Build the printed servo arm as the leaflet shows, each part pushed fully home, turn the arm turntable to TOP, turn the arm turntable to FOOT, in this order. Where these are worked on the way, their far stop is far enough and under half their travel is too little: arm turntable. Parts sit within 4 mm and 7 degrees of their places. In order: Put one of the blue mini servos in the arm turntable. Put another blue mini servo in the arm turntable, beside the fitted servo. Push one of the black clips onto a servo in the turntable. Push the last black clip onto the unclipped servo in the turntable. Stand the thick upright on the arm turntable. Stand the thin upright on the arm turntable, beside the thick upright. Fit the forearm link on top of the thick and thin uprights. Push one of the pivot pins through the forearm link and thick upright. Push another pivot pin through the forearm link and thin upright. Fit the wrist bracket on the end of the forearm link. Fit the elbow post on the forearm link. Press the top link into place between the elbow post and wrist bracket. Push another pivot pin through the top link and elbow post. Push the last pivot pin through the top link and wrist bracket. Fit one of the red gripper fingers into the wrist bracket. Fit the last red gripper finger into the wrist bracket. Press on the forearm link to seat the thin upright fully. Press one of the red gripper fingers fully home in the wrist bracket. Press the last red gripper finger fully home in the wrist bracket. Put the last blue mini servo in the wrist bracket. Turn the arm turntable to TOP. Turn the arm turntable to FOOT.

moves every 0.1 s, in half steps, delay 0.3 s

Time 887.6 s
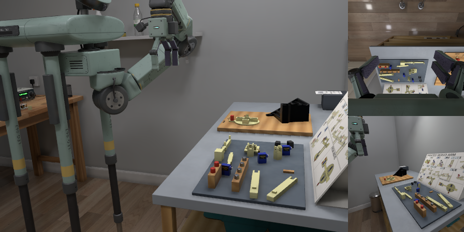C514 R494522498500600500535500594120e510505575

hold
R514506497500490500500
R538518490501474497500
R561530483503456496500
R579538479504444494500
R589542476504438494500e487480497
R591542477501436493500e496486488
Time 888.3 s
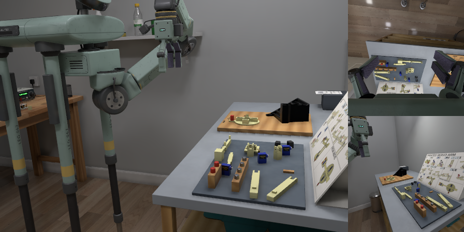C514 R500525496501600501522499598120e509505576

R589542478503436492500e518510478
R590544475503434492500e522512469
R592546474503436492500e529520463
R592544474502434490500e531524460
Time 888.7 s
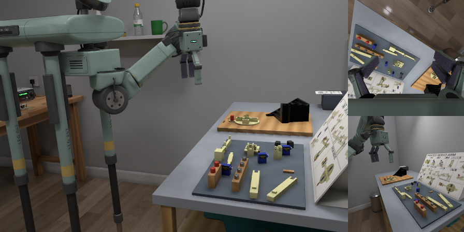C514 R519533491504600505475496597120e508501574

R590544475503434492500
R589544476503436492500
R587542477502438490500
R584540476503442492500
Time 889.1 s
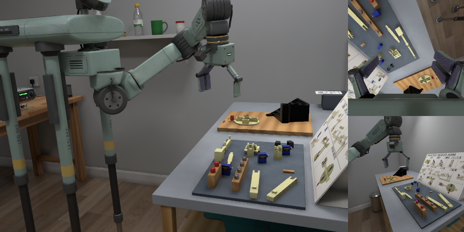C514 R536542487505599509437496577120e514506566

R571534480501452493500
R551526486501464493500
R530514492500478496500
hold
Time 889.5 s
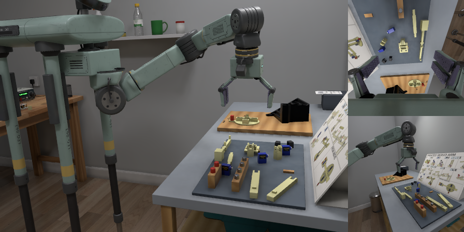C514 R557552481503599515407498536120e518508555

R502500499499498498500
hold
hold
R502502499500504500460
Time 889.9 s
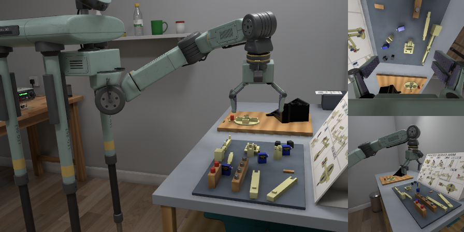C514 R562555479503599515403499523120e520510550

R509506500499516503460
R519512502498532505460
R528520502496548506460
R535524503495558507460
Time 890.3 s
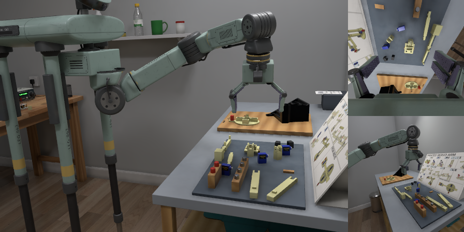C514 R562555479504599515403500524120e520510550

R536524504496560509460
R536524504495562507460
R536526504494562505460
R538524505494564505460
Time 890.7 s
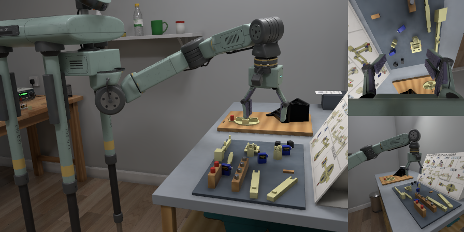C514 R568559480503599511416496554093e522515550

R538524504494564505460
R535524503493562504500
R535524503495560503500
R531524504495554503500
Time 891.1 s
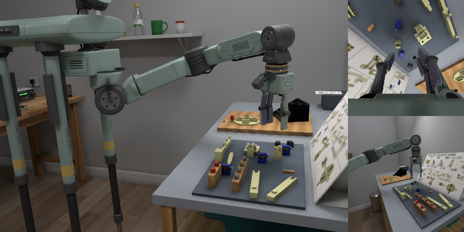C514 R576564481502600506451496587057e525521550

R521532503496540500500
R512534501497520499500
R504522500500508500500
hold
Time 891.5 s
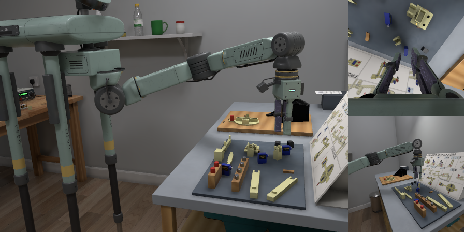C514 R584570482500600501497499600026e527527549

hold
hold
hold
R500512500
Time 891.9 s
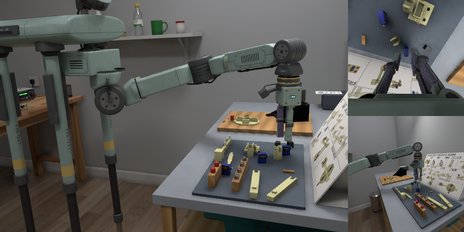C514 R585574482500600500503500600026e527530549

R500524500
R499530503
R498530501
R498528501
R500526500
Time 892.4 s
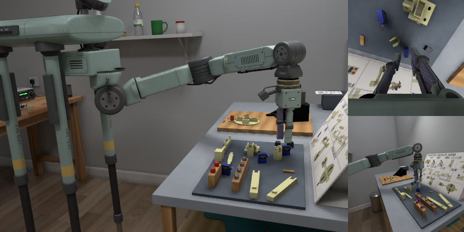C514 R585576482500600500502500600026e528531550

R501514502
R501504502
hold
hold
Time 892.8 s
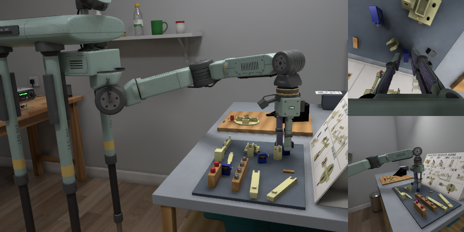C514 R585583482500600500502500600026e528534551

R500500500500500500474
hold
hold
hold
hold
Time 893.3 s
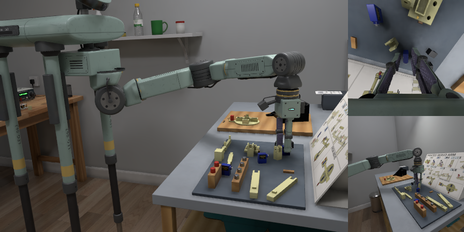C514 R585583482500600500502500600026e528534551

hold
hold
hold
R500488500
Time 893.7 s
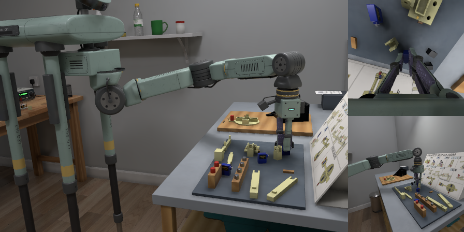C514 R585583482500600500502500600012e528534551

R500464500
R496450513500502500500
R491456536500504500500
R486472565500506500500
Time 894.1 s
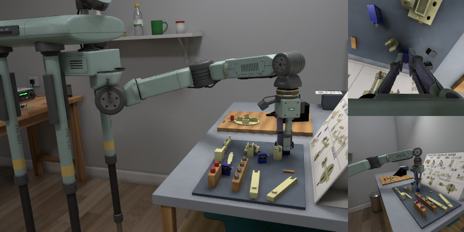C514 R585582482500600500502500600011e528534551

R482484589500508500500
R479490602500510500500
R476492604499512503500
R477494606499512503500
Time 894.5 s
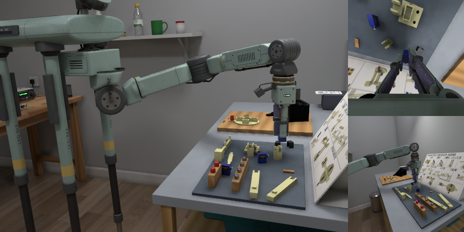C514 R583574487501600500504500600011e526529558

R478494607501512502500
R478494607501510502500
R476492604501510502500
R477492606501512502500
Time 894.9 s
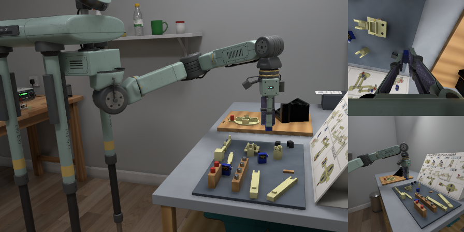C514 R578572512501600499513500599011e519529579

R477492606501512502500
R478494607501510502500
R479494605500510500500
R477494606500512500500
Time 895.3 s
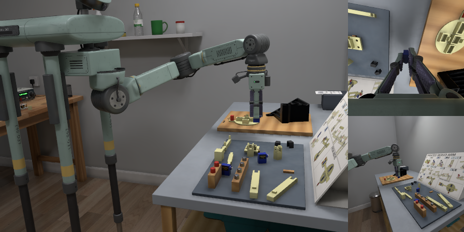C514 R573570535501600500521500598011e509529596

R478494598501510502500e440478541
R482502580501508502500e448474530
R489516550
R497522521500502500500
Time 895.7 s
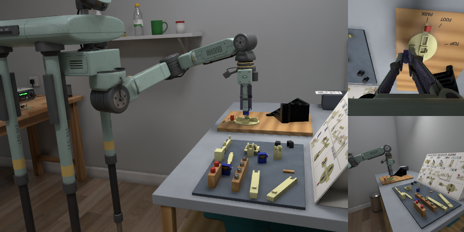C514 R568569558501600499530501596011e497531609

R501514506
hold
hold
hold
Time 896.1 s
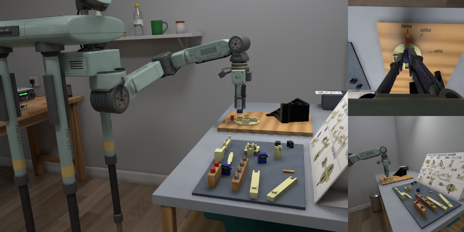C514 R566571570500600499533501594011e489529614

hold
R498502501
R498506501500502500500
R499508503
R501510502
R501510502
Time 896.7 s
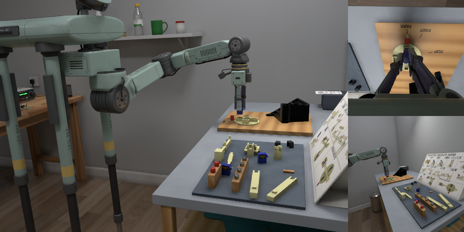C514 R566572571500600500534500594011e489530614

R499510503502502499500
R499510503
R500510500
R500510500
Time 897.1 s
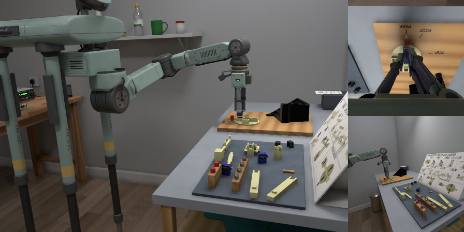C514 R566574571500600500534500594011e489531615

R500510500
R500512500
R500516500
R498514501
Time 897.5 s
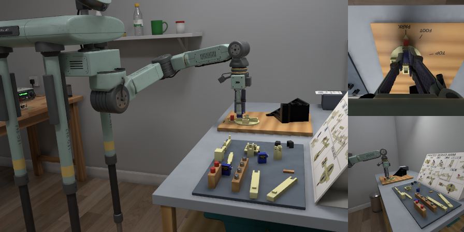C514 R566576571501600500535500594011e488532615

R498510501
R498508501
hold
hold
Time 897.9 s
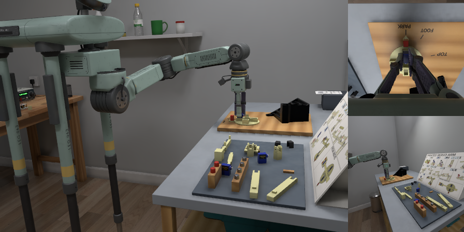C514 R566578571501600500535500594011e488533615

R500500500500500500500
hold
hold
hold
R500500500500500500511
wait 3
R500492500
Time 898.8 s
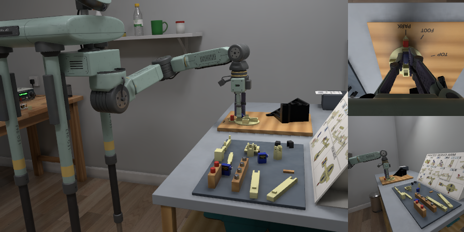C514 R566579571501600500535499594014e488533616

R500472500499500503500
R496458488
R489464461
R482480433502502499500
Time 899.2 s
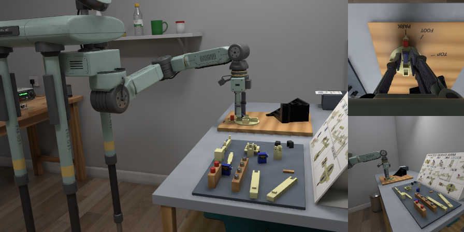C514 R566578571501600500535500594022e488533616

R478492411
R477496400500502500500
R475498396498504501500
R476498398
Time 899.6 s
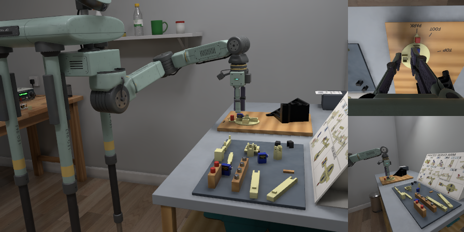C514 R563571561501600501536499593022e490529613

R476498398498502501500
R474498394500502500500
R473498397500504500500
R473498397e540482446
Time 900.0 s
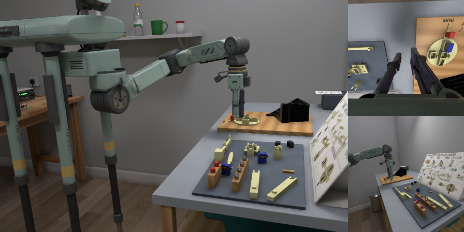C514 R558571539500600500537500593022e498527606

R476498398498502501500e538482443
R476498398
R474500399500504500500
R476498398
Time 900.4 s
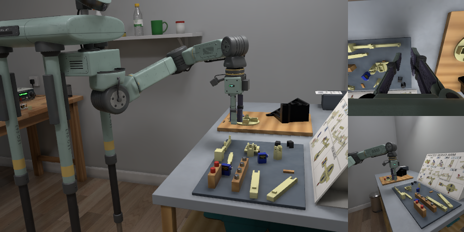C514 R552570519500600501539499592023e507523595

R475498396
R474498399498502501500
R474498399498504501500
R476500398
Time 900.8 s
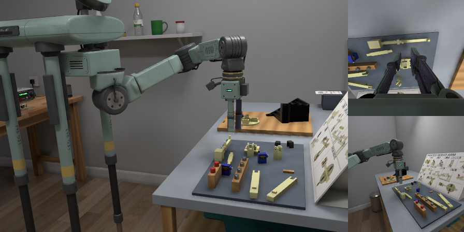C514 R546570493500600501541499591022e516520580

R475498396499502498500
R475498401499502498500e512490411
R476498403497504499500e507492411
R480504416
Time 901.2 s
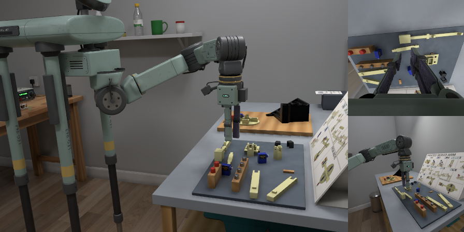C514 R541570471500600501543499590022e522519561

R487518446
R493524477
R499516494
hold
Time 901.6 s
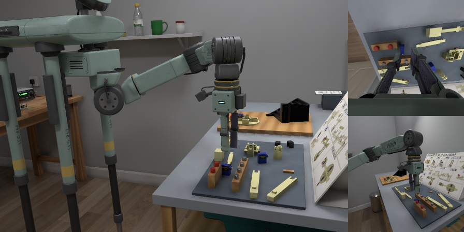C514 R536570452500600501545499589022e524518542

hold
R500500500
hold
hold
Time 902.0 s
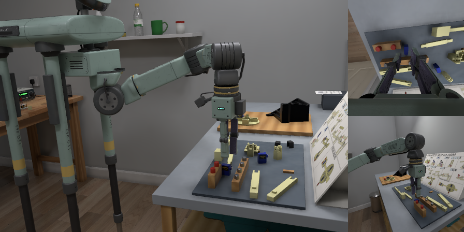C514 R535573450500600500544500590022e524519540

R500514500
R500528500500502500500
R501534502
R501532502
R501530502
R500526500
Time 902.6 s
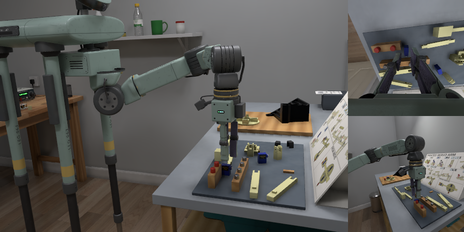C514 R535576450500600500545500589023e525521540

R500516500
R500506500
hold
hold
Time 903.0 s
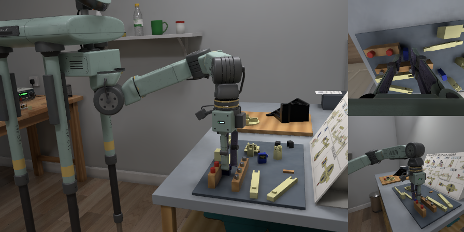C514 R535583451500600500545500589022e526524540

R500500500500500500477
hold
hold
hold
hold
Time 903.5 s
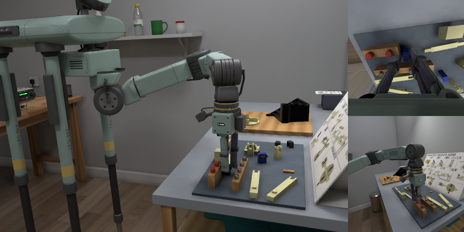C514 R535583451500600500545500589022e526524540

hold
hold
hold
R500486500
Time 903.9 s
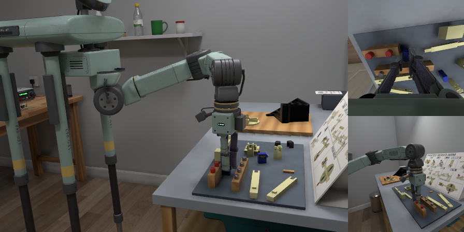C514 R535583451500600500545500589012e526524540

R500464500
R505454511500492500500
R511458530500476500500
R520472553500458500500
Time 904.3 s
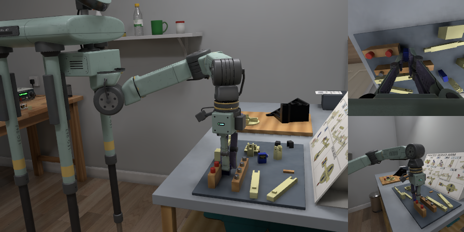C514 R535582450500600500545500589011e526524540

R526486570500444500500e497504562
R529494581501436502500e496510572
R531498585501432502500e487500573
R530496583500432500500e481488570
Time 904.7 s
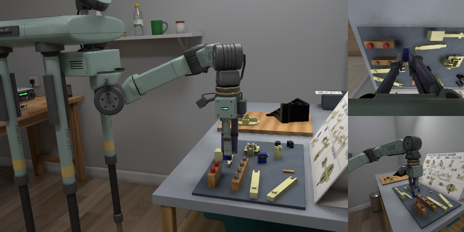C514 R537574455501600500534500594011e524519546

R529494581500434500500e478488567
R530494583501434502500e483510564
R531496585501432502500e484516562
R533496584501432502500
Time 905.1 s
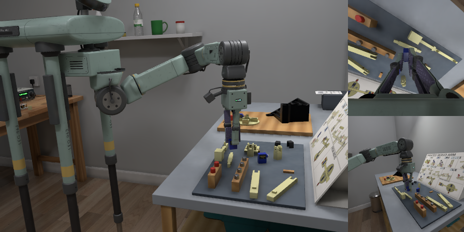C514 R544573475500600500479501598011e522519562

R530496583500432500500
R529496581502434499500
R530496583503434501500
R530496583501434502500
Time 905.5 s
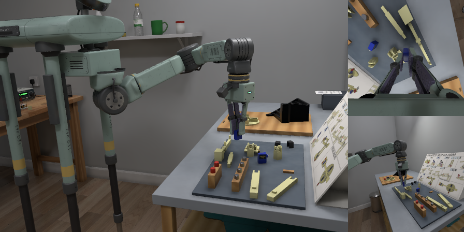C514 R551571493500600499434500575011e517520577

R529496581500434500500e476514546
R530496583502432499500e477518543
R531496585500432500500
R531496585500434500500
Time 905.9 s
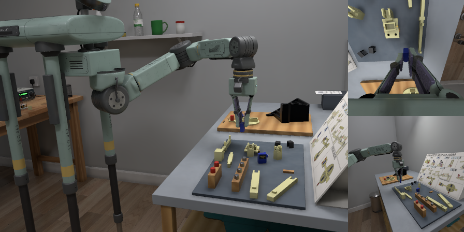C514 R557571509500600500408500539011e510517587

R530496583502434499500
R530496583502432499500
R530494583500432500500
R531496585500432500500
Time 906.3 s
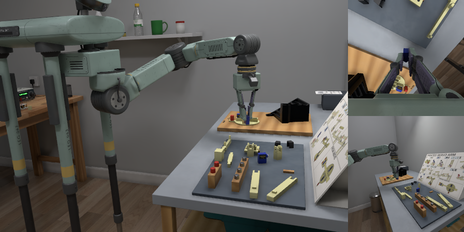C514 R565570529500600499401500483011e504519596

R530496583500434500500
R529496581502434499500
R529494577502438499500e496514513
R523504564502450499500e502522513
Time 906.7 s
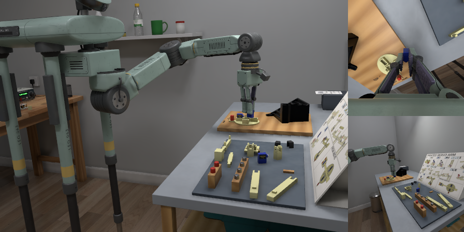C514 R572569548500600499422499437011e499517601

R513522540500468500500e501520511
R507524519502484499500
R503512505
R500502500500500500500
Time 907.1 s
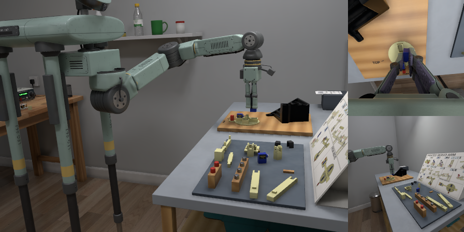C514 R577568562500600499455499411011e497519604

hold
hold
hold
R500502500
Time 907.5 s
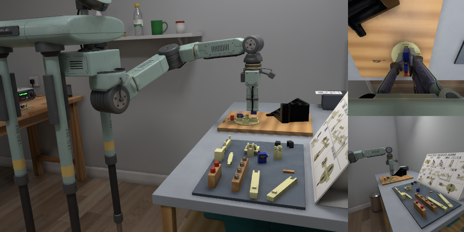C514 R579572566500600500465500406011e497521604

R500506500
R500510500
R500512500
R502510499
R502510499
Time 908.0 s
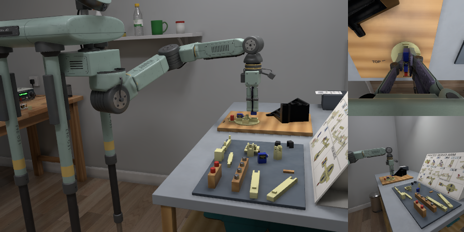C514 R579572566500600500465500406011e497521605

R500510500
R500510500
R500510500
R500510500
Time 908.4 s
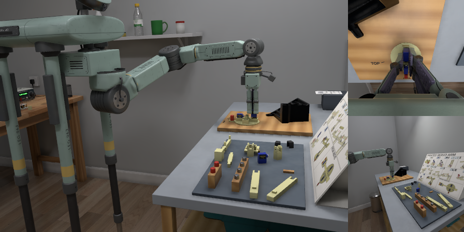C514 R579574566500600500465500406011e497522605

R500510500501498502500
R500512500
R500510500
R500510500
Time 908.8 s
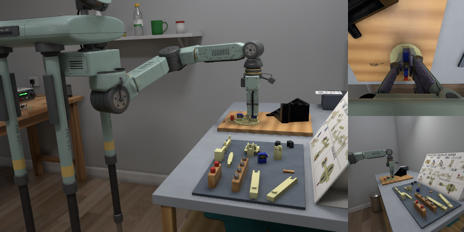C514 R579577566500600500465500406011e497523605

R500508500
hold
hold
R500502500500500500511
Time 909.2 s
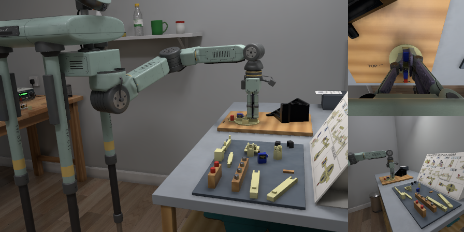C514 R579579566500600500466500406011e498524605

hold
hold
hold
hold
hold
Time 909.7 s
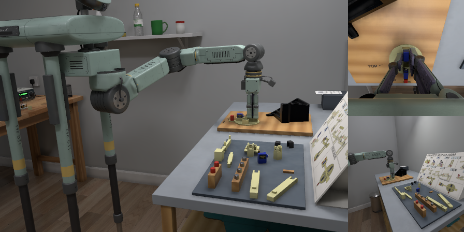C514 R579579566500600500466500406017e498524605

R500488500
R500464500
R502456481500502500500
R503470452500504500500
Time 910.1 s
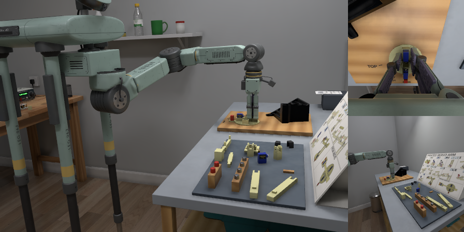C514 R579579566500600500466500406022e498524605

R506486423500506500500
R507498403500506500500
R507502394500508500500
R507504394500508500500
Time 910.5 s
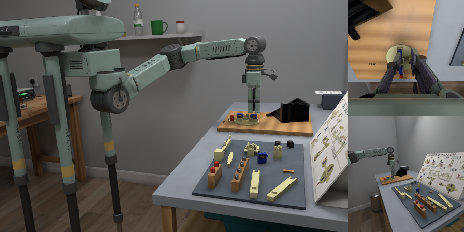C514 R579572559500600500464500407022e499521602

R509504393500508500500
R510504394500508500500
R509504397500508500500
R506504392500508500500
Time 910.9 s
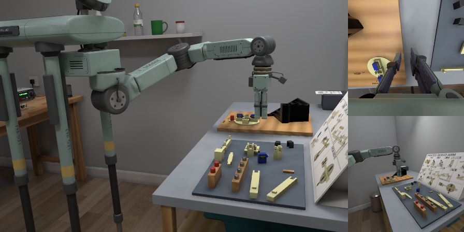C514 R581572536500600500458500409022e508520592

R507504394499508498500
R507504398499508498500
R505512421
R504524453499502498500
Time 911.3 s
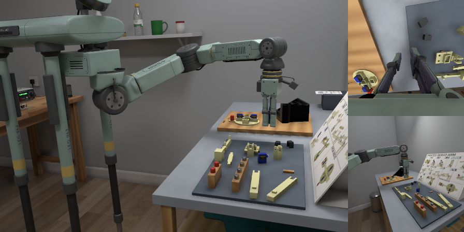C514 R582573516499600501454500411022e517521577

R504524480499502498500
hold
hold
hold
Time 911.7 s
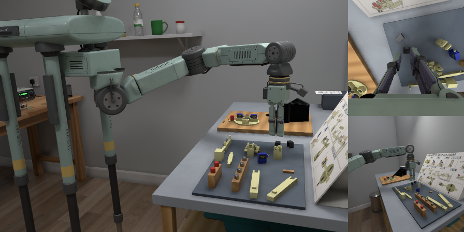C514 R584577499500600501450500413022e522523565

hold
hold
R500512500500500500510
R498522501
R498528501500502500500
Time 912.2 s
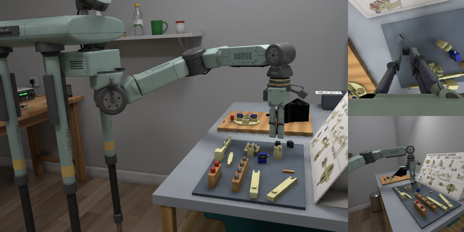C514 R584577498500600500450500413022e523523564

R500526500
R500524500
R500522500
hold
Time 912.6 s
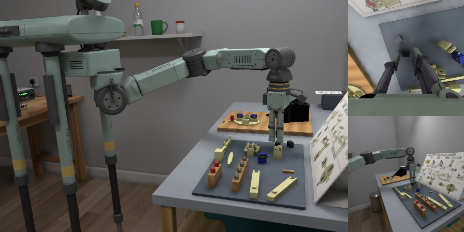C514 R583581498500600500449500414033e523525565

R500504500
hold
hold
R500500500500500500467
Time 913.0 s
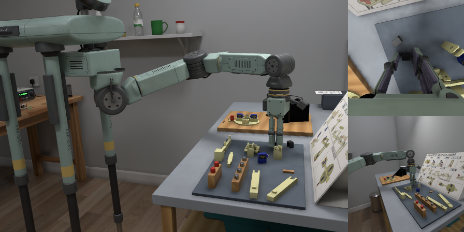C514 R584586498500600500449500414033e524527566

hold
hold
hold
hold
hold
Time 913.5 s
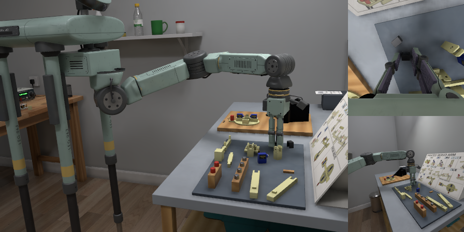C514 R584586498500600500449500414025e524527566

hold
hold
R500488500
R500464500
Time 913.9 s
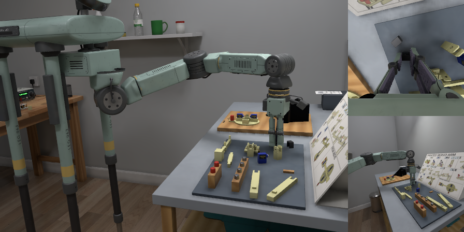C514 R584586498500600500449500414018e523527566

R498450514
R497452539500498500500
R496466569501494502500
R495478592501492502500
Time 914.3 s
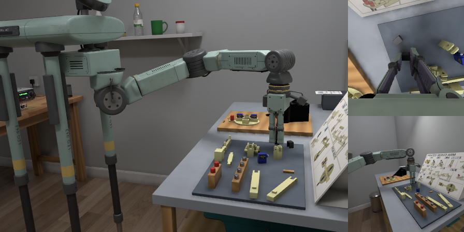C514 R583581499500600500449500414018e523525565

R494484604500492500500
R493486611500492500500
R493486606499492503500
R495486606501492502500
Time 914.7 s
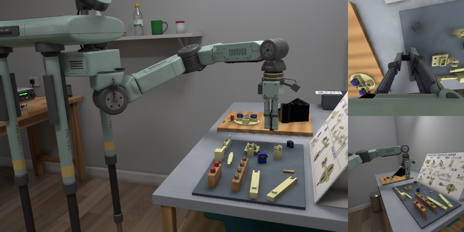C514 R583574515500600501453501412018e518521574

R494486604500492500500
R492486605500492500500
R494486608501490502500
R494486604501492502500
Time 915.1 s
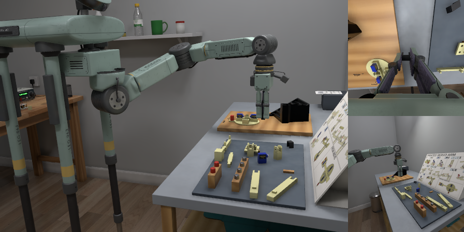C514 R581571539500600500458500409018e509520590

R495498583500494500500
R498516550500496500500
R500522522
hold
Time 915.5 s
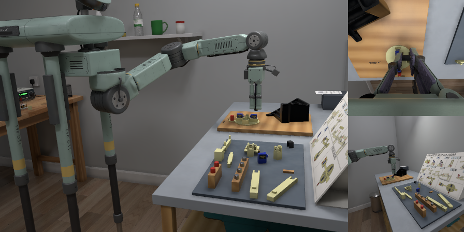C514 R580568561500600500464500407018e501519600

R498502501502500499500
hold
hold
hold
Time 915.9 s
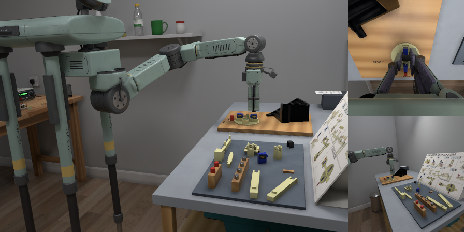C514 R580571566500600500465500406018e498521603

R501502502
R501506502
R501510502
R500510500
R500510500
R500510500
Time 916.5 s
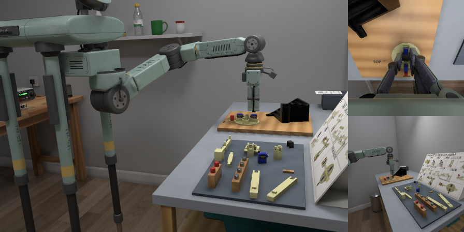C514 R580571566500600500465500406018e498521603

R500512500
R500512500
R500510500
R500510500
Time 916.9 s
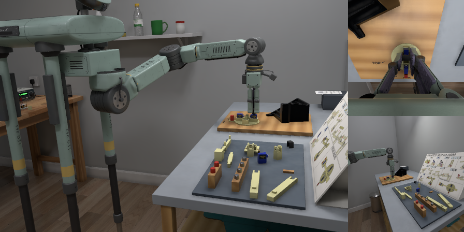C514 R580574566500600500465500406018e498522604

R500510500
R501510502
R500510500
R500510500
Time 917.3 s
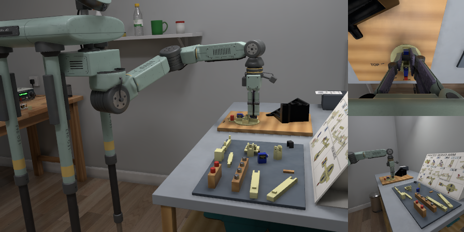C514 R580576566500600500465500406018e498523604

R500512500
R500516500
R500520500
R500526500
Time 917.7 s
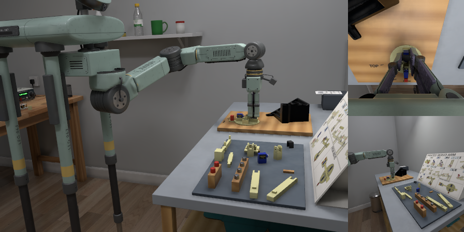C514 R580578566500600500465500406018e498523604

R501526502
R503502501500500500500
hold
hold
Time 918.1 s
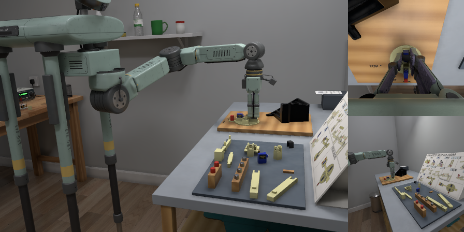C514 R580578566501600500465500406018e498524605

hold
hold
hold
R500500500500500500500
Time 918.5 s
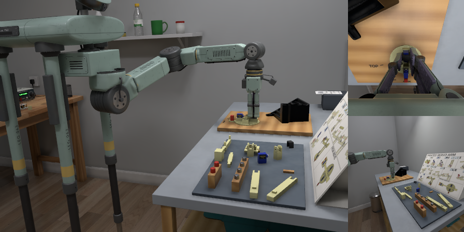C514 R580578566500600500465500406018e498524605

hold
hold
hold
R500500500500500500511
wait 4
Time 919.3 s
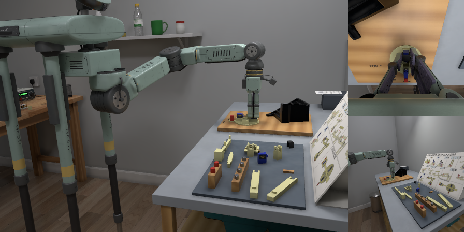C514 R580578566500600500465500406022e498523605

R500484500
R502462499
R506460477500494500500
R512476443500488500500
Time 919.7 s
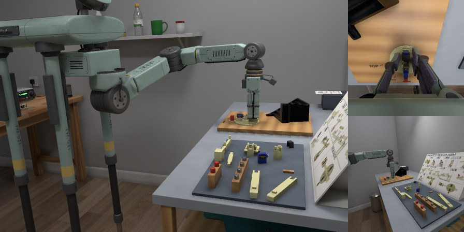C514 R580578566500600500465500406029e498523605

R518492415500484500500
R521502403500480500500
R522506393500476500500
R522506393499476498500
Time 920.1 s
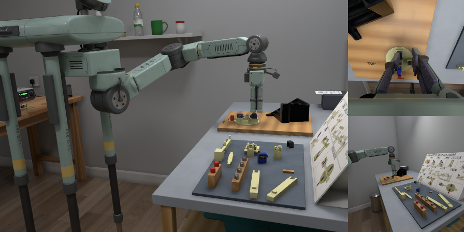C514 R582571558500600500471500404029e501520600

R522506393499478498500
R521506395500480500500
R522506393500478500500
R521508395499478498500
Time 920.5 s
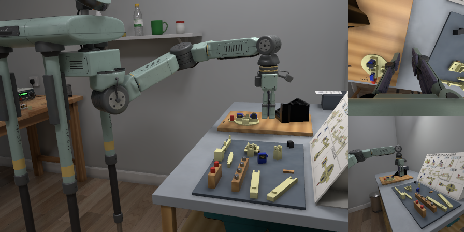C514 R586572535500600500488500401029e511519588

R521506400499478498500
R521506403499480498500
R514516426499486498500
R509526460499492498500
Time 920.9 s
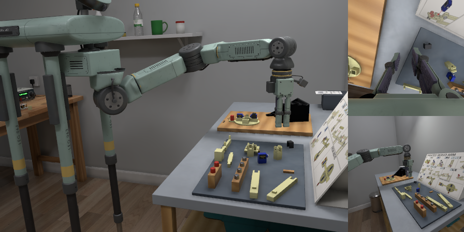C514 R591573512500600500504500400029e520520570

R504522487499496498500
R502510495
hold
hold
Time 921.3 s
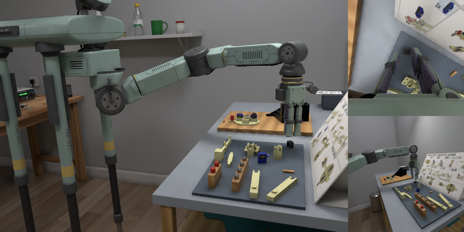C514 R594577498500600500514500401029e524523557

hold
R500510500500500500503
R500520500
R501526502
R501526502
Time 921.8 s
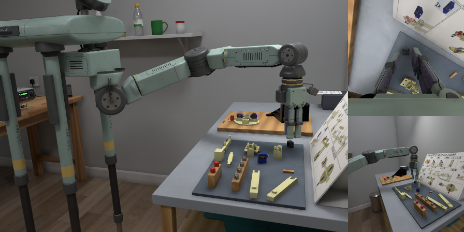C514 R594578498501600500514500401029e525524557

R502524499
R501520497
R499512498
hold
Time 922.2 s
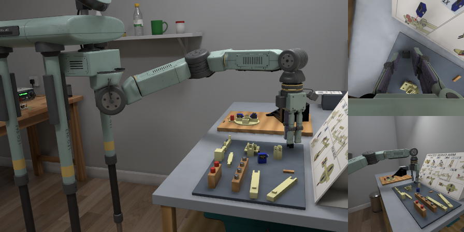C514 R594583498501600500514500401032e525526557

hold
hold
R500498500500500500467
hold
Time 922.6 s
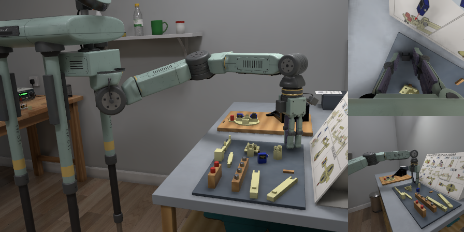C514 R594586498501600500514500401032e526527558

hold
hold
hold
hold
hold
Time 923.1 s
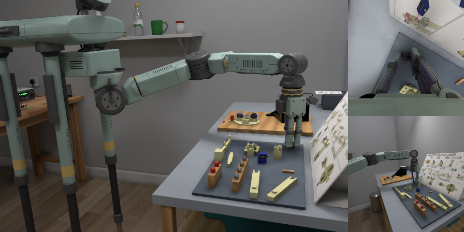C514 R594585498501600500514500401019e525527558

hold
R500488500
R500464500
R495452512500504500500
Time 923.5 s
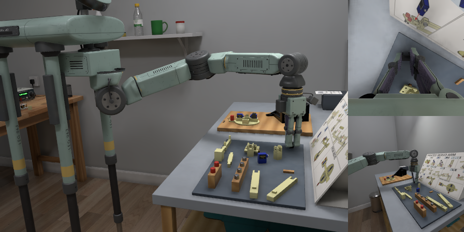C514 R594585498501600500514500401018e525527558

R487456536501508502500
R476468563501512502500
R469478585500516500500
R462486599500518500500
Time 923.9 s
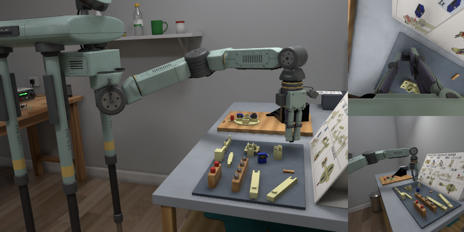C514 R594580498501600500514499401018e525524558

R461488600499518503500
R461490600499520503500
R462488602501520502500
R462488602501520502500
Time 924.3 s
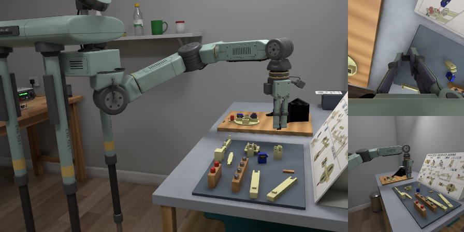C514 R587574516502600500502500400018e518519574

R461488600501520502500
R462488599501520502500
R462488602501518502500
R462488599499518503500
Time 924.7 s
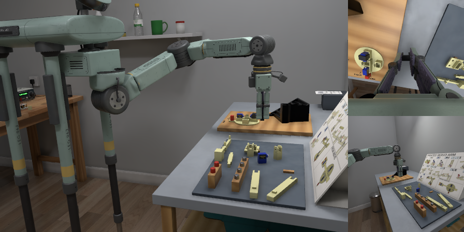C514 R580571535501600500489500401018e506517592

R463488597501518502500
R470500578501516502500
R481516547501510502500
R493522521
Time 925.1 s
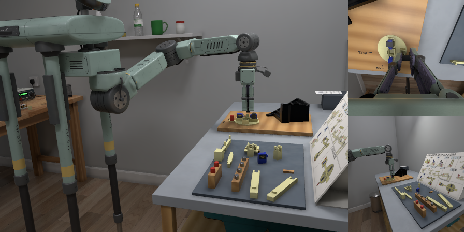C514 R571568559501600499473500404018e493517606

hold
hold
R500500500
hold
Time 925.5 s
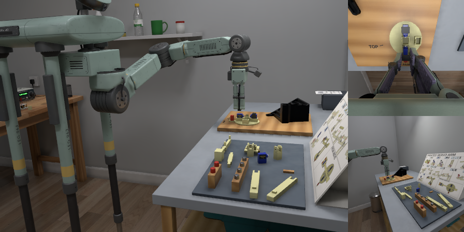C514 R566570571500600500465500406018e486519612

R500500500
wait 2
R500502500
R502506499
R501510497
R501512497
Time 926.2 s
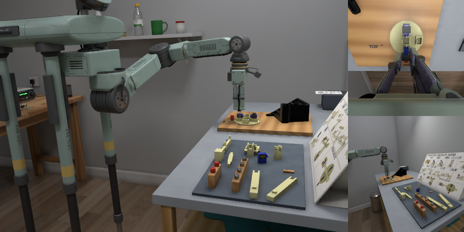C514 R566571571500600500466500406018e486519612

R500512500499500498500
R500512500
R500510500
R500510500
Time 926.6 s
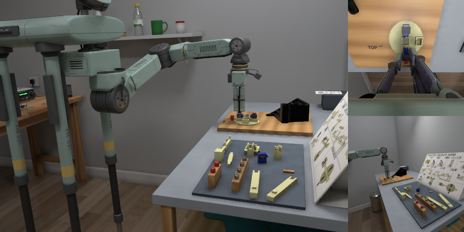C514 R566572571500600500466500406018e487520612

R500510500
R500512500
R500512500
R500510500
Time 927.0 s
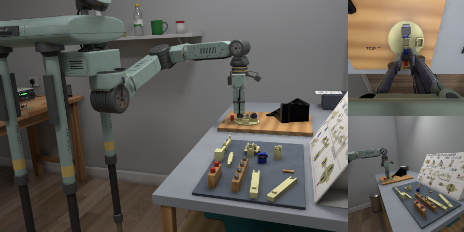C514 R566575571500600500466500406018e486521613

R500510500
R500510500
R500514500
R500518500
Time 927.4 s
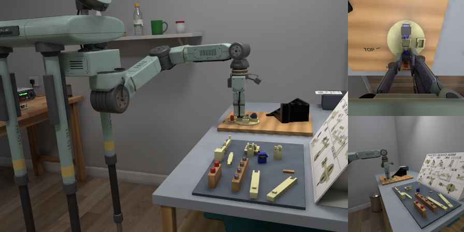C514 R566577571500600500466500406018e486522613

R500524500
R500528500
R502502499
hold
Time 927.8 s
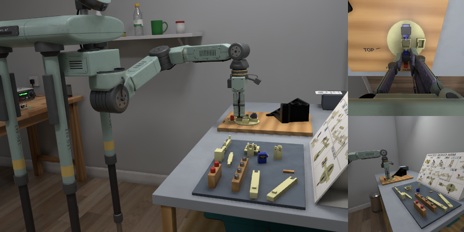C514 R566578571501600500466500406018e486523613

R500502500
hold
hold
hold
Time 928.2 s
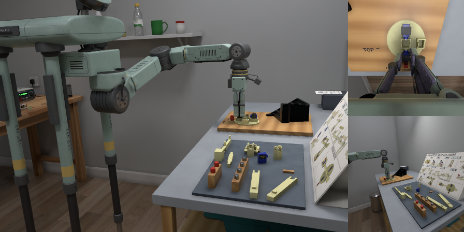C514 R566578571500600500466500406018e486523613

R500502500500500500514
hold
hold
hold
hold
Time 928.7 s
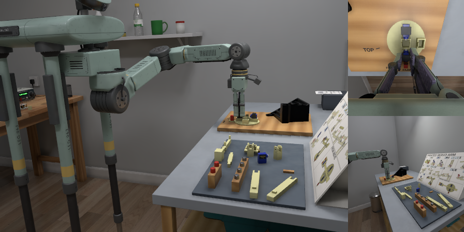C514 R566578571500600500466500406018e486523613

hold
R500492500
R500474500
R500462500
R500462500
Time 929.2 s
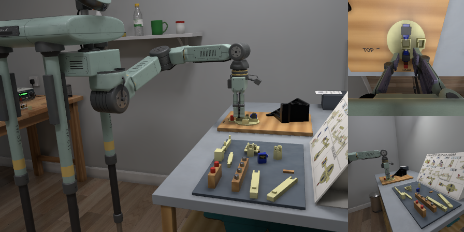C514 R566578571500600500466500406032e486523613

R500472500
hold
R500496500
hold
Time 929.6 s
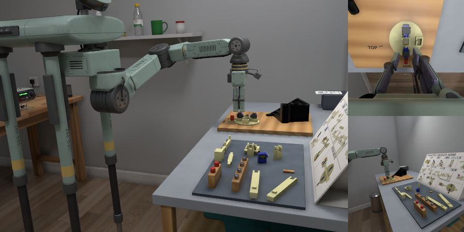C514 R566571571501600500466500406032e486520612

hold
B500499500
B499494500
B498487500
B497480500
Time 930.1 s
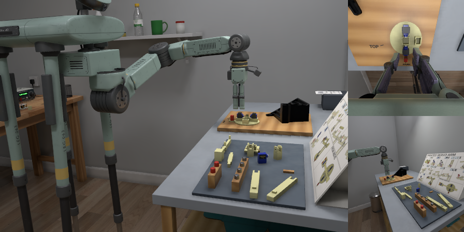C514 R566569571500600500466500406032e486519612

B496474500
B495468500
B495464501
B494461501
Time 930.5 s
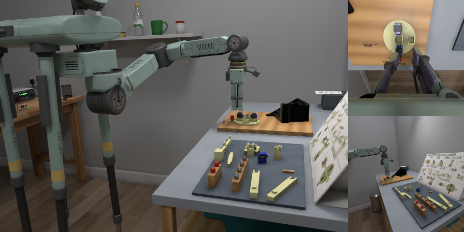C514 R563569565500600499466500406032e484519608

B494461500
B494463500
B495465500
B496468500
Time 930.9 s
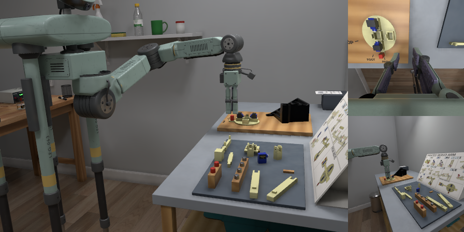C514 R555569551500600499466500406032e476519594

B496473500
B497479501
B498486501
B499493500
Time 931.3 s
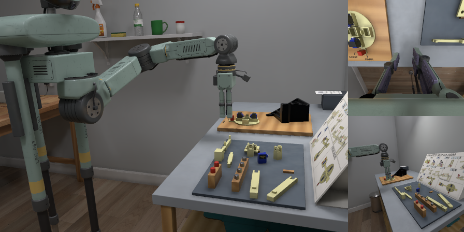C514 R549569539501600500466500406032e468519580

hold
hold
hold
hold
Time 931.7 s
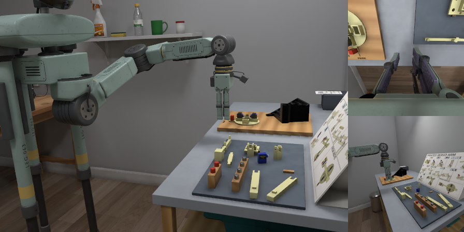C514 R545569533500600500466500406032e465519574

R502500472498512501500
R503502443498526501500
R504504420496536500500
R506502405494542501500
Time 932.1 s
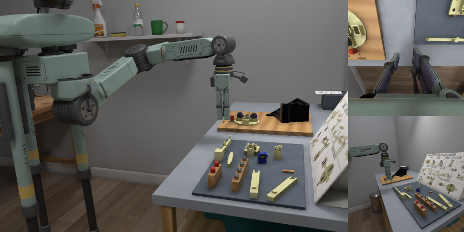C514 R546569533500600499465500406032e465519575

R507502398494544501500
R507504394493546499500
R505504394493546499500
R505502394492546497500
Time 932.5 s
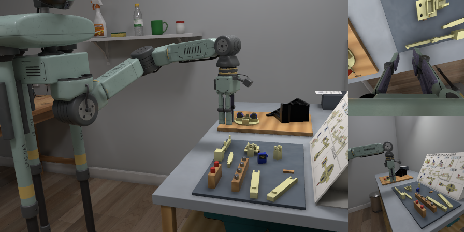C514 R547570515499600496440496420032e473520570

R506504396492546497500
R506504396494546496500
R506504396494546496500
R506502396491546496500
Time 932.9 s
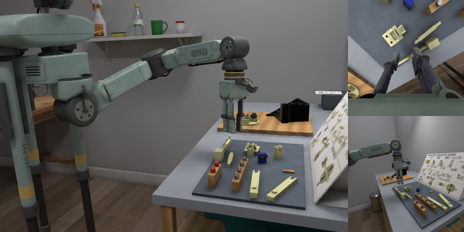C514 R548571491498600492416494446032e484523560

R508502395491544496500
R507504398491544496500
R506504396493546495500
R505504394492546493500
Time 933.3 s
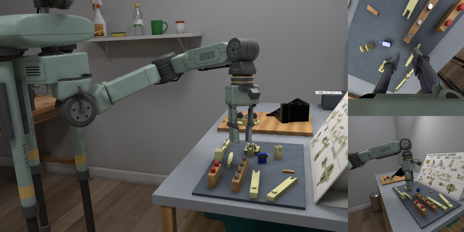C514 R549571469496599487403494478032e494526547

R506504401492542493500
R506506410492540493500
R503516438494526496500
R503526470496512497500
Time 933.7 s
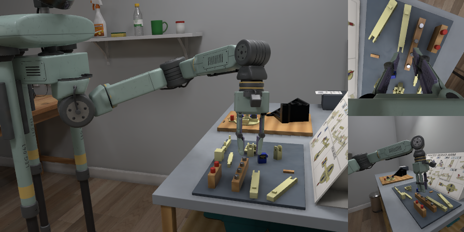C514 R550572446495598483401497513032e503530531

R502518490
R501506497
hold
hold
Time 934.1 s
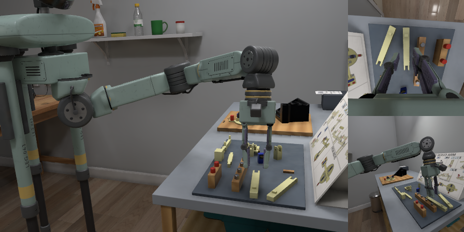C514 R551576434494598481404500530032e506533520

hold
R498514501500500500495
R498528501
R498532501498498501500
R498530501
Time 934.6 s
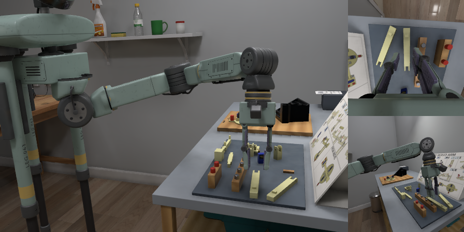C514 R551576434495598481404501529032e506533520

R499530503500498500500
R501526502500498500500
R500516500
hold
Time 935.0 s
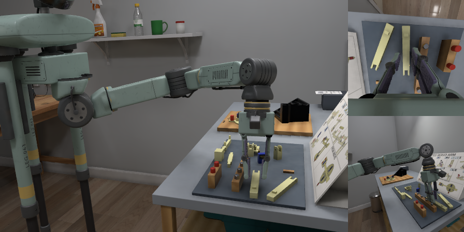C514 R551583434494598480404500528027e507537522

hold
hold
R500500500500500500472
hold
hold
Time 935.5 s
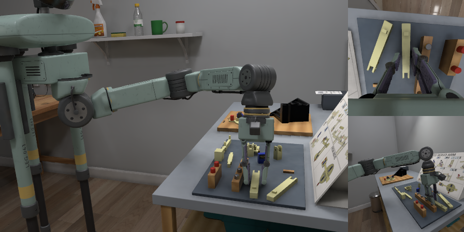C514 R551586435495598480404500528027e507538523

hold
hold
hold
hold
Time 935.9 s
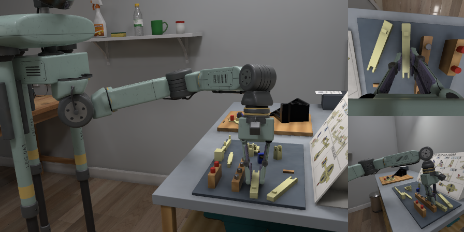C514 R551586435495598480404500528018e507538523

hold
R500488500
R500466500
R501450511504500498500
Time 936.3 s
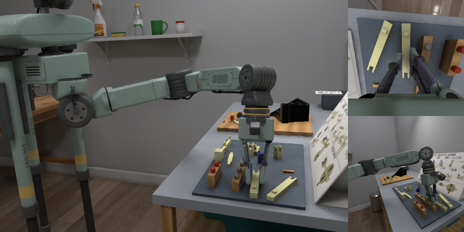C514 R551586435495598480404500528017e507538523

R504448531510500497500
R511454557518500496500
R514460582527502491500
R515466597532502488500
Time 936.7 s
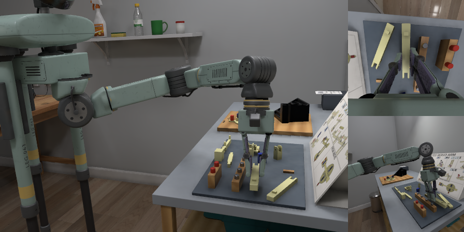C514 R551581435495598480404500528017e506535522

R515470602535502489500
R516474604535500489500
R516476604535500489500
R514476605535502489500
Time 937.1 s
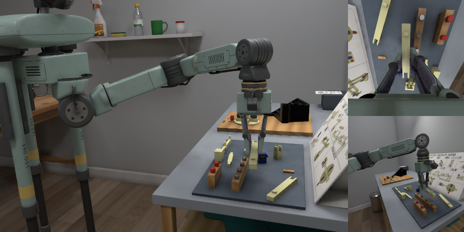C514 R554571451502600498404502529017e503526526

R516478604535502489500
R516482604537502488500
R516484604535500489500
R517484606535500489500
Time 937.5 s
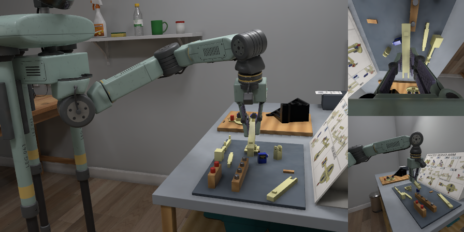C514 R557565474510597523405503530017e498517532

R516484604535502489500
R515484602535502489500
R516484604535500489500
R516486604535500489500e479488524
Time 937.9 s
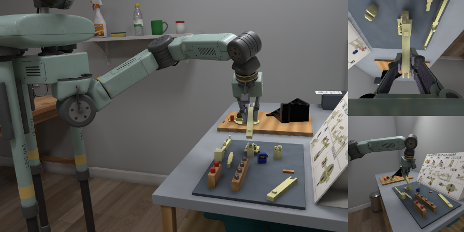C514 R561561497518586547405503531017e492511538

R518486603535502489500e484508535
R516490604535502489500e484510535
R516492604537500488500e484506530
R514494600537500488500e487516533
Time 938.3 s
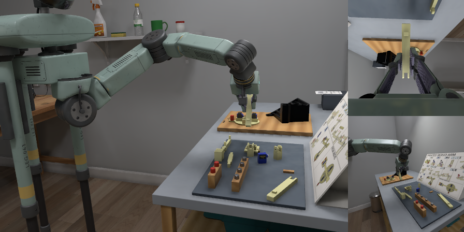C514 R564558520525569568406502533017e487507543

R515498602535500489500e487520536
R517502601535502489500
R514504596533502490500
R512512577527500491500
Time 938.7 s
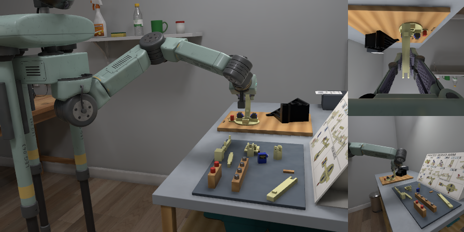C514 R568556542530547583406501534017e484509551

R507524541513500496500
R504526518505502497500
hold
R498502501500500500500
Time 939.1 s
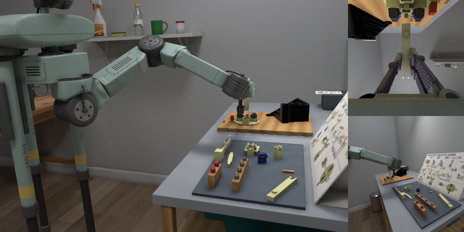C514 R571556561533526591406500534017e481512556

hold
hold
hold
R499502498
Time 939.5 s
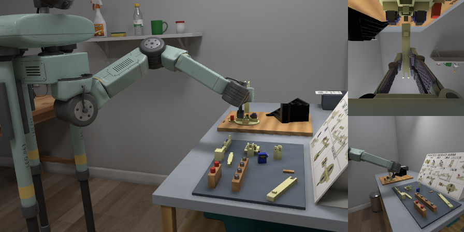C514 R572560565534521592406500535017e482513556

R499506498
R501510497502500499500
R501512497
R499512498
R500512500
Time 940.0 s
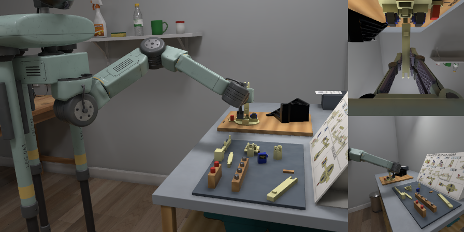C514 R571561565534521592406500535017e482513556

R500512500
R500512500
R500510500
R500510500
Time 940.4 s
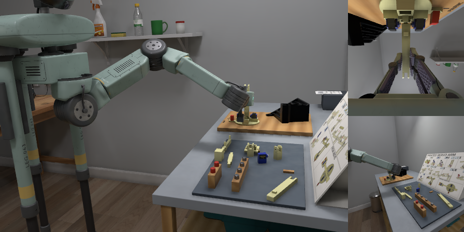C514 R572564565534520592406500535017e483515556

R500510500
R500514500
R500516500
R500510500
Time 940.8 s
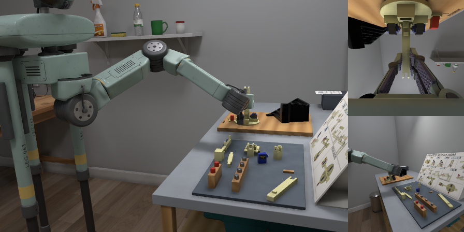C514 R572566565534520592406500535017e484516556

R498510501
R497512499
R499512498
R500518500
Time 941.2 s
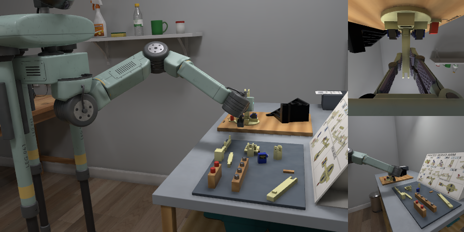C514 R572568565534520592406500535017e485518556

R500522500
R500526500
R500528500
R503502501498500501500
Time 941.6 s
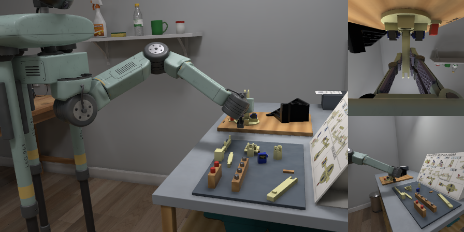C514 R572569565534519592406501535017e485518556

R501502502
hold
R499504498500500500500
hold
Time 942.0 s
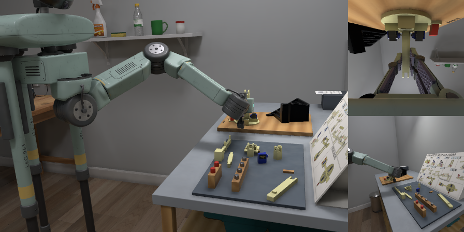C514 R572569565534519592406500534017e485518556

hold
R500500500
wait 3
R500500500500500500511
hold
hold
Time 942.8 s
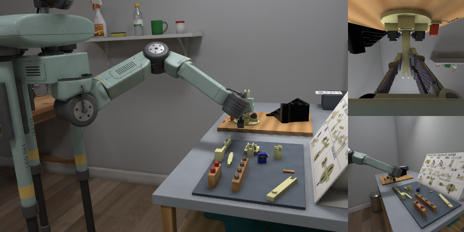C514 R572569565534520592406500534017e485518556

hold
R499500498
R493498481498500501500
R486494458496500502500
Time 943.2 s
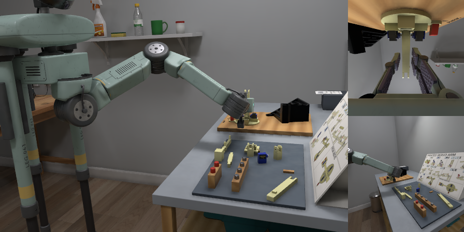C514 R572569565534520592406500534028e485518556

R485496434492500506500
R489500416484500513500
R495504404473502518500
R500506397468502521500e522508473
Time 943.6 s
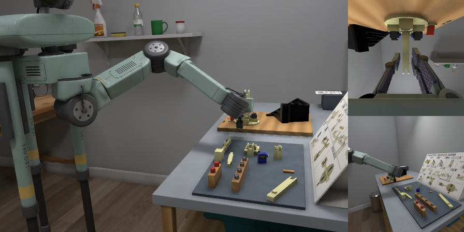C514 R570568561534521592406500535028e485517555

R500506393467502523500e529514468
R500508393469502522500e529514463
R498508389468504521500e530514461
R499508391466504521500e528518462
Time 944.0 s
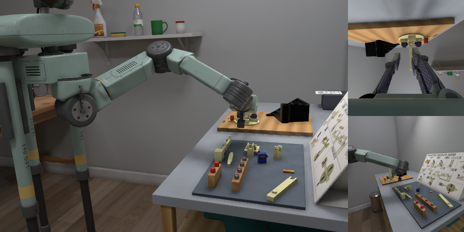C514 R569569537531544584407494537028e489517549

R499506391466506521500
R500506393466506521500
R500506388466506521500
R498508389465508520500e521500447
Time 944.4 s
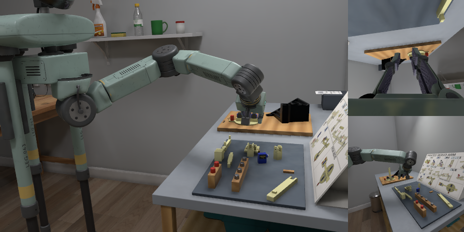C514 R568571513523568570410488541028e496520541

R499508391467508519500e516500447
R500504393466506517500
R499506391464508518500
R498506389464508518500
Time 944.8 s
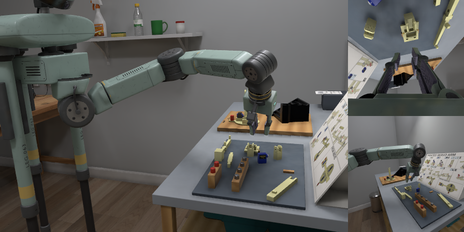C514 R568572489514586549414486549028e501522530

R498506389463508516500
R500506393465508515500
R500504393465508515500
R499504386462510514500
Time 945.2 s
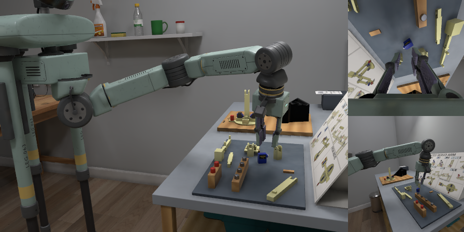C514 R567573465503597525419488557028e505526517

R498506394464508513500
R499506400466508513500
R500514428475506508500
R500526460486502503500
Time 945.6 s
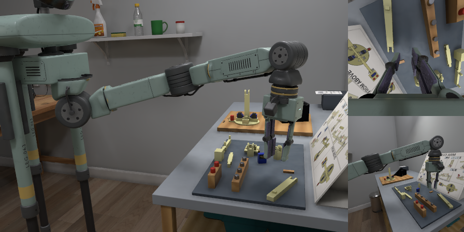C514 R567574441491600498424495565028e508532504

R501522484
R501510497497500499500
hold
R501500502
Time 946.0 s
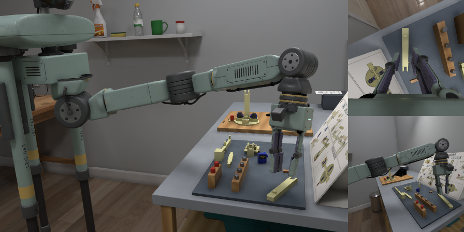C514 R566578427485597483427501568028e508537495

hold
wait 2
R500514500502500499504
R502530499
R503536501
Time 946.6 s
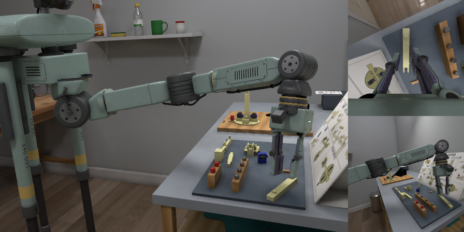C514 R566579427486597483427501568028e508538495

R503530501502500499500
R500516500
R500506500
hold
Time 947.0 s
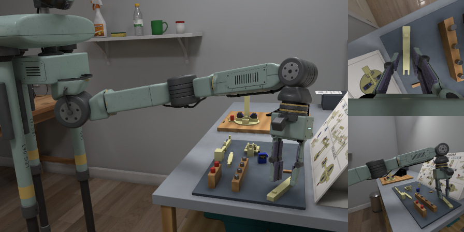C514 R567584427486598483427501568032e509540496

hold
R500498500500500500468
hold
hold
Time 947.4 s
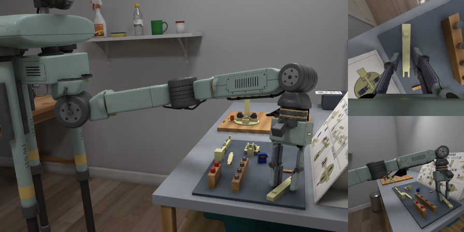C514 R567586427486598484427501568032e509541496

hold
hold
hold
hold
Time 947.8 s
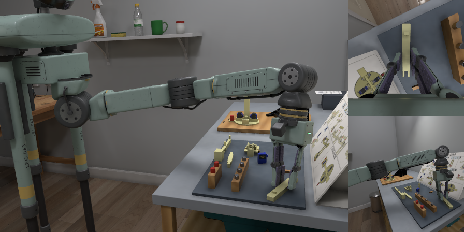C514 R567586427486598484427501568018e509541496

hold
R500496500
R500478500
R499458503
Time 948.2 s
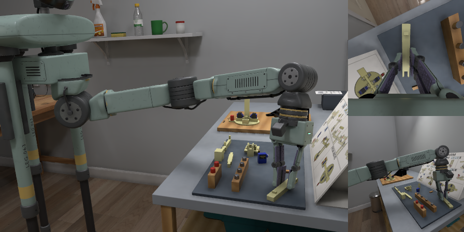C514 R567586427486598484427501568017e509541496

R498448519505498497500
R500450540513496496500
R501458569523496493500
R503464590530494489500
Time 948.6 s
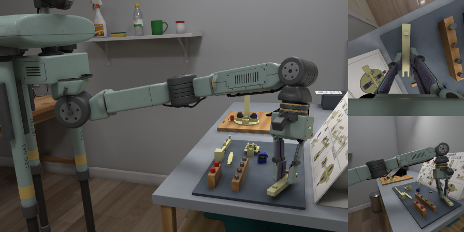C514 R567582427486598484427501568017e508539495

R502468597531492487500
R501472600533492486500
R499474601534492487500
R501476600534492487500
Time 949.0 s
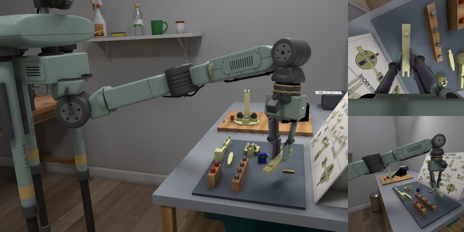C514 R567571441493600499424495565017e507531502

R501478605533492486500
R500480603532492484500
R500482603532492484500
R501484600532494484500
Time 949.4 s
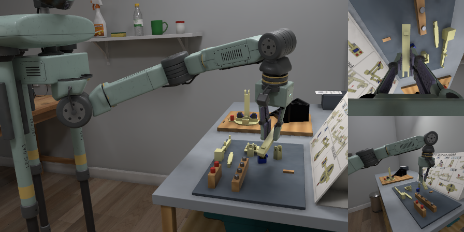C514 R567565463503597523419489558017e505523514

R502484602534494483500
R501484605534492483500
R501484605533492481500e475480544
R502484602531494482500e473482545
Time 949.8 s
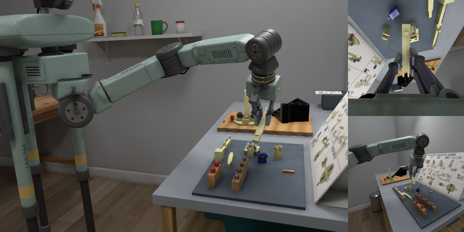C514 R568562486514588546415487551017e500517525

R502484602531494482500e471480541
R500488603532494479500e470480539
R500490603532496479500e470484539
R501492605532496479500
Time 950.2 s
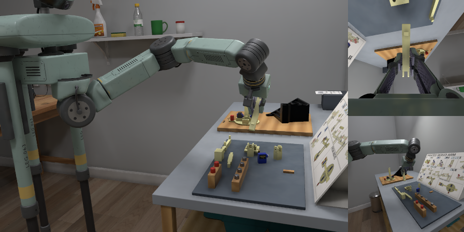C514 R568558509522571567411487543017e494512535

R500494603532496479500
R499498601530496479500
R500504598530498479500e480512541
R500508589527498482500e487528545
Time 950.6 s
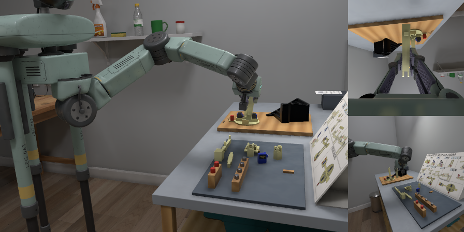C514 R568556531529549582408492537017e488508544

R499518556519498488500e496528529
R498526528510500493500
R500520509
hold
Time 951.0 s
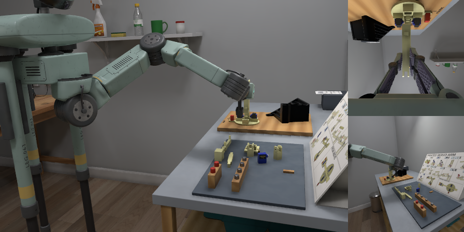C514 R568556552533526591406498534017e484510552

hold
hold
hold
hold
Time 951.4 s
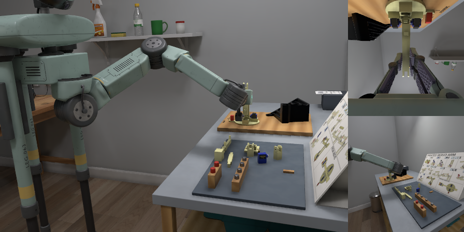C514 R568560556534521592406500534017e484513554

R501504497
R501508497
R501512497
R500512500
R500510500
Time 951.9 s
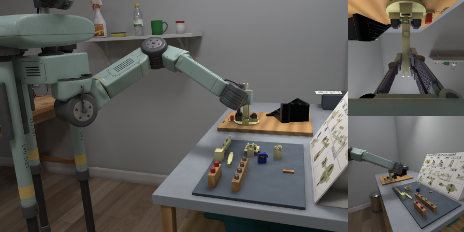C514 R568561556534521592406500534017e484513554

R500512500
R500512500
R500512500
R500510500
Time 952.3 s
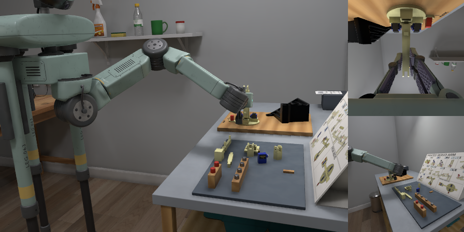C514 R569563556534521592406500534017e485514554

R498510501
R498510501
R500514500
R502512499
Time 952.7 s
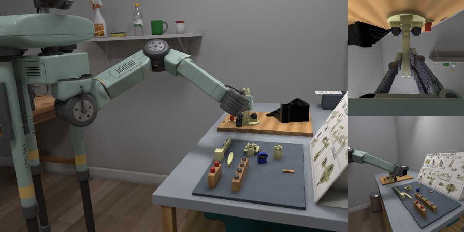C514 R569565556534521592406500534017e486516553

R500510500
R500510500
R500512500
R500514500
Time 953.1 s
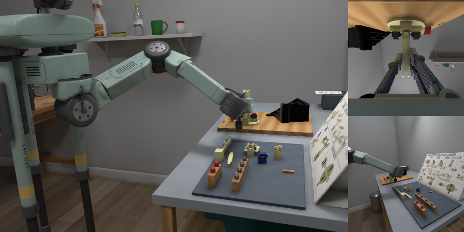C514 R569568556533521592406500534017e486517554

R500520500
R501524502
R503526501
R503504501500500500500
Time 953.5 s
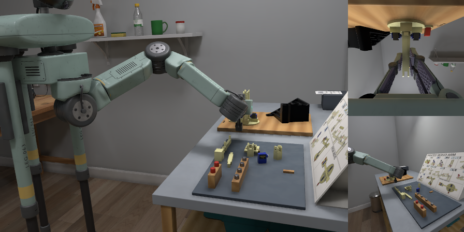C514 R568569555534519592406500534017e487518553

R503504501498500501500
hold
R500504500
hold
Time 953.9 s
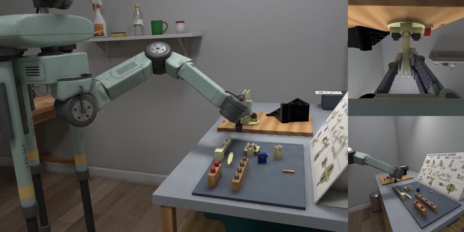C514 R568569556533519592406501534017e487518553

hold
R500500500
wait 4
R500500500500500500511
hold
hold
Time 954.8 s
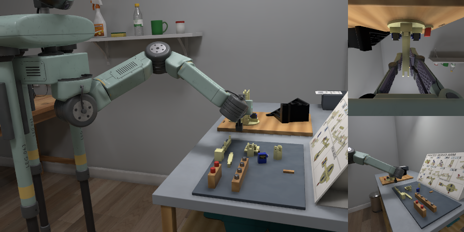C514 R568569556533519592406501534017e487518553

hold
R497500490
R489496470498502501500
R481494449491502504500
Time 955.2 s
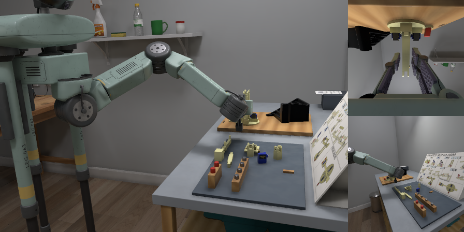C514 R568569556533519592406501534028e487518553

R473496433479500508500
R467500420466498513500
R462504410454498516500e498504505
R458504407451500518500e497512513
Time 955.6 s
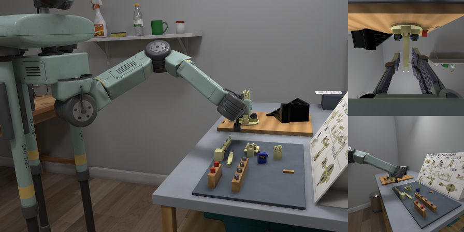C514 R565568548534525591406500535028e487517552

R456506403447500520500
R457506405447500520500
R457506405447500520500e498498501
R455504402445498521500e498496501
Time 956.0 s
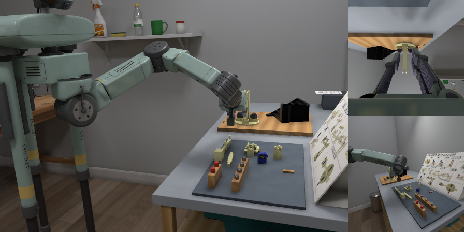C514 R557569528529557577406500535028e487517552

R457502401445498521500
R457504401445500521500
R456504399445500521500e506528508
R455502402447500520500e500516509
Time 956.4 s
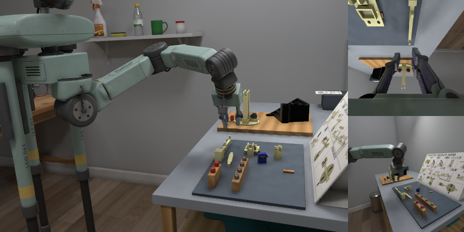C514 R547569507518585549406500535028e487517553

R458502407449500519500e503526510
R466508423454500516500
R480522452471500510500
R491524478485498505500
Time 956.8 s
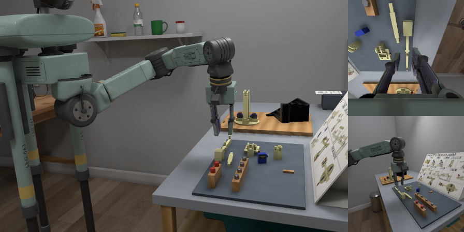C514 R537570486505599513406500535028e488522554

R498514492
R499504498498500501500
hold
hold
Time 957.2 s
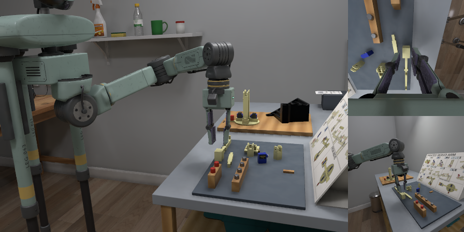C514 R533574477499600495406501534028e489529556

hold
R501516502500500500508
R501532502503500501500
R501536502
R500530500502500499500
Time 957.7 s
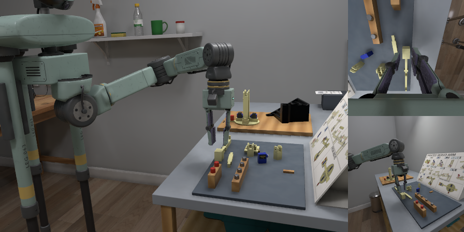C514 R533574476499600495406501535028e489530557

R500518500
hold
hold
hold
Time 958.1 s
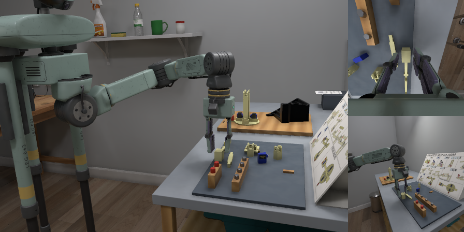C514 R533581477498600496406500535036e490533557

R500500500500500500464
hold
hold
hold
hold
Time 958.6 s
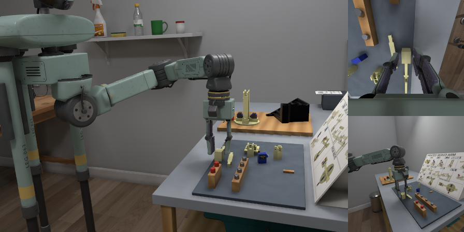C514 R533582477499600496406500535033e490533557

hold
hold
hold
R500488500
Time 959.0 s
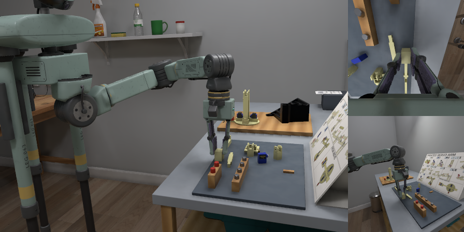C514 R533582477499600496406500535021e490533557

R500466500
R498450510
R496450527
R497454553
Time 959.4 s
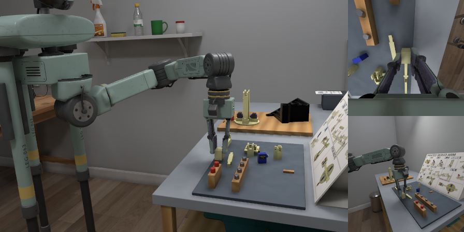C514 R533581477499600496406500535021e490533557

R498460577
R503466590503500501500
R511466593e452476538
R517466592e450462530
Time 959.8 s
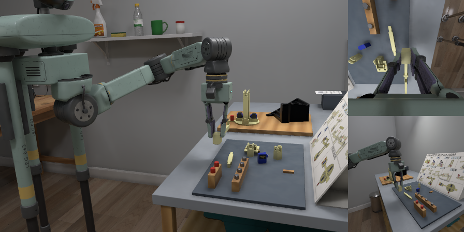C514 R533570483499600496406500535021e486528560

R525464590502500499500e462470521
R534464590
R537466587504500498500
R539466588
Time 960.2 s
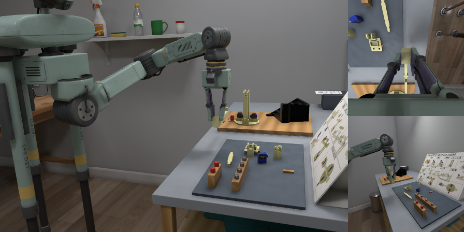C514 R535562505499600497406500535021e476524569

R539464588
R541464582
R546466580
R552466577504500500500
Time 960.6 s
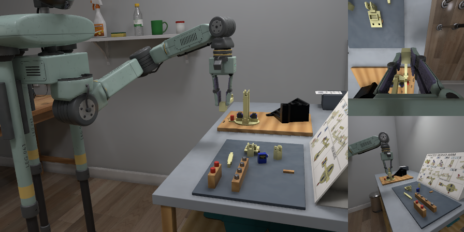C514 R544554525499600498406500535021e471521571

R560466575
R564468566504500498500
R568472560
R556486546
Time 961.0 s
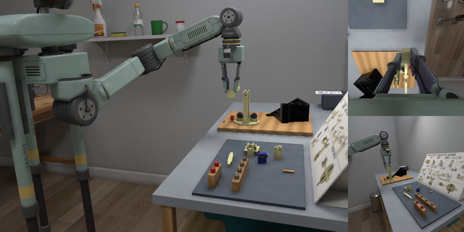C514 R553547540499600498406499535021e474519568

R535508525504500496500
R519516511
R506510504
hold
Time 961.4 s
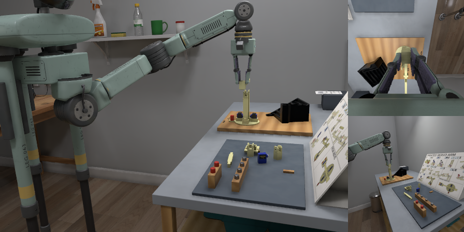C514 R567542554499600499406499535021e484516556

hold
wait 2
R502504499
R502508499
R501510497
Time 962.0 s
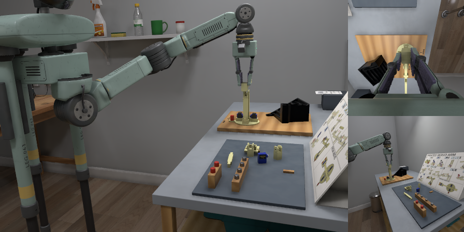C514 R568543555500600500406500535021e484517556

R499510498500498500500
R499510498
R500510500
R500508500
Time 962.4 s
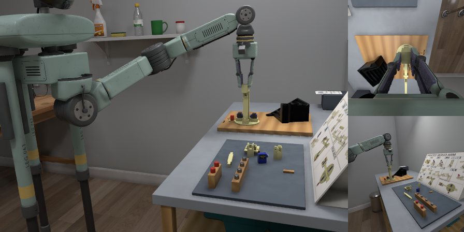C514 R568545555500600500406500535021e484518557

R500508500
R500510500
R500512500
R500512500
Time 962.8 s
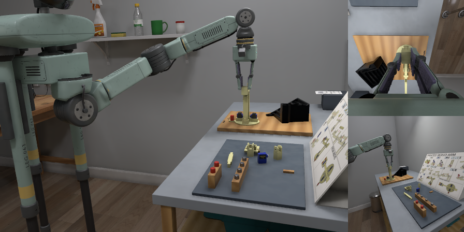C514 R568547554500600500406500534021e484519558

R500510500
R500510500
R500510500
R500508500
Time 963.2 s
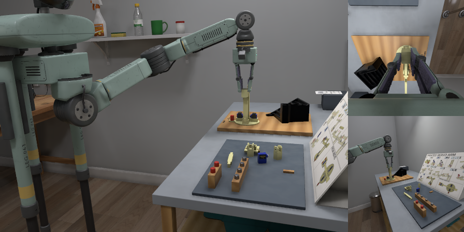C514 R568550554500600500406500534021e483520559

hold
hold
R500500500
hold
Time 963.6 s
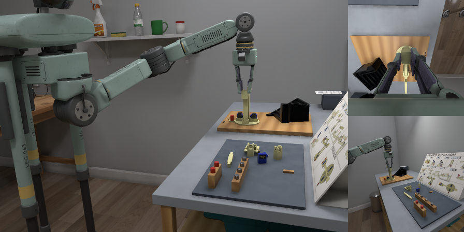C514 R568551554501600500406500534021e483521560

hold
hold
R500500500500500500511
hold
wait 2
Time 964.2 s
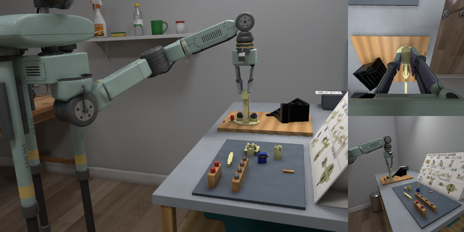C514 R568551554500600500406500534021e483521560

hold
hold
R500492500
R500472500
R498462487500496500500
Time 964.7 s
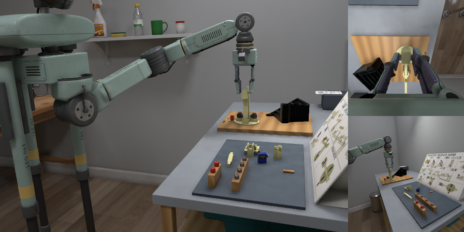C514 R568551554500600500406500534032e483521560

R491476455500484500500
R483496426500474500500
R479512410500468500500
R476520398498462501500
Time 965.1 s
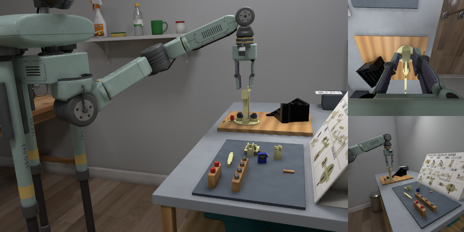C514 R568545552500600500405500531032e484519558

R476522394498460501500
R476522394498462501500
R476520394498462501500
R476522394498460501500
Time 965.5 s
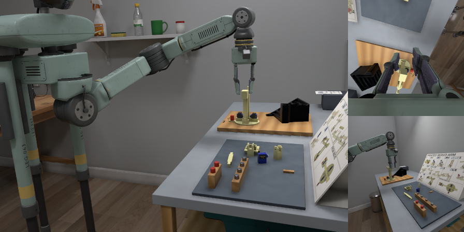C514 R563548532500600500400500506032e482518559

R476522394498462501500
R476522394498462501500
R475520396498462501500
R475520396498462501500
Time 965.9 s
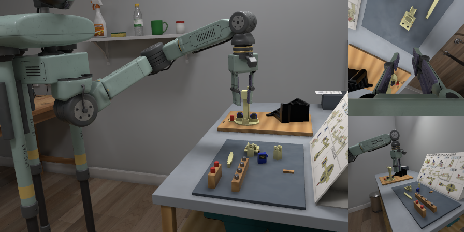C514 R557553509500600500403501477032e484518557

R477522395498462501500
R477522395500462500500
R475520396500462500500
R476520394498462501500
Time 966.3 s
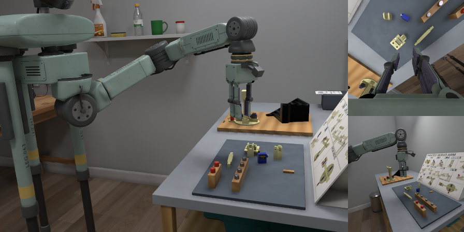C514 R552557486500600500413500450032e489516550

R478522397498462501500e529504441
R476522398500462500500e532520439
R474522394499462498500e531518433
R476520398499462498500
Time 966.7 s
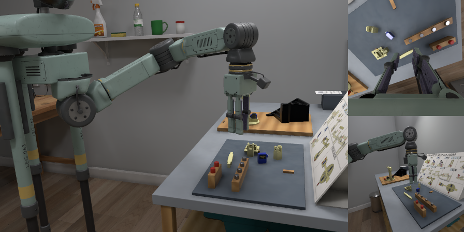C514 R547562463500600500431500428032e495515538

R478518402500464500500
R481522413498468501500
R488530445497480499500
R496530478499492498500
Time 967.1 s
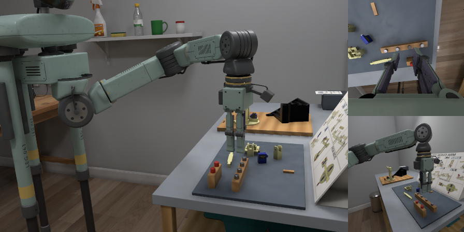C514 R541567441500600500454500411032e501517523

R496518493
R499504498
R501498502498500501500
hold
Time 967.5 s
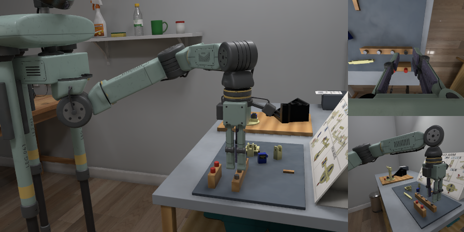C514 R539573430500600500466500406032e503518513

hold
hold
R500512500500500500490
R500522500
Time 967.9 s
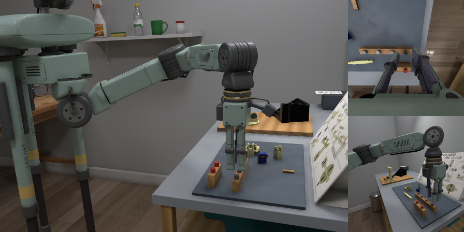C514 R539573430500600500466500406032e503519513

R499528503
R499526503
R499524503
R498520501
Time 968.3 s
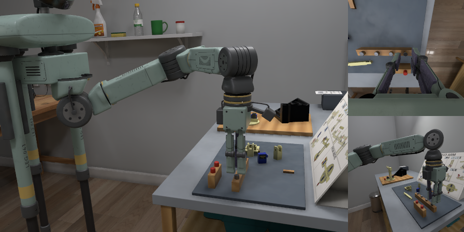C514 R539576430500600500466500406023e503520513

R500512500
hold
R500500500
R500500500502500499500
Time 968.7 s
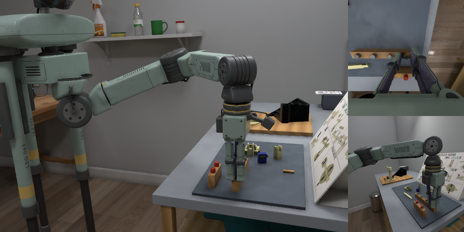C514 R538581431500600500466500406022e504522514

hold
R500500500500500500478
hold
hold
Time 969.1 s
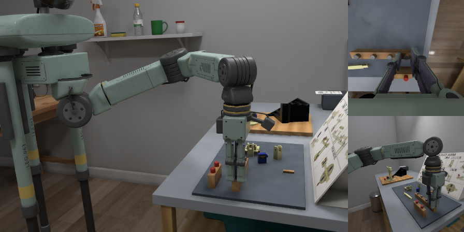C514 R538581431500600500466500406022e504522514

hold
hold
hold
hold
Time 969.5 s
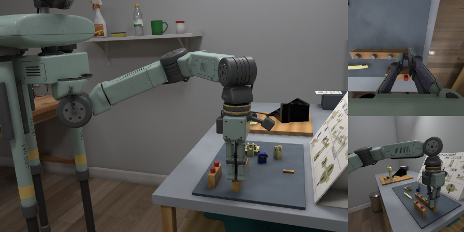C514 R538581431500600500466500406010e504522514

Re506522504
Re513544504
Re515556504
R500500500e513550498
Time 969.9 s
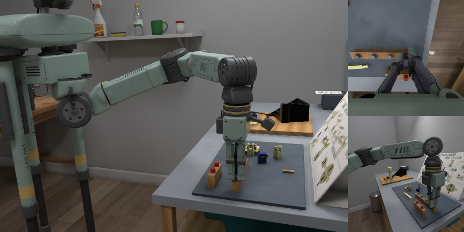C514 R538581431500600500466500406009e504522514

R500492500e509540496
R500468500
R499452507501500497500e493470504
R496448522498500492500
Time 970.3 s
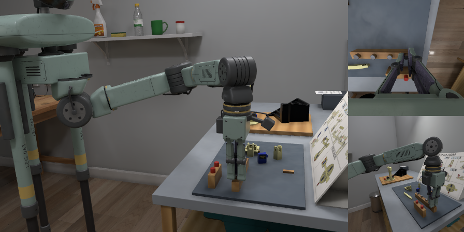C514 R538580431500600500466500406009e507532515

R493460548496500487500
R487476578493500481500
R487488598490500476500
R487494609488500472500
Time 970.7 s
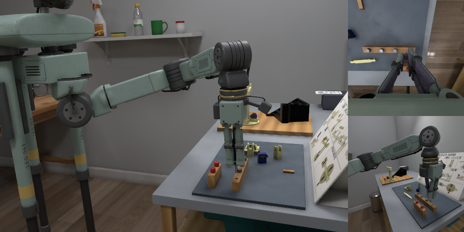C514 R538571434504600499466501406009e506529516

R491494607488500472500
R495494607491500473500
R498492608490500471500
R502492606490500471500e415546607
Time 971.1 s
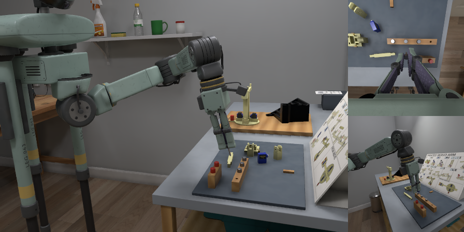C514 R536568453521597492466500406009e498528542

R505492609489500470500e403556602
R509492607489500470500e394564596
R512492604489500470500
R513492607489500470500
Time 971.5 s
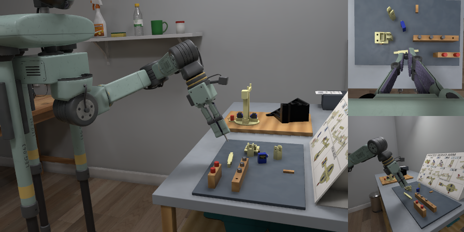C514 R535567476542589485466500406009e481535568

R514492609489500470500
R512492606488500468500
R512492606490500467500
R513492607490500467500
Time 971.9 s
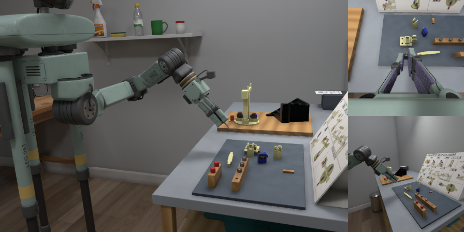C514 R538565502563574476466499406009e456550586

R514492605489500470500
R517490610488498468500
R521490606488498468500
R525492604488500468500
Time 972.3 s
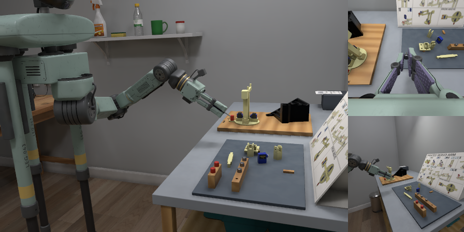C514 R541563526579554471465500406009e432571591

R528492605488500468500
R530490606488500468500
R534490599488498468500
R539490597488498468500
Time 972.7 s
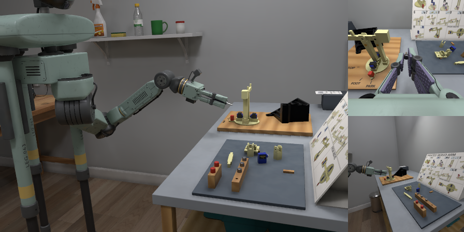C514 R546560549589531467465500406009e418590586

R541494578491498473500
R543496546496498482500
R534498514497498490500
R519498502
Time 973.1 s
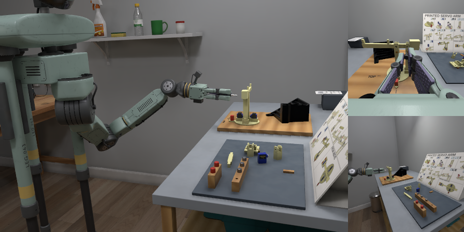C514 R553558568593509465465499406009e420602579

hold
hold
hold
hold
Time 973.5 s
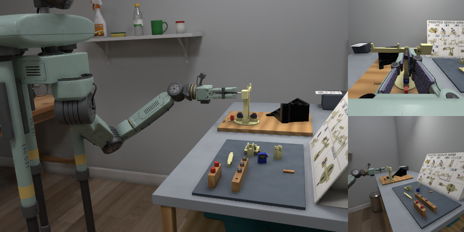C514 R560558574594499466466499406009e426604577

R504500498
R507498496501500502500
R509498496
R509500496
R509500496
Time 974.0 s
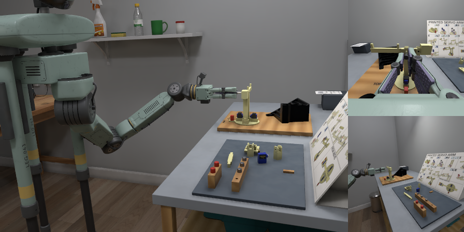C514 R560558574594499466466500406009e426604577

R509500496
R508500498
R508500498
R509498496
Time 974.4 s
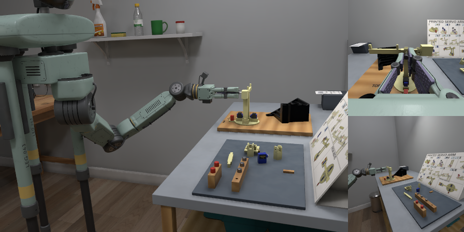C514 R562558573594500466466500406009e428603578

R509500496
R511500495
R511500495
R510500497
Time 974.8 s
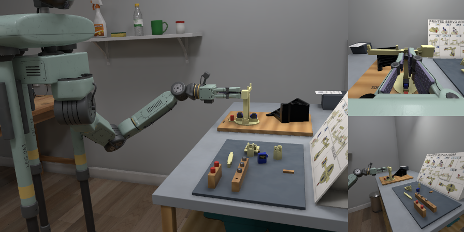C514 R564558572594500466466500406009e429602578

R510500497
R512500496
R511500495
hold
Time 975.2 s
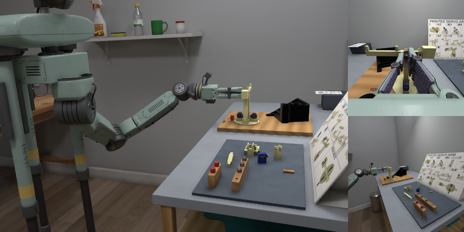C514 R565558572594500466466500406009e430602578

R505500497
hold
hold
R500500500
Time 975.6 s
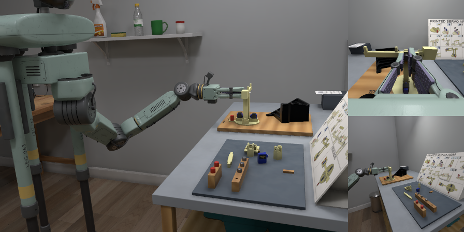C514 R567558571594500466466500406009e431602578

hold
hold
hold
R502500499500500500511
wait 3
R492500502
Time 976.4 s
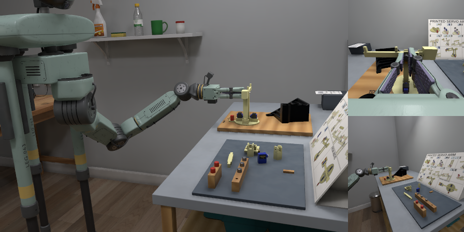C514 R567558571594500466466500406012e431602578

R473500509
R457500504502502504500
R448502477506502513500
R449506443509500522500
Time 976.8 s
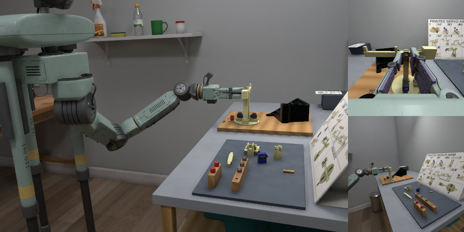C514 R566558571594500466466500406020e431602578

R454510418511500530500
R460510406511500535500
R466510401511500535500
R470510399513502536500
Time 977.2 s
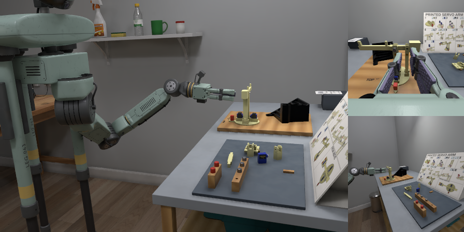C514 R556558566593510466466500406020e422600580

R475510396513502536500
R477510395511502535500
R481510395511500535500
R484508396513500534500
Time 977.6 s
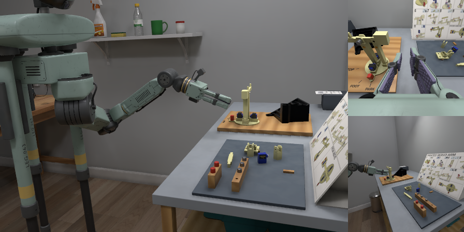C514 R547561542586540469466500406020e421587587

R486508395513502534500
R487508393511502535500
R488508396511500535500
R487508397513500534500
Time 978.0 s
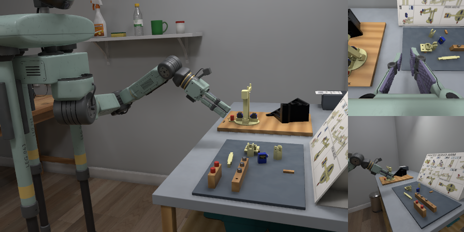C514 R543563519573563474466500406020e436567591

R487508397512500532500
R488508392512500532500
R494510394510500533500
R496508393511502535500
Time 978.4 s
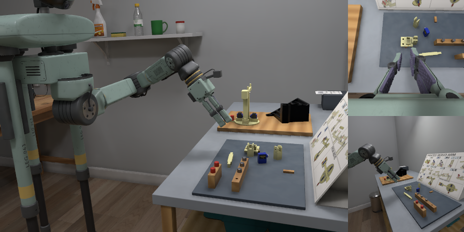C514 R540565496554582480466500406020e460546584

R499508395512502532500
R504506395511500530500
R507506394511500530500
R511508396511500530500
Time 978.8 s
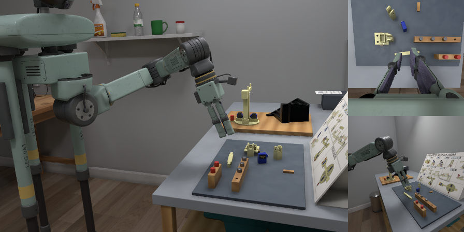C514 R538567473532594488466500406020e483532565

R513508402509500527500
R513510418508500521500
R510520448504500513500
R505526475501500506500
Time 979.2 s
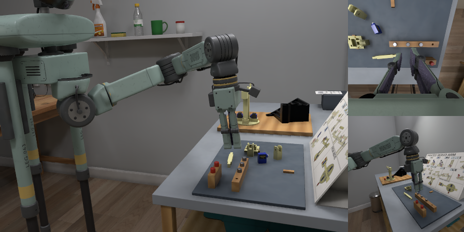C514 R540568450509600496466500406020e499527537

hold
R500504500
hold
hold
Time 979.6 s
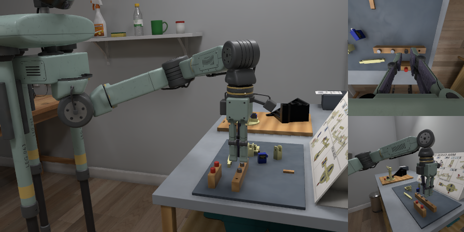C514 R542572440499600500466500406020e505528521

hold
R502510499500500500503
R502522499500500500503
R500528500500500500503
R500526500502500499500
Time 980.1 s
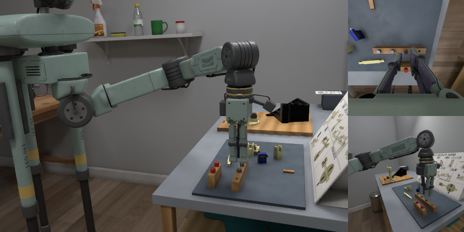C514 R542573440500600500466499406020e505528521

R500522500
R499520498
R500514500
hold
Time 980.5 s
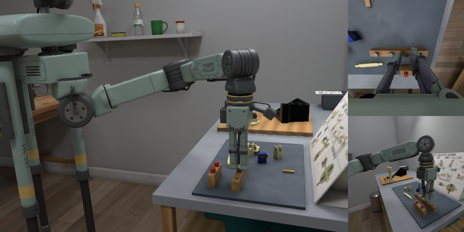C514 R542578440500600500466500406023e505531521

hold
hold
R500500500500500500477
hold
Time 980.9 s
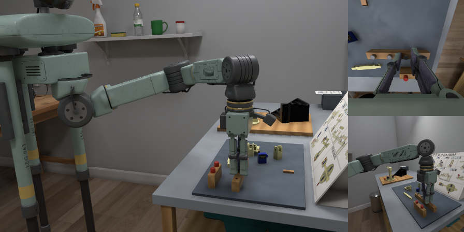C514 R542581440500600500466500406023e506532522

hold
hold
hold
hold
hold
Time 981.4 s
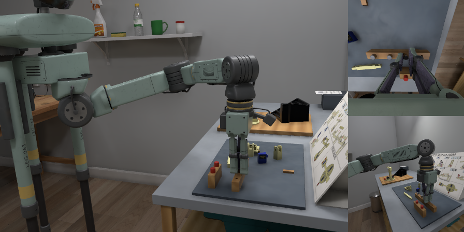C514 R542581440500600500466500406010e506532522

hold
R500486500
R500464500
R502452508499500498500
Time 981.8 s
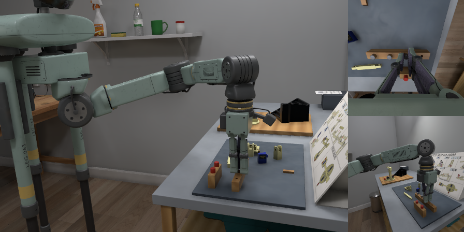C514 R542581440500600500466500406009e506532522

R503452519497500495500
R504462545495500485500
R506476575492500475500e467496599
R508486597488500468500
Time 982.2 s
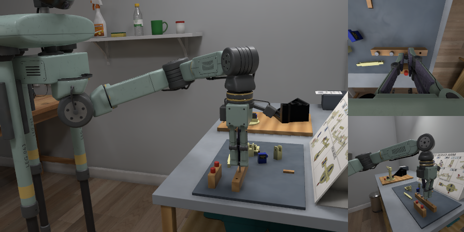C514 R542574441501600500466500406009e505529522

R510492600488500468500
R511492602487500466500
R510492600488500468500
R509492603488500468500
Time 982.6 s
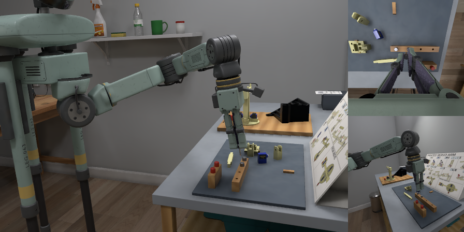C514 R543568455518598494466500406009e498527540

R509492603487500466500
R509492598487500466500
R511492602487500466500e400572581
R510490600488500468500
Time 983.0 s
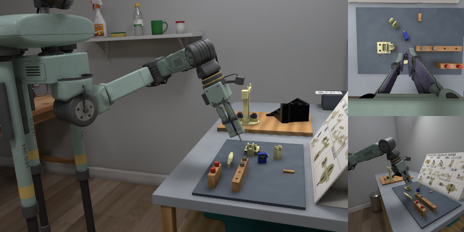C514 R546567478542589485466500406009e482532566

R509492598490500467500
R509490603489500465500
R509490603487500466500
R508490601487500466500
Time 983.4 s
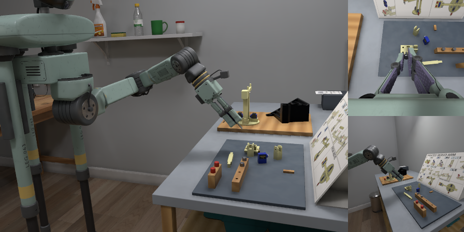C514 R548565499563574477466500406009e460546584

R507492599487500466500
R508492601487500466500
R507490599487500466500
R509490603487498466500e437578476
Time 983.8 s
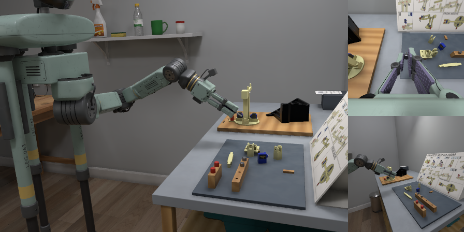C514 R550562522580553471466500406009e437566591

R508490601487498466500e450570471
R507490599489500465500
R507492595490500467500
R512494574492498475500
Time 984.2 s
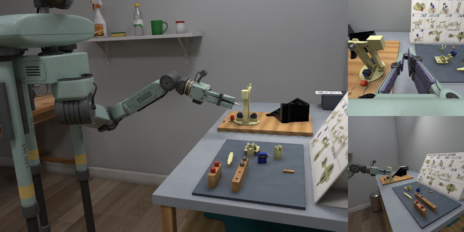C514 R552560544590528467466500406009e420585588

R524496539495498485500
R524498513498500492500
R514500502
R503500501
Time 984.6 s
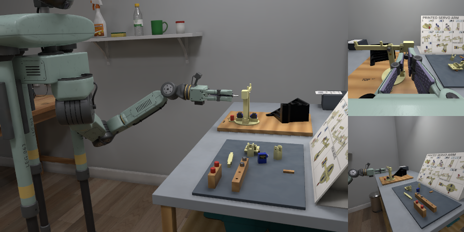C514 R554558564594504466466500406009e417599581

hold
hold
hold
R503500496498500501500
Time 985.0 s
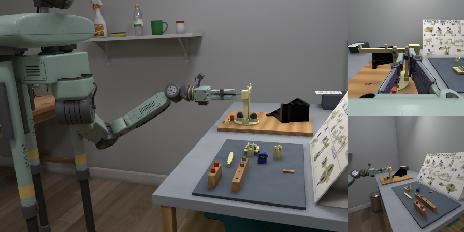C514 R557558565594500466466500406009e420600580

R506500495
R509500496499500498500
R509500496
R507498496
R507498496
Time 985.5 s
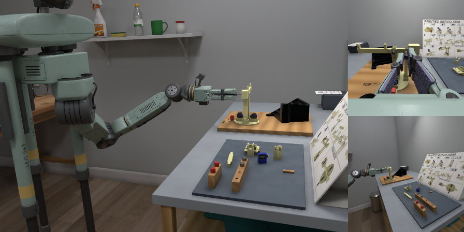C514 R558558565594500466466500406009e420600580

R508500498
R510500497
R509500496
R509500496
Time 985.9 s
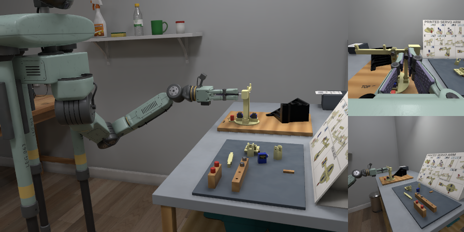C514 R559558564594500466466500406009e422600580

R509500496
R509500496
R509500496
R511500495
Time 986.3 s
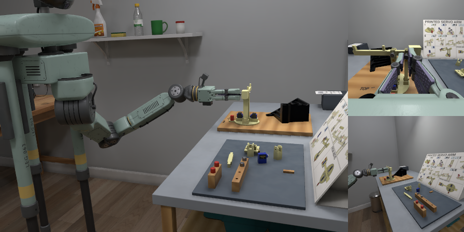C514 R561558563594500466466500406009e423599581

R511500495
R511500495
hold
hold
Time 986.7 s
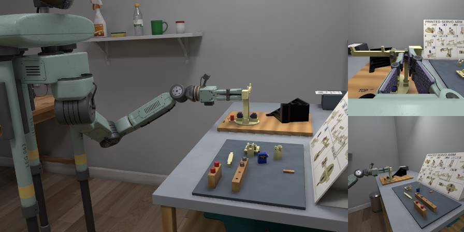C514 R563558563594500466466500406009e424599581

hold
R500500500
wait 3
R502500499500500500511
hold
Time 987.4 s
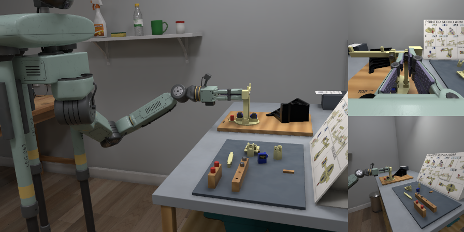C514 R564558562594500466466500406009e425599581

hold
hold
R499500498
R484500504
R464500509501500502500
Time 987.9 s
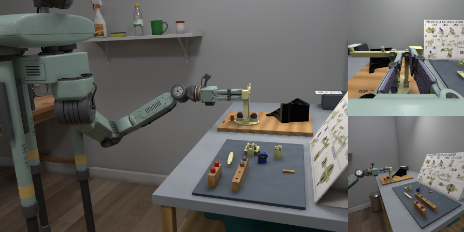C514 R564558563594499466466500406017e425599581

R453502495515502508500
R452506470532504515500
R460510446547506521500
R468514431556510528500
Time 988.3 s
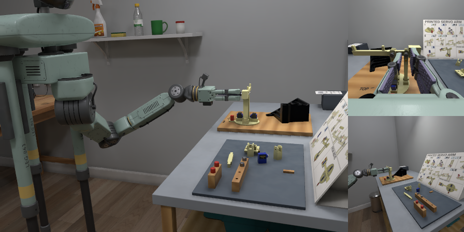C514 R560558563594500466466500406020e422600580

R476514425557514530500
R483512421558518531500
R490512418555522530500
R496512415554526531500
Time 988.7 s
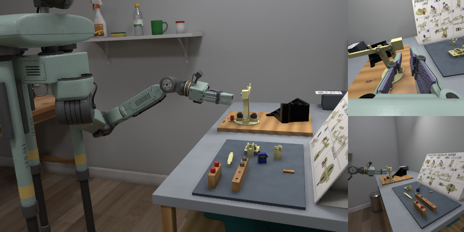C514 R551560553591525466460524411020e416586587

R500512415551528530500
R502512414549532531500
R504512413546534533500
R505512412545538536500
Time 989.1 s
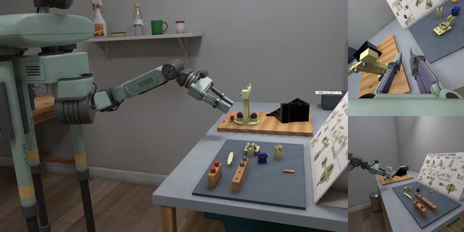C514 R548563536576558471440546435020e427559594

R508512413540540536500
R513510413536540536500
R517510409532542538500
R523510408530544538500
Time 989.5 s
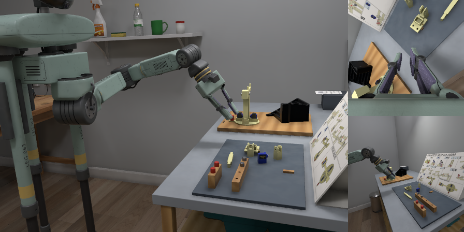C514 R549566517552583479416546471020e451535587

R530510409525544537500
R536510411520542535500
R528518435513530527500
R516528465507516514500
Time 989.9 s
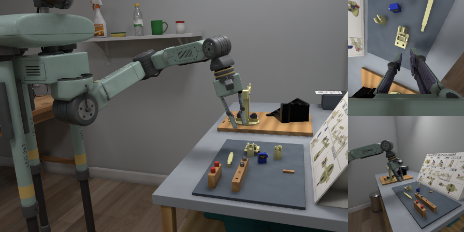C514 R552568497521597491403522510020e478523567

R507524487
hold
hold
hold
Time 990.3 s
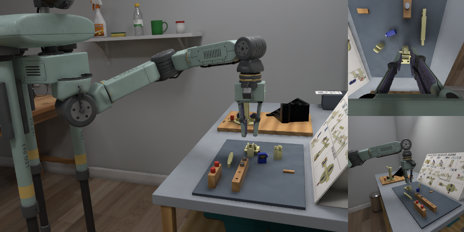C514 R558572483499600499406500534020e494524546

hold
R500500500500500500512
hold
hold
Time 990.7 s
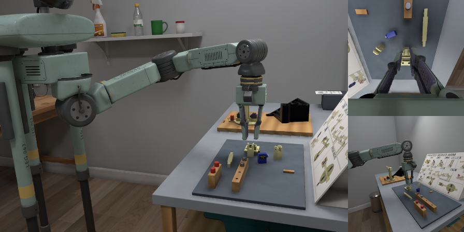C514 R558573483500600499406500534020e495525546

hold
hold
hold
R500504500
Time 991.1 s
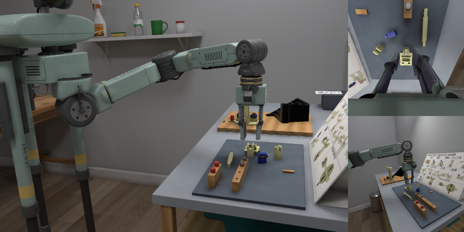C514 R558573483500600499406500534031e495525546

R500514500
R500522500502500499500
R501526502
R501526502
R500524500500502500500
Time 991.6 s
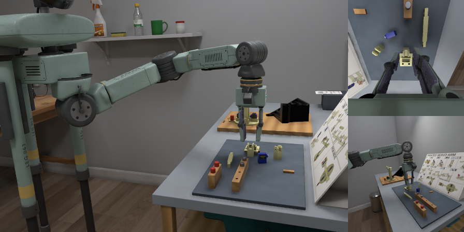C514 R558575483500600499406500534032e495525546

R500518500
hold
hold
R500500500
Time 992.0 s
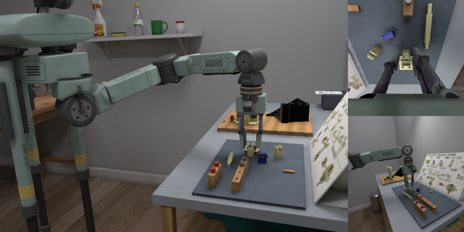C514 R558580483500600500406500535032e495528547

hold
R500500500500500500468
hold
hold
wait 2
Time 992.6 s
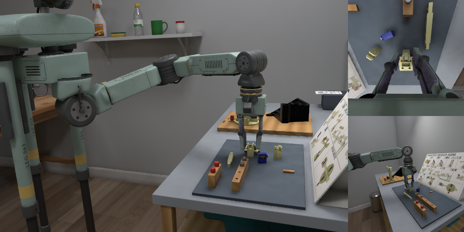C514 R558581483500600500406500535032e495528547

hold
hold
hold
R500492500
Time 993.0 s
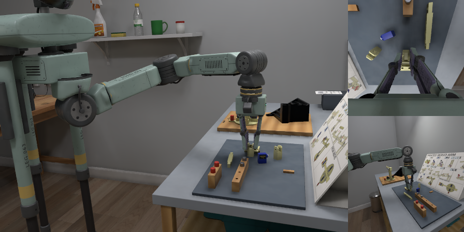C514 R558581483500600500406500535017e495528547

R500474500
R500454500
R502440504502502499500
R508430507502508499500
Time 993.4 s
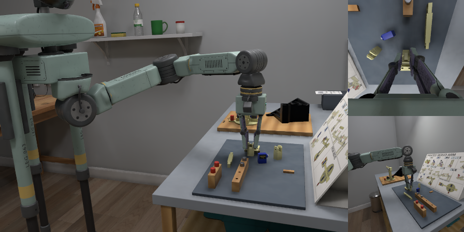C514 R558580483500600500406500535017e495528547

R513420512500514500500
R516414514500518500500
R517412516500520500500
R517412516500518500500
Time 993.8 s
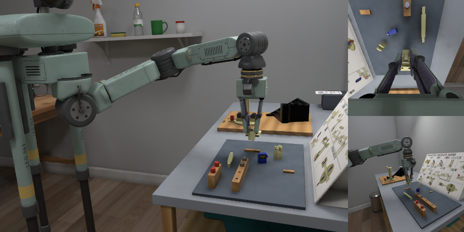C514 R560566484501600501408500538017e494522545

R516414514500518500500
R515426513502516499500
R512448510502512499500
R507468505500508500500
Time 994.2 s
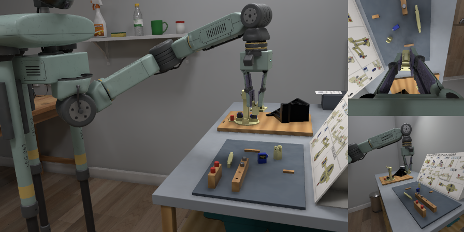C514 R563549487500600500413500549017e494515539

R504486503
hold
hold
hold
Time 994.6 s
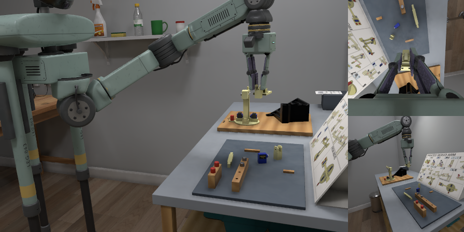C514 R565536489500600500418500558017e494510533

hold
B500501501
B500505504
B501511508
B501518513
B501524517
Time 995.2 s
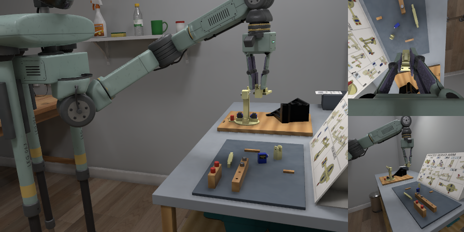C514 R565536490500600500418500558017e494510533

B501529521
B502534524
B502537527
B502539529
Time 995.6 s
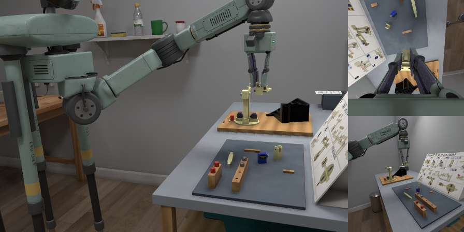C514 R569536503500600500416500555017e497510544

B502539529
B502540529
B501539528
B501536526
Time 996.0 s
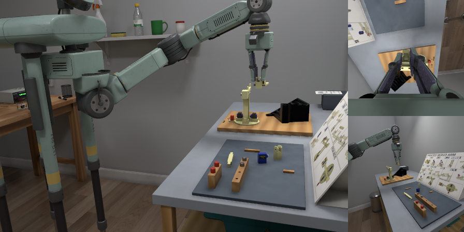C514 R575536530500600500413500549017e500510570

B501533524
B502529521
B502523517
B501517513
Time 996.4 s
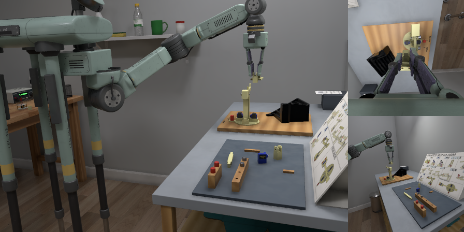C514 R580536565500600500409500541017e502510597

B500511509
B500505504
hold
hold
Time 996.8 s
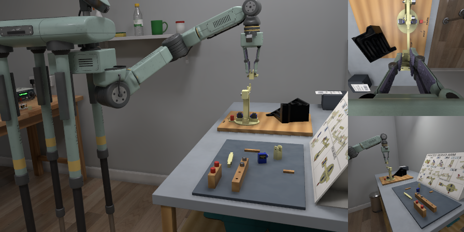C514 R582536590500600500406500535017e502510614

hold
hold
hold
hold
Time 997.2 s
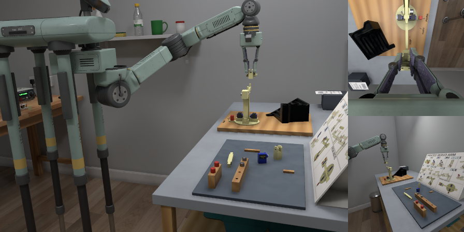C514 R582536592500600500406500535017e502510616

R499506503500498500500
R497514504
R497516504500498500500
R499514503500498500500
R499512503
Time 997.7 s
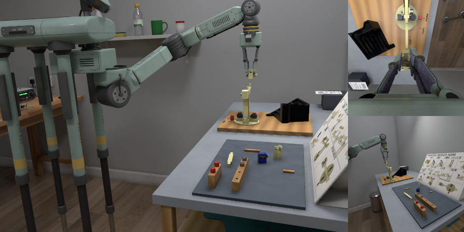C514 R582536593500600500406500534017e502510616

R500512500
R500508500
hold
hold
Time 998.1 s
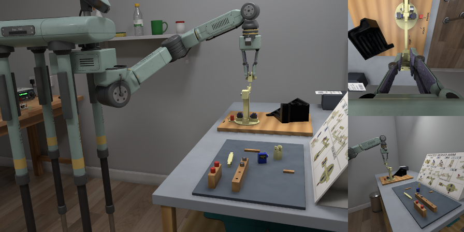C514 R581540593500600500406500533017e501512618

hold
R499502498
R499504498500498500500
R501506497
R501504497
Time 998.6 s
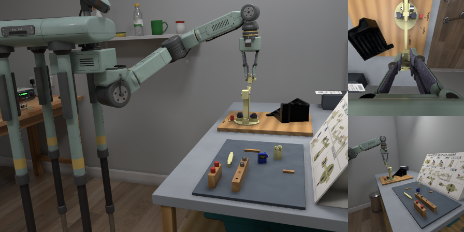C514 R581541593500600500406500533017e501512619

R499502498
R498502501
R501502502
R500502500
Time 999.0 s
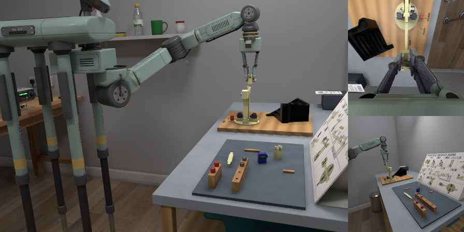C514 R581542593500600500405500532017e501513619

hold
R500500500
R501502502
R500502500
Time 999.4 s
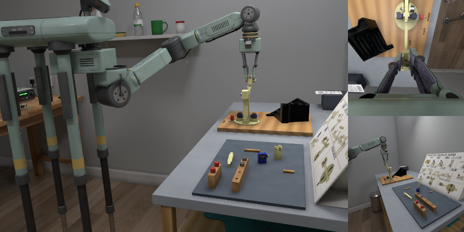C514 R581542593500600500405500532017e501513619

R500502500
hold
R501504502
R500508500
R500508500
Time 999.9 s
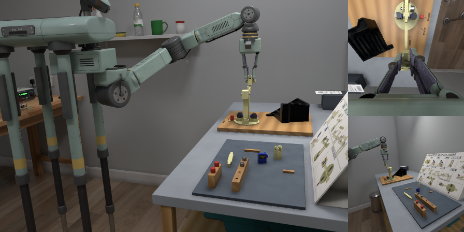C514 R581543593500600500405500532017e501513620

R500508500
R500508500
R500508500
R500506500
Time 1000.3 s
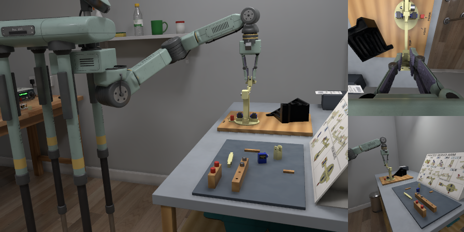C514 R581544593500600500405500532017e501514620

hold
hold
R499502498500500500510
hold
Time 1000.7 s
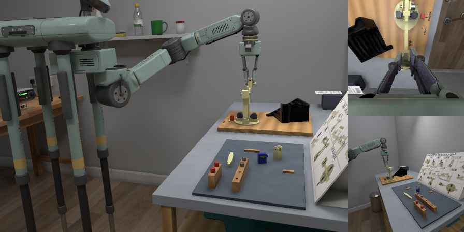C514 R581545593500600500405500532017e501514621

hold
hold
R501496502
R500476500
R499456494
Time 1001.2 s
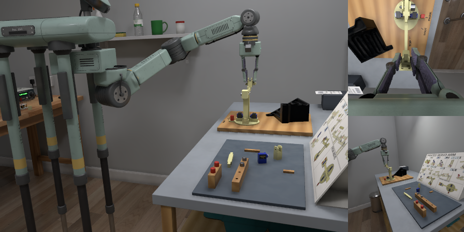C514 R581546593500600500405500532027e501514621

R499460467500494500500
R498478438500488500500
R497494414501484502500
R496504403500480500500
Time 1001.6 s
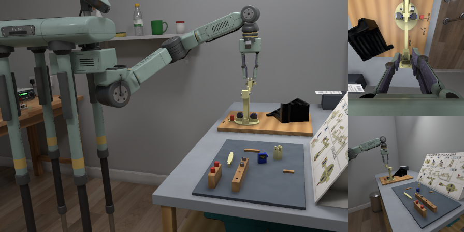C514 R581541592500600500405500532027e501512619

R496510397500480500500
R496514394500480500500
R497518396498480501500
R497522396498480501500
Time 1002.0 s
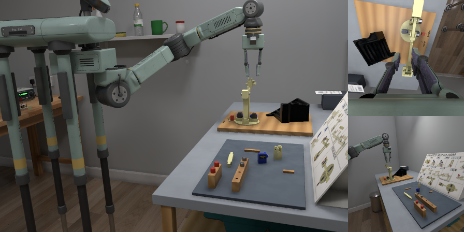C514 R581538578500600500403500523027e505510612

R497524401500480500500
R496526397499480498500
R496526399499480498500
R496528397498480501500
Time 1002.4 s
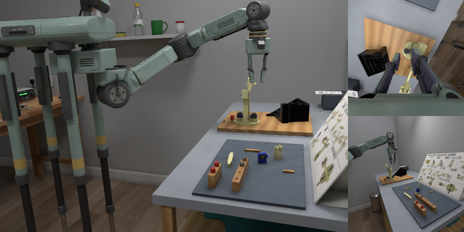C514 R580542553499600500400499505027e510510602

R496528399498480501500
R497526401500482500500
R496528399499482498500
R496532397499480498500
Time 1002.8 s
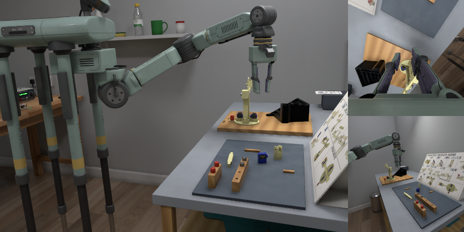C514 R579547533500600500400500492027e516512589

R496534403500480500500
R497536401499480498500
R499540404499482498500
R497542405499482498500
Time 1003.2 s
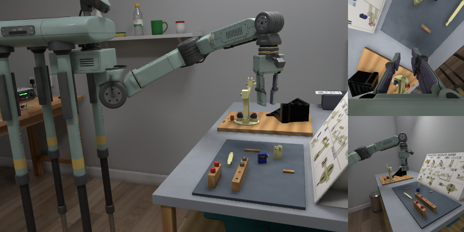C514 R578554509500600500403500475027e520514574

R496544408500482500500
R496544417499484498500
R498542447499490498500
R501538475
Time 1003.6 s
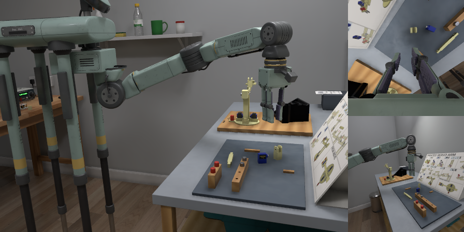C514 R577563487499600500408500462027e521520556

R504522494
R500506500
hold
hold
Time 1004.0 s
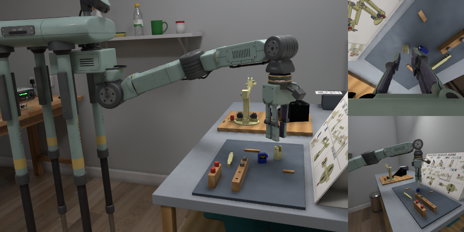C514 R576572475499600500411500454027e520525544

hold
R500510500500498500505
R500522500
R500528500
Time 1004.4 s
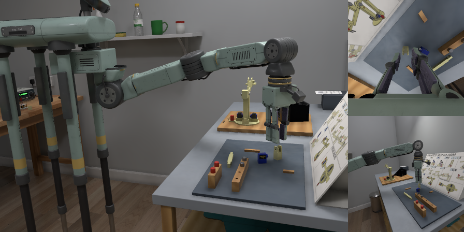C514 R576573475500600500411500454027e521525544

R500526500
R503522501498498501500
R501522502
R500514500
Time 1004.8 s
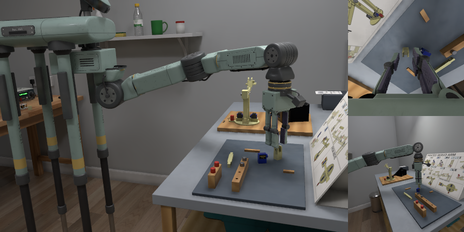C514 R576576475500600500411500454032e521527545

hold
hold
hold
R500500500500500500468
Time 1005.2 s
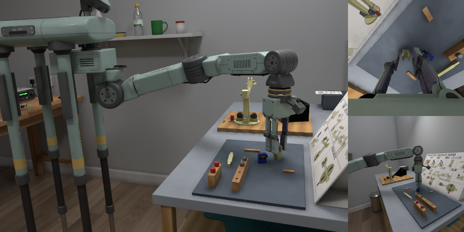C514 R577581475499600499412499453032e522529546

hold
hold
hold
hold
hold
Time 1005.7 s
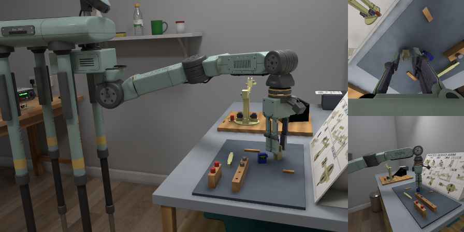C514 R577581475499600499412499453028e522529546

hold
hold
R500496500
R500476500
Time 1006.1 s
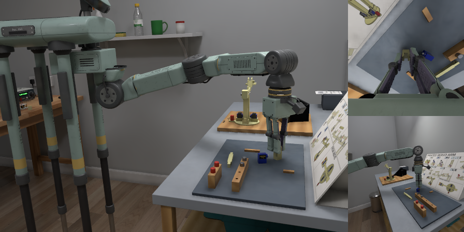C514 R577581475499600499412499453017e522529546

R499454503
R500444518502504499500
R500442536500508500500
R499442561500514500500
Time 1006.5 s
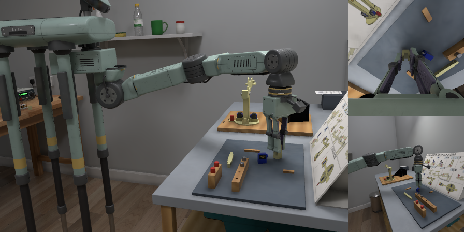C514 R577579475499600499412499453017e522528546

R497444580500520500500
R497448589501520502500
R499452592501522502500
R499456592499522503500e487470578
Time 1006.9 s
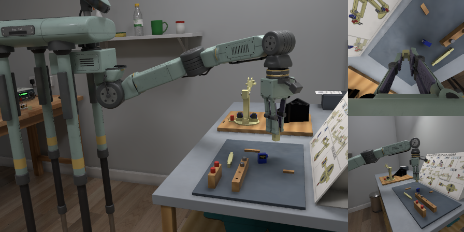C514 R577566482500600500409500458017e521522552

R497458593499522503500
R498460599500522500500
R498464599500522500500
R498466595501522502500
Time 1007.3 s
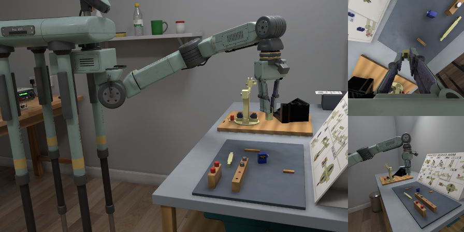C514 R576556502500600499404500474017e520515570

R500466594501522502500
R498464595501524502500
R498466599500524500500
R498468599500522500500
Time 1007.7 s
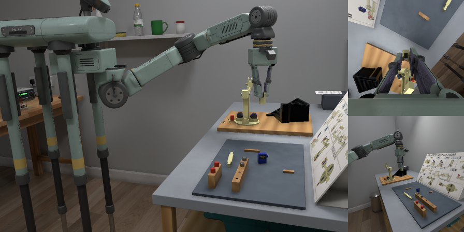C514 R576547523500600499400500490017e516511587

R498472599501522502500
R498476599501524502500
R498480599500524500500
R498486595500522500500
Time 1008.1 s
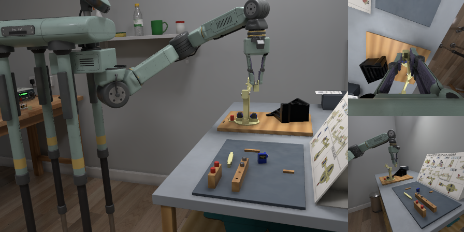C514 R576540544500600498400500508017e510509600

R498494586500520500500
R499510561502514499500
R500524531502506499500
R501518511
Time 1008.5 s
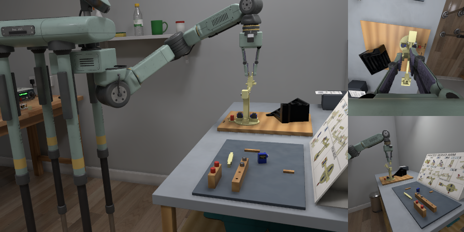C514 R575535566499600498403500525017e505509611

hold
R500500500
hold
hold
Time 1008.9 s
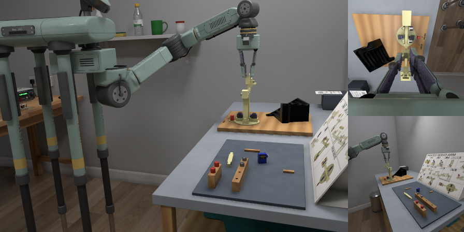C514 R575538575500600498405500532017e502511616

hold
R500500500500502500500
R500504500
R499510498
R500512500
R500512500
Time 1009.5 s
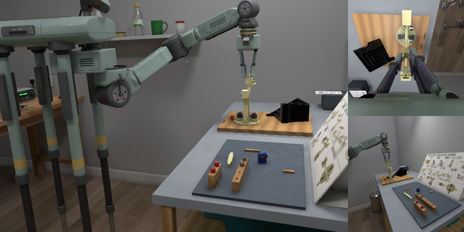C514 R575538575500600499405500532017e502511616

R500510500498500501500
R500510500
R500510500
R500510500
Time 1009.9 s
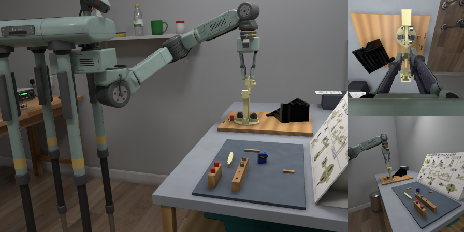C514 R575541575500600499405500532017e502512617

R500512500
R500498500
R500490500
hold
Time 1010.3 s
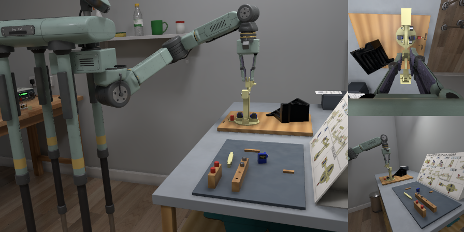C514 R575543575499600498405500532017e502513618

hold
hold
hold
R499500498
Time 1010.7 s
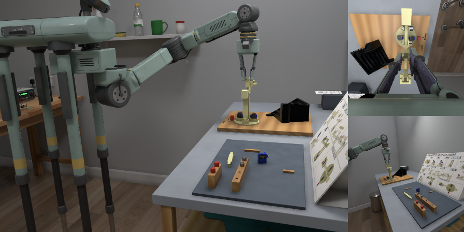C514 R575542575499600498405500533017e502513618

R499500498502502499500
R501500497
R502502499500502500500
R501502502
R500502500
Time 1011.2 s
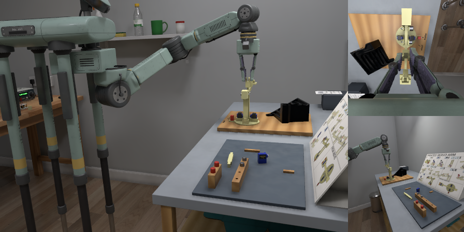C514 R575542575500600499406500533017e502513618

R499502498
R500502500
R501504502
R500506500
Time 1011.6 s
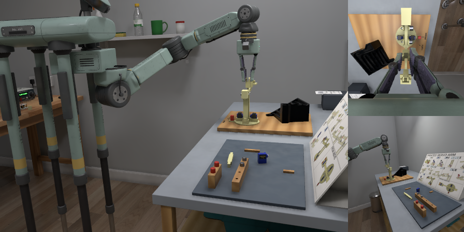C514 R575543575500600499406500534017e502513618

R499508498
R500508500
R500508500
R500508500
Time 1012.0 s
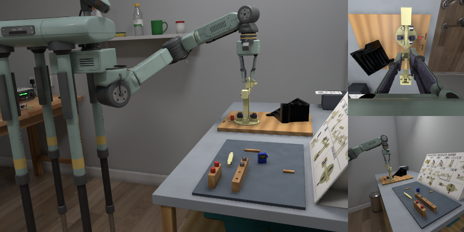C514 R575544575500600499406500534017e502513618

R500506500
hold
hold
R499504498500500500510
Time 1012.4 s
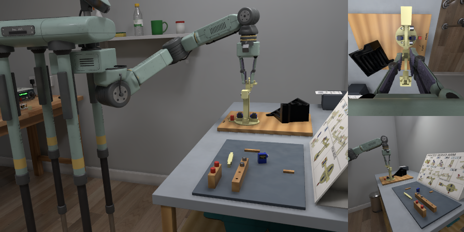C514 R575545575500600499406500534017e502514619

hold
hold
hold
R501492502
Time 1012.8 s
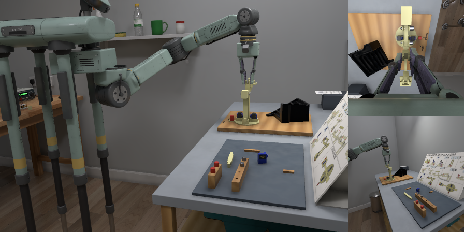C514 R575545575500600499406500534018e502514619

R501470502
R497456490
R487466462
R478484433502498499500
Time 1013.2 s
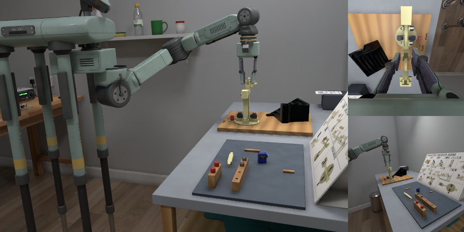C514 R575545575500600499406500534027e502514619

R472502413
R467512402500498500500
R468520400500496500500
R467524402
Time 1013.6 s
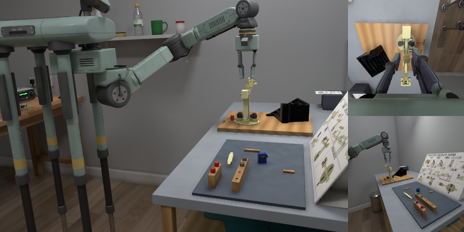C514 R573539567500600499406500533027e503510615

R466530401498498501500
R468532404498498501500
R470534403500498500500
R470534403500496500500
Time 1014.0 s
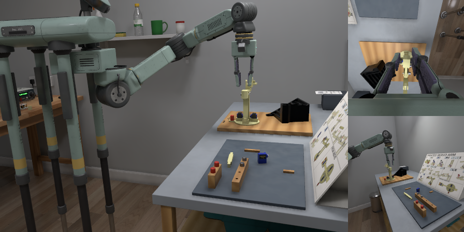C514 R565543543500600500405500531027e507510608

R467534402
R467536402498498501500
R469536406500498500500
R470538408500498500500e531530437
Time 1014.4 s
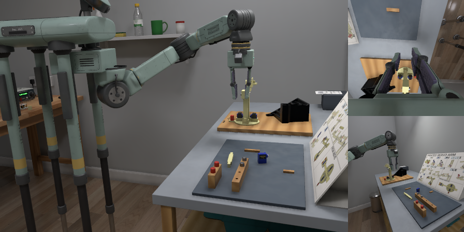C514 R558551522500600500404500529027e512510599

R470540408500498500500e530536436
R469546406498498501500
R470546408500496500500
R471548411
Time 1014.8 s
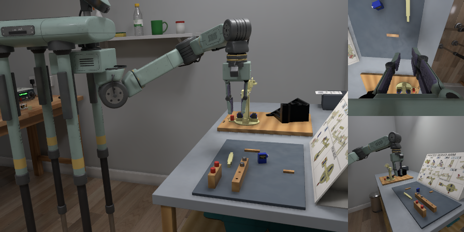C514 R550559501500600500404499528027e518514586

R473552415
R475552428
R485546456497498499500
R495536480
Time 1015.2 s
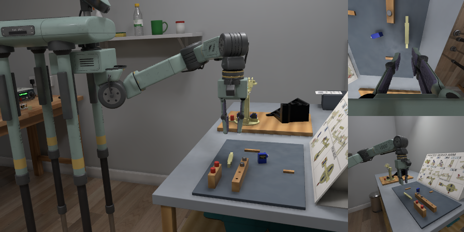C514 R545568484499600501403499526027e522519570

R500518496
R500504500500500500500
R500500500
hold
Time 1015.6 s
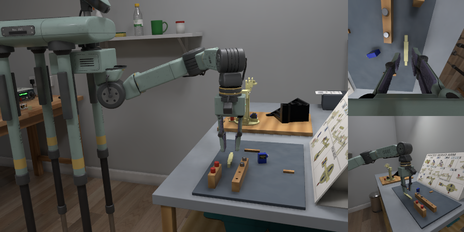C514 R541578473500600501403499525027e523523561

R500500500
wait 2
R500512500
R501524502
R501528502
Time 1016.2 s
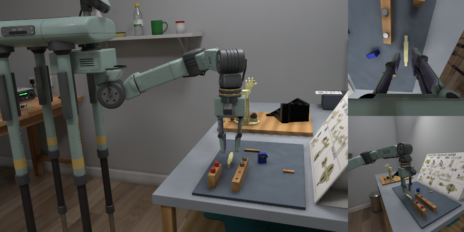C514 R541578473500600501403499525027e523524561

R501526502
R499524503498500501500
R500522500
R500514500
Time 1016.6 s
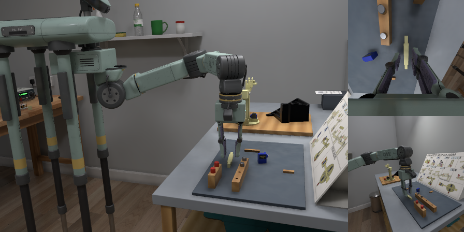C514 R541583473500600501403499525027e524525561

hold
hold
R500500500500500500472
hold
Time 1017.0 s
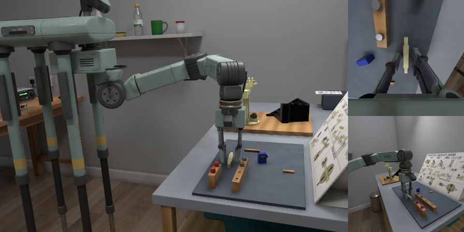C514 R541587473499600500403499525027e524528562

hold
hold
hold
hold
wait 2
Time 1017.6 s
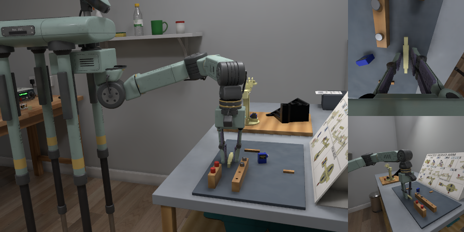C514 R541587473499600500403499525020e524528562

hold
hold
R500496500
R500476500
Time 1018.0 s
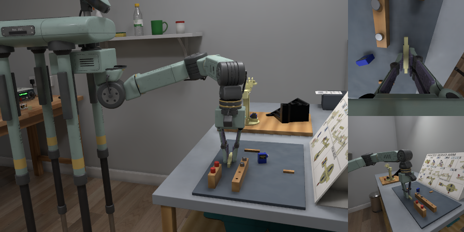C514 R541587473499600500403499525011e524528562

R502456504
R505442515
R510438529
R518436549500502500500
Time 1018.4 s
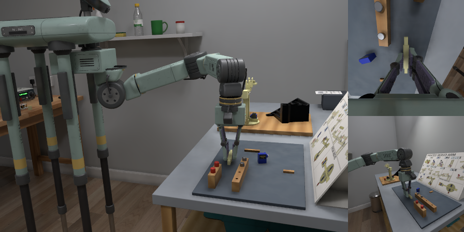C514 R541583473499600500403499525011e524527562

R521436565
R525438577500502500500
R526442579
R527446581
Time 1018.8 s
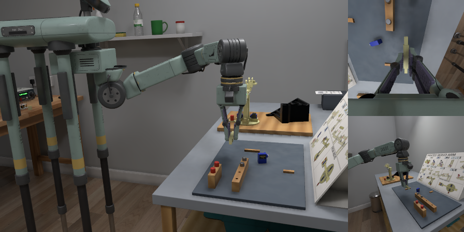C514 R543572480499600500403500525011e522521567

R528448582500502500500
R529452584
R530454588501502502500
R529460589503504501500
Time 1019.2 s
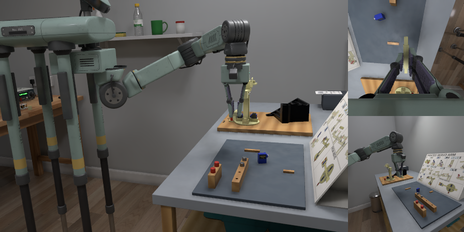C514 R549559497500600499403500526011e519515581

R529464589
R530464588500502500500
R531466589
R530466592500502500500
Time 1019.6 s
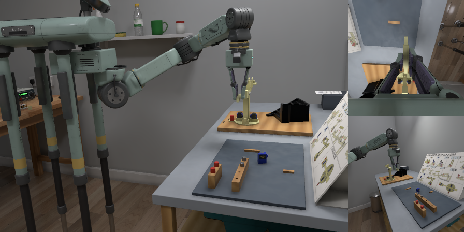C514 R556548518500600499404500529011e515513593

R529466590
R529468590502502499500
R529474590
R532478596500502500500
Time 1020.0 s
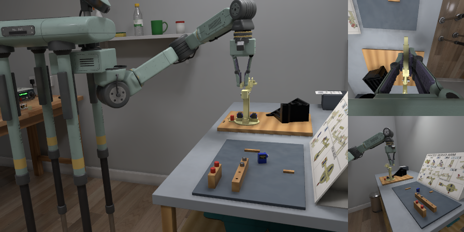C514 R563540538499600498405500530011e510512603

R532482596500502500500
R531490594502502499500
R532496596502502499500
R533504593500502500500
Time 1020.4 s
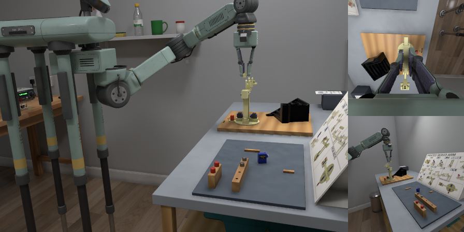C514 R570534558499600498405500531011e506511610

R528512582500502500500
R518522554502502499500
R509528527
R504522509
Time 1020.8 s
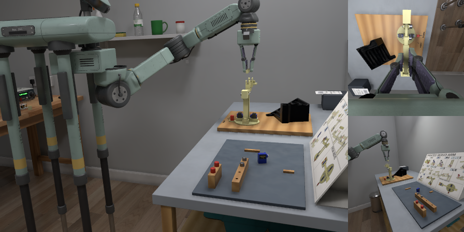C514 R576534576499600498406500533011e504512614

hold
hold
hold
hold
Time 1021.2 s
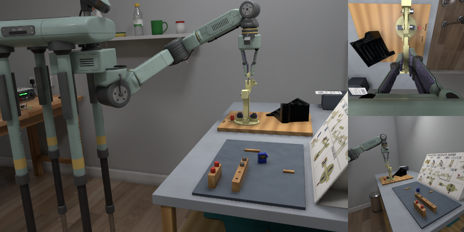C514 R579539584499600498406500534011e503515618

hold
R499504498
R499508498
R499510498500502500500
R500510500
R500510500
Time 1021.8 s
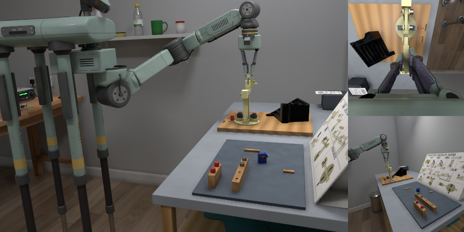C514 R579539584500600498406500534011e503515618

R500512500
R500512500
R500510500
R500510500
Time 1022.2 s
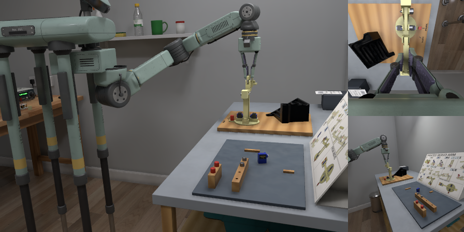C514 R578541584500600499406500535011e503516619

R500510500
R500510500
R500510500
hold
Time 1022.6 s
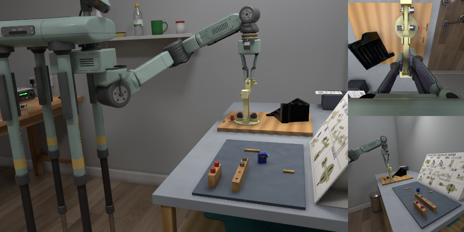C514 R579544584500600498406500534011e503517620

hold
hold
R500500500500500500540
R500500500500500500540
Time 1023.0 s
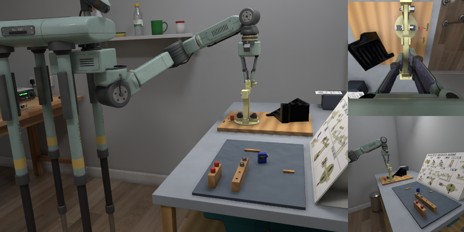C514 R579545584500600498406500534011e503518620

R500500500500500500540
R500500500500500500540
R500500500500500500540
R500500500500500500534
hold
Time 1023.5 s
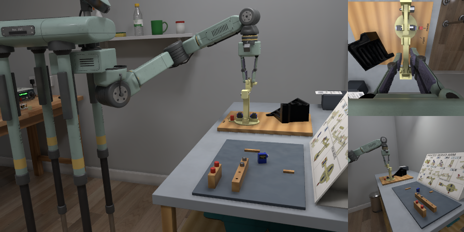C514 R579545584500600498406500534025e503518620

hold
hold
hold
R500488500
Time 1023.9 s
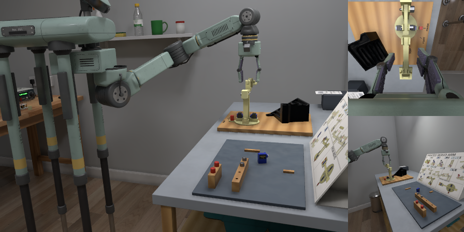C514 R579545584500600498406500534055e503518620

R500468500
R496456504498502492500
R486462516493506481500
R479482524490510467500
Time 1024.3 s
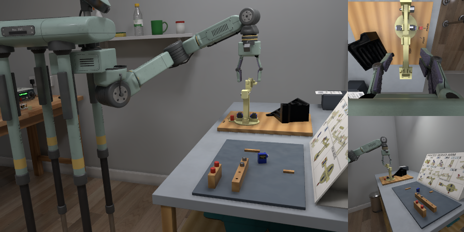C514 R579545584499600498406500534067e503518620

R480508523486510453500
R485522519484508445500
R487524515482506442500
R490522512481506440500
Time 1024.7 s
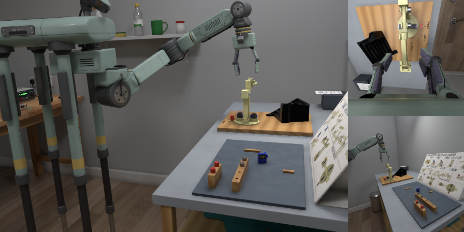C514 R576537586513599494409515538067e496516627

R491520509480506443500
R491522509480504443500
R491524509481504440500
R493524508483502439500
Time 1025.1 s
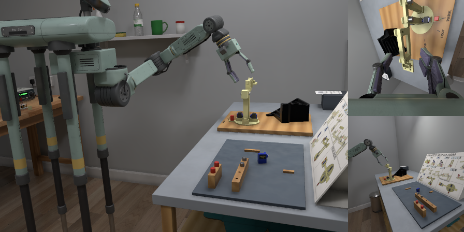C514 R573542590553583481426556538067e476533648

R493526508483502439500
R492526506483502444500
R492526506485502447500
R494524505487502455500
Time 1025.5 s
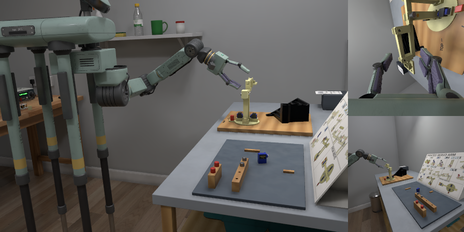C514 R571547592582549471459586530067e458562656

R496518504489500465500
R496510502495500480500
R498504501498500492500
hold
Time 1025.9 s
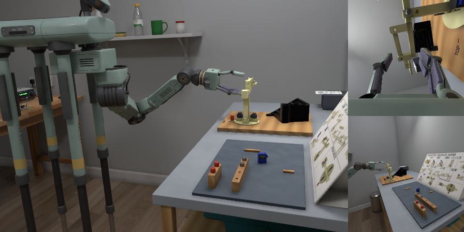C514 R570552593593509466497598519067e444596647

R502502499
hold
hold
hold
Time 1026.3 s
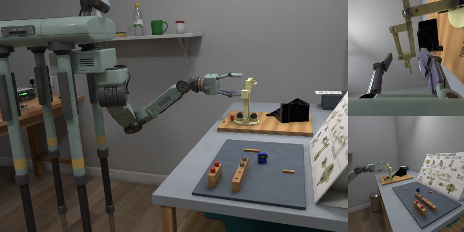C514 R569553594594499466507598517067e441604642

R510500497498500501500
R519502493
R522502491
R523502493
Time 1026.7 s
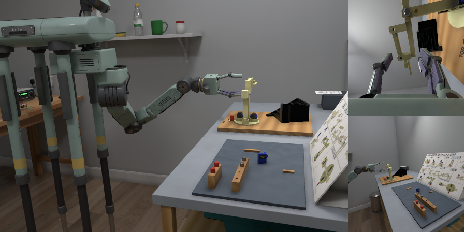C514 R570553593594500466506598517067e442604642

R523500493
R523500493
R521502492
R519502493
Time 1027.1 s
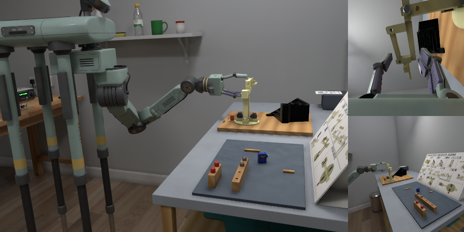C514 R575554592594500466506599516067e447604642

R512500496498500501500
R504500498
hold
hold
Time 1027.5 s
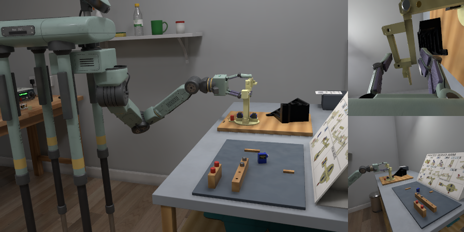C514 R579554590594500466506599516067e451603641

R500500500500500500460
R500500500500500500460
R500500500500500500460
R500500500500500500460
R500502500500500500460
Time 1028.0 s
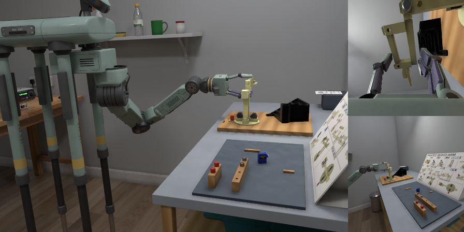C514 R579554590594500466506599515067e452603641

R500502500500500500460
R500502500503500501460
R500502500503500501500
hold
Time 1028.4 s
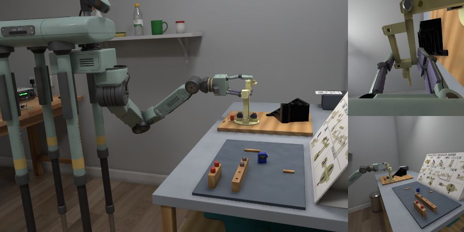C514 R579554590594500466506599515053e452604641

hold
hold
hold
R502502499
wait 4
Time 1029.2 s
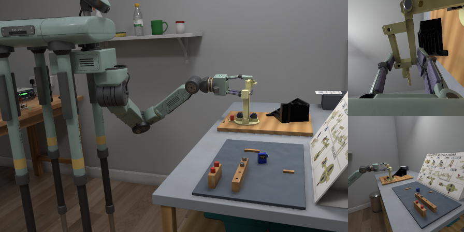C514 R579554590594500466505599515052e452603641

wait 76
R500502500502500499514
hold
hold
hold
hold
hold
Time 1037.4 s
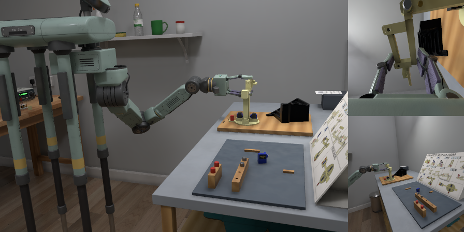C514 R579554590594500466506599515058e452604641

R497500499
R480500505
R462500513
R449496501497500508500
R444492477491500518500
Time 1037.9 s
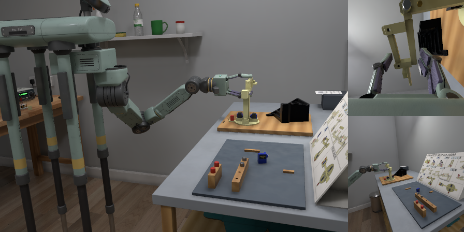C514 R579554590594500466506599515066e452603641

R447486448485498528500
R449482425480496537500
R454484411479494542500
R457488405479490542500
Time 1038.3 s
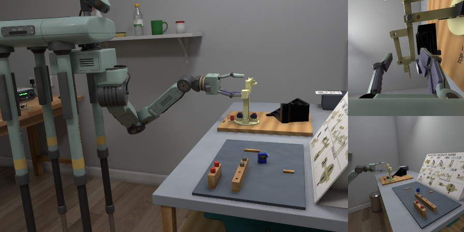C514 R569553589594504466500599513066e445604642

R462492402479488542500
R466496401479488542500
R471500401480486541500
R471502398480484541500
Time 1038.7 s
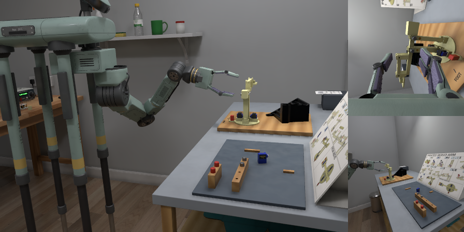C514 R558550572591527468471596497066e460593645

R477504400482482540500
R480508398482480540500e611398427
R483510399484480539500e583378434
R484510401486478538500e567380428
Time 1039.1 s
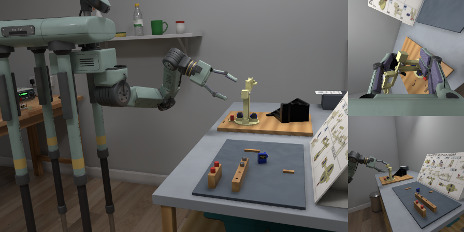C514 R551550550582549472445580478066e488572640

R482510402485476537500e554386420
R482512397487474538500e547394411
R482510397489472537500e541408403
R483512399489472537500e541446394
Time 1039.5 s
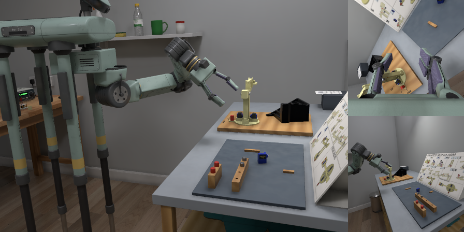C514 R547552528569569477429558460066e508548624

R488514399491472536500
R491516402493472535500
R494520398495470534500
R496522399496470531500
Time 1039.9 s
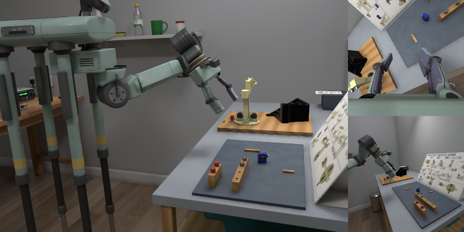C514 R543554506552584484427533440066e518529602

R501524399499470530500e509494388
R504526400499470530500e498486389
R508528404500470527500
R513530406502470526500
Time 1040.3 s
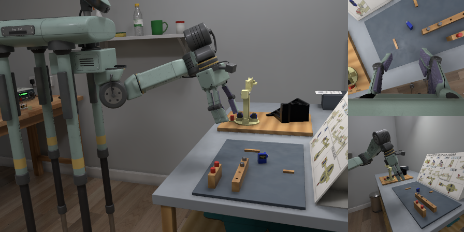C514 R541558484532594490436513424066e524526577

R515534410503472523500
R516536416504476521500
R514538444503484514500
R507538474500492504500
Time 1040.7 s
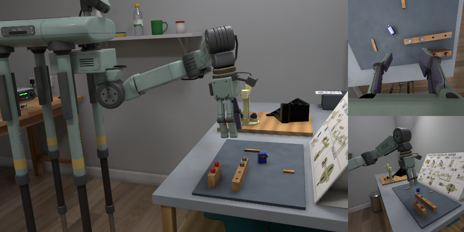C514 R543564463511599497454503411066e522526551

R505524493
R504508498
R503502501500500500500
hold
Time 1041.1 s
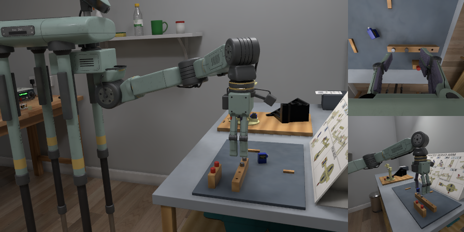C514 R545571450500600501466501406066e518531533

hold
hold
R500506500500500500460
R500512500500500500460
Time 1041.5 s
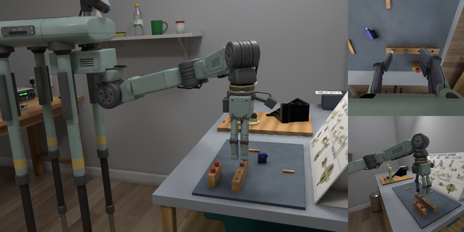C514 R545573449500600500467500406066e518531533

R502516499500500500460
R502514499498500501461
R500514500
R500514500500502500500
R500514500
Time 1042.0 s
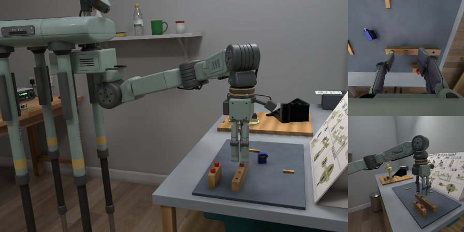C514 R545575449500600500467500406053e519532534

R500514500
R503514501
R502514499
R500508500
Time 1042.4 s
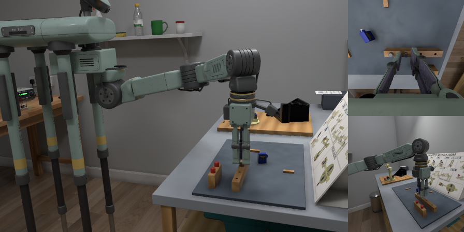C514 R545578449500600500466500406022e519534534

hold
hold
hold
R500500500500500500478
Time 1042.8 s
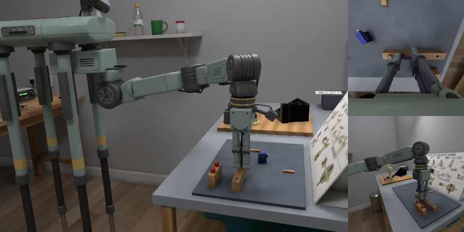C514 R545581449500600500466500406022e520535534

hold
hold
hold
hold
hold
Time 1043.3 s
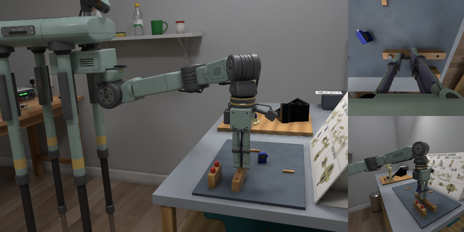C514 R545581449500600500466500406018e520535535

hold
hold
R500496500
R500476500
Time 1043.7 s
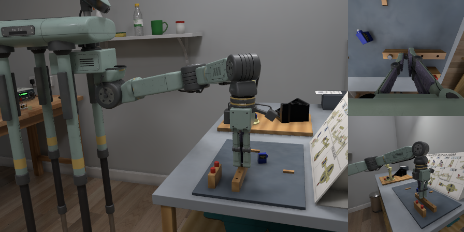C514 R545580450500600500466500406009e520535535

R501452502499500498500
R501440515497500495500
R504438534496500488500
R508442561493500481500
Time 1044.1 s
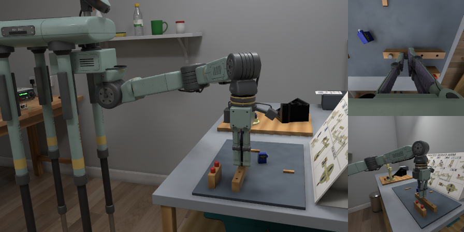C514 R546579450500600500466500406009e519534534

R510446582490500476500
R510450596490500471500e514472627
R510454600489500470500e505478631
R511460602488500468500
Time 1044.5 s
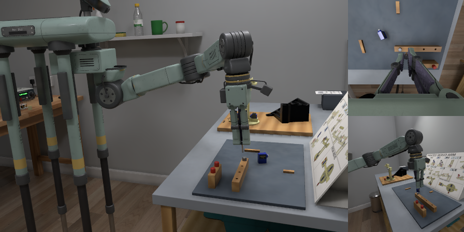C514 R546565457509600496466500406009e521527544

R510464605490500467500
R511470606490500467500
R511474606488500468500
R512478606488500468500e462516626
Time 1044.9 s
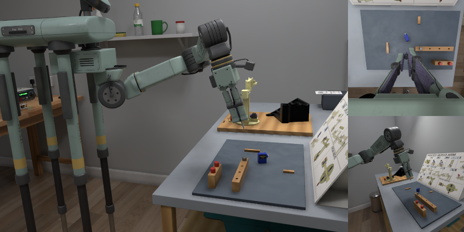C514 R549555478532594487466499406009e522521573

R512480608487500466500e453528626
R511484606488500468500e445536622
R511484606490498467500
R511482606489498465500
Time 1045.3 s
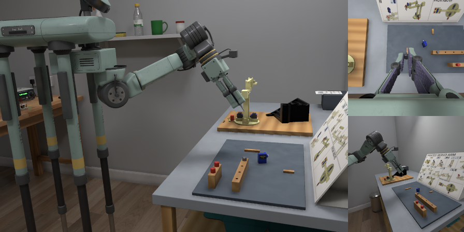C514 R551550498552583480465499406009e516521602

R511484606487500466500
R511488606487500466500
R512490608487500466500
R510496605487500466500
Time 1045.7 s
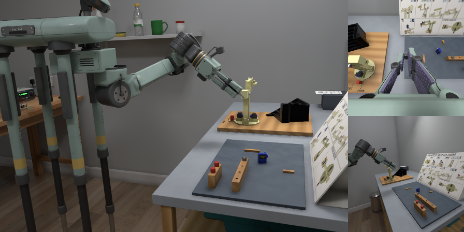C514 R553545525574562473466500406009e501530628

R510502609487500464500
R511506606487500466500
R510512609489500465500e358636515
R506520602489500465500e363626490
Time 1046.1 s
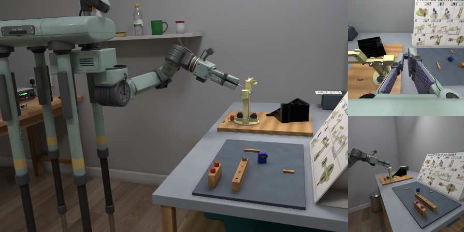C514 R556543548586538468465500406009e478552649

R508522592489500470500e383610476
R519518560492500479500e438570475
R526512530495498489500e486536485
R520506508498498496500
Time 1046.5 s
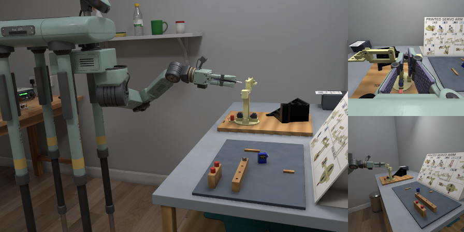C514 R557545569593515465465500406009e448582653

hold
hold
hold
hold
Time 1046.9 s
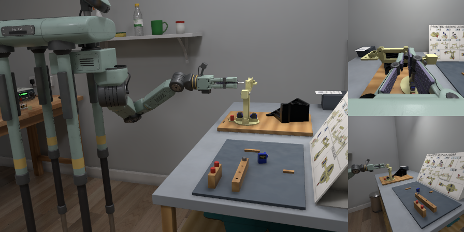C514 R562549580594500465465500406009e441592649

R502500499
R506500499499500498500
R508500498
R510500497
R510500497500498500500
R508500498
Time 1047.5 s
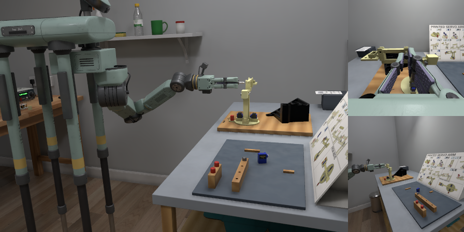C514 R562549580594500466466500406009e442592649

R507500496
R507500496
R507500496
R508500498
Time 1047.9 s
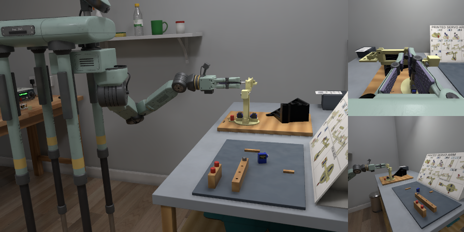C514 R564549579594499466466500406009e444593648

R508500498
R508500498
R510502497
R510502497
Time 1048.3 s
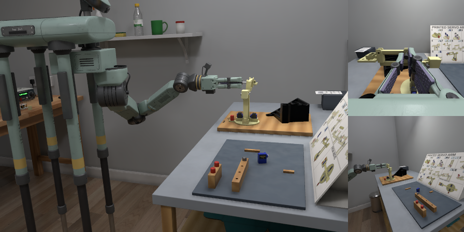C514 R566548578594499466466500406009e446594648

R507502496
hold
hold
R502502499500500500540
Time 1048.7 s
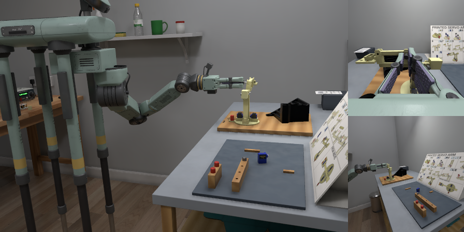C514 R567548578594499466466500406009e448594647

R502502499500500500540
R502500499501500502540
R502498499501500502540
R500500500500500500535
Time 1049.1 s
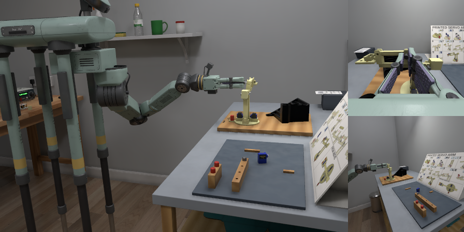C514 R568548578594499466466500406009e449594647

hold
R500500500
hold
R496500502
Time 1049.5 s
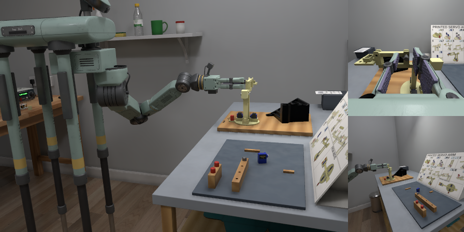C514 R568549577594500466466500406038e449594647

R478500509
R460498513499500503500e454486512
R466486513492500515500
R483476506483498533500
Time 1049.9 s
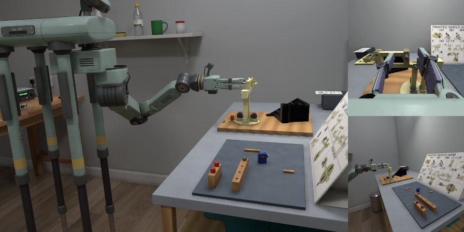C514 R568549578594499466466500406056e449594647

R500470500477494547500e546392538
R511468495476490555500e563372533
R517468494473486558500e575366516
R517472494475484557500e569380504
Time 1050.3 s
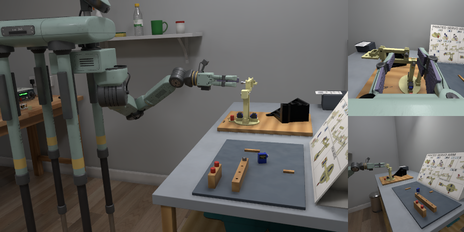C514 R561546580594509467468490406056e444586652

R517478494477480556500
R514482493477476556500
R514482493479472557500
R515484495483470555500
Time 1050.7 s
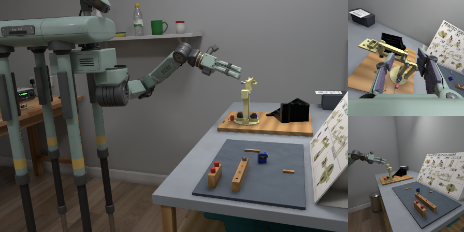C514 R564539579586542471487462408056e459558656

R515486495485466555500
R515486495488462553500
R515488495492460551500
R515492495494460550500
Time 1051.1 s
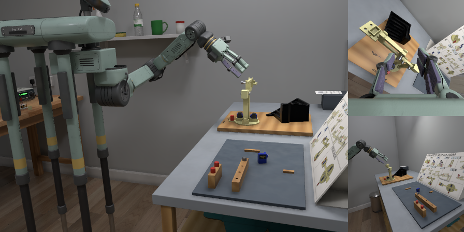C514 R568536578567571477524450417056e473537650

R515496495498458550500
R513500496503456546500
R513502494506456544500
R511508495507460541500
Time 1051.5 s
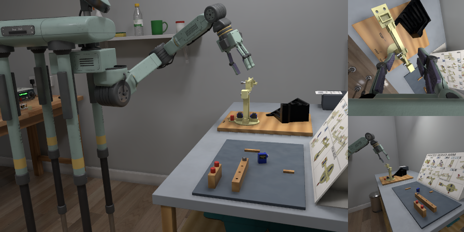C514 R571533576539591487565463434056e487519637

R510518497506470530500
R506524499505482515500
R502514499503492505500
R500504500
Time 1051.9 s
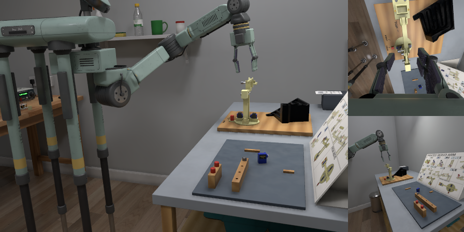C514 R573533575512599497589488456056e499510620

hold
hold
hold
R500512500
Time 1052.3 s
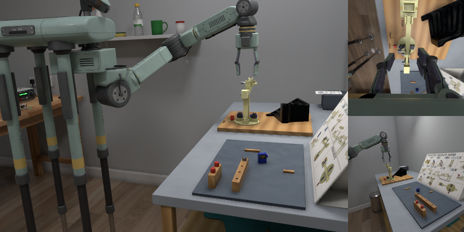C514 R574537575500600500594500467056e502511616

R500526500
R501530502500502500500
R501528502
R500526500
R499524498
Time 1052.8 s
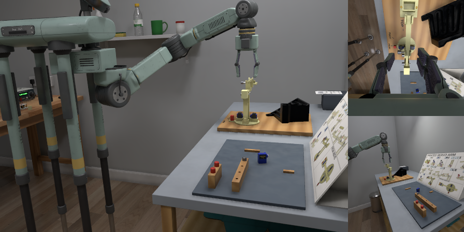C514 R574539575501600500594499467056e502512618

R500516500
hold
hold
hold
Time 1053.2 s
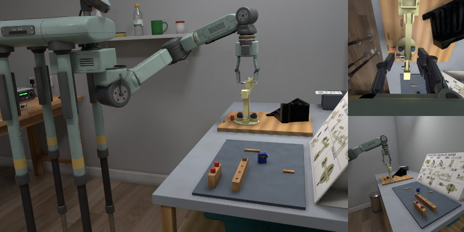C514 R574545575501600500594499466056e502514620

R500500500501500502467
hold
hold
hold
hold
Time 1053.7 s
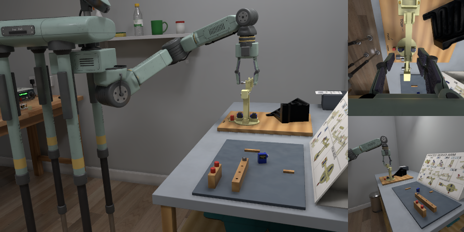C514 R574546575500600500594500466056e502515620

hold
hold
hold
hold
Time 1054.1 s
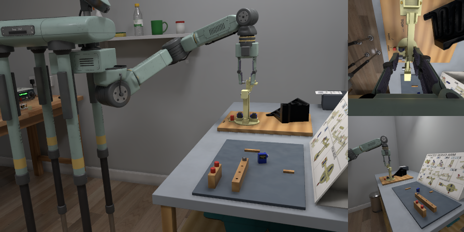C514 R574546575500600501594501466033e502515620

hold
R500500500500500500505
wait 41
R500500500500500500511
hold
hold
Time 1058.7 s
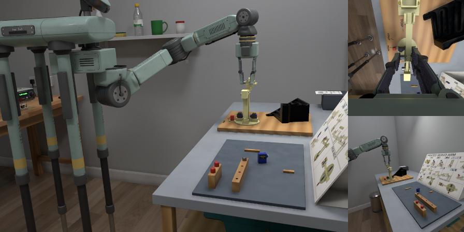C514 R574546575500600501594500466027e502515620

hold
hold
hold
R500488500
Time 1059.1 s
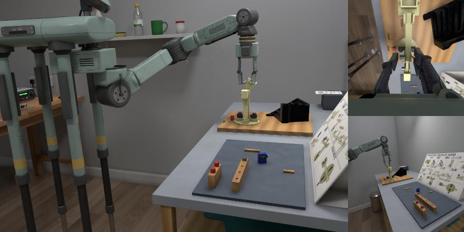C514 R574546575500600501594500466038e502515620

R500466500
R496458482500508500500
R487472448500520500500
R483490421500530500500
R481500404500538500500e526506467
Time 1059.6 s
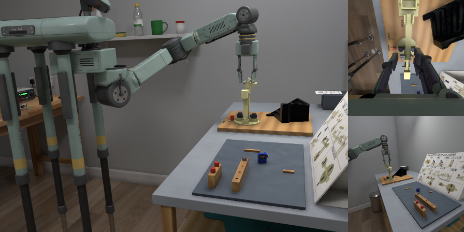C514 R574542575500600501594500466038e502513618

R479508399500538500500
R479514399498538501500
R479516399498540501500
R478518402500538500500
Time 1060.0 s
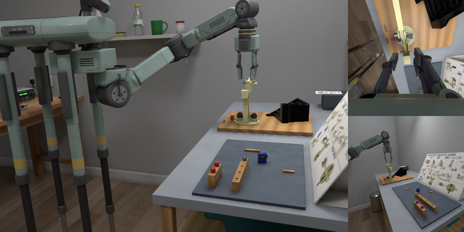C514 R571539563500600501587500450038e506512612

R479522399500538500500
R480524403500538500500
R479526401497538499500
R478526402497538499500
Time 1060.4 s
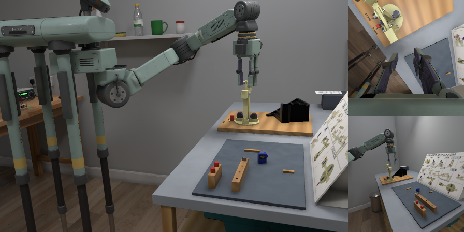C514 R566542538500600501565501424038e512513602

R477526400500538500500
R479526399500538500500
R479528401498538501500
R479528405498538501500e516524429
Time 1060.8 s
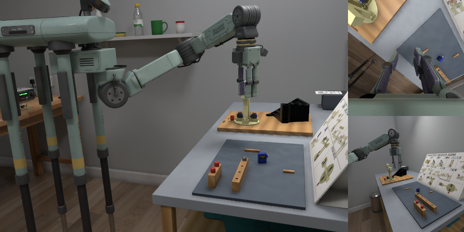C514 R561548516500600500541500409038e517515590

R479532403499538498500e513524424
R481534404499536498500
R479536403497538499500
R479538405499536498500
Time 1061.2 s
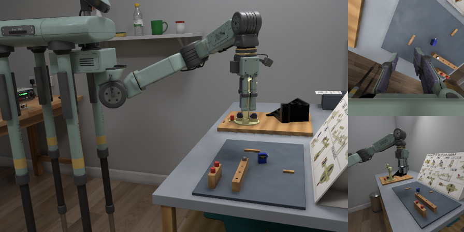C514 R556554494499600500513501401038e522519573

R479540410500534500500
R482544415500532500500
R487542435497526499500
R493540463497516499500
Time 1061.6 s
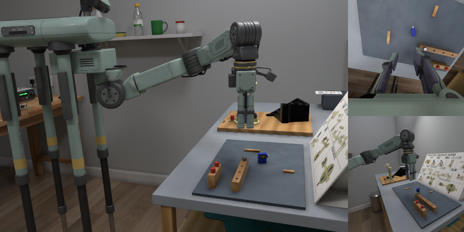C514 R552562473500600501485501401038e522523555

R497530486
hold
hold
hold
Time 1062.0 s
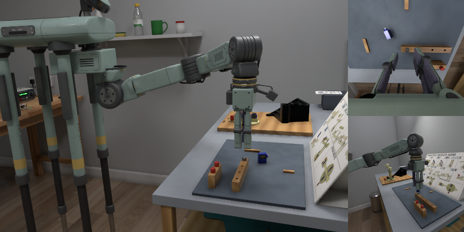C514 R549571459500600501466500406038e521528543

hold
hold
R500510500500500500483
R500522500
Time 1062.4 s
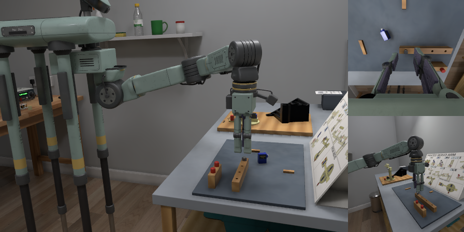C514 R548573459500600500466500406038e521529543

R503528501
R503526501
R500524500
R500520500
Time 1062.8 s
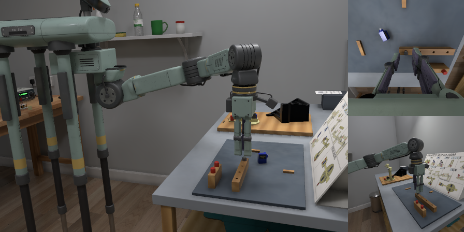C514 R548576459500600500466500406026e522530543

R500512500
hold
hold
hold
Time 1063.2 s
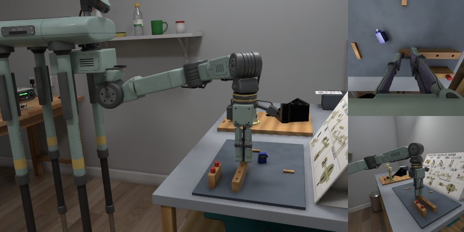C514 R549580459500600500466500406021e523533544

R500498500500500500479
hold
R500500500
hold
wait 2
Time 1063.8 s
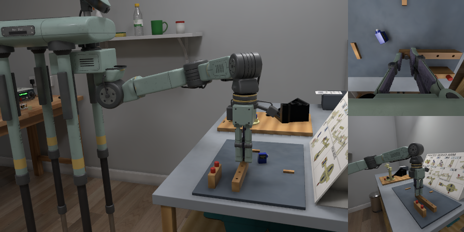C514 R549580459500600500466500406015e523533544

hold
hold
R500488500
R500464500
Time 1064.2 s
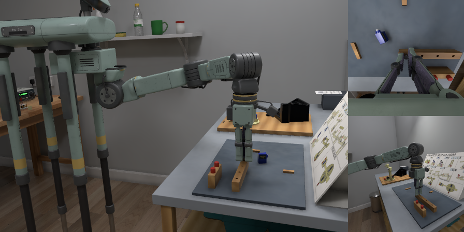C514 R549580459500600500466500406009e523533544

R497448508
R495448525
R492460551499500498500
R485476581498500496500
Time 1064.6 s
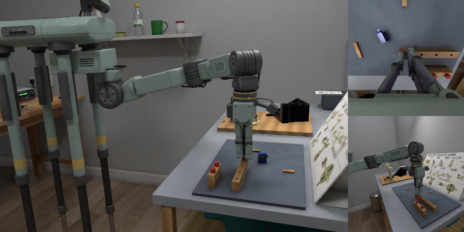C514 R549577459500600500466500406009e522531544

R483486600500500496500e512496610
R486488606499500494500
R490488606498500492500
R495488606497500490500
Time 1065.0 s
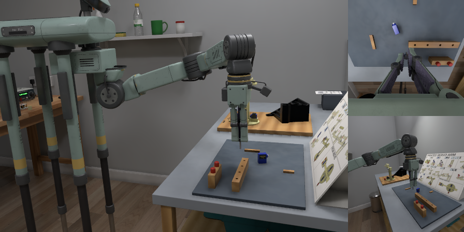C514 R547568470502600499466500406009e523526556

R498486608496500488500
R501486605496500487500
R504488606494500483500
R508488606492500479500e455514616
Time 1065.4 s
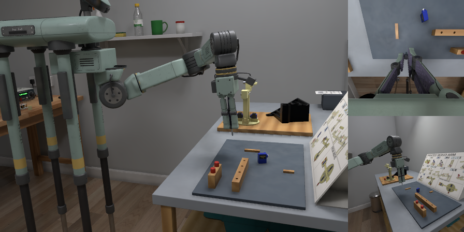C514 R545566493510599496466500406009e523525582

R511486606493500477500e448520611
R513486607492500475500
R512486604490500471500
R512486601489500470500
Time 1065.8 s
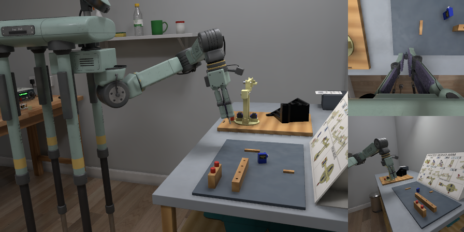C514 R545563515523597491465499406009e515526607

R515484606489500465500
R514484605487500464500
R516486604485500461500
R520486602486500458500
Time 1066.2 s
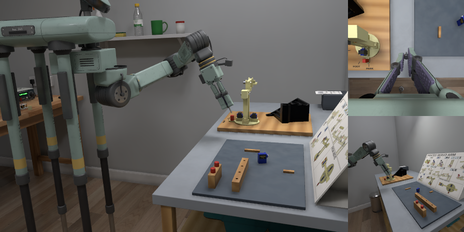C514 R548559539543589484465500406009e499533632

R522484603484500454500e381626548
R526482601482500451500
R530482601481498449500
R534482599480498447500
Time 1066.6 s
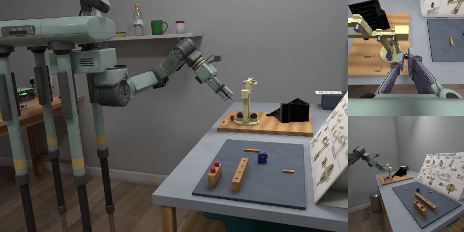C514 R552556561567570475465500406009e475551650

R538482598480500443500
R540482594480500443500
R540486572484498454500
R541494538490498471500
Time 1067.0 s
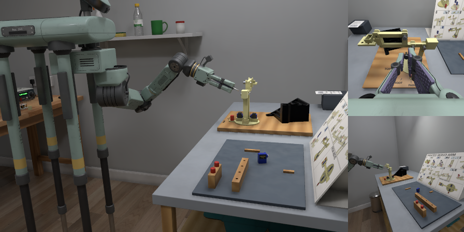C514 R557553580585542468465500406009e451583652

R532498511496500487500
R517500498497500495500
hold
hold
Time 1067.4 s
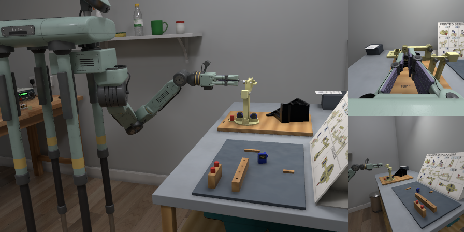C514 R567549598594502465465501406009e443605641

hold
hold
hold
R501502497499500503500
R503502496
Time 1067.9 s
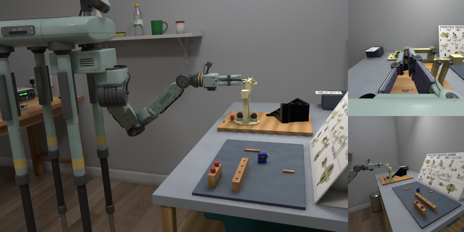C514 R569549598594499466466500406009e444606640

R504502496
R504500496500498500500
R505500497
R505500497
R505500497
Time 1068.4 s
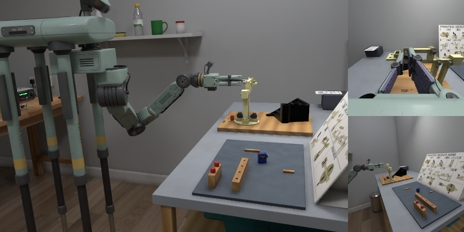C514 R570549597594500465465500406009e445606640

R504500498
R504500498
R504500498
R505502497
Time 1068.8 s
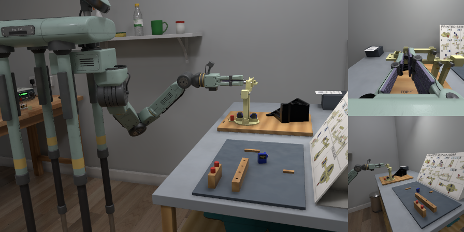C514 R571549597594500466466500406009e446606640

R505502497
R505500497
hold
R504500498
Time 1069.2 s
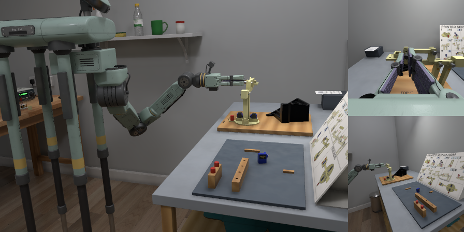C514 R571549597594500466466500406009e447606640

R504500498
R505500497
R505502497e501492506
R505500497e501492506
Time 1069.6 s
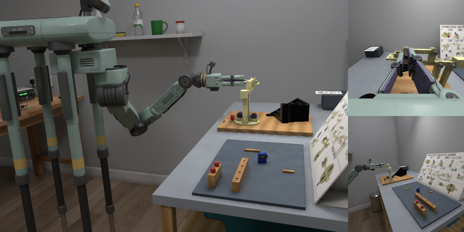C514 R572549596594500466466500406009e448606640

Re501496502
hold
hold
hold
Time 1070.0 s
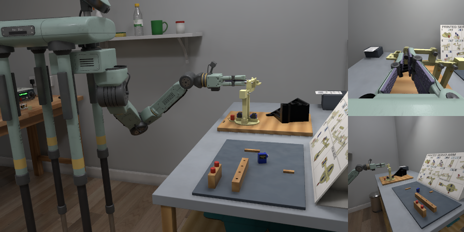C514 R573549596594500466466500406009e449605640

R498500501500502500500
R496500502500504500500
R496500502500506500500
R499500503500506500500
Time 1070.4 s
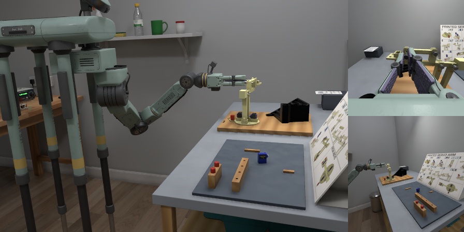C514 R573549596594500466466500406009e449605640

R499500503500506500500
R499498503500506500500
R499498503500506500500
R499498503500506500500
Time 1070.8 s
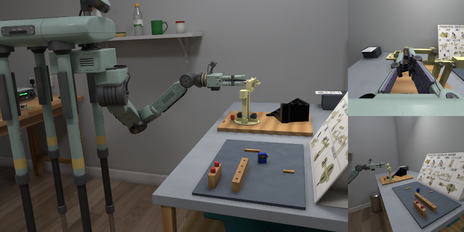C514 R573549596593500463463500407009e447603642

R502500504500506500500
R502500504500506500500
hold
R499500503500504500500
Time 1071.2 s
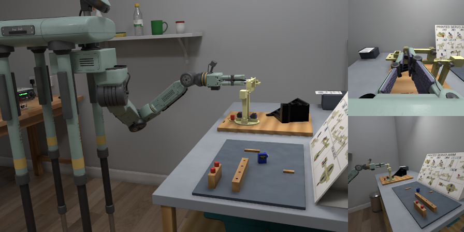C514 R573549597591500458458500409009e446601643

hold
hold
hold
hold
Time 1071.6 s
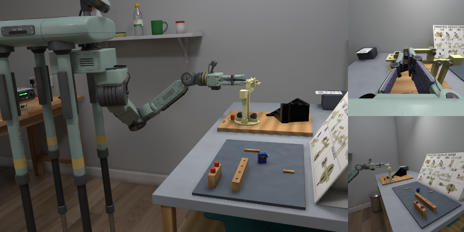C514 R573549598589500455455499411009e446600644

R499502503
R501502502
R504502500
R505502497
R505500497
R504500496
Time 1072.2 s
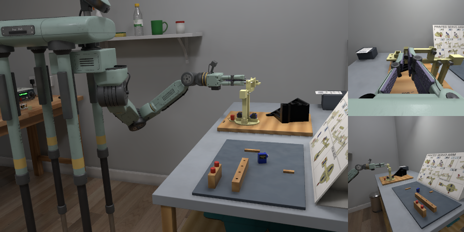C514 R573549598589500455455499411009e446600644

R504500496
R505500497
R505500497
R505500497
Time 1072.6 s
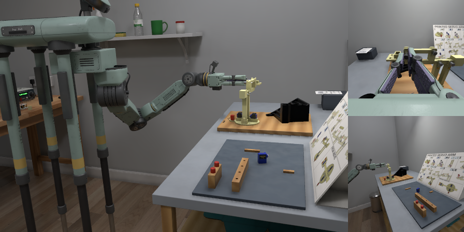C514 R574549597589500455455500411009e447600644

R505500497
hold
hold
hold
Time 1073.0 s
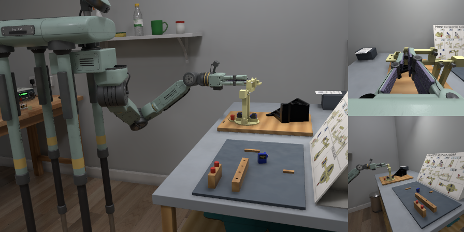C514 R575549597589500455455499411009e448600644

R502500499
hold
R502500499
R502500499
R504500498
hold
R502500499
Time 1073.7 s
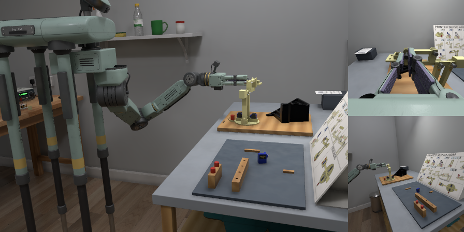C514 R576549596589500455455500411009e449600644

R502500499
R504500498
hold
R504500498
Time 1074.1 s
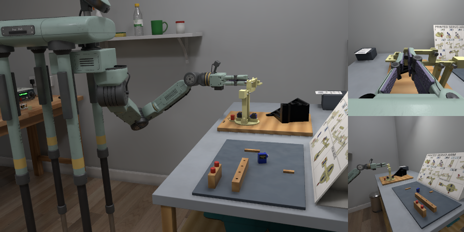C514 R576549596589500455455500411009e449600644

hold
R502502499
R503500501
R504500500
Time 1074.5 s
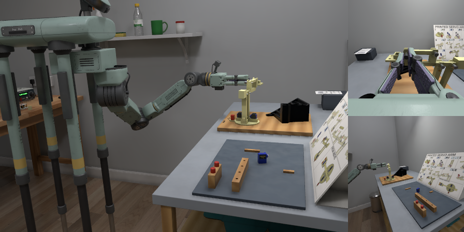C514 R577549596589500455455500411009e450599644

hold
R502500499
hold
hold
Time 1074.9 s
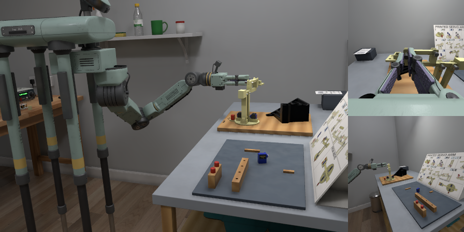C514 R577549596589500455455499411009e450599644

R500500500504502498500
R501500502510508497500
R502500504516512496500
R504498503518512496500
R503500501522508491500
R502500499528504484500
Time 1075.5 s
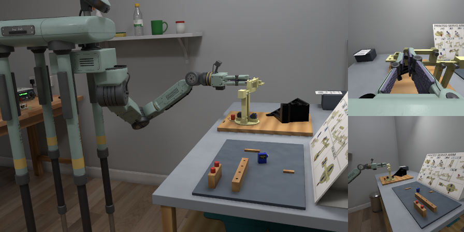C514 R577549596588501453453503412009e450598645

R502500499524502486500
hold
R502500499496500504500
R502502499481498512500
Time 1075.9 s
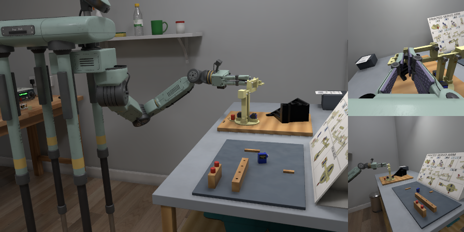C514 R578549596585503448448522417009e451596646

R502502499470498517500
R502500499469500518500e499496503
R501500497468500521500
R501500497470498520500
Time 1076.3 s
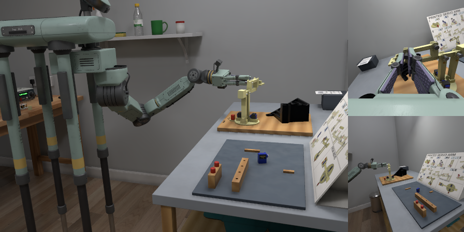C514 R578549596585503448448520417009e452595646

R502502499470498520500
R502502499469500518500
R502500499474500515500
hold
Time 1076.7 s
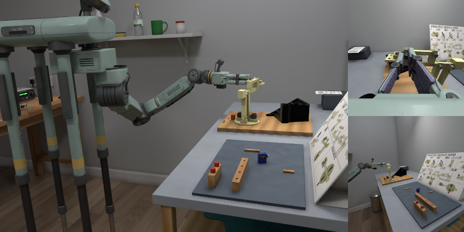C514 R578549596585503448448492415009e451594646

R502500499505500497500
R502500499519500488500
R502500499530500483500
R502500499531502482500
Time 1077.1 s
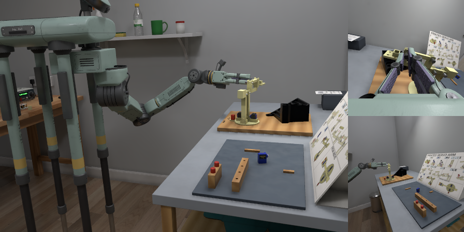C514 R579549596585503448450472418009e452595646

R500502500524502486500
R500502500512500492500
hold
hold
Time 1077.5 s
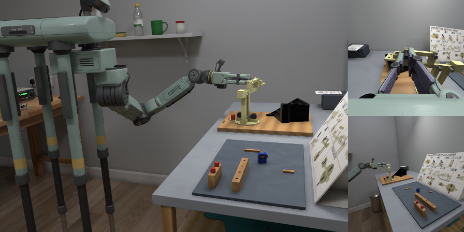C514 R579549596585503448448494415009e452594646

R500500500500500500540
R502500499500500500540
R502500499500500500540
R500500500501500502540
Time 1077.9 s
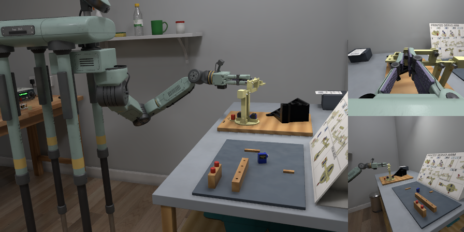C514 R579549596585503448448500415009e452595646

R498500501500500500540
R500500500500500500534
R500500500
hold
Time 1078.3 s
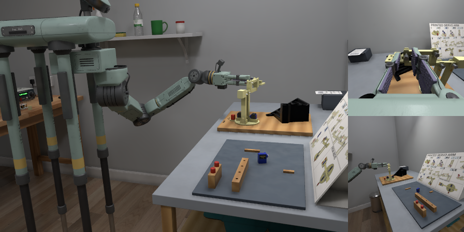C514 R579549596585503448448500415027e452595646

hold
hold
R496500502
R479500513
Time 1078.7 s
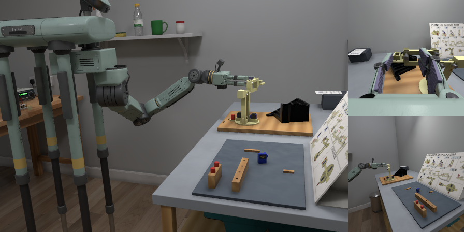C514 R579549596585503448448500415066e452594646

R464498522499500503500
R464494522497500513500
R474492515493498526500
R493490504490494543500
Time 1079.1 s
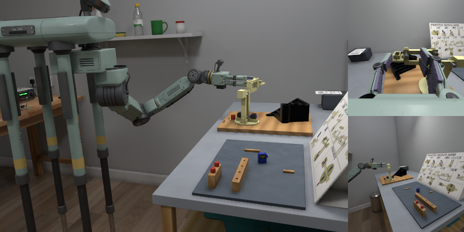C514 R577549597585503448448500415066e450595646

R508488494486492556500
R517488489486488561500
R517488489487482563500
R515486490488478562500
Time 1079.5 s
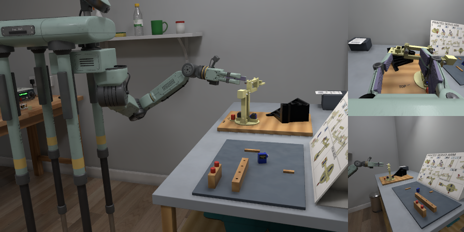C514 R572547600584517449451486414066e446585651

R513486491490476561500
R515486490492472560500
R515486490493468557500
R515486490496464555500
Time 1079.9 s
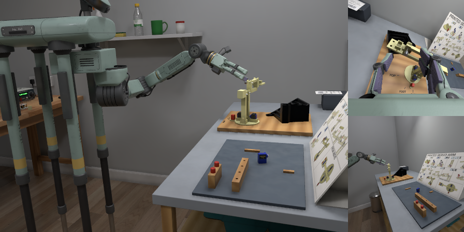C514 R575545598576546454471461412066e456557656

R516486492499462556500
R515486490502460553500
R513486491505460551500e577432430
R513486491509458549500e584450422
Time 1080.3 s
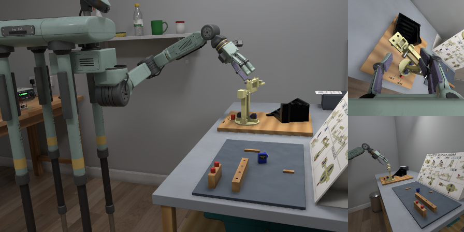C514 R578542596555577468516452414066e470532650

R515486490511456548500e585452411
R513486491515456544500e578456405
R512488492517458538500
R509502496513470527500
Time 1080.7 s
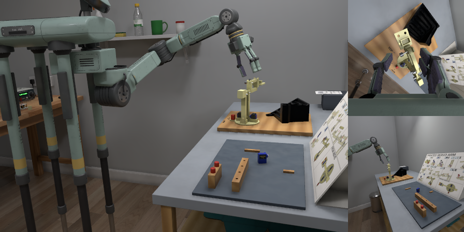C514 R581539594528594483558469424066e487516635

R505512497510482515500
R503512501505492506500
hold
hold
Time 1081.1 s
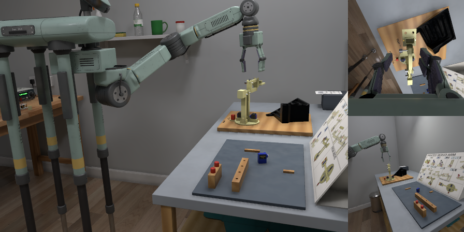C514 R584536592503600498582496444066e501509616

R501502502500500500500
hold
hold
hold
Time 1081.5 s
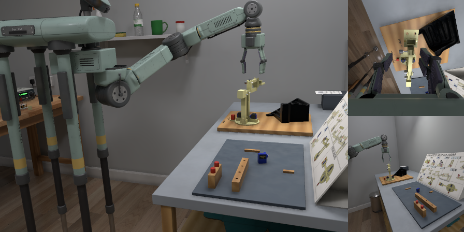C514 R584538592500600500585500447066e503509614

R502510499500498500500
R502520499
R502524499500496500500
R502524499500496500500
R504522498500496500500
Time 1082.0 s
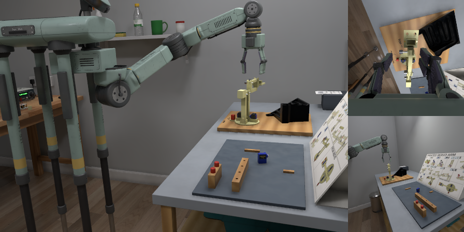C514 R584539592500600500585500447066e503510614

R504520498500496500500
R502512499
R500504500
hold
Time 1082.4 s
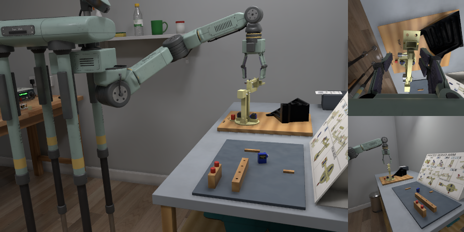C514 R585544592500600500586500450066e503512616

hold
R500500500500500500460
R500500500500500500460
R500500500500500500460
R500500500500500500460
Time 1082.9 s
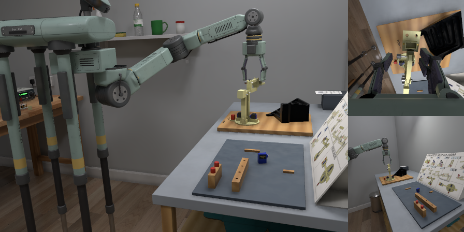C514 R585545592500600500587500451066e503512617

R500500500500500500466
hold
hold
hold
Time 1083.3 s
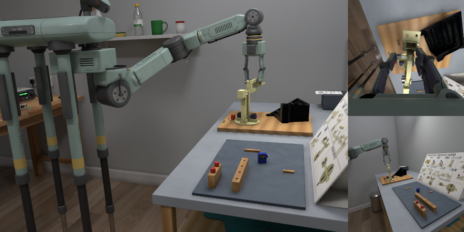C514 R585545592500600500587500451047e503513617

hold
hold
hold
R500500500500500500504
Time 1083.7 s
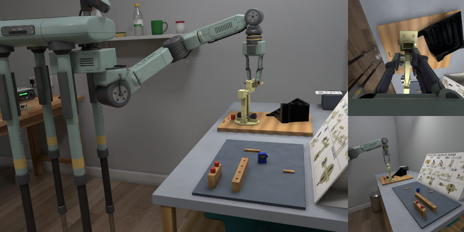C514 R585545592500600500587500451027e503512617

hold
hold
hold
hold
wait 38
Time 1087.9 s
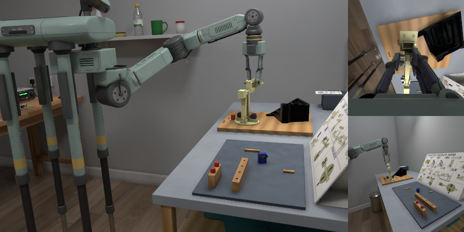C514 R585545592500600500587500451027e503512617

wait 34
R500500500501500502512
hold
R500500500500500500500
hold
hold
hold
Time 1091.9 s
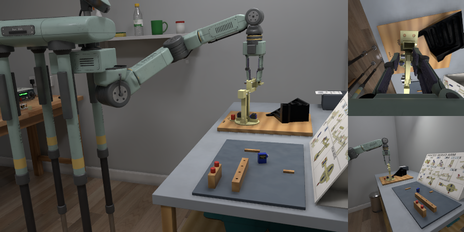C514 R585545592500600500587501451035e503512616

R499488498
R499464498
R492454479500512500500
R479464445500530500500
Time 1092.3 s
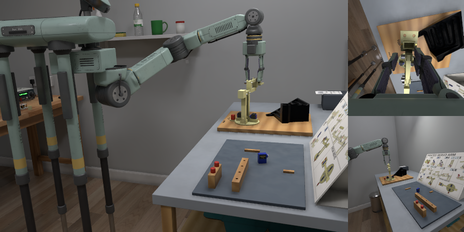C514 R585545592500600500587500451039e503512617

R471476419500544500500
R464482406500550500500
R462486402500552500500
R462492401500554500500
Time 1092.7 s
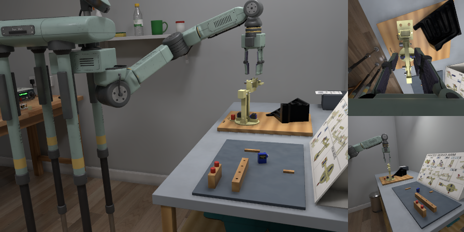C514 R582537584500600500579500438039e503509613

R462498402500554500500
R462500402499554503500
R462502401499554503500
R464506402498552501500
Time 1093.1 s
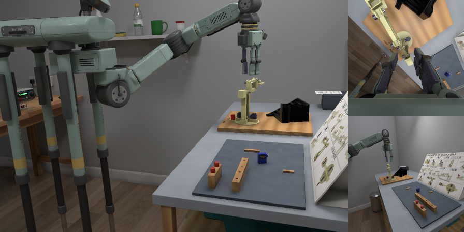C514 R574534563501600501548500412039e504507610

R463510404498552501500
R462514401500554500500
R464516402500554500500
R464516402498554501500
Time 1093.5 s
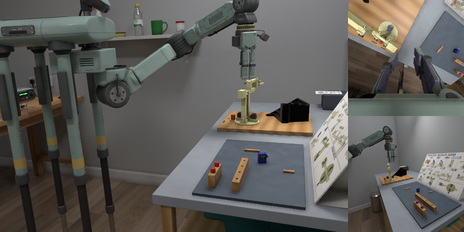C514 R565535541500600500510500400039e508507604

R462516402498552501500
R463518404498552501500
R462518402500554500500
R463518404500552500500
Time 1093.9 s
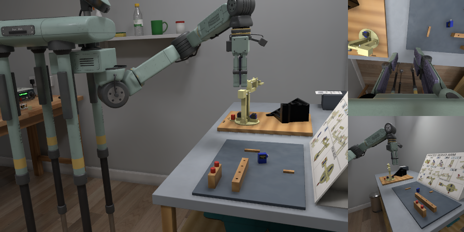C514 R558538522500600501473501404039e513509594

R463518404498552501500
R465518403498552501500e515522428
R462520402497552499500
R462524402499552498500
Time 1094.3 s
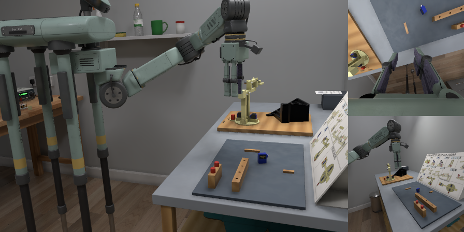C514 R549543499500600501434501425039e518511579

R463528404500552500500
R464532406500552500500
R465534408497550499500
R465536408497550499500
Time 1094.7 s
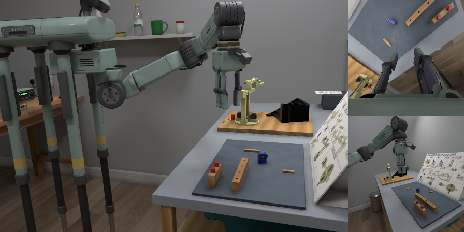C514 R541547477500600501410500457039e520515562

R464538406498550501500
R466540410500548500500
R466544414499548498500
R467546416497546499500
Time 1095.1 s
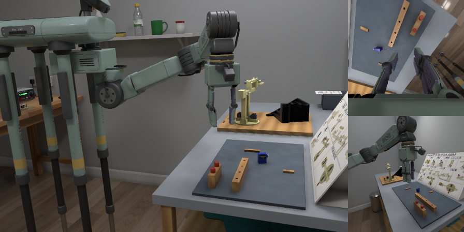C514 R533555457500600500400500494039e519520544

R476546434497534499500
R488542463499520498500
R496532487
R498514496
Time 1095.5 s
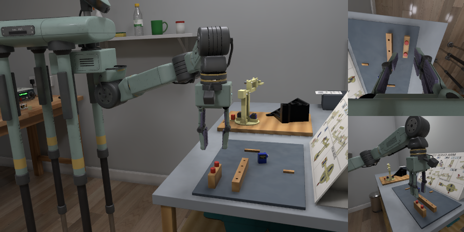C514 R526563440500600500403499525039e513525527

R500502500498500501500
hold
hold
hold
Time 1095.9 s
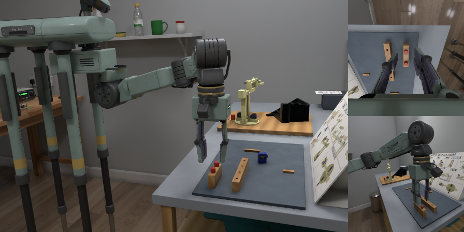C514 R524570435500600500406500534039e512528523

R500514500500500500482
R500530500
R500536500
R500530500
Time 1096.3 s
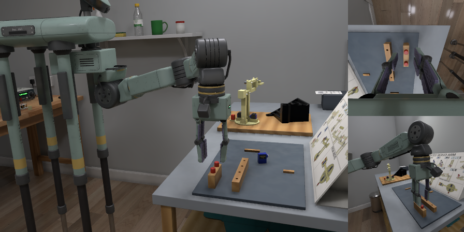C514 R524570436500600500406500534039e512529523

R501516502
R500506500
hold
hold
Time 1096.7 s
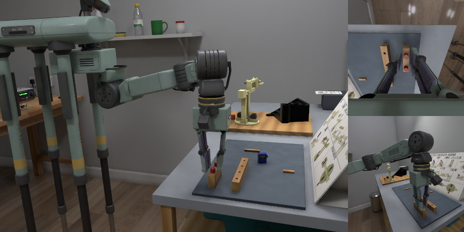C514 R524577436500600500406500534021e514532524

R500500500500500500479
hold
hold
hold
hold
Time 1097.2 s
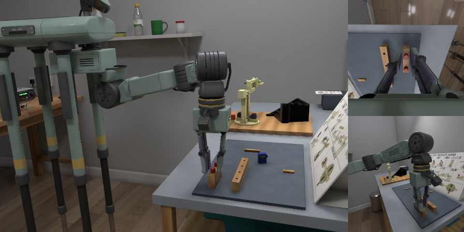C514 R524577436500600500406500534021e514532524

hold
R500496500
R500476500
R500454500
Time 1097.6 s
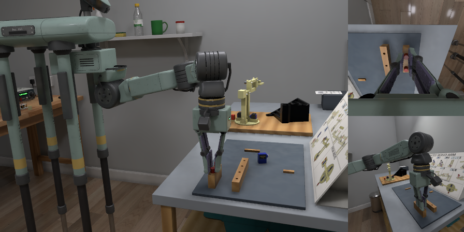C514 R524577436500600500406500534011e514532524

R500440500
R504436507
R513440536
R526444565500502500500
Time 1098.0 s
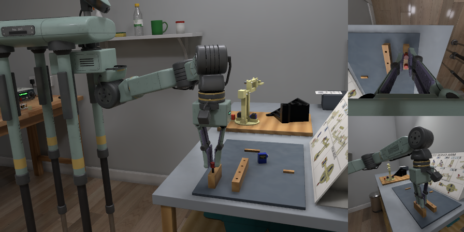C514 R524572435500600500406500534010e513530523

R534450586
R536452589500504500500
R537458591
R536460594501504502500
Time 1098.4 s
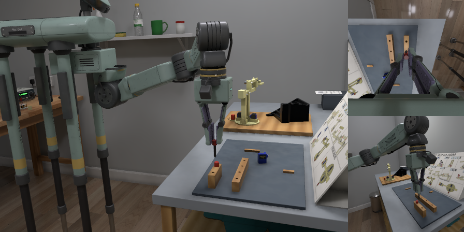C514 R527559443500600500406501535010e514523529

R537462596e516492577
R537464596501504502500
R538468593
R538470595503502501500
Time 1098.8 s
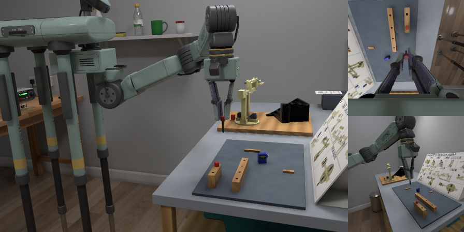C514 R535549463501600499407501537010e519519547

R538472598503504501500
R538476598
R540478598500502500500e487480578
R538480599500504500500e482478576
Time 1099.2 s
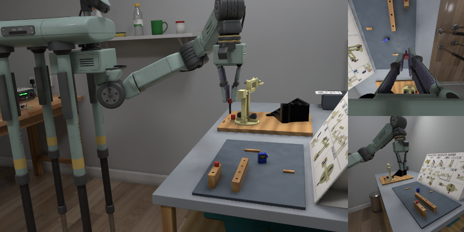C514 R544542483500600499408501539010e521517564

R538480599e483488569
R539480597500504500500
R538480598
R538482598501502502500
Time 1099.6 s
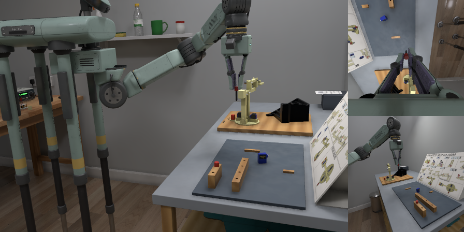C514 R552537505500600499409501542010e519514580

R539482597501504502500e477486547
R539482597e471478546
R538482598502502499500e472478538
R538484598502504499500e474482533
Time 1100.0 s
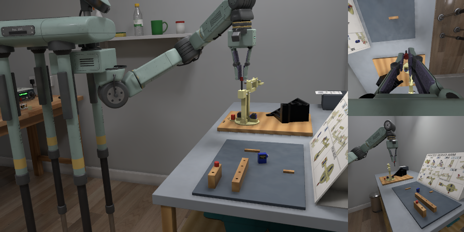C514 R560533526500600498410500544010e515513593

R538488598e477486530
R538490599502502499500e479488526
R538494598499504498500e484490521
R540496598e487494515
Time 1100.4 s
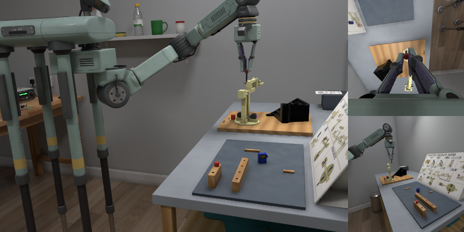C514 R569529547499600499411500546010e510509602

R538498599502504499500e493496508
R538502598502504499500e498496501
R538506599e503500496
R540512598502502499500e510506488
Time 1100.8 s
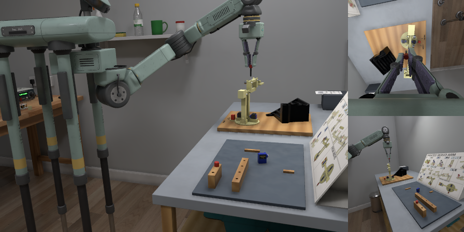C514 R578527569499600498412500548010e506507607

R538524589502504499500
R533534580502504499500
R521540550
R509538518
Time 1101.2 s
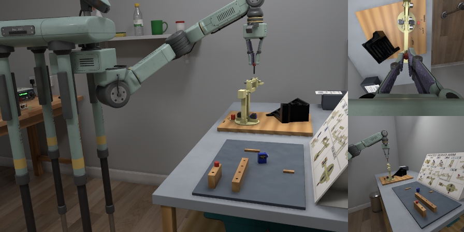C514 R585528588499600498413500550010e507508606

R504524503
R502508499
hold
hold
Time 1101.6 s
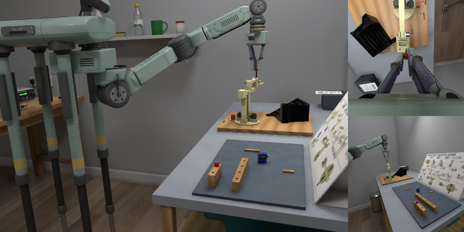C514 R591536602499600499415500552010e509512607

hold
R499504498
R497508499
R497510499500498500500
R498510501
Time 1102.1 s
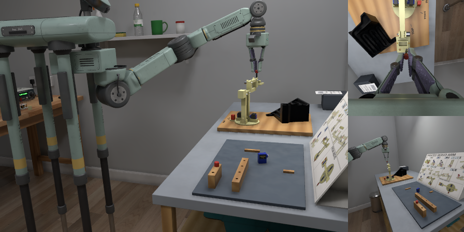C514 R591537602499600499414500552010e509512608

R500508500
R499506498
hold
R501502502
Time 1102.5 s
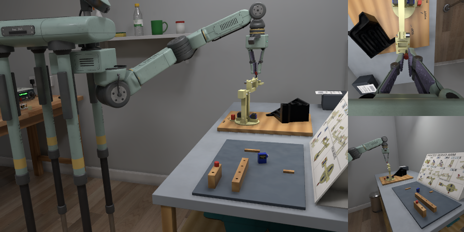C514 R590539602499600499414500551010e508513610

hold
R499502498
hold
R500500500
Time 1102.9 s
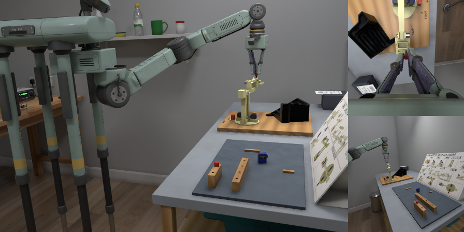C514 R590540602499600499414500551010e508513610

R501502502
R500504500
R499502498
R499502498
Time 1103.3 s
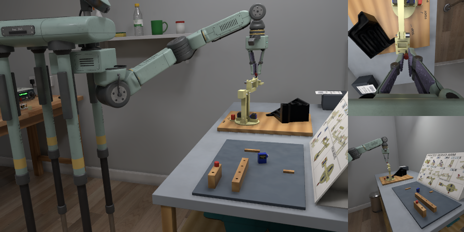C514 R590540602499600499414500551010e508513611

R500504500
R500508500
R500508500
R500508500
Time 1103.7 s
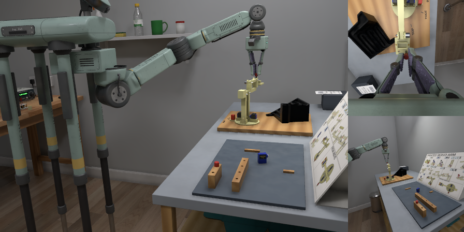C514 R590541602499600499414500551010e507514611

R500510500
R500510500
R500508500
R500508500
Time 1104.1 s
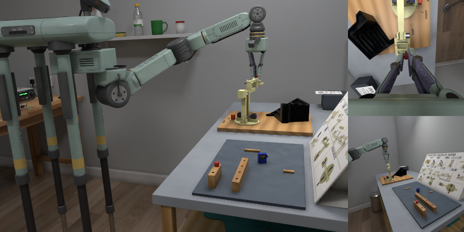C514 R590543602499600499414500551010e507514612

R500510500
R500510500
R500508500
R500508500
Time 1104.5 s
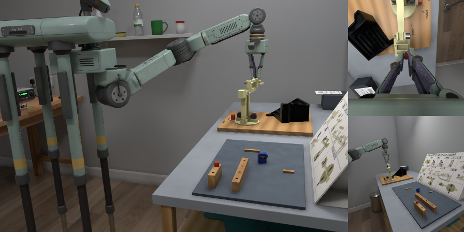C514 R590545602499600499414500551010e507515613

R500510500
R500510500
R500506500
hold
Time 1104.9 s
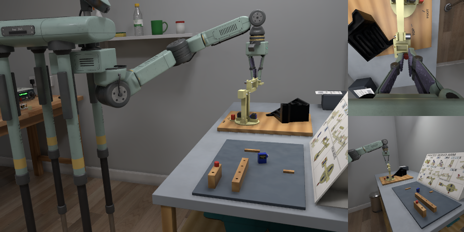C514 R590547602499600499414500551010e507516614

hold
R500500500500500500511
hold
hold
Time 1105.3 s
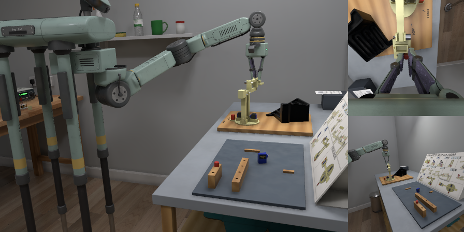C514 R590548602499600499414500551010e507517615

hold
hold
hold
R500488500
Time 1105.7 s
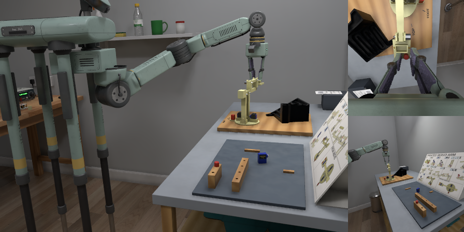C514 R590548602499600499414500551021e507517615

R500464500
R494452483
R482458455500498500500
R471470429
R464476411500498500500
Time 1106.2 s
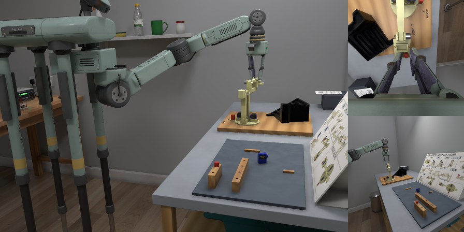C514 R590546602499600499414500551021e507515613

R462484402500496500500
R461490399
R462494401498496501500
R461498399498496501500
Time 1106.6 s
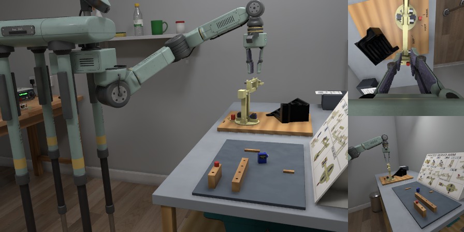C514 R585537588500600499413500550021e505511612

R461500399
R462504401498496501500
R461508399e508486471
R461512399500496500500
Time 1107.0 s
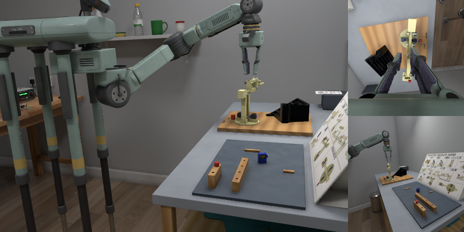C514 R576535566500600499412500547021e505508610

R462514401
R461516399498498501500
R460516402498496501500e526510458
R462516401e532520453
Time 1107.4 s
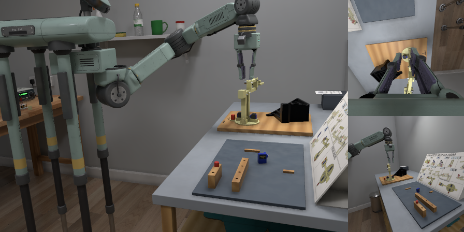C514 R568536547500600499411500545021e506506604

R462516402500498500500
R462516401500496500500
R461516399
R462518401498496501500
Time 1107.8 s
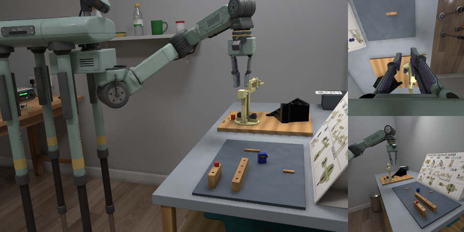C514 R560540526500600500410500543021e511507595

R463520404498496501500
R460524402e518518428
R461526403500498500500e521530425
R464528406500496500500e513524424
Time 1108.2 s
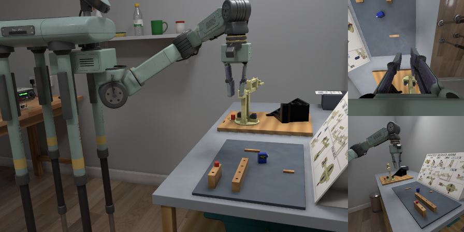C514 R551543504500600500409500541021e515507581

R463532404499496498500
R463536404499496498500
R462538407
R465542408497496499500
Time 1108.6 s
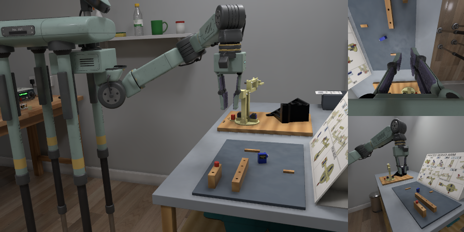C514 R543549483499600500408499539021e518512564

R463544409
R466546414500498500500
R475546432500498500500
R487542464
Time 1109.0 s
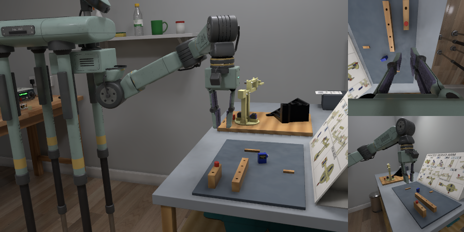C514 R534557462500600500407500536021e517515547

R496530487
R501514497
hold
R500500500
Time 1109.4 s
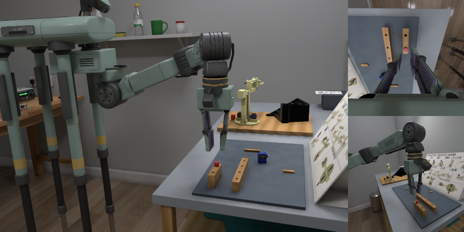C514 R528568445500600501406500534021e515520533

hold
hold
hold
R501514502
R501530502
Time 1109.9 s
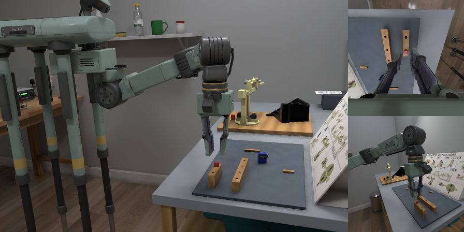C514 R527569445500600500406500534021e515521533

R503536501
R502530499
R500516500
hold
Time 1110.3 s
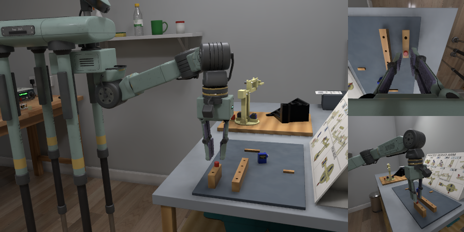C514 R528574445500600500406500534021e516523534

hold
hold
R500500500500500500479
hold
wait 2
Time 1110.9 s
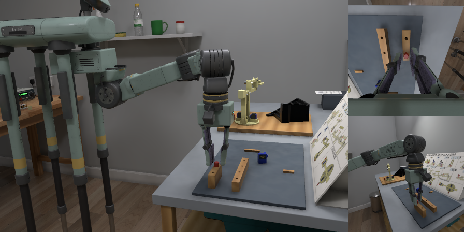C514 R528577445500600500406500534021e517524534

hold
hold
hold
hold
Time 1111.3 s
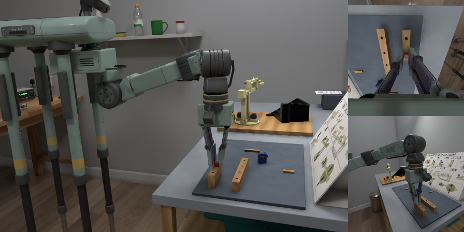C514 R528577445500600500406500534011e517524534

R500488500
R500464500
R500444500
R498434501
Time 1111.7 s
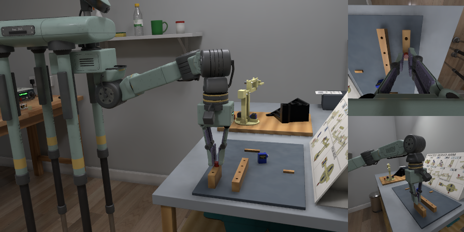C514 R528577445500600500406500534010e517524534

R507436519
R523440551
R534446577500502500500
R538448589498504501500
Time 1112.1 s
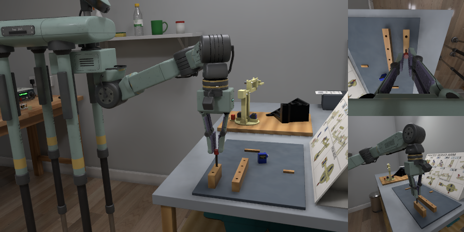C514 R528566445500600500406500534010e515520534

R538454589
R538456590501504502500
R538460590
R541464591503502501500
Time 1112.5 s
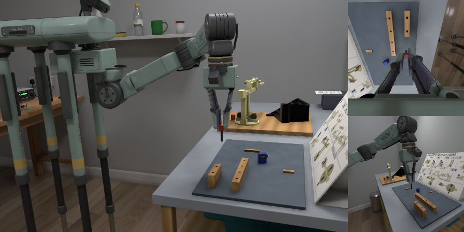C514 R534554460501600499407501536010e517514547

R542466593502504499500
R540468594
R541472596501504502500
R541474596501504502500
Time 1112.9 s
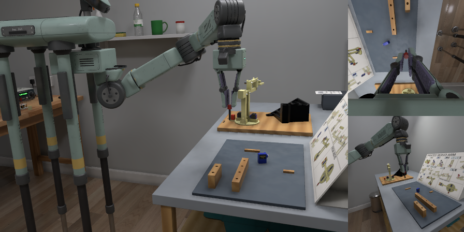C514 R543545480500600499407500537010e518510563

R540478594
R542478598502502499500
R541480596500504500500
R541480596500504500500
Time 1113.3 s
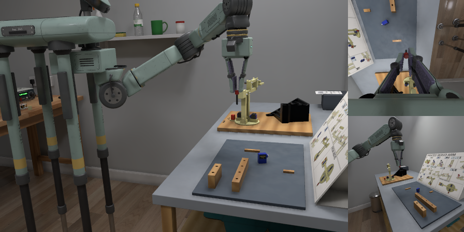C514 R552538500500600499409500540010e516509578

R543480599
R542480598502504499500
R541482596
R541482596500504500500
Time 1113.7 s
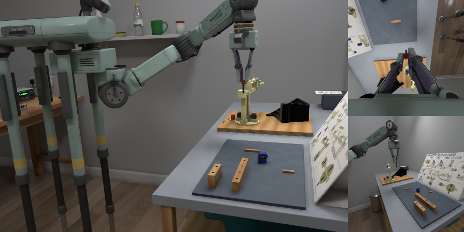C514 R560534519500600498409501542010e514509590

R542482598
R542486598502502499500e487490518
R543490599502504499500e485486514
R543492599502504499500e488488508
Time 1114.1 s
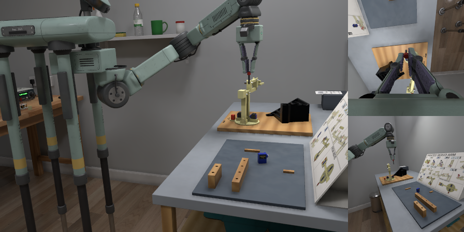C514 R570529543500600498411501545010e511509598

R543494599502502499500e495490503
R542498598502504499500e500494496
R544504597e504498487
R543510595502504499500e513502476
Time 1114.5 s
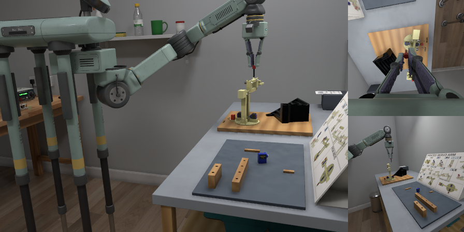C514 R580527564499600498412500547010e508507602

R541516591e518510469
R539526588501502497500
R532536564501502497500
R518542531
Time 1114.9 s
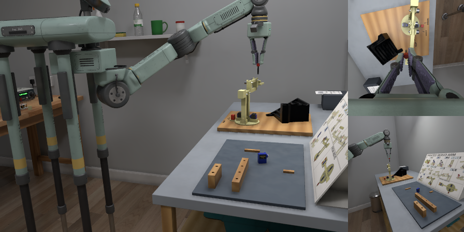C514 R589527586499600498413500550010e510507599

R506534508
R501516502
hold
hold
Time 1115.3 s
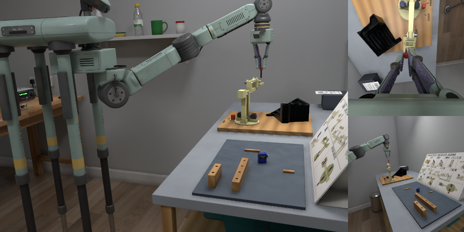C514 R595535600499600498414500551010e513511596

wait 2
R500502500
R501506497501502502500
R501508497
R501508497
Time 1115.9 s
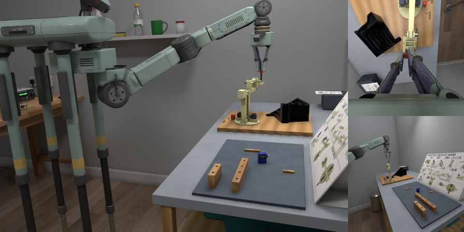C514 R595537600500600498414501551010e513512599

R500506500
R499504498
R500504500
hold
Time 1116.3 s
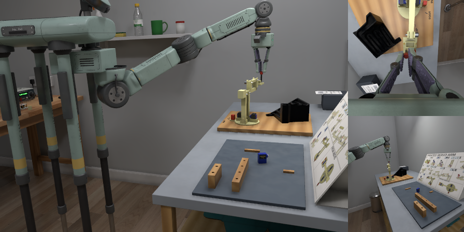C514 R595538599499600499414500552010e513512599

R501502502
R500502500
hold
R500502500
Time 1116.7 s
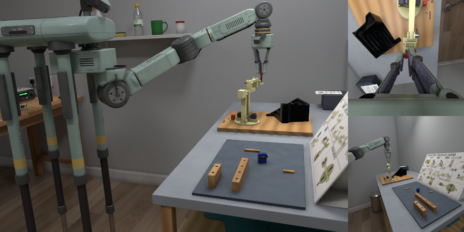C514 R595539599499600499414500552010e513513600

hold
R500502500
R499502498
R500504500
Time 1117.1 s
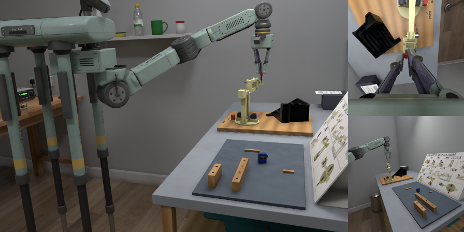C514 R595539599499600499414500551010e513513600

R500506500
R500508500
R500510500
R500498500
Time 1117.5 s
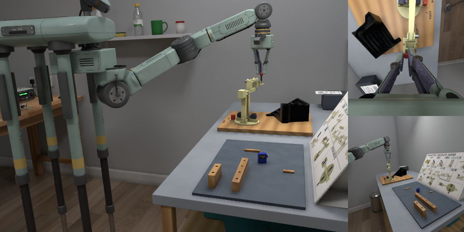C514 R595539599499600499414500552010e512513601

hold
hold
hold
hold
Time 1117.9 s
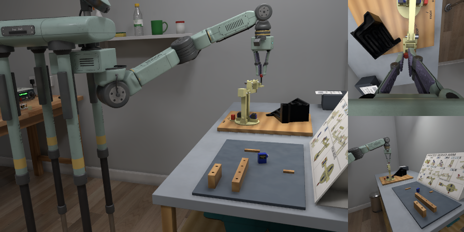C514 R595541599499600499414500552010e512513601

hold
R500500500
hold
R501502502498500501500
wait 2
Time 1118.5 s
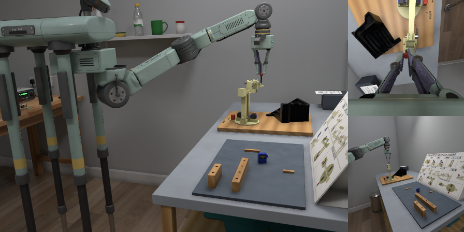C514 R595540599499600499414500552010e512513601

R501500502
R501500502498502501500
R501500502
hold
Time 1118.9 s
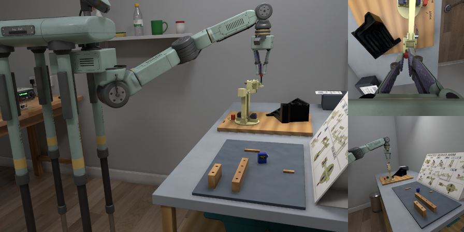C514 R595540600499600498414500552010e513513601

R501500502
R501500502498500501500
hold
R503502501
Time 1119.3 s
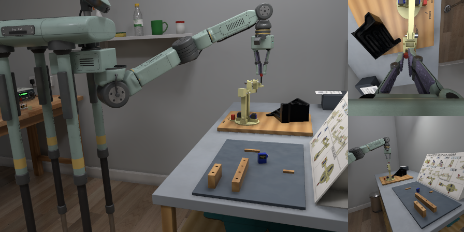C514 R596540600498600497415500552010e513514599

hold
R501500502498500501500
hold
hold
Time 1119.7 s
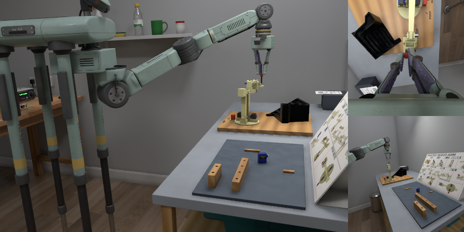C514 R596540600498600496415500552010e514514598

R501500502
R501500502498500501500
hold
R501502502
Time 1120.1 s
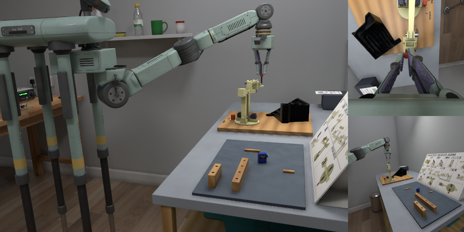C514 R596540601497600495415500552010e515514597

hold
R501500502498498501500
R501500502
R500502500498500501500
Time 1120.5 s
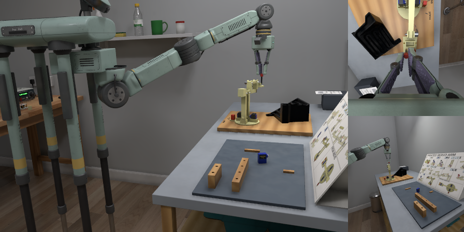C514 R596540601497600494415500552010e515515595

hold
R500502500
R501504502
R501504502
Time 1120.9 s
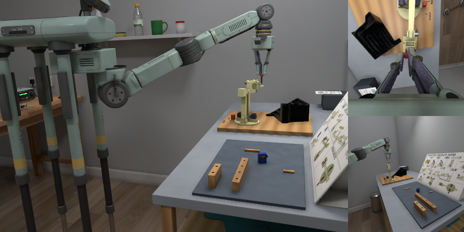C514 R596541601496600493414500552010e516515593

hold
hold
hold
hold
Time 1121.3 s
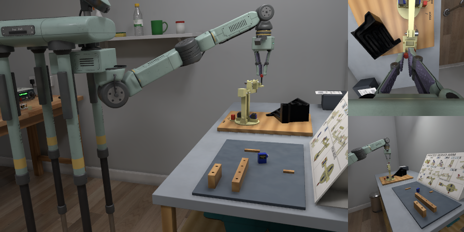C514 R596541601496600493414500552010e516515594

R499500498
R499502498
R499504498
hold
R500504500
hold
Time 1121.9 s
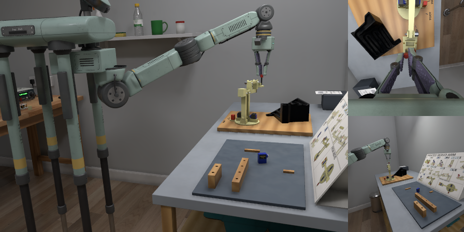C514 R596541601496600493415500552010e516515595

R500504500
hold
R500502500
hold
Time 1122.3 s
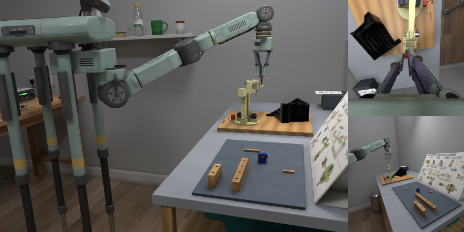C514 R596542601496600493415500552010e515515597

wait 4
R500502500
hold
R500502500
R500502500
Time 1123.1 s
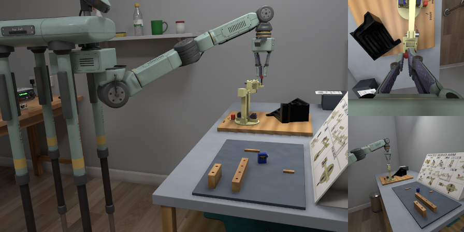C514 R596543601496600493415500552010e515516597

R500504500
hold
R498502501
hold
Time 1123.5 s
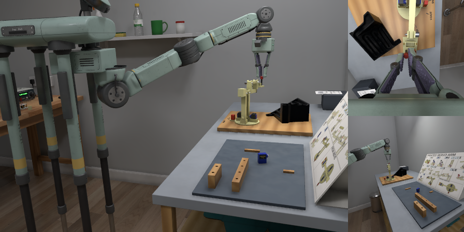C514 R596543601496600493415500552010e515516598

hold
hold
R501502497
R499506498
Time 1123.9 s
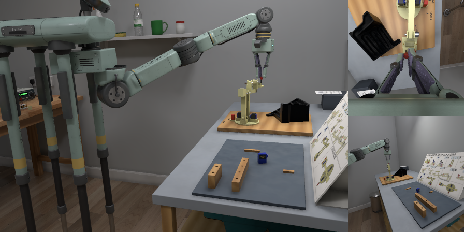C514 R596544601496600493414500552010e514516599

R500508500
R500508500
R500508500
R500508500
R500508500
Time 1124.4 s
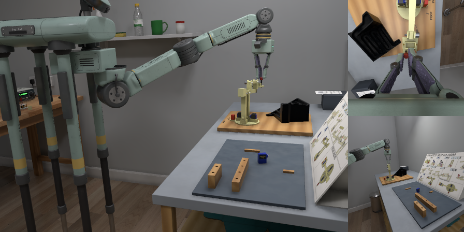C514 R596545601496600493415500552010e514516601

R500508500
R498508501
R497510499
R500508500
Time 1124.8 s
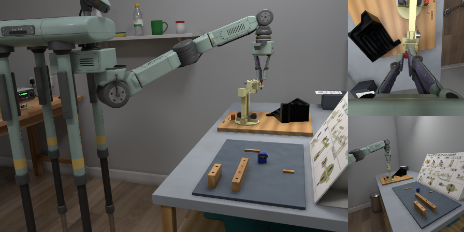C514 R596547601496600493415500552010e514517602

hold
hold
hold
R500500500500500500511
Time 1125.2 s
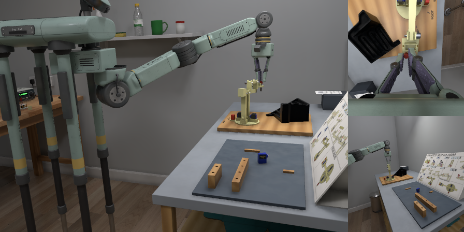C514 R596548601496600493415500552010e513518605

hold
hold
hold
hold
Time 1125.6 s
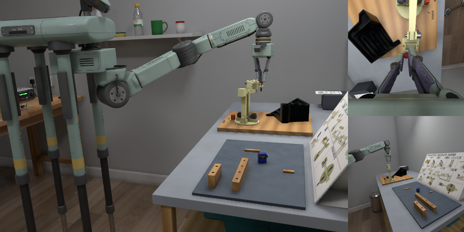C514 R596548601496600493414500552011e513518604

hold
R499488498
R498468496
R488456481
R471454456502500499500
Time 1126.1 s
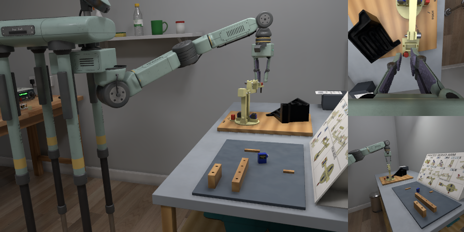C514 R596548601496600493414500552022e513518604

R457462436504500498500
R451470428504500498500
R449480420502500499500
R448488419502500499500
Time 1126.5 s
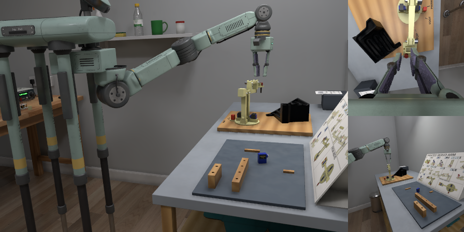C514 R593540596497600494415500552022e511514604

R446496419502500499500
R446502419502500499500
R451512424502500499500
R454524427502500499500
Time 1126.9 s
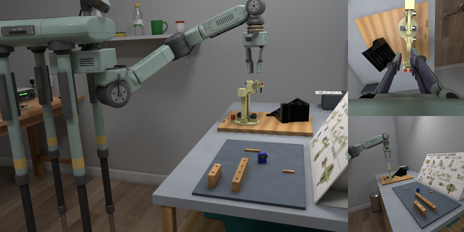C514 R582536579498600497415500552022e505509611

R463530445
R480532470500500500500
R493526490
hold
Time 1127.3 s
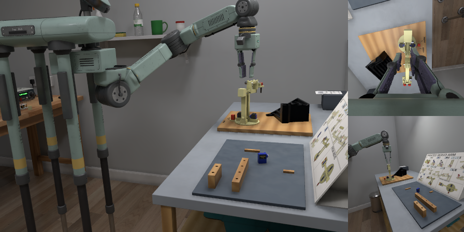C514 R571538563500600500415500552022e502507613

R499502498
hold
R500500500
hold
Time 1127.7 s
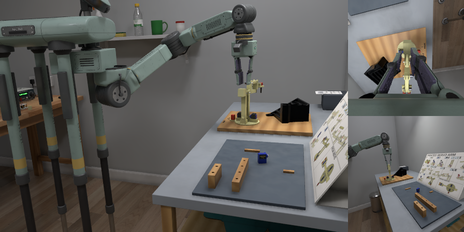C514 R568543559500600500414500552021e501508615

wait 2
R500502500500500500478
R500508500
R500510500
R500510500
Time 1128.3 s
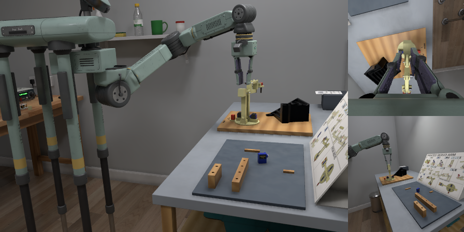C514 R568543559500600500415501552021e502508615

R500510500e498498501
R500512500
R500510500
R501510502
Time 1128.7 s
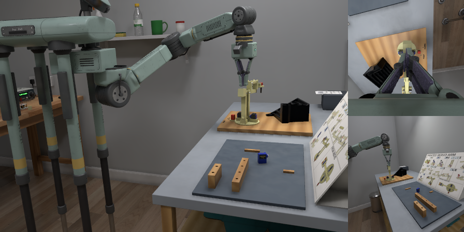C514 R568545559500600500415500552000e502509615

R501508502
R500508500
R500508500
R500508500
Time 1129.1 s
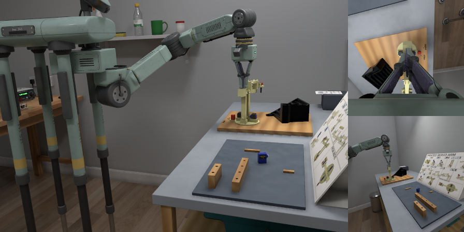C514 R568548559500600500415500552000e501509616

R500506500
R500508500
R500510500
R500512500
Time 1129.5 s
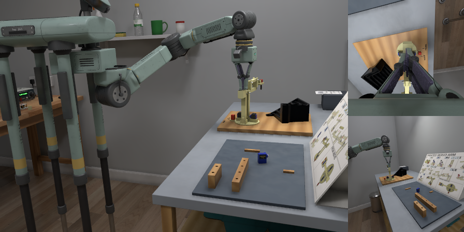C514 R568549559500600500415501552000e501510616

R502514499
R503518501
hold
R502502499
hold
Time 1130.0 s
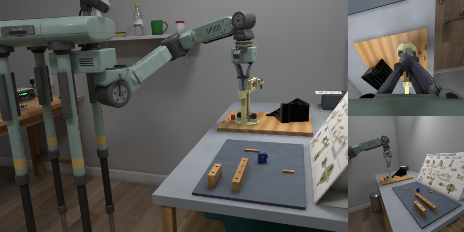C514 R568549559501600499415501552000e502510616

R500502500
hold
hold
hold
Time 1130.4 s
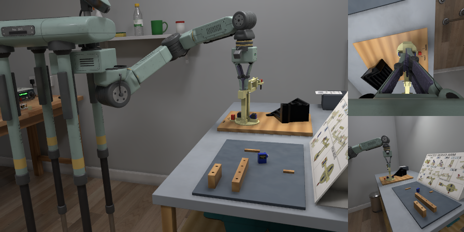C514 R568549559500600500414500552000e502510616

R501478502500500500531
R502454508498500496500
R506442526487500479500e474506538
R512446550477500462500e449530581
R514462564472500453500e431544599
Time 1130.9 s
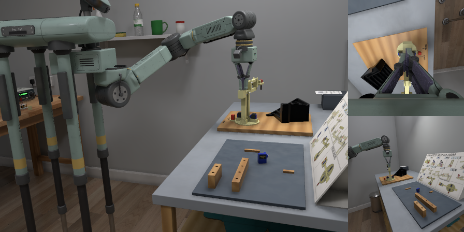C514 R568548559500600500414500552000e501509616

R515474566470500450500
R515488562469500451500
R515500566469500451500
R514506564469500451500
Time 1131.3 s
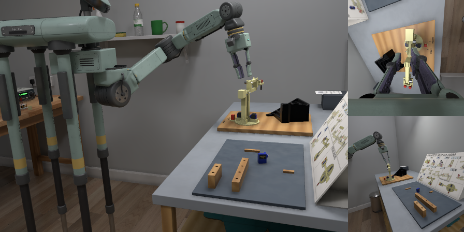C514 R571537568524596485418528550028e492514630

R514510564470500450500
R513514565470500450500
R513518565469500451500
R513528565469500451500
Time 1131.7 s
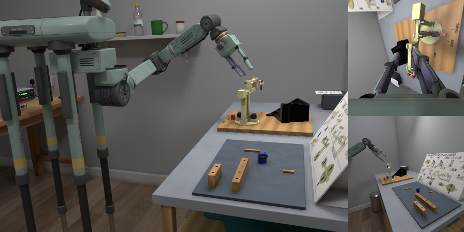C514 R574536582556575465436566539031e474533649

R513540565470500450500
R513554561471500452500
R513562556474500457500
R518550536480500470500
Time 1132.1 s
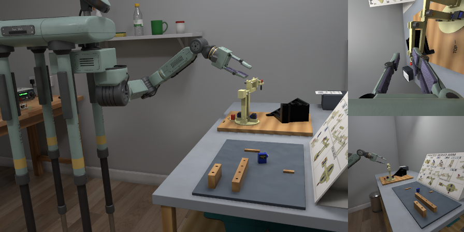C514 R577540596578540452466592520031e460566655

R521532512489500483500
R516516501496500493500
hold
hold
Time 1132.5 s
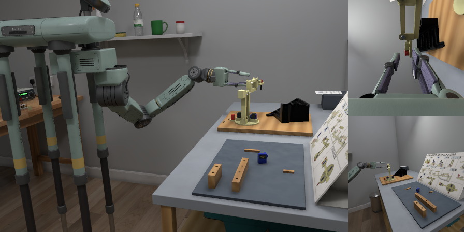C514 R580551608585504448496600502031e453599643

hold
hold
R509498496497498499500
R518496491
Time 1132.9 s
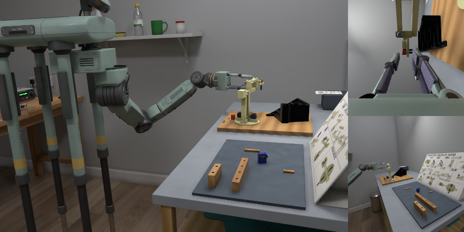C514 R582553608585501448499600500031e454602641

R520498490497500499500
R518498491
R511500495499498498500
R504500498
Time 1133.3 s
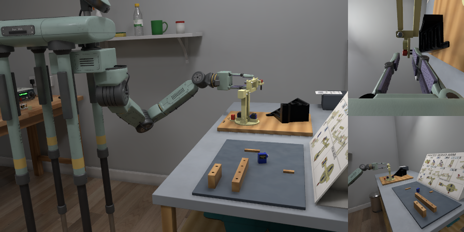C514 R584552607586500448500600499031e455602641

hold
hold
R503500496
R505502493
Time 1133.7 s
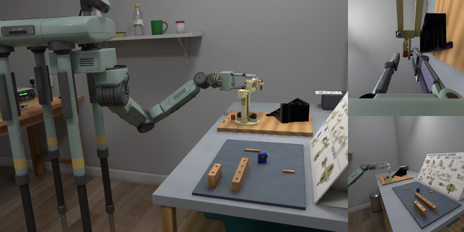C514 R586552606586499449501600498031e457602641

R510502493
R513500491
R515500490
R516500492
R516500492
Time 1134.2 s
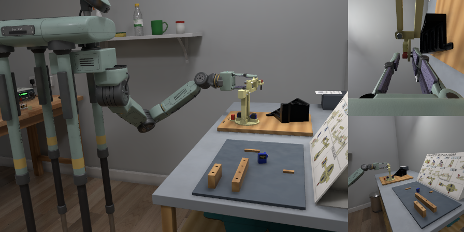C514 R587552605586499449501600498031e458602640

R515500490
R513500491
R514500493
R509500496
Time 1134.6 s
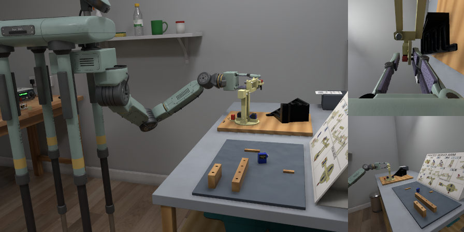C514 R591552603586499449501600498031e461600640

hold
hold
hold
hold
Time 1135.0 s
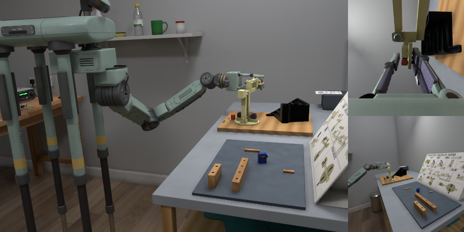C514 R593552601586499449500600498031e464600640

R500500500500500500469
hold
hold
hold
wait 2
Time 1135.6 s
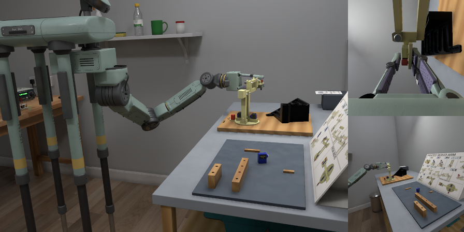C514 R593552601586499449501600498026e463600640

hold
hold
hold
hold
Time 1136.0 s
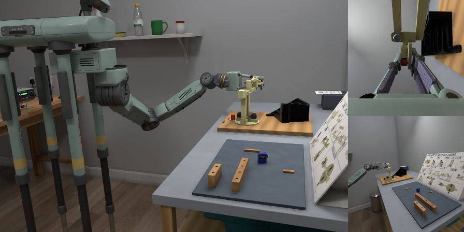C514 R593552601586499449501600498017e463600640

hold
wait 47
R500500500500500500512
hold
hold
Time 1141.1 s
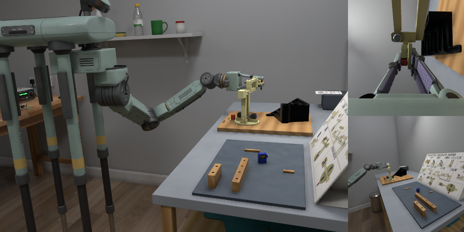C514 R593552601586499449501600498017e463600640

hold
R498500501
R493500504
R487500506
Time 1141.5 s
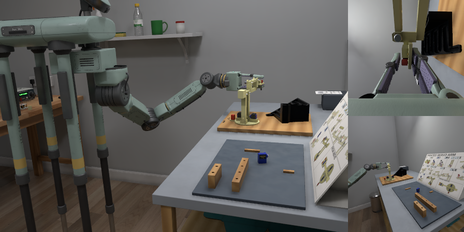C514 R593552601586499449501600498029e463600640

R485500510
R485500510
R485500510
R486500507
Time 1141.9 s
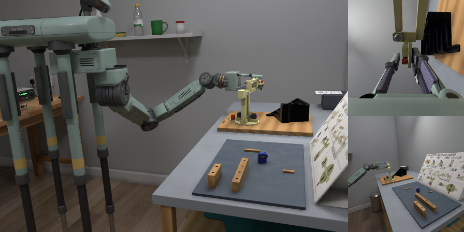C514 R592552602586499449501600498029e462600640

hold
hold
R500502500500500500471
hold
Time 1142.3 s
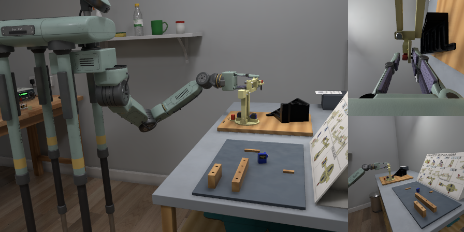C514 R589552604586499449501600498029e459601640

hold
hold
hold
hold
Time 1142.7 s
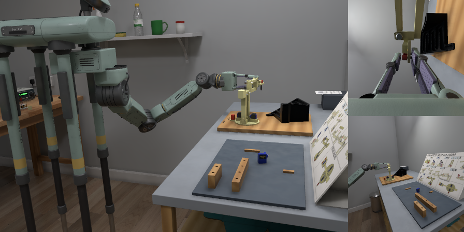C514 R588552604586499449501600498026e459601640

hold
hold
hold
hold
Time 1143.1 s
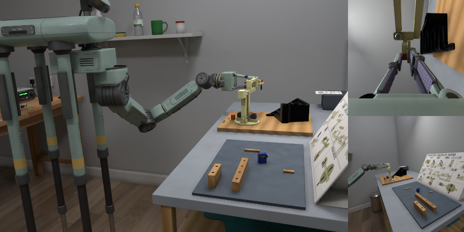C514 R588552604586499449501600498017e459601640

hold
hold
hold
hold
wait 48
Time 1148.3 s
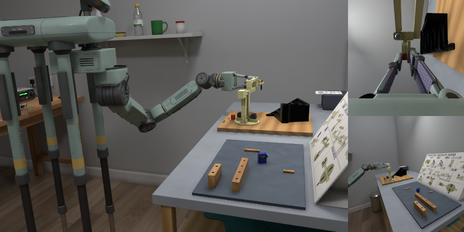C514 R588552604586499449501600498017e459601640

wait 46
R501498502500500500525
hold
R500500500
hold
hold
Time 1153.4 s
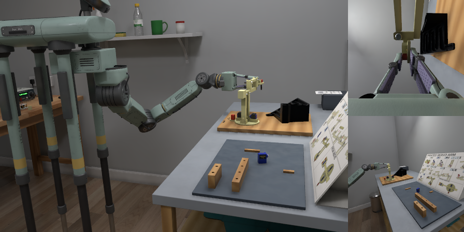C514 R588552604586499449501600498017e459601640

hold
R496500502
R487500506
R478500513
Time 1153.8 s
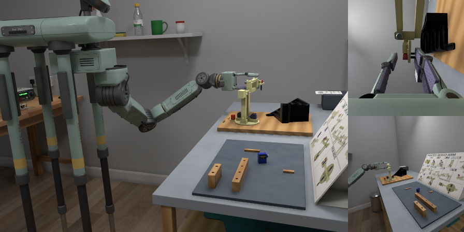C514 R588552604586499449501600498042e459601640

R473500518
R473498513
R469494509499502503500
R465484497502502508500
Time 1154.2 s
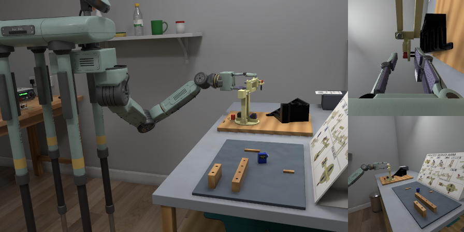C514 R586552605586499449501600498042e457602640

R462464472504500516500
R462448445505498524500
R460442428506498530500
R461448421507498532500
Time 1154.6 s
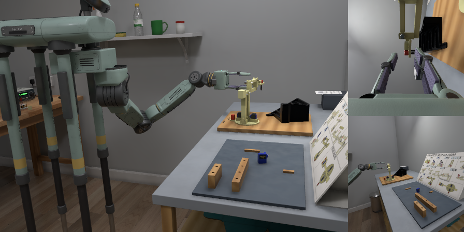C514 R579551607586501448498600499042e452602642

R464458415508498534500
R468466409506498535500
R471476402506496535500
R475486401507496537500
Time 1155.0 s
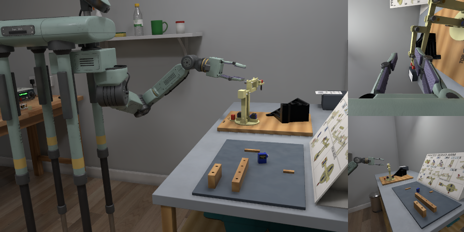C514 R570539593584521451477597503042e452581652

R480496398509496536500
R485502398508494534500
R487510397507494532500
R489512398509494531500
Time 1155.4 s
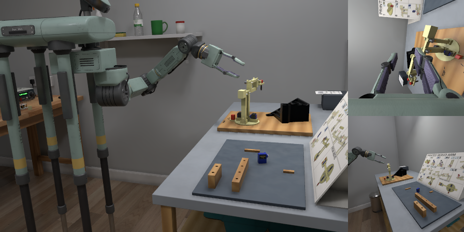C514 R564534572577546455452587507042e463554655

R490514400510494533500
R489514398510492533500
R489514398509492531500
R490516400511492530500e593470400
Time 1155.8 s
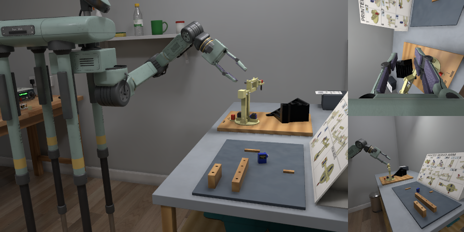C514 R561536550565566462432572510042e480531645

R492520399511492530500e605502387
R496528399511492530500e588500385
R500534402512490528500e570496385
R501538403511490526500e566514382
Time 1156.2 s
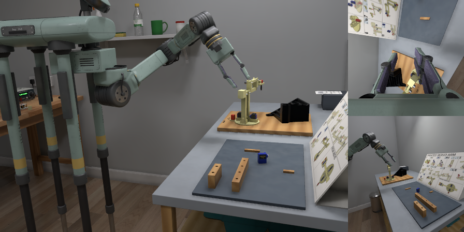C514 R558539528548583472416553510042e498517625

R506544405510492524500e557520382
R511550410511492521500
R512552411510492520500
R513554413510492520500
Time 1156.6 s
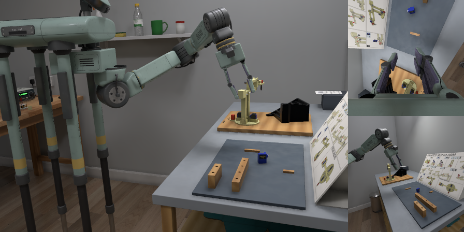C514 R558545509532593481406534508042e515518599

R516560416510492520500e513516388
R518562420508494516500
R519560426507494514500
R516558438506494513500
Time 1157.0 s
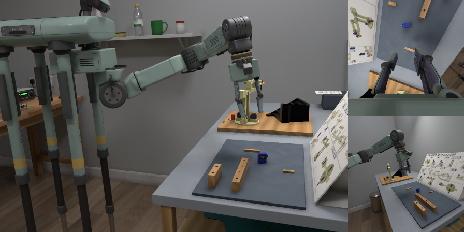C514 R560557487514599492401514503042e522521574

R512550461504496507500
R507538483
R504520496
hold
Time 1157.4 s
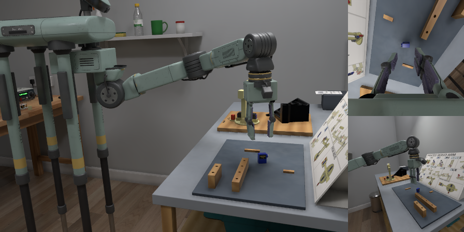C514 R563570471501600499400501499042e523527550

hold
hold
hold
R501510502
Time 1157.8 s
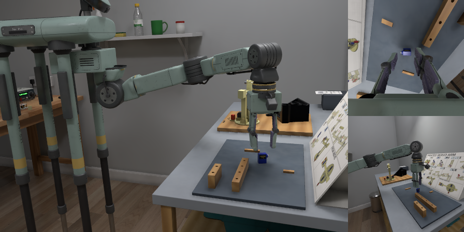C514 R564575468501600500400501498042e523530548

R501522502501502502500
R503526501
R502526499
R500524500
R501522502500502500500
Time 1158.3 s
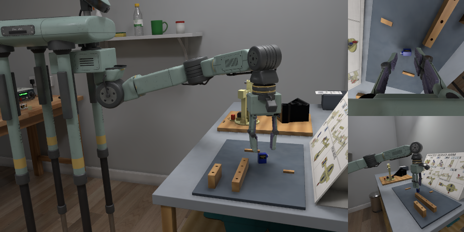C514 R564578468500600500400500499042e523531548

R501512502
hold
hold
R500500500500500500460
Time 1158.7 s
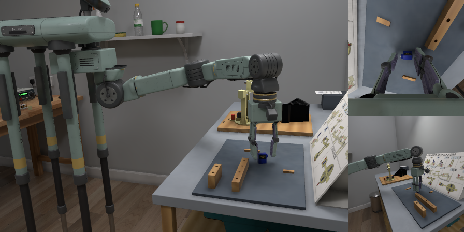C514 R564583468500600500400500500042e524533548

R500500500500500500460
R500500500500500500460
R500500500500500500464
hold
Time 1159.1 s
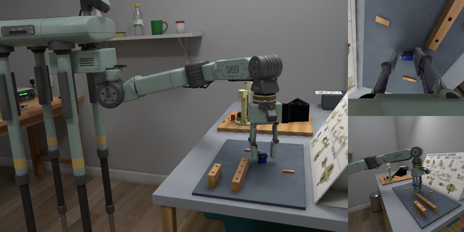C514 R564583469500600500400500500039e524534549

hold
R500496500
R500476500
R501454502500498500500
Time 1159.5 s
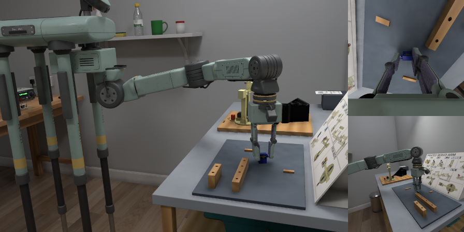C514 R564583469500600500400500500029e524534549

R502442517500490500500
R506438535500480500500
R512438559500466500500
R515438575500456500500
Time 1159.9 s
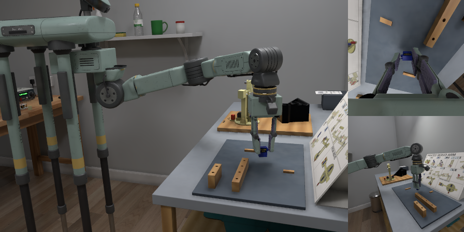C514 R565577469500600500400500499029e523531548

R516438586501450502500
R516444586499450503500
R518450589501448502500
R516452590501450502500
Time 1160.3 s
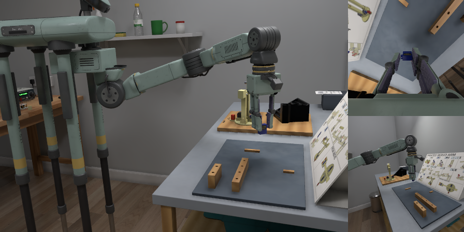C514 R567563483501600499404501472029e523524557

R517454592501448502500
R518458594501446502500
R518464594500444500500
R518466598500442500500
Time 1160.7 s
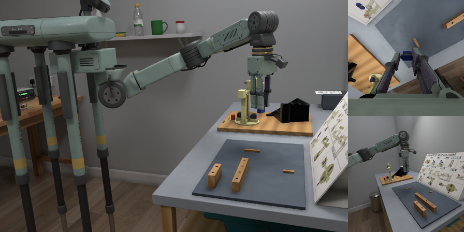C514 R571552502500600499422500437029e521517572

R517468597501444502500
R519468596501444502500
R520470597501444502500
R519468600501444502500
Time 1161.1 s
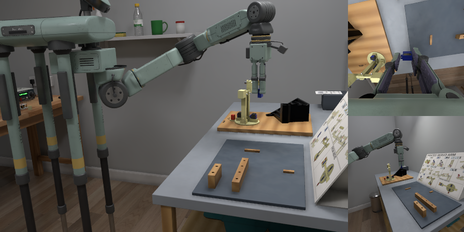C514 R575544523500600499456499410029e517512585

R519470600501444502500
R520472597500444500500
R519474600500442500500
R519480600501442502500
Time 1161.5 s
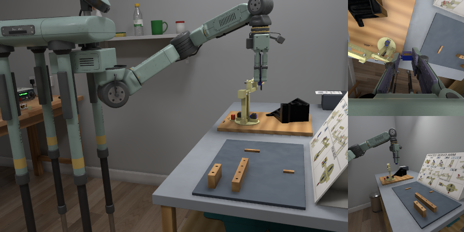C514 R579537545499600499497499400029e512508595

R519486600503442501500
R520490602503442501500
R520496602500442500500
R519504600500442500500
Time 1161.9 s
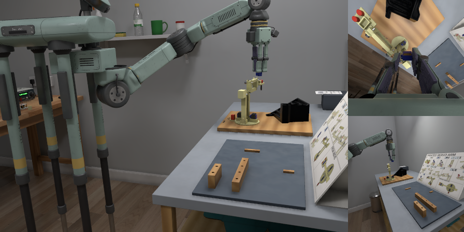C514 R584532567499600498540499408029e508506601

R517520592503448501500
R515534580503454501500
R510540547502472499500
R504538516500490500500
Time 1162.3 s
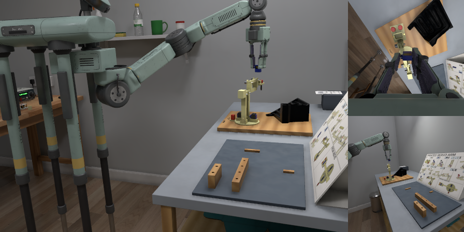C514 R587531586500600498572499430029e506506605

R499522503
R500508500500500500500
hold
hold
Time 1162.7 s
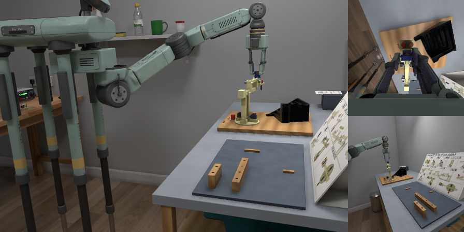C514 R589540597499600498586500448029e506509610

hold
R500502500
R500504500
R500506500498502501500
R500506500
R502506499
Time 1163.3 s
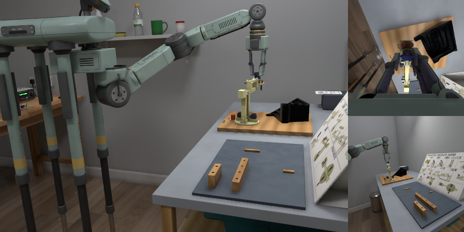C514 R589540597499600499586500448029e506510610

hold
R500504500
hold
R500502500
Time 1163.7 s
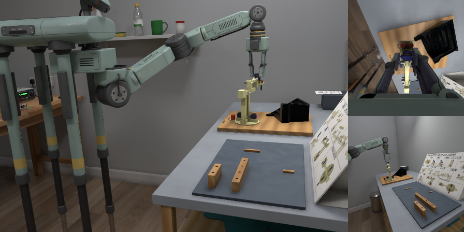C514 R590542597499600498585500448029e506510611

R500502500
hold
R500502500
hold
hold
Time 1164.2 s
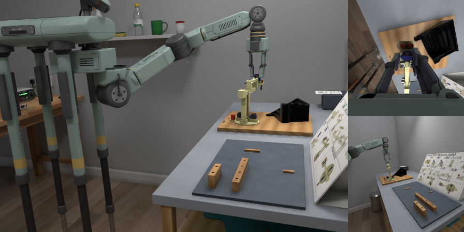C514 R590542597499600498585500448029e506511611

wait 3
R500502500
hold
R500502500
R500502500
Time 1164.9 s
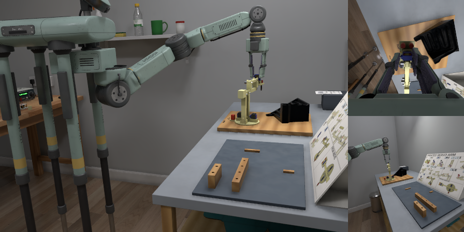C514 R590543597499600498585500448029e506511611

R500504500
R500504500
R500504500
R500504500
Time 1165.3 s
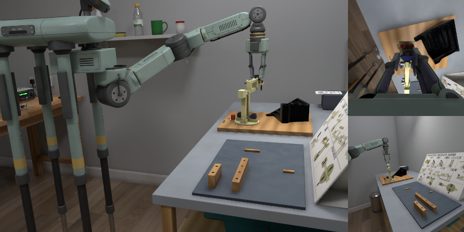C514 R590543597499600498585500448029e506511611

R500504500
hold
R500502500
R500502500
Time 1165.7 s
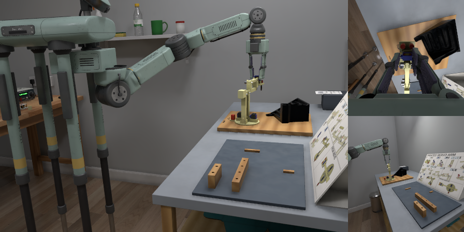C514 R590544597499600498585500448029e505511612

R500502500
R500502500
R500502500
hold
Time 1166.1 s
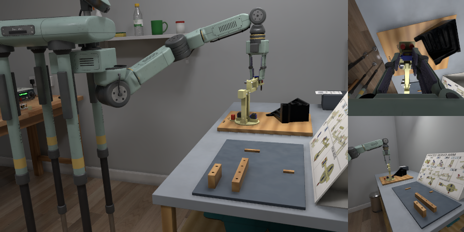C514 R590545597499600498585500448029e505511612

hold
R500500500500500500510
hold
hold
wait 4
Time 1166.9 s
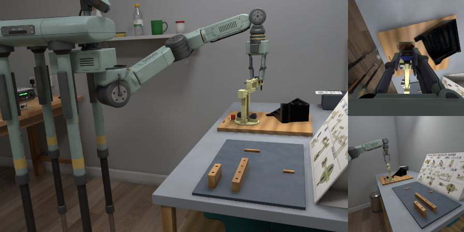C514 R590545597499600498585500448029e505512612

hold
R500498500
R500484500
R498468501
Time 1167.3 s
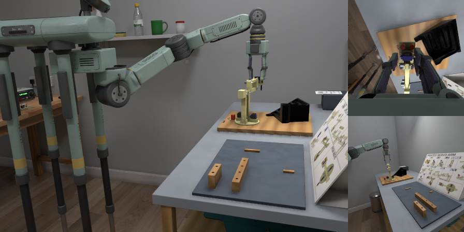C514 R590545597499600498585500448039e505512612

R494462501499502498500
R484464504499508498500
R455474509498526492500
R424486509495542485500
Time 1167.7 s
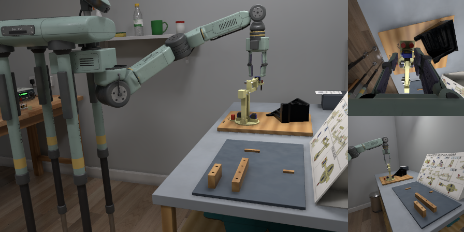C514 R590541597499600498585500448039e506510611

R410500507495552480500
R417510499495558480500
R429526488496560479500
R438538484498560479500
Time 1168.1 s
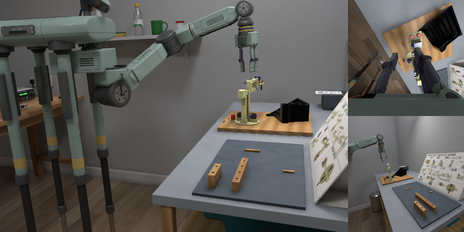C514 R578536599507600495571492430039e495506622

R443544479501562475500
R448546477503562474500e444566557
R454548476504558476500e453572548
R460554473505558475500
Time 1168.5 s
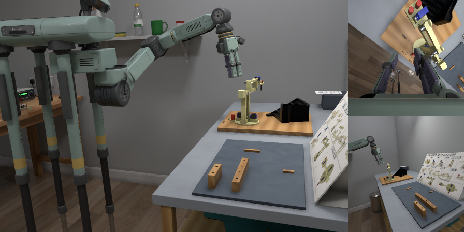C514 R563542596520597488531483406039e476511639

R471566465508556471500
R483574457510554470500
R497578454510548475500
R508576458510540479500
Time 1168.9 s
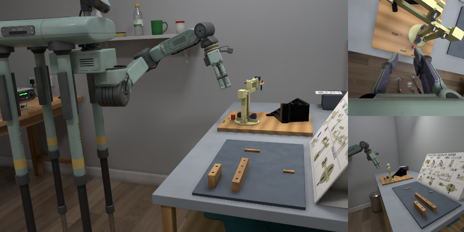C514 R553553591533592481484486402039e464526650

R512560470506524486500
R511542481501510493500
R507520492499504498500
hold
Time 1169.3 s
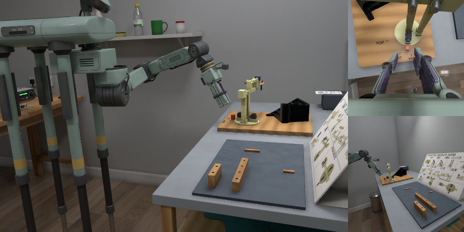C514 R553570581542587475451499413039e462541654

R500500500
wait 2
R505510497500500500486
R511522495
R513526494
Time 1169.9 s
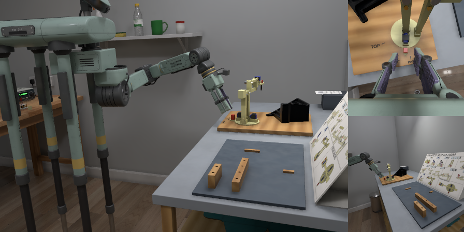C514 R554574580543586474448500414039e463545654

R513524494502500499500
R513522494
R511520495500502500500
R505512497
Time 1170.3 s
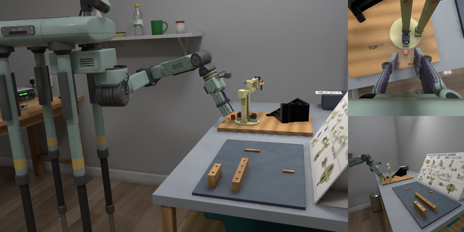C514 R556578579543587474448500414039e465546654

hold
hold
R500500500
hold
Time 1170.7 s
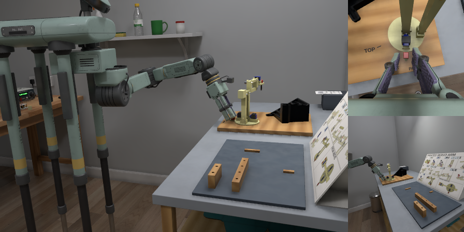C514 R558582578542587474447500415030e467548653

hold
hold
R500500500500500500484
hold
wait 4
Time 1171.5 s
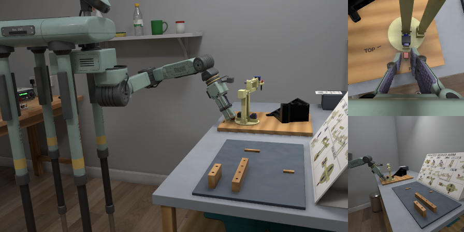C514 R558582578543587474447500415019e467548653

R501500502500504500500
R505500506500510500500
R507500510500516500500
R508500512500520500500
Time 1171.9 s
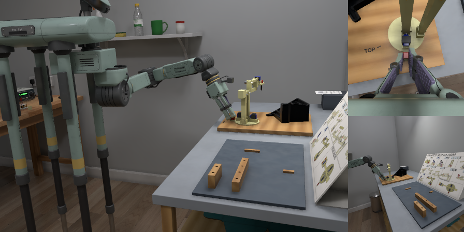C514 R558582578543587474447500415012e467548653

R510500511502522499500
R511500513502524499500
R513500513501528497500
R515500513499530498500
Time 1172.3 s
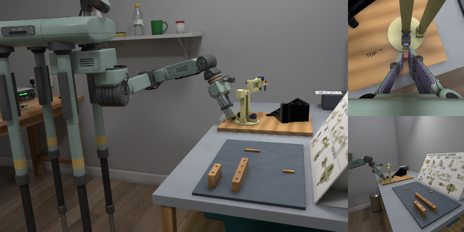C514 R560582580538587468436500423012e467550654

R515500513500530500500
R517500512502530499500
R519500511502530499500
R519500511501532497500
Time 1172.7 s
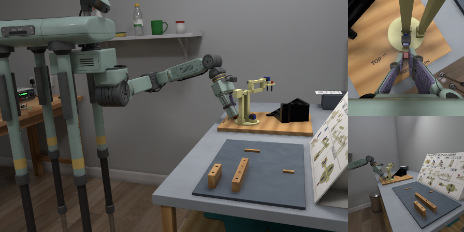C514 R562582582530586460421500439012e469553653

R520500508499532498500
R519500506500532500500
R519500506502530499500
R520500504501530497500
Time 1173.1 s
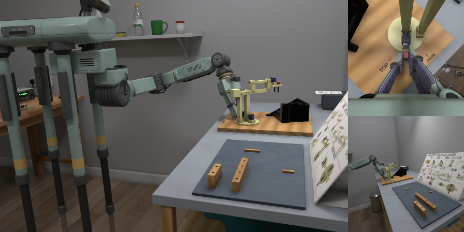C514 R566582584521587455409500458012e475555650

R520500504501528497500
R519500502499526498500
R516500501500526500500
R516500501502524499500
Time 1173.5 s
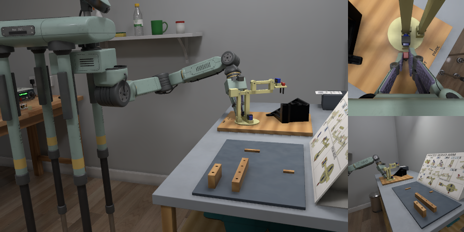C514 R570582586508587450401500484012e483555646

R513500500502520499500
R511500499499516498500
R508500498499512498500
hold
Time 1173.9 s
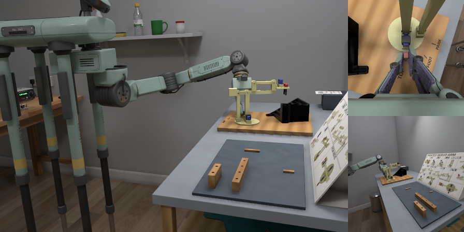C514 R574582586498587450400500504012e491554641

R502500499
hold
hold
R502500499500504500500
R504500500
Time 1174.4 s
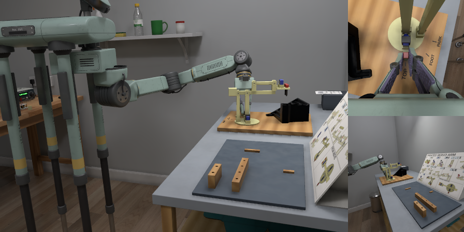C514 R575582586495586450401500511012e494554638

R502500499502504499500
hold
hold
hold
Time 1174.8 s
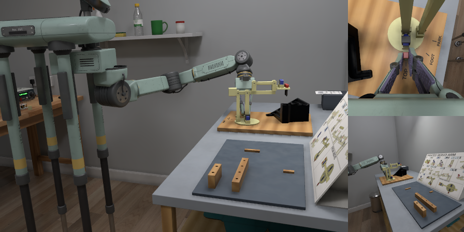C514 R575582586493586450401500513012e495553638

hold
R502500499500498500500
R498500501500494500500
R494500501499488498500
R489500501499480498500
R487500500500478500500
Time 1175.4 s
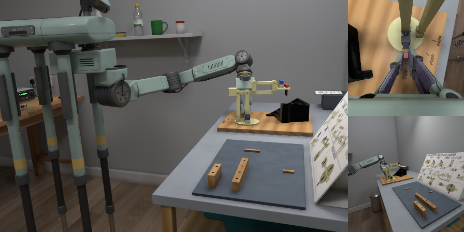C514 R575582586493587451401500513012e495553638

R485500501499476503500
R484500499499474503500
R483500497498472501500
R483500497500470500500
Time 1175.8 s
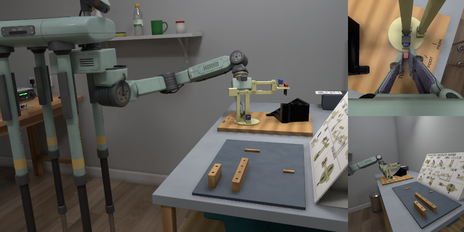C514 R573582586501587450400501501012e490554642

R482500496499470503500
R482500496499470503500
R482500496498470501500
R483500493500470500500
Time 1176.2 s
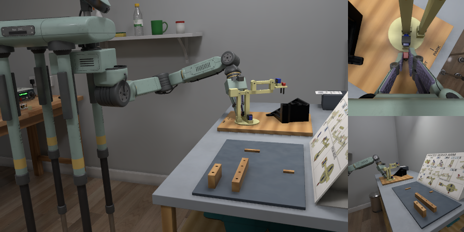C514 R570582586511587451402501479012e482555647

R485500492500472500500
R486500494498474501500
R487500493499476503500
R489500492499478503500
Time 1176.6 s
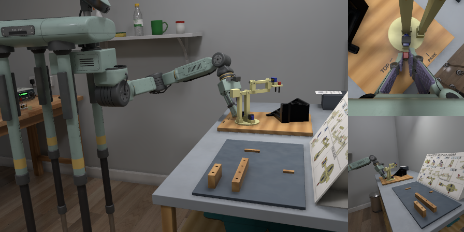C514 R566582584522587455409501457012e475555650

R490500494500480500500
R493500495498484501500
R496500497498492501500
hold
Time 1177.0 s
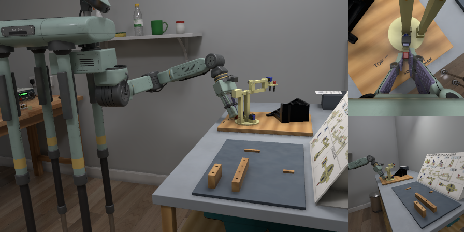C514 R563582583529587459418501443012e470553652

hold
R497500499500496500500
R497500499500494500500
R497500499500494500500
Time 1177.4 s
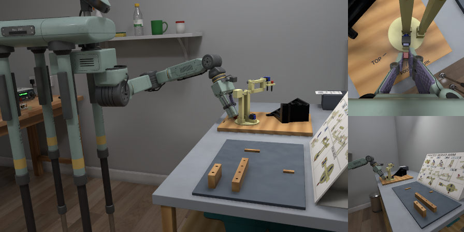C514 R562582582532587462423501436012e469552653

R497500499500494500500
hold
R499500498
R500500500501498502500
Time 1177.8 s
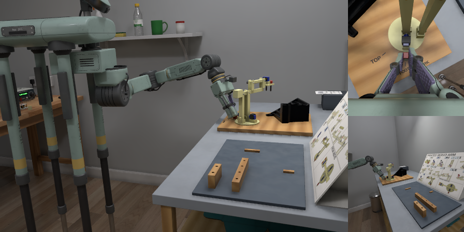C514 R561582582534587463426501433012e468552653

hold
R500500500
hold
hold
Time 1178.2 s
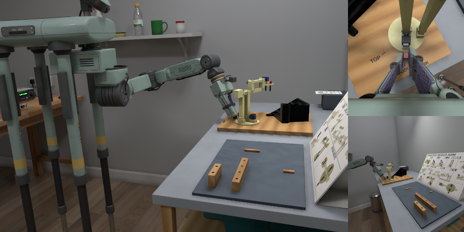C514 R561582581534587464427501432012e468551653

R501500502500502500500
R502500504500504500500
R504500503500506500500
R504500503500506500500
R504500503500504500500
R501500502500502500500
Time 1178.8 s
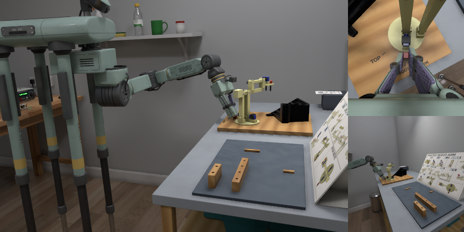C514 R561582582533587463425501434012e468552653

hold
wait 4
R501500502500500500522
hold
hold
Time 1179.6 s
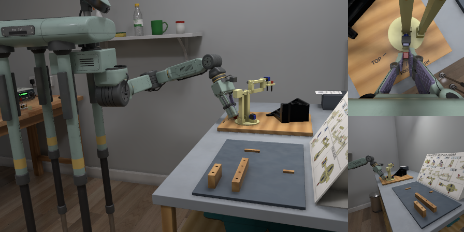C514 R562582582532587462423501436012e469552653

hold
hold
hold
R496492502
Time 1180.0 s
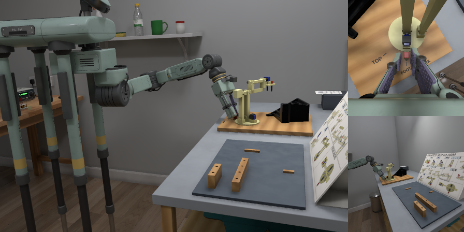C514 R562582582532587462423501436026e469552653

R491478509
R489468514
R487464515
R486460521496500497500
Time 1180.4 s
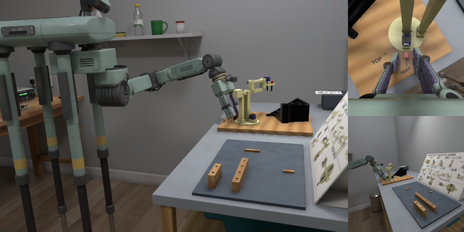C514 R562581582532587462423500436034e469552653

R487452527489500492500
R490452530482500487500
R496460529478500482500
R502468526474500479500
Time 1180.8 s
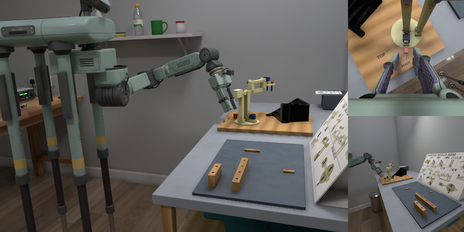C514 R559573586533586461423501436034e465549654

R502468526470500477500
R502470526472500476500
R502470526473500478500
R500476522478500482500
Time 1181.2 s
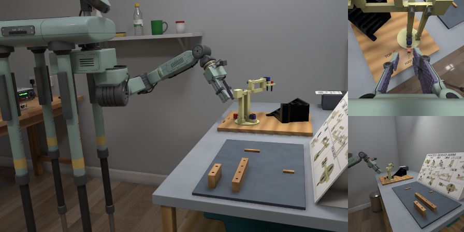C514 R558565591542576451423500436034e457558656

R499482516484500486500
R501488511491500491500
hold
hold
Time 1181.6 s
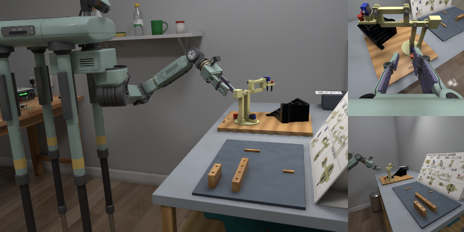C514 R558558597553555436423500436034e450571655

hold
hold
hold
hold
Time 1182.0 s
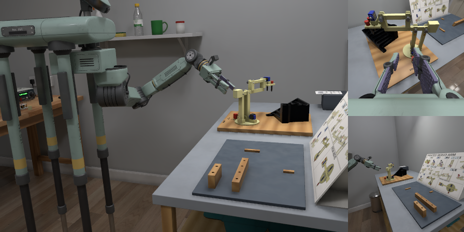C514 R558556599556550434423500436034e449574655

hold
hold
hold
hold
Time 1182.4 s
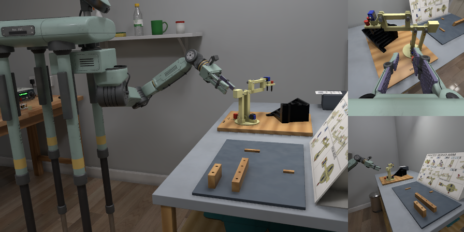C514 R558556599555550434423500436034e449574655

hold
hold
hold
hold
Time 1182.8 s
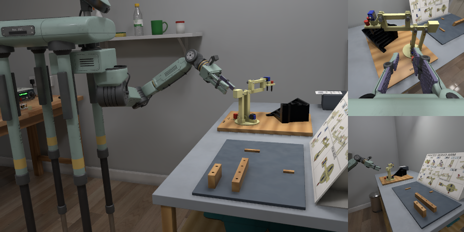C514 R558556599555551434423500436034e449574655

done
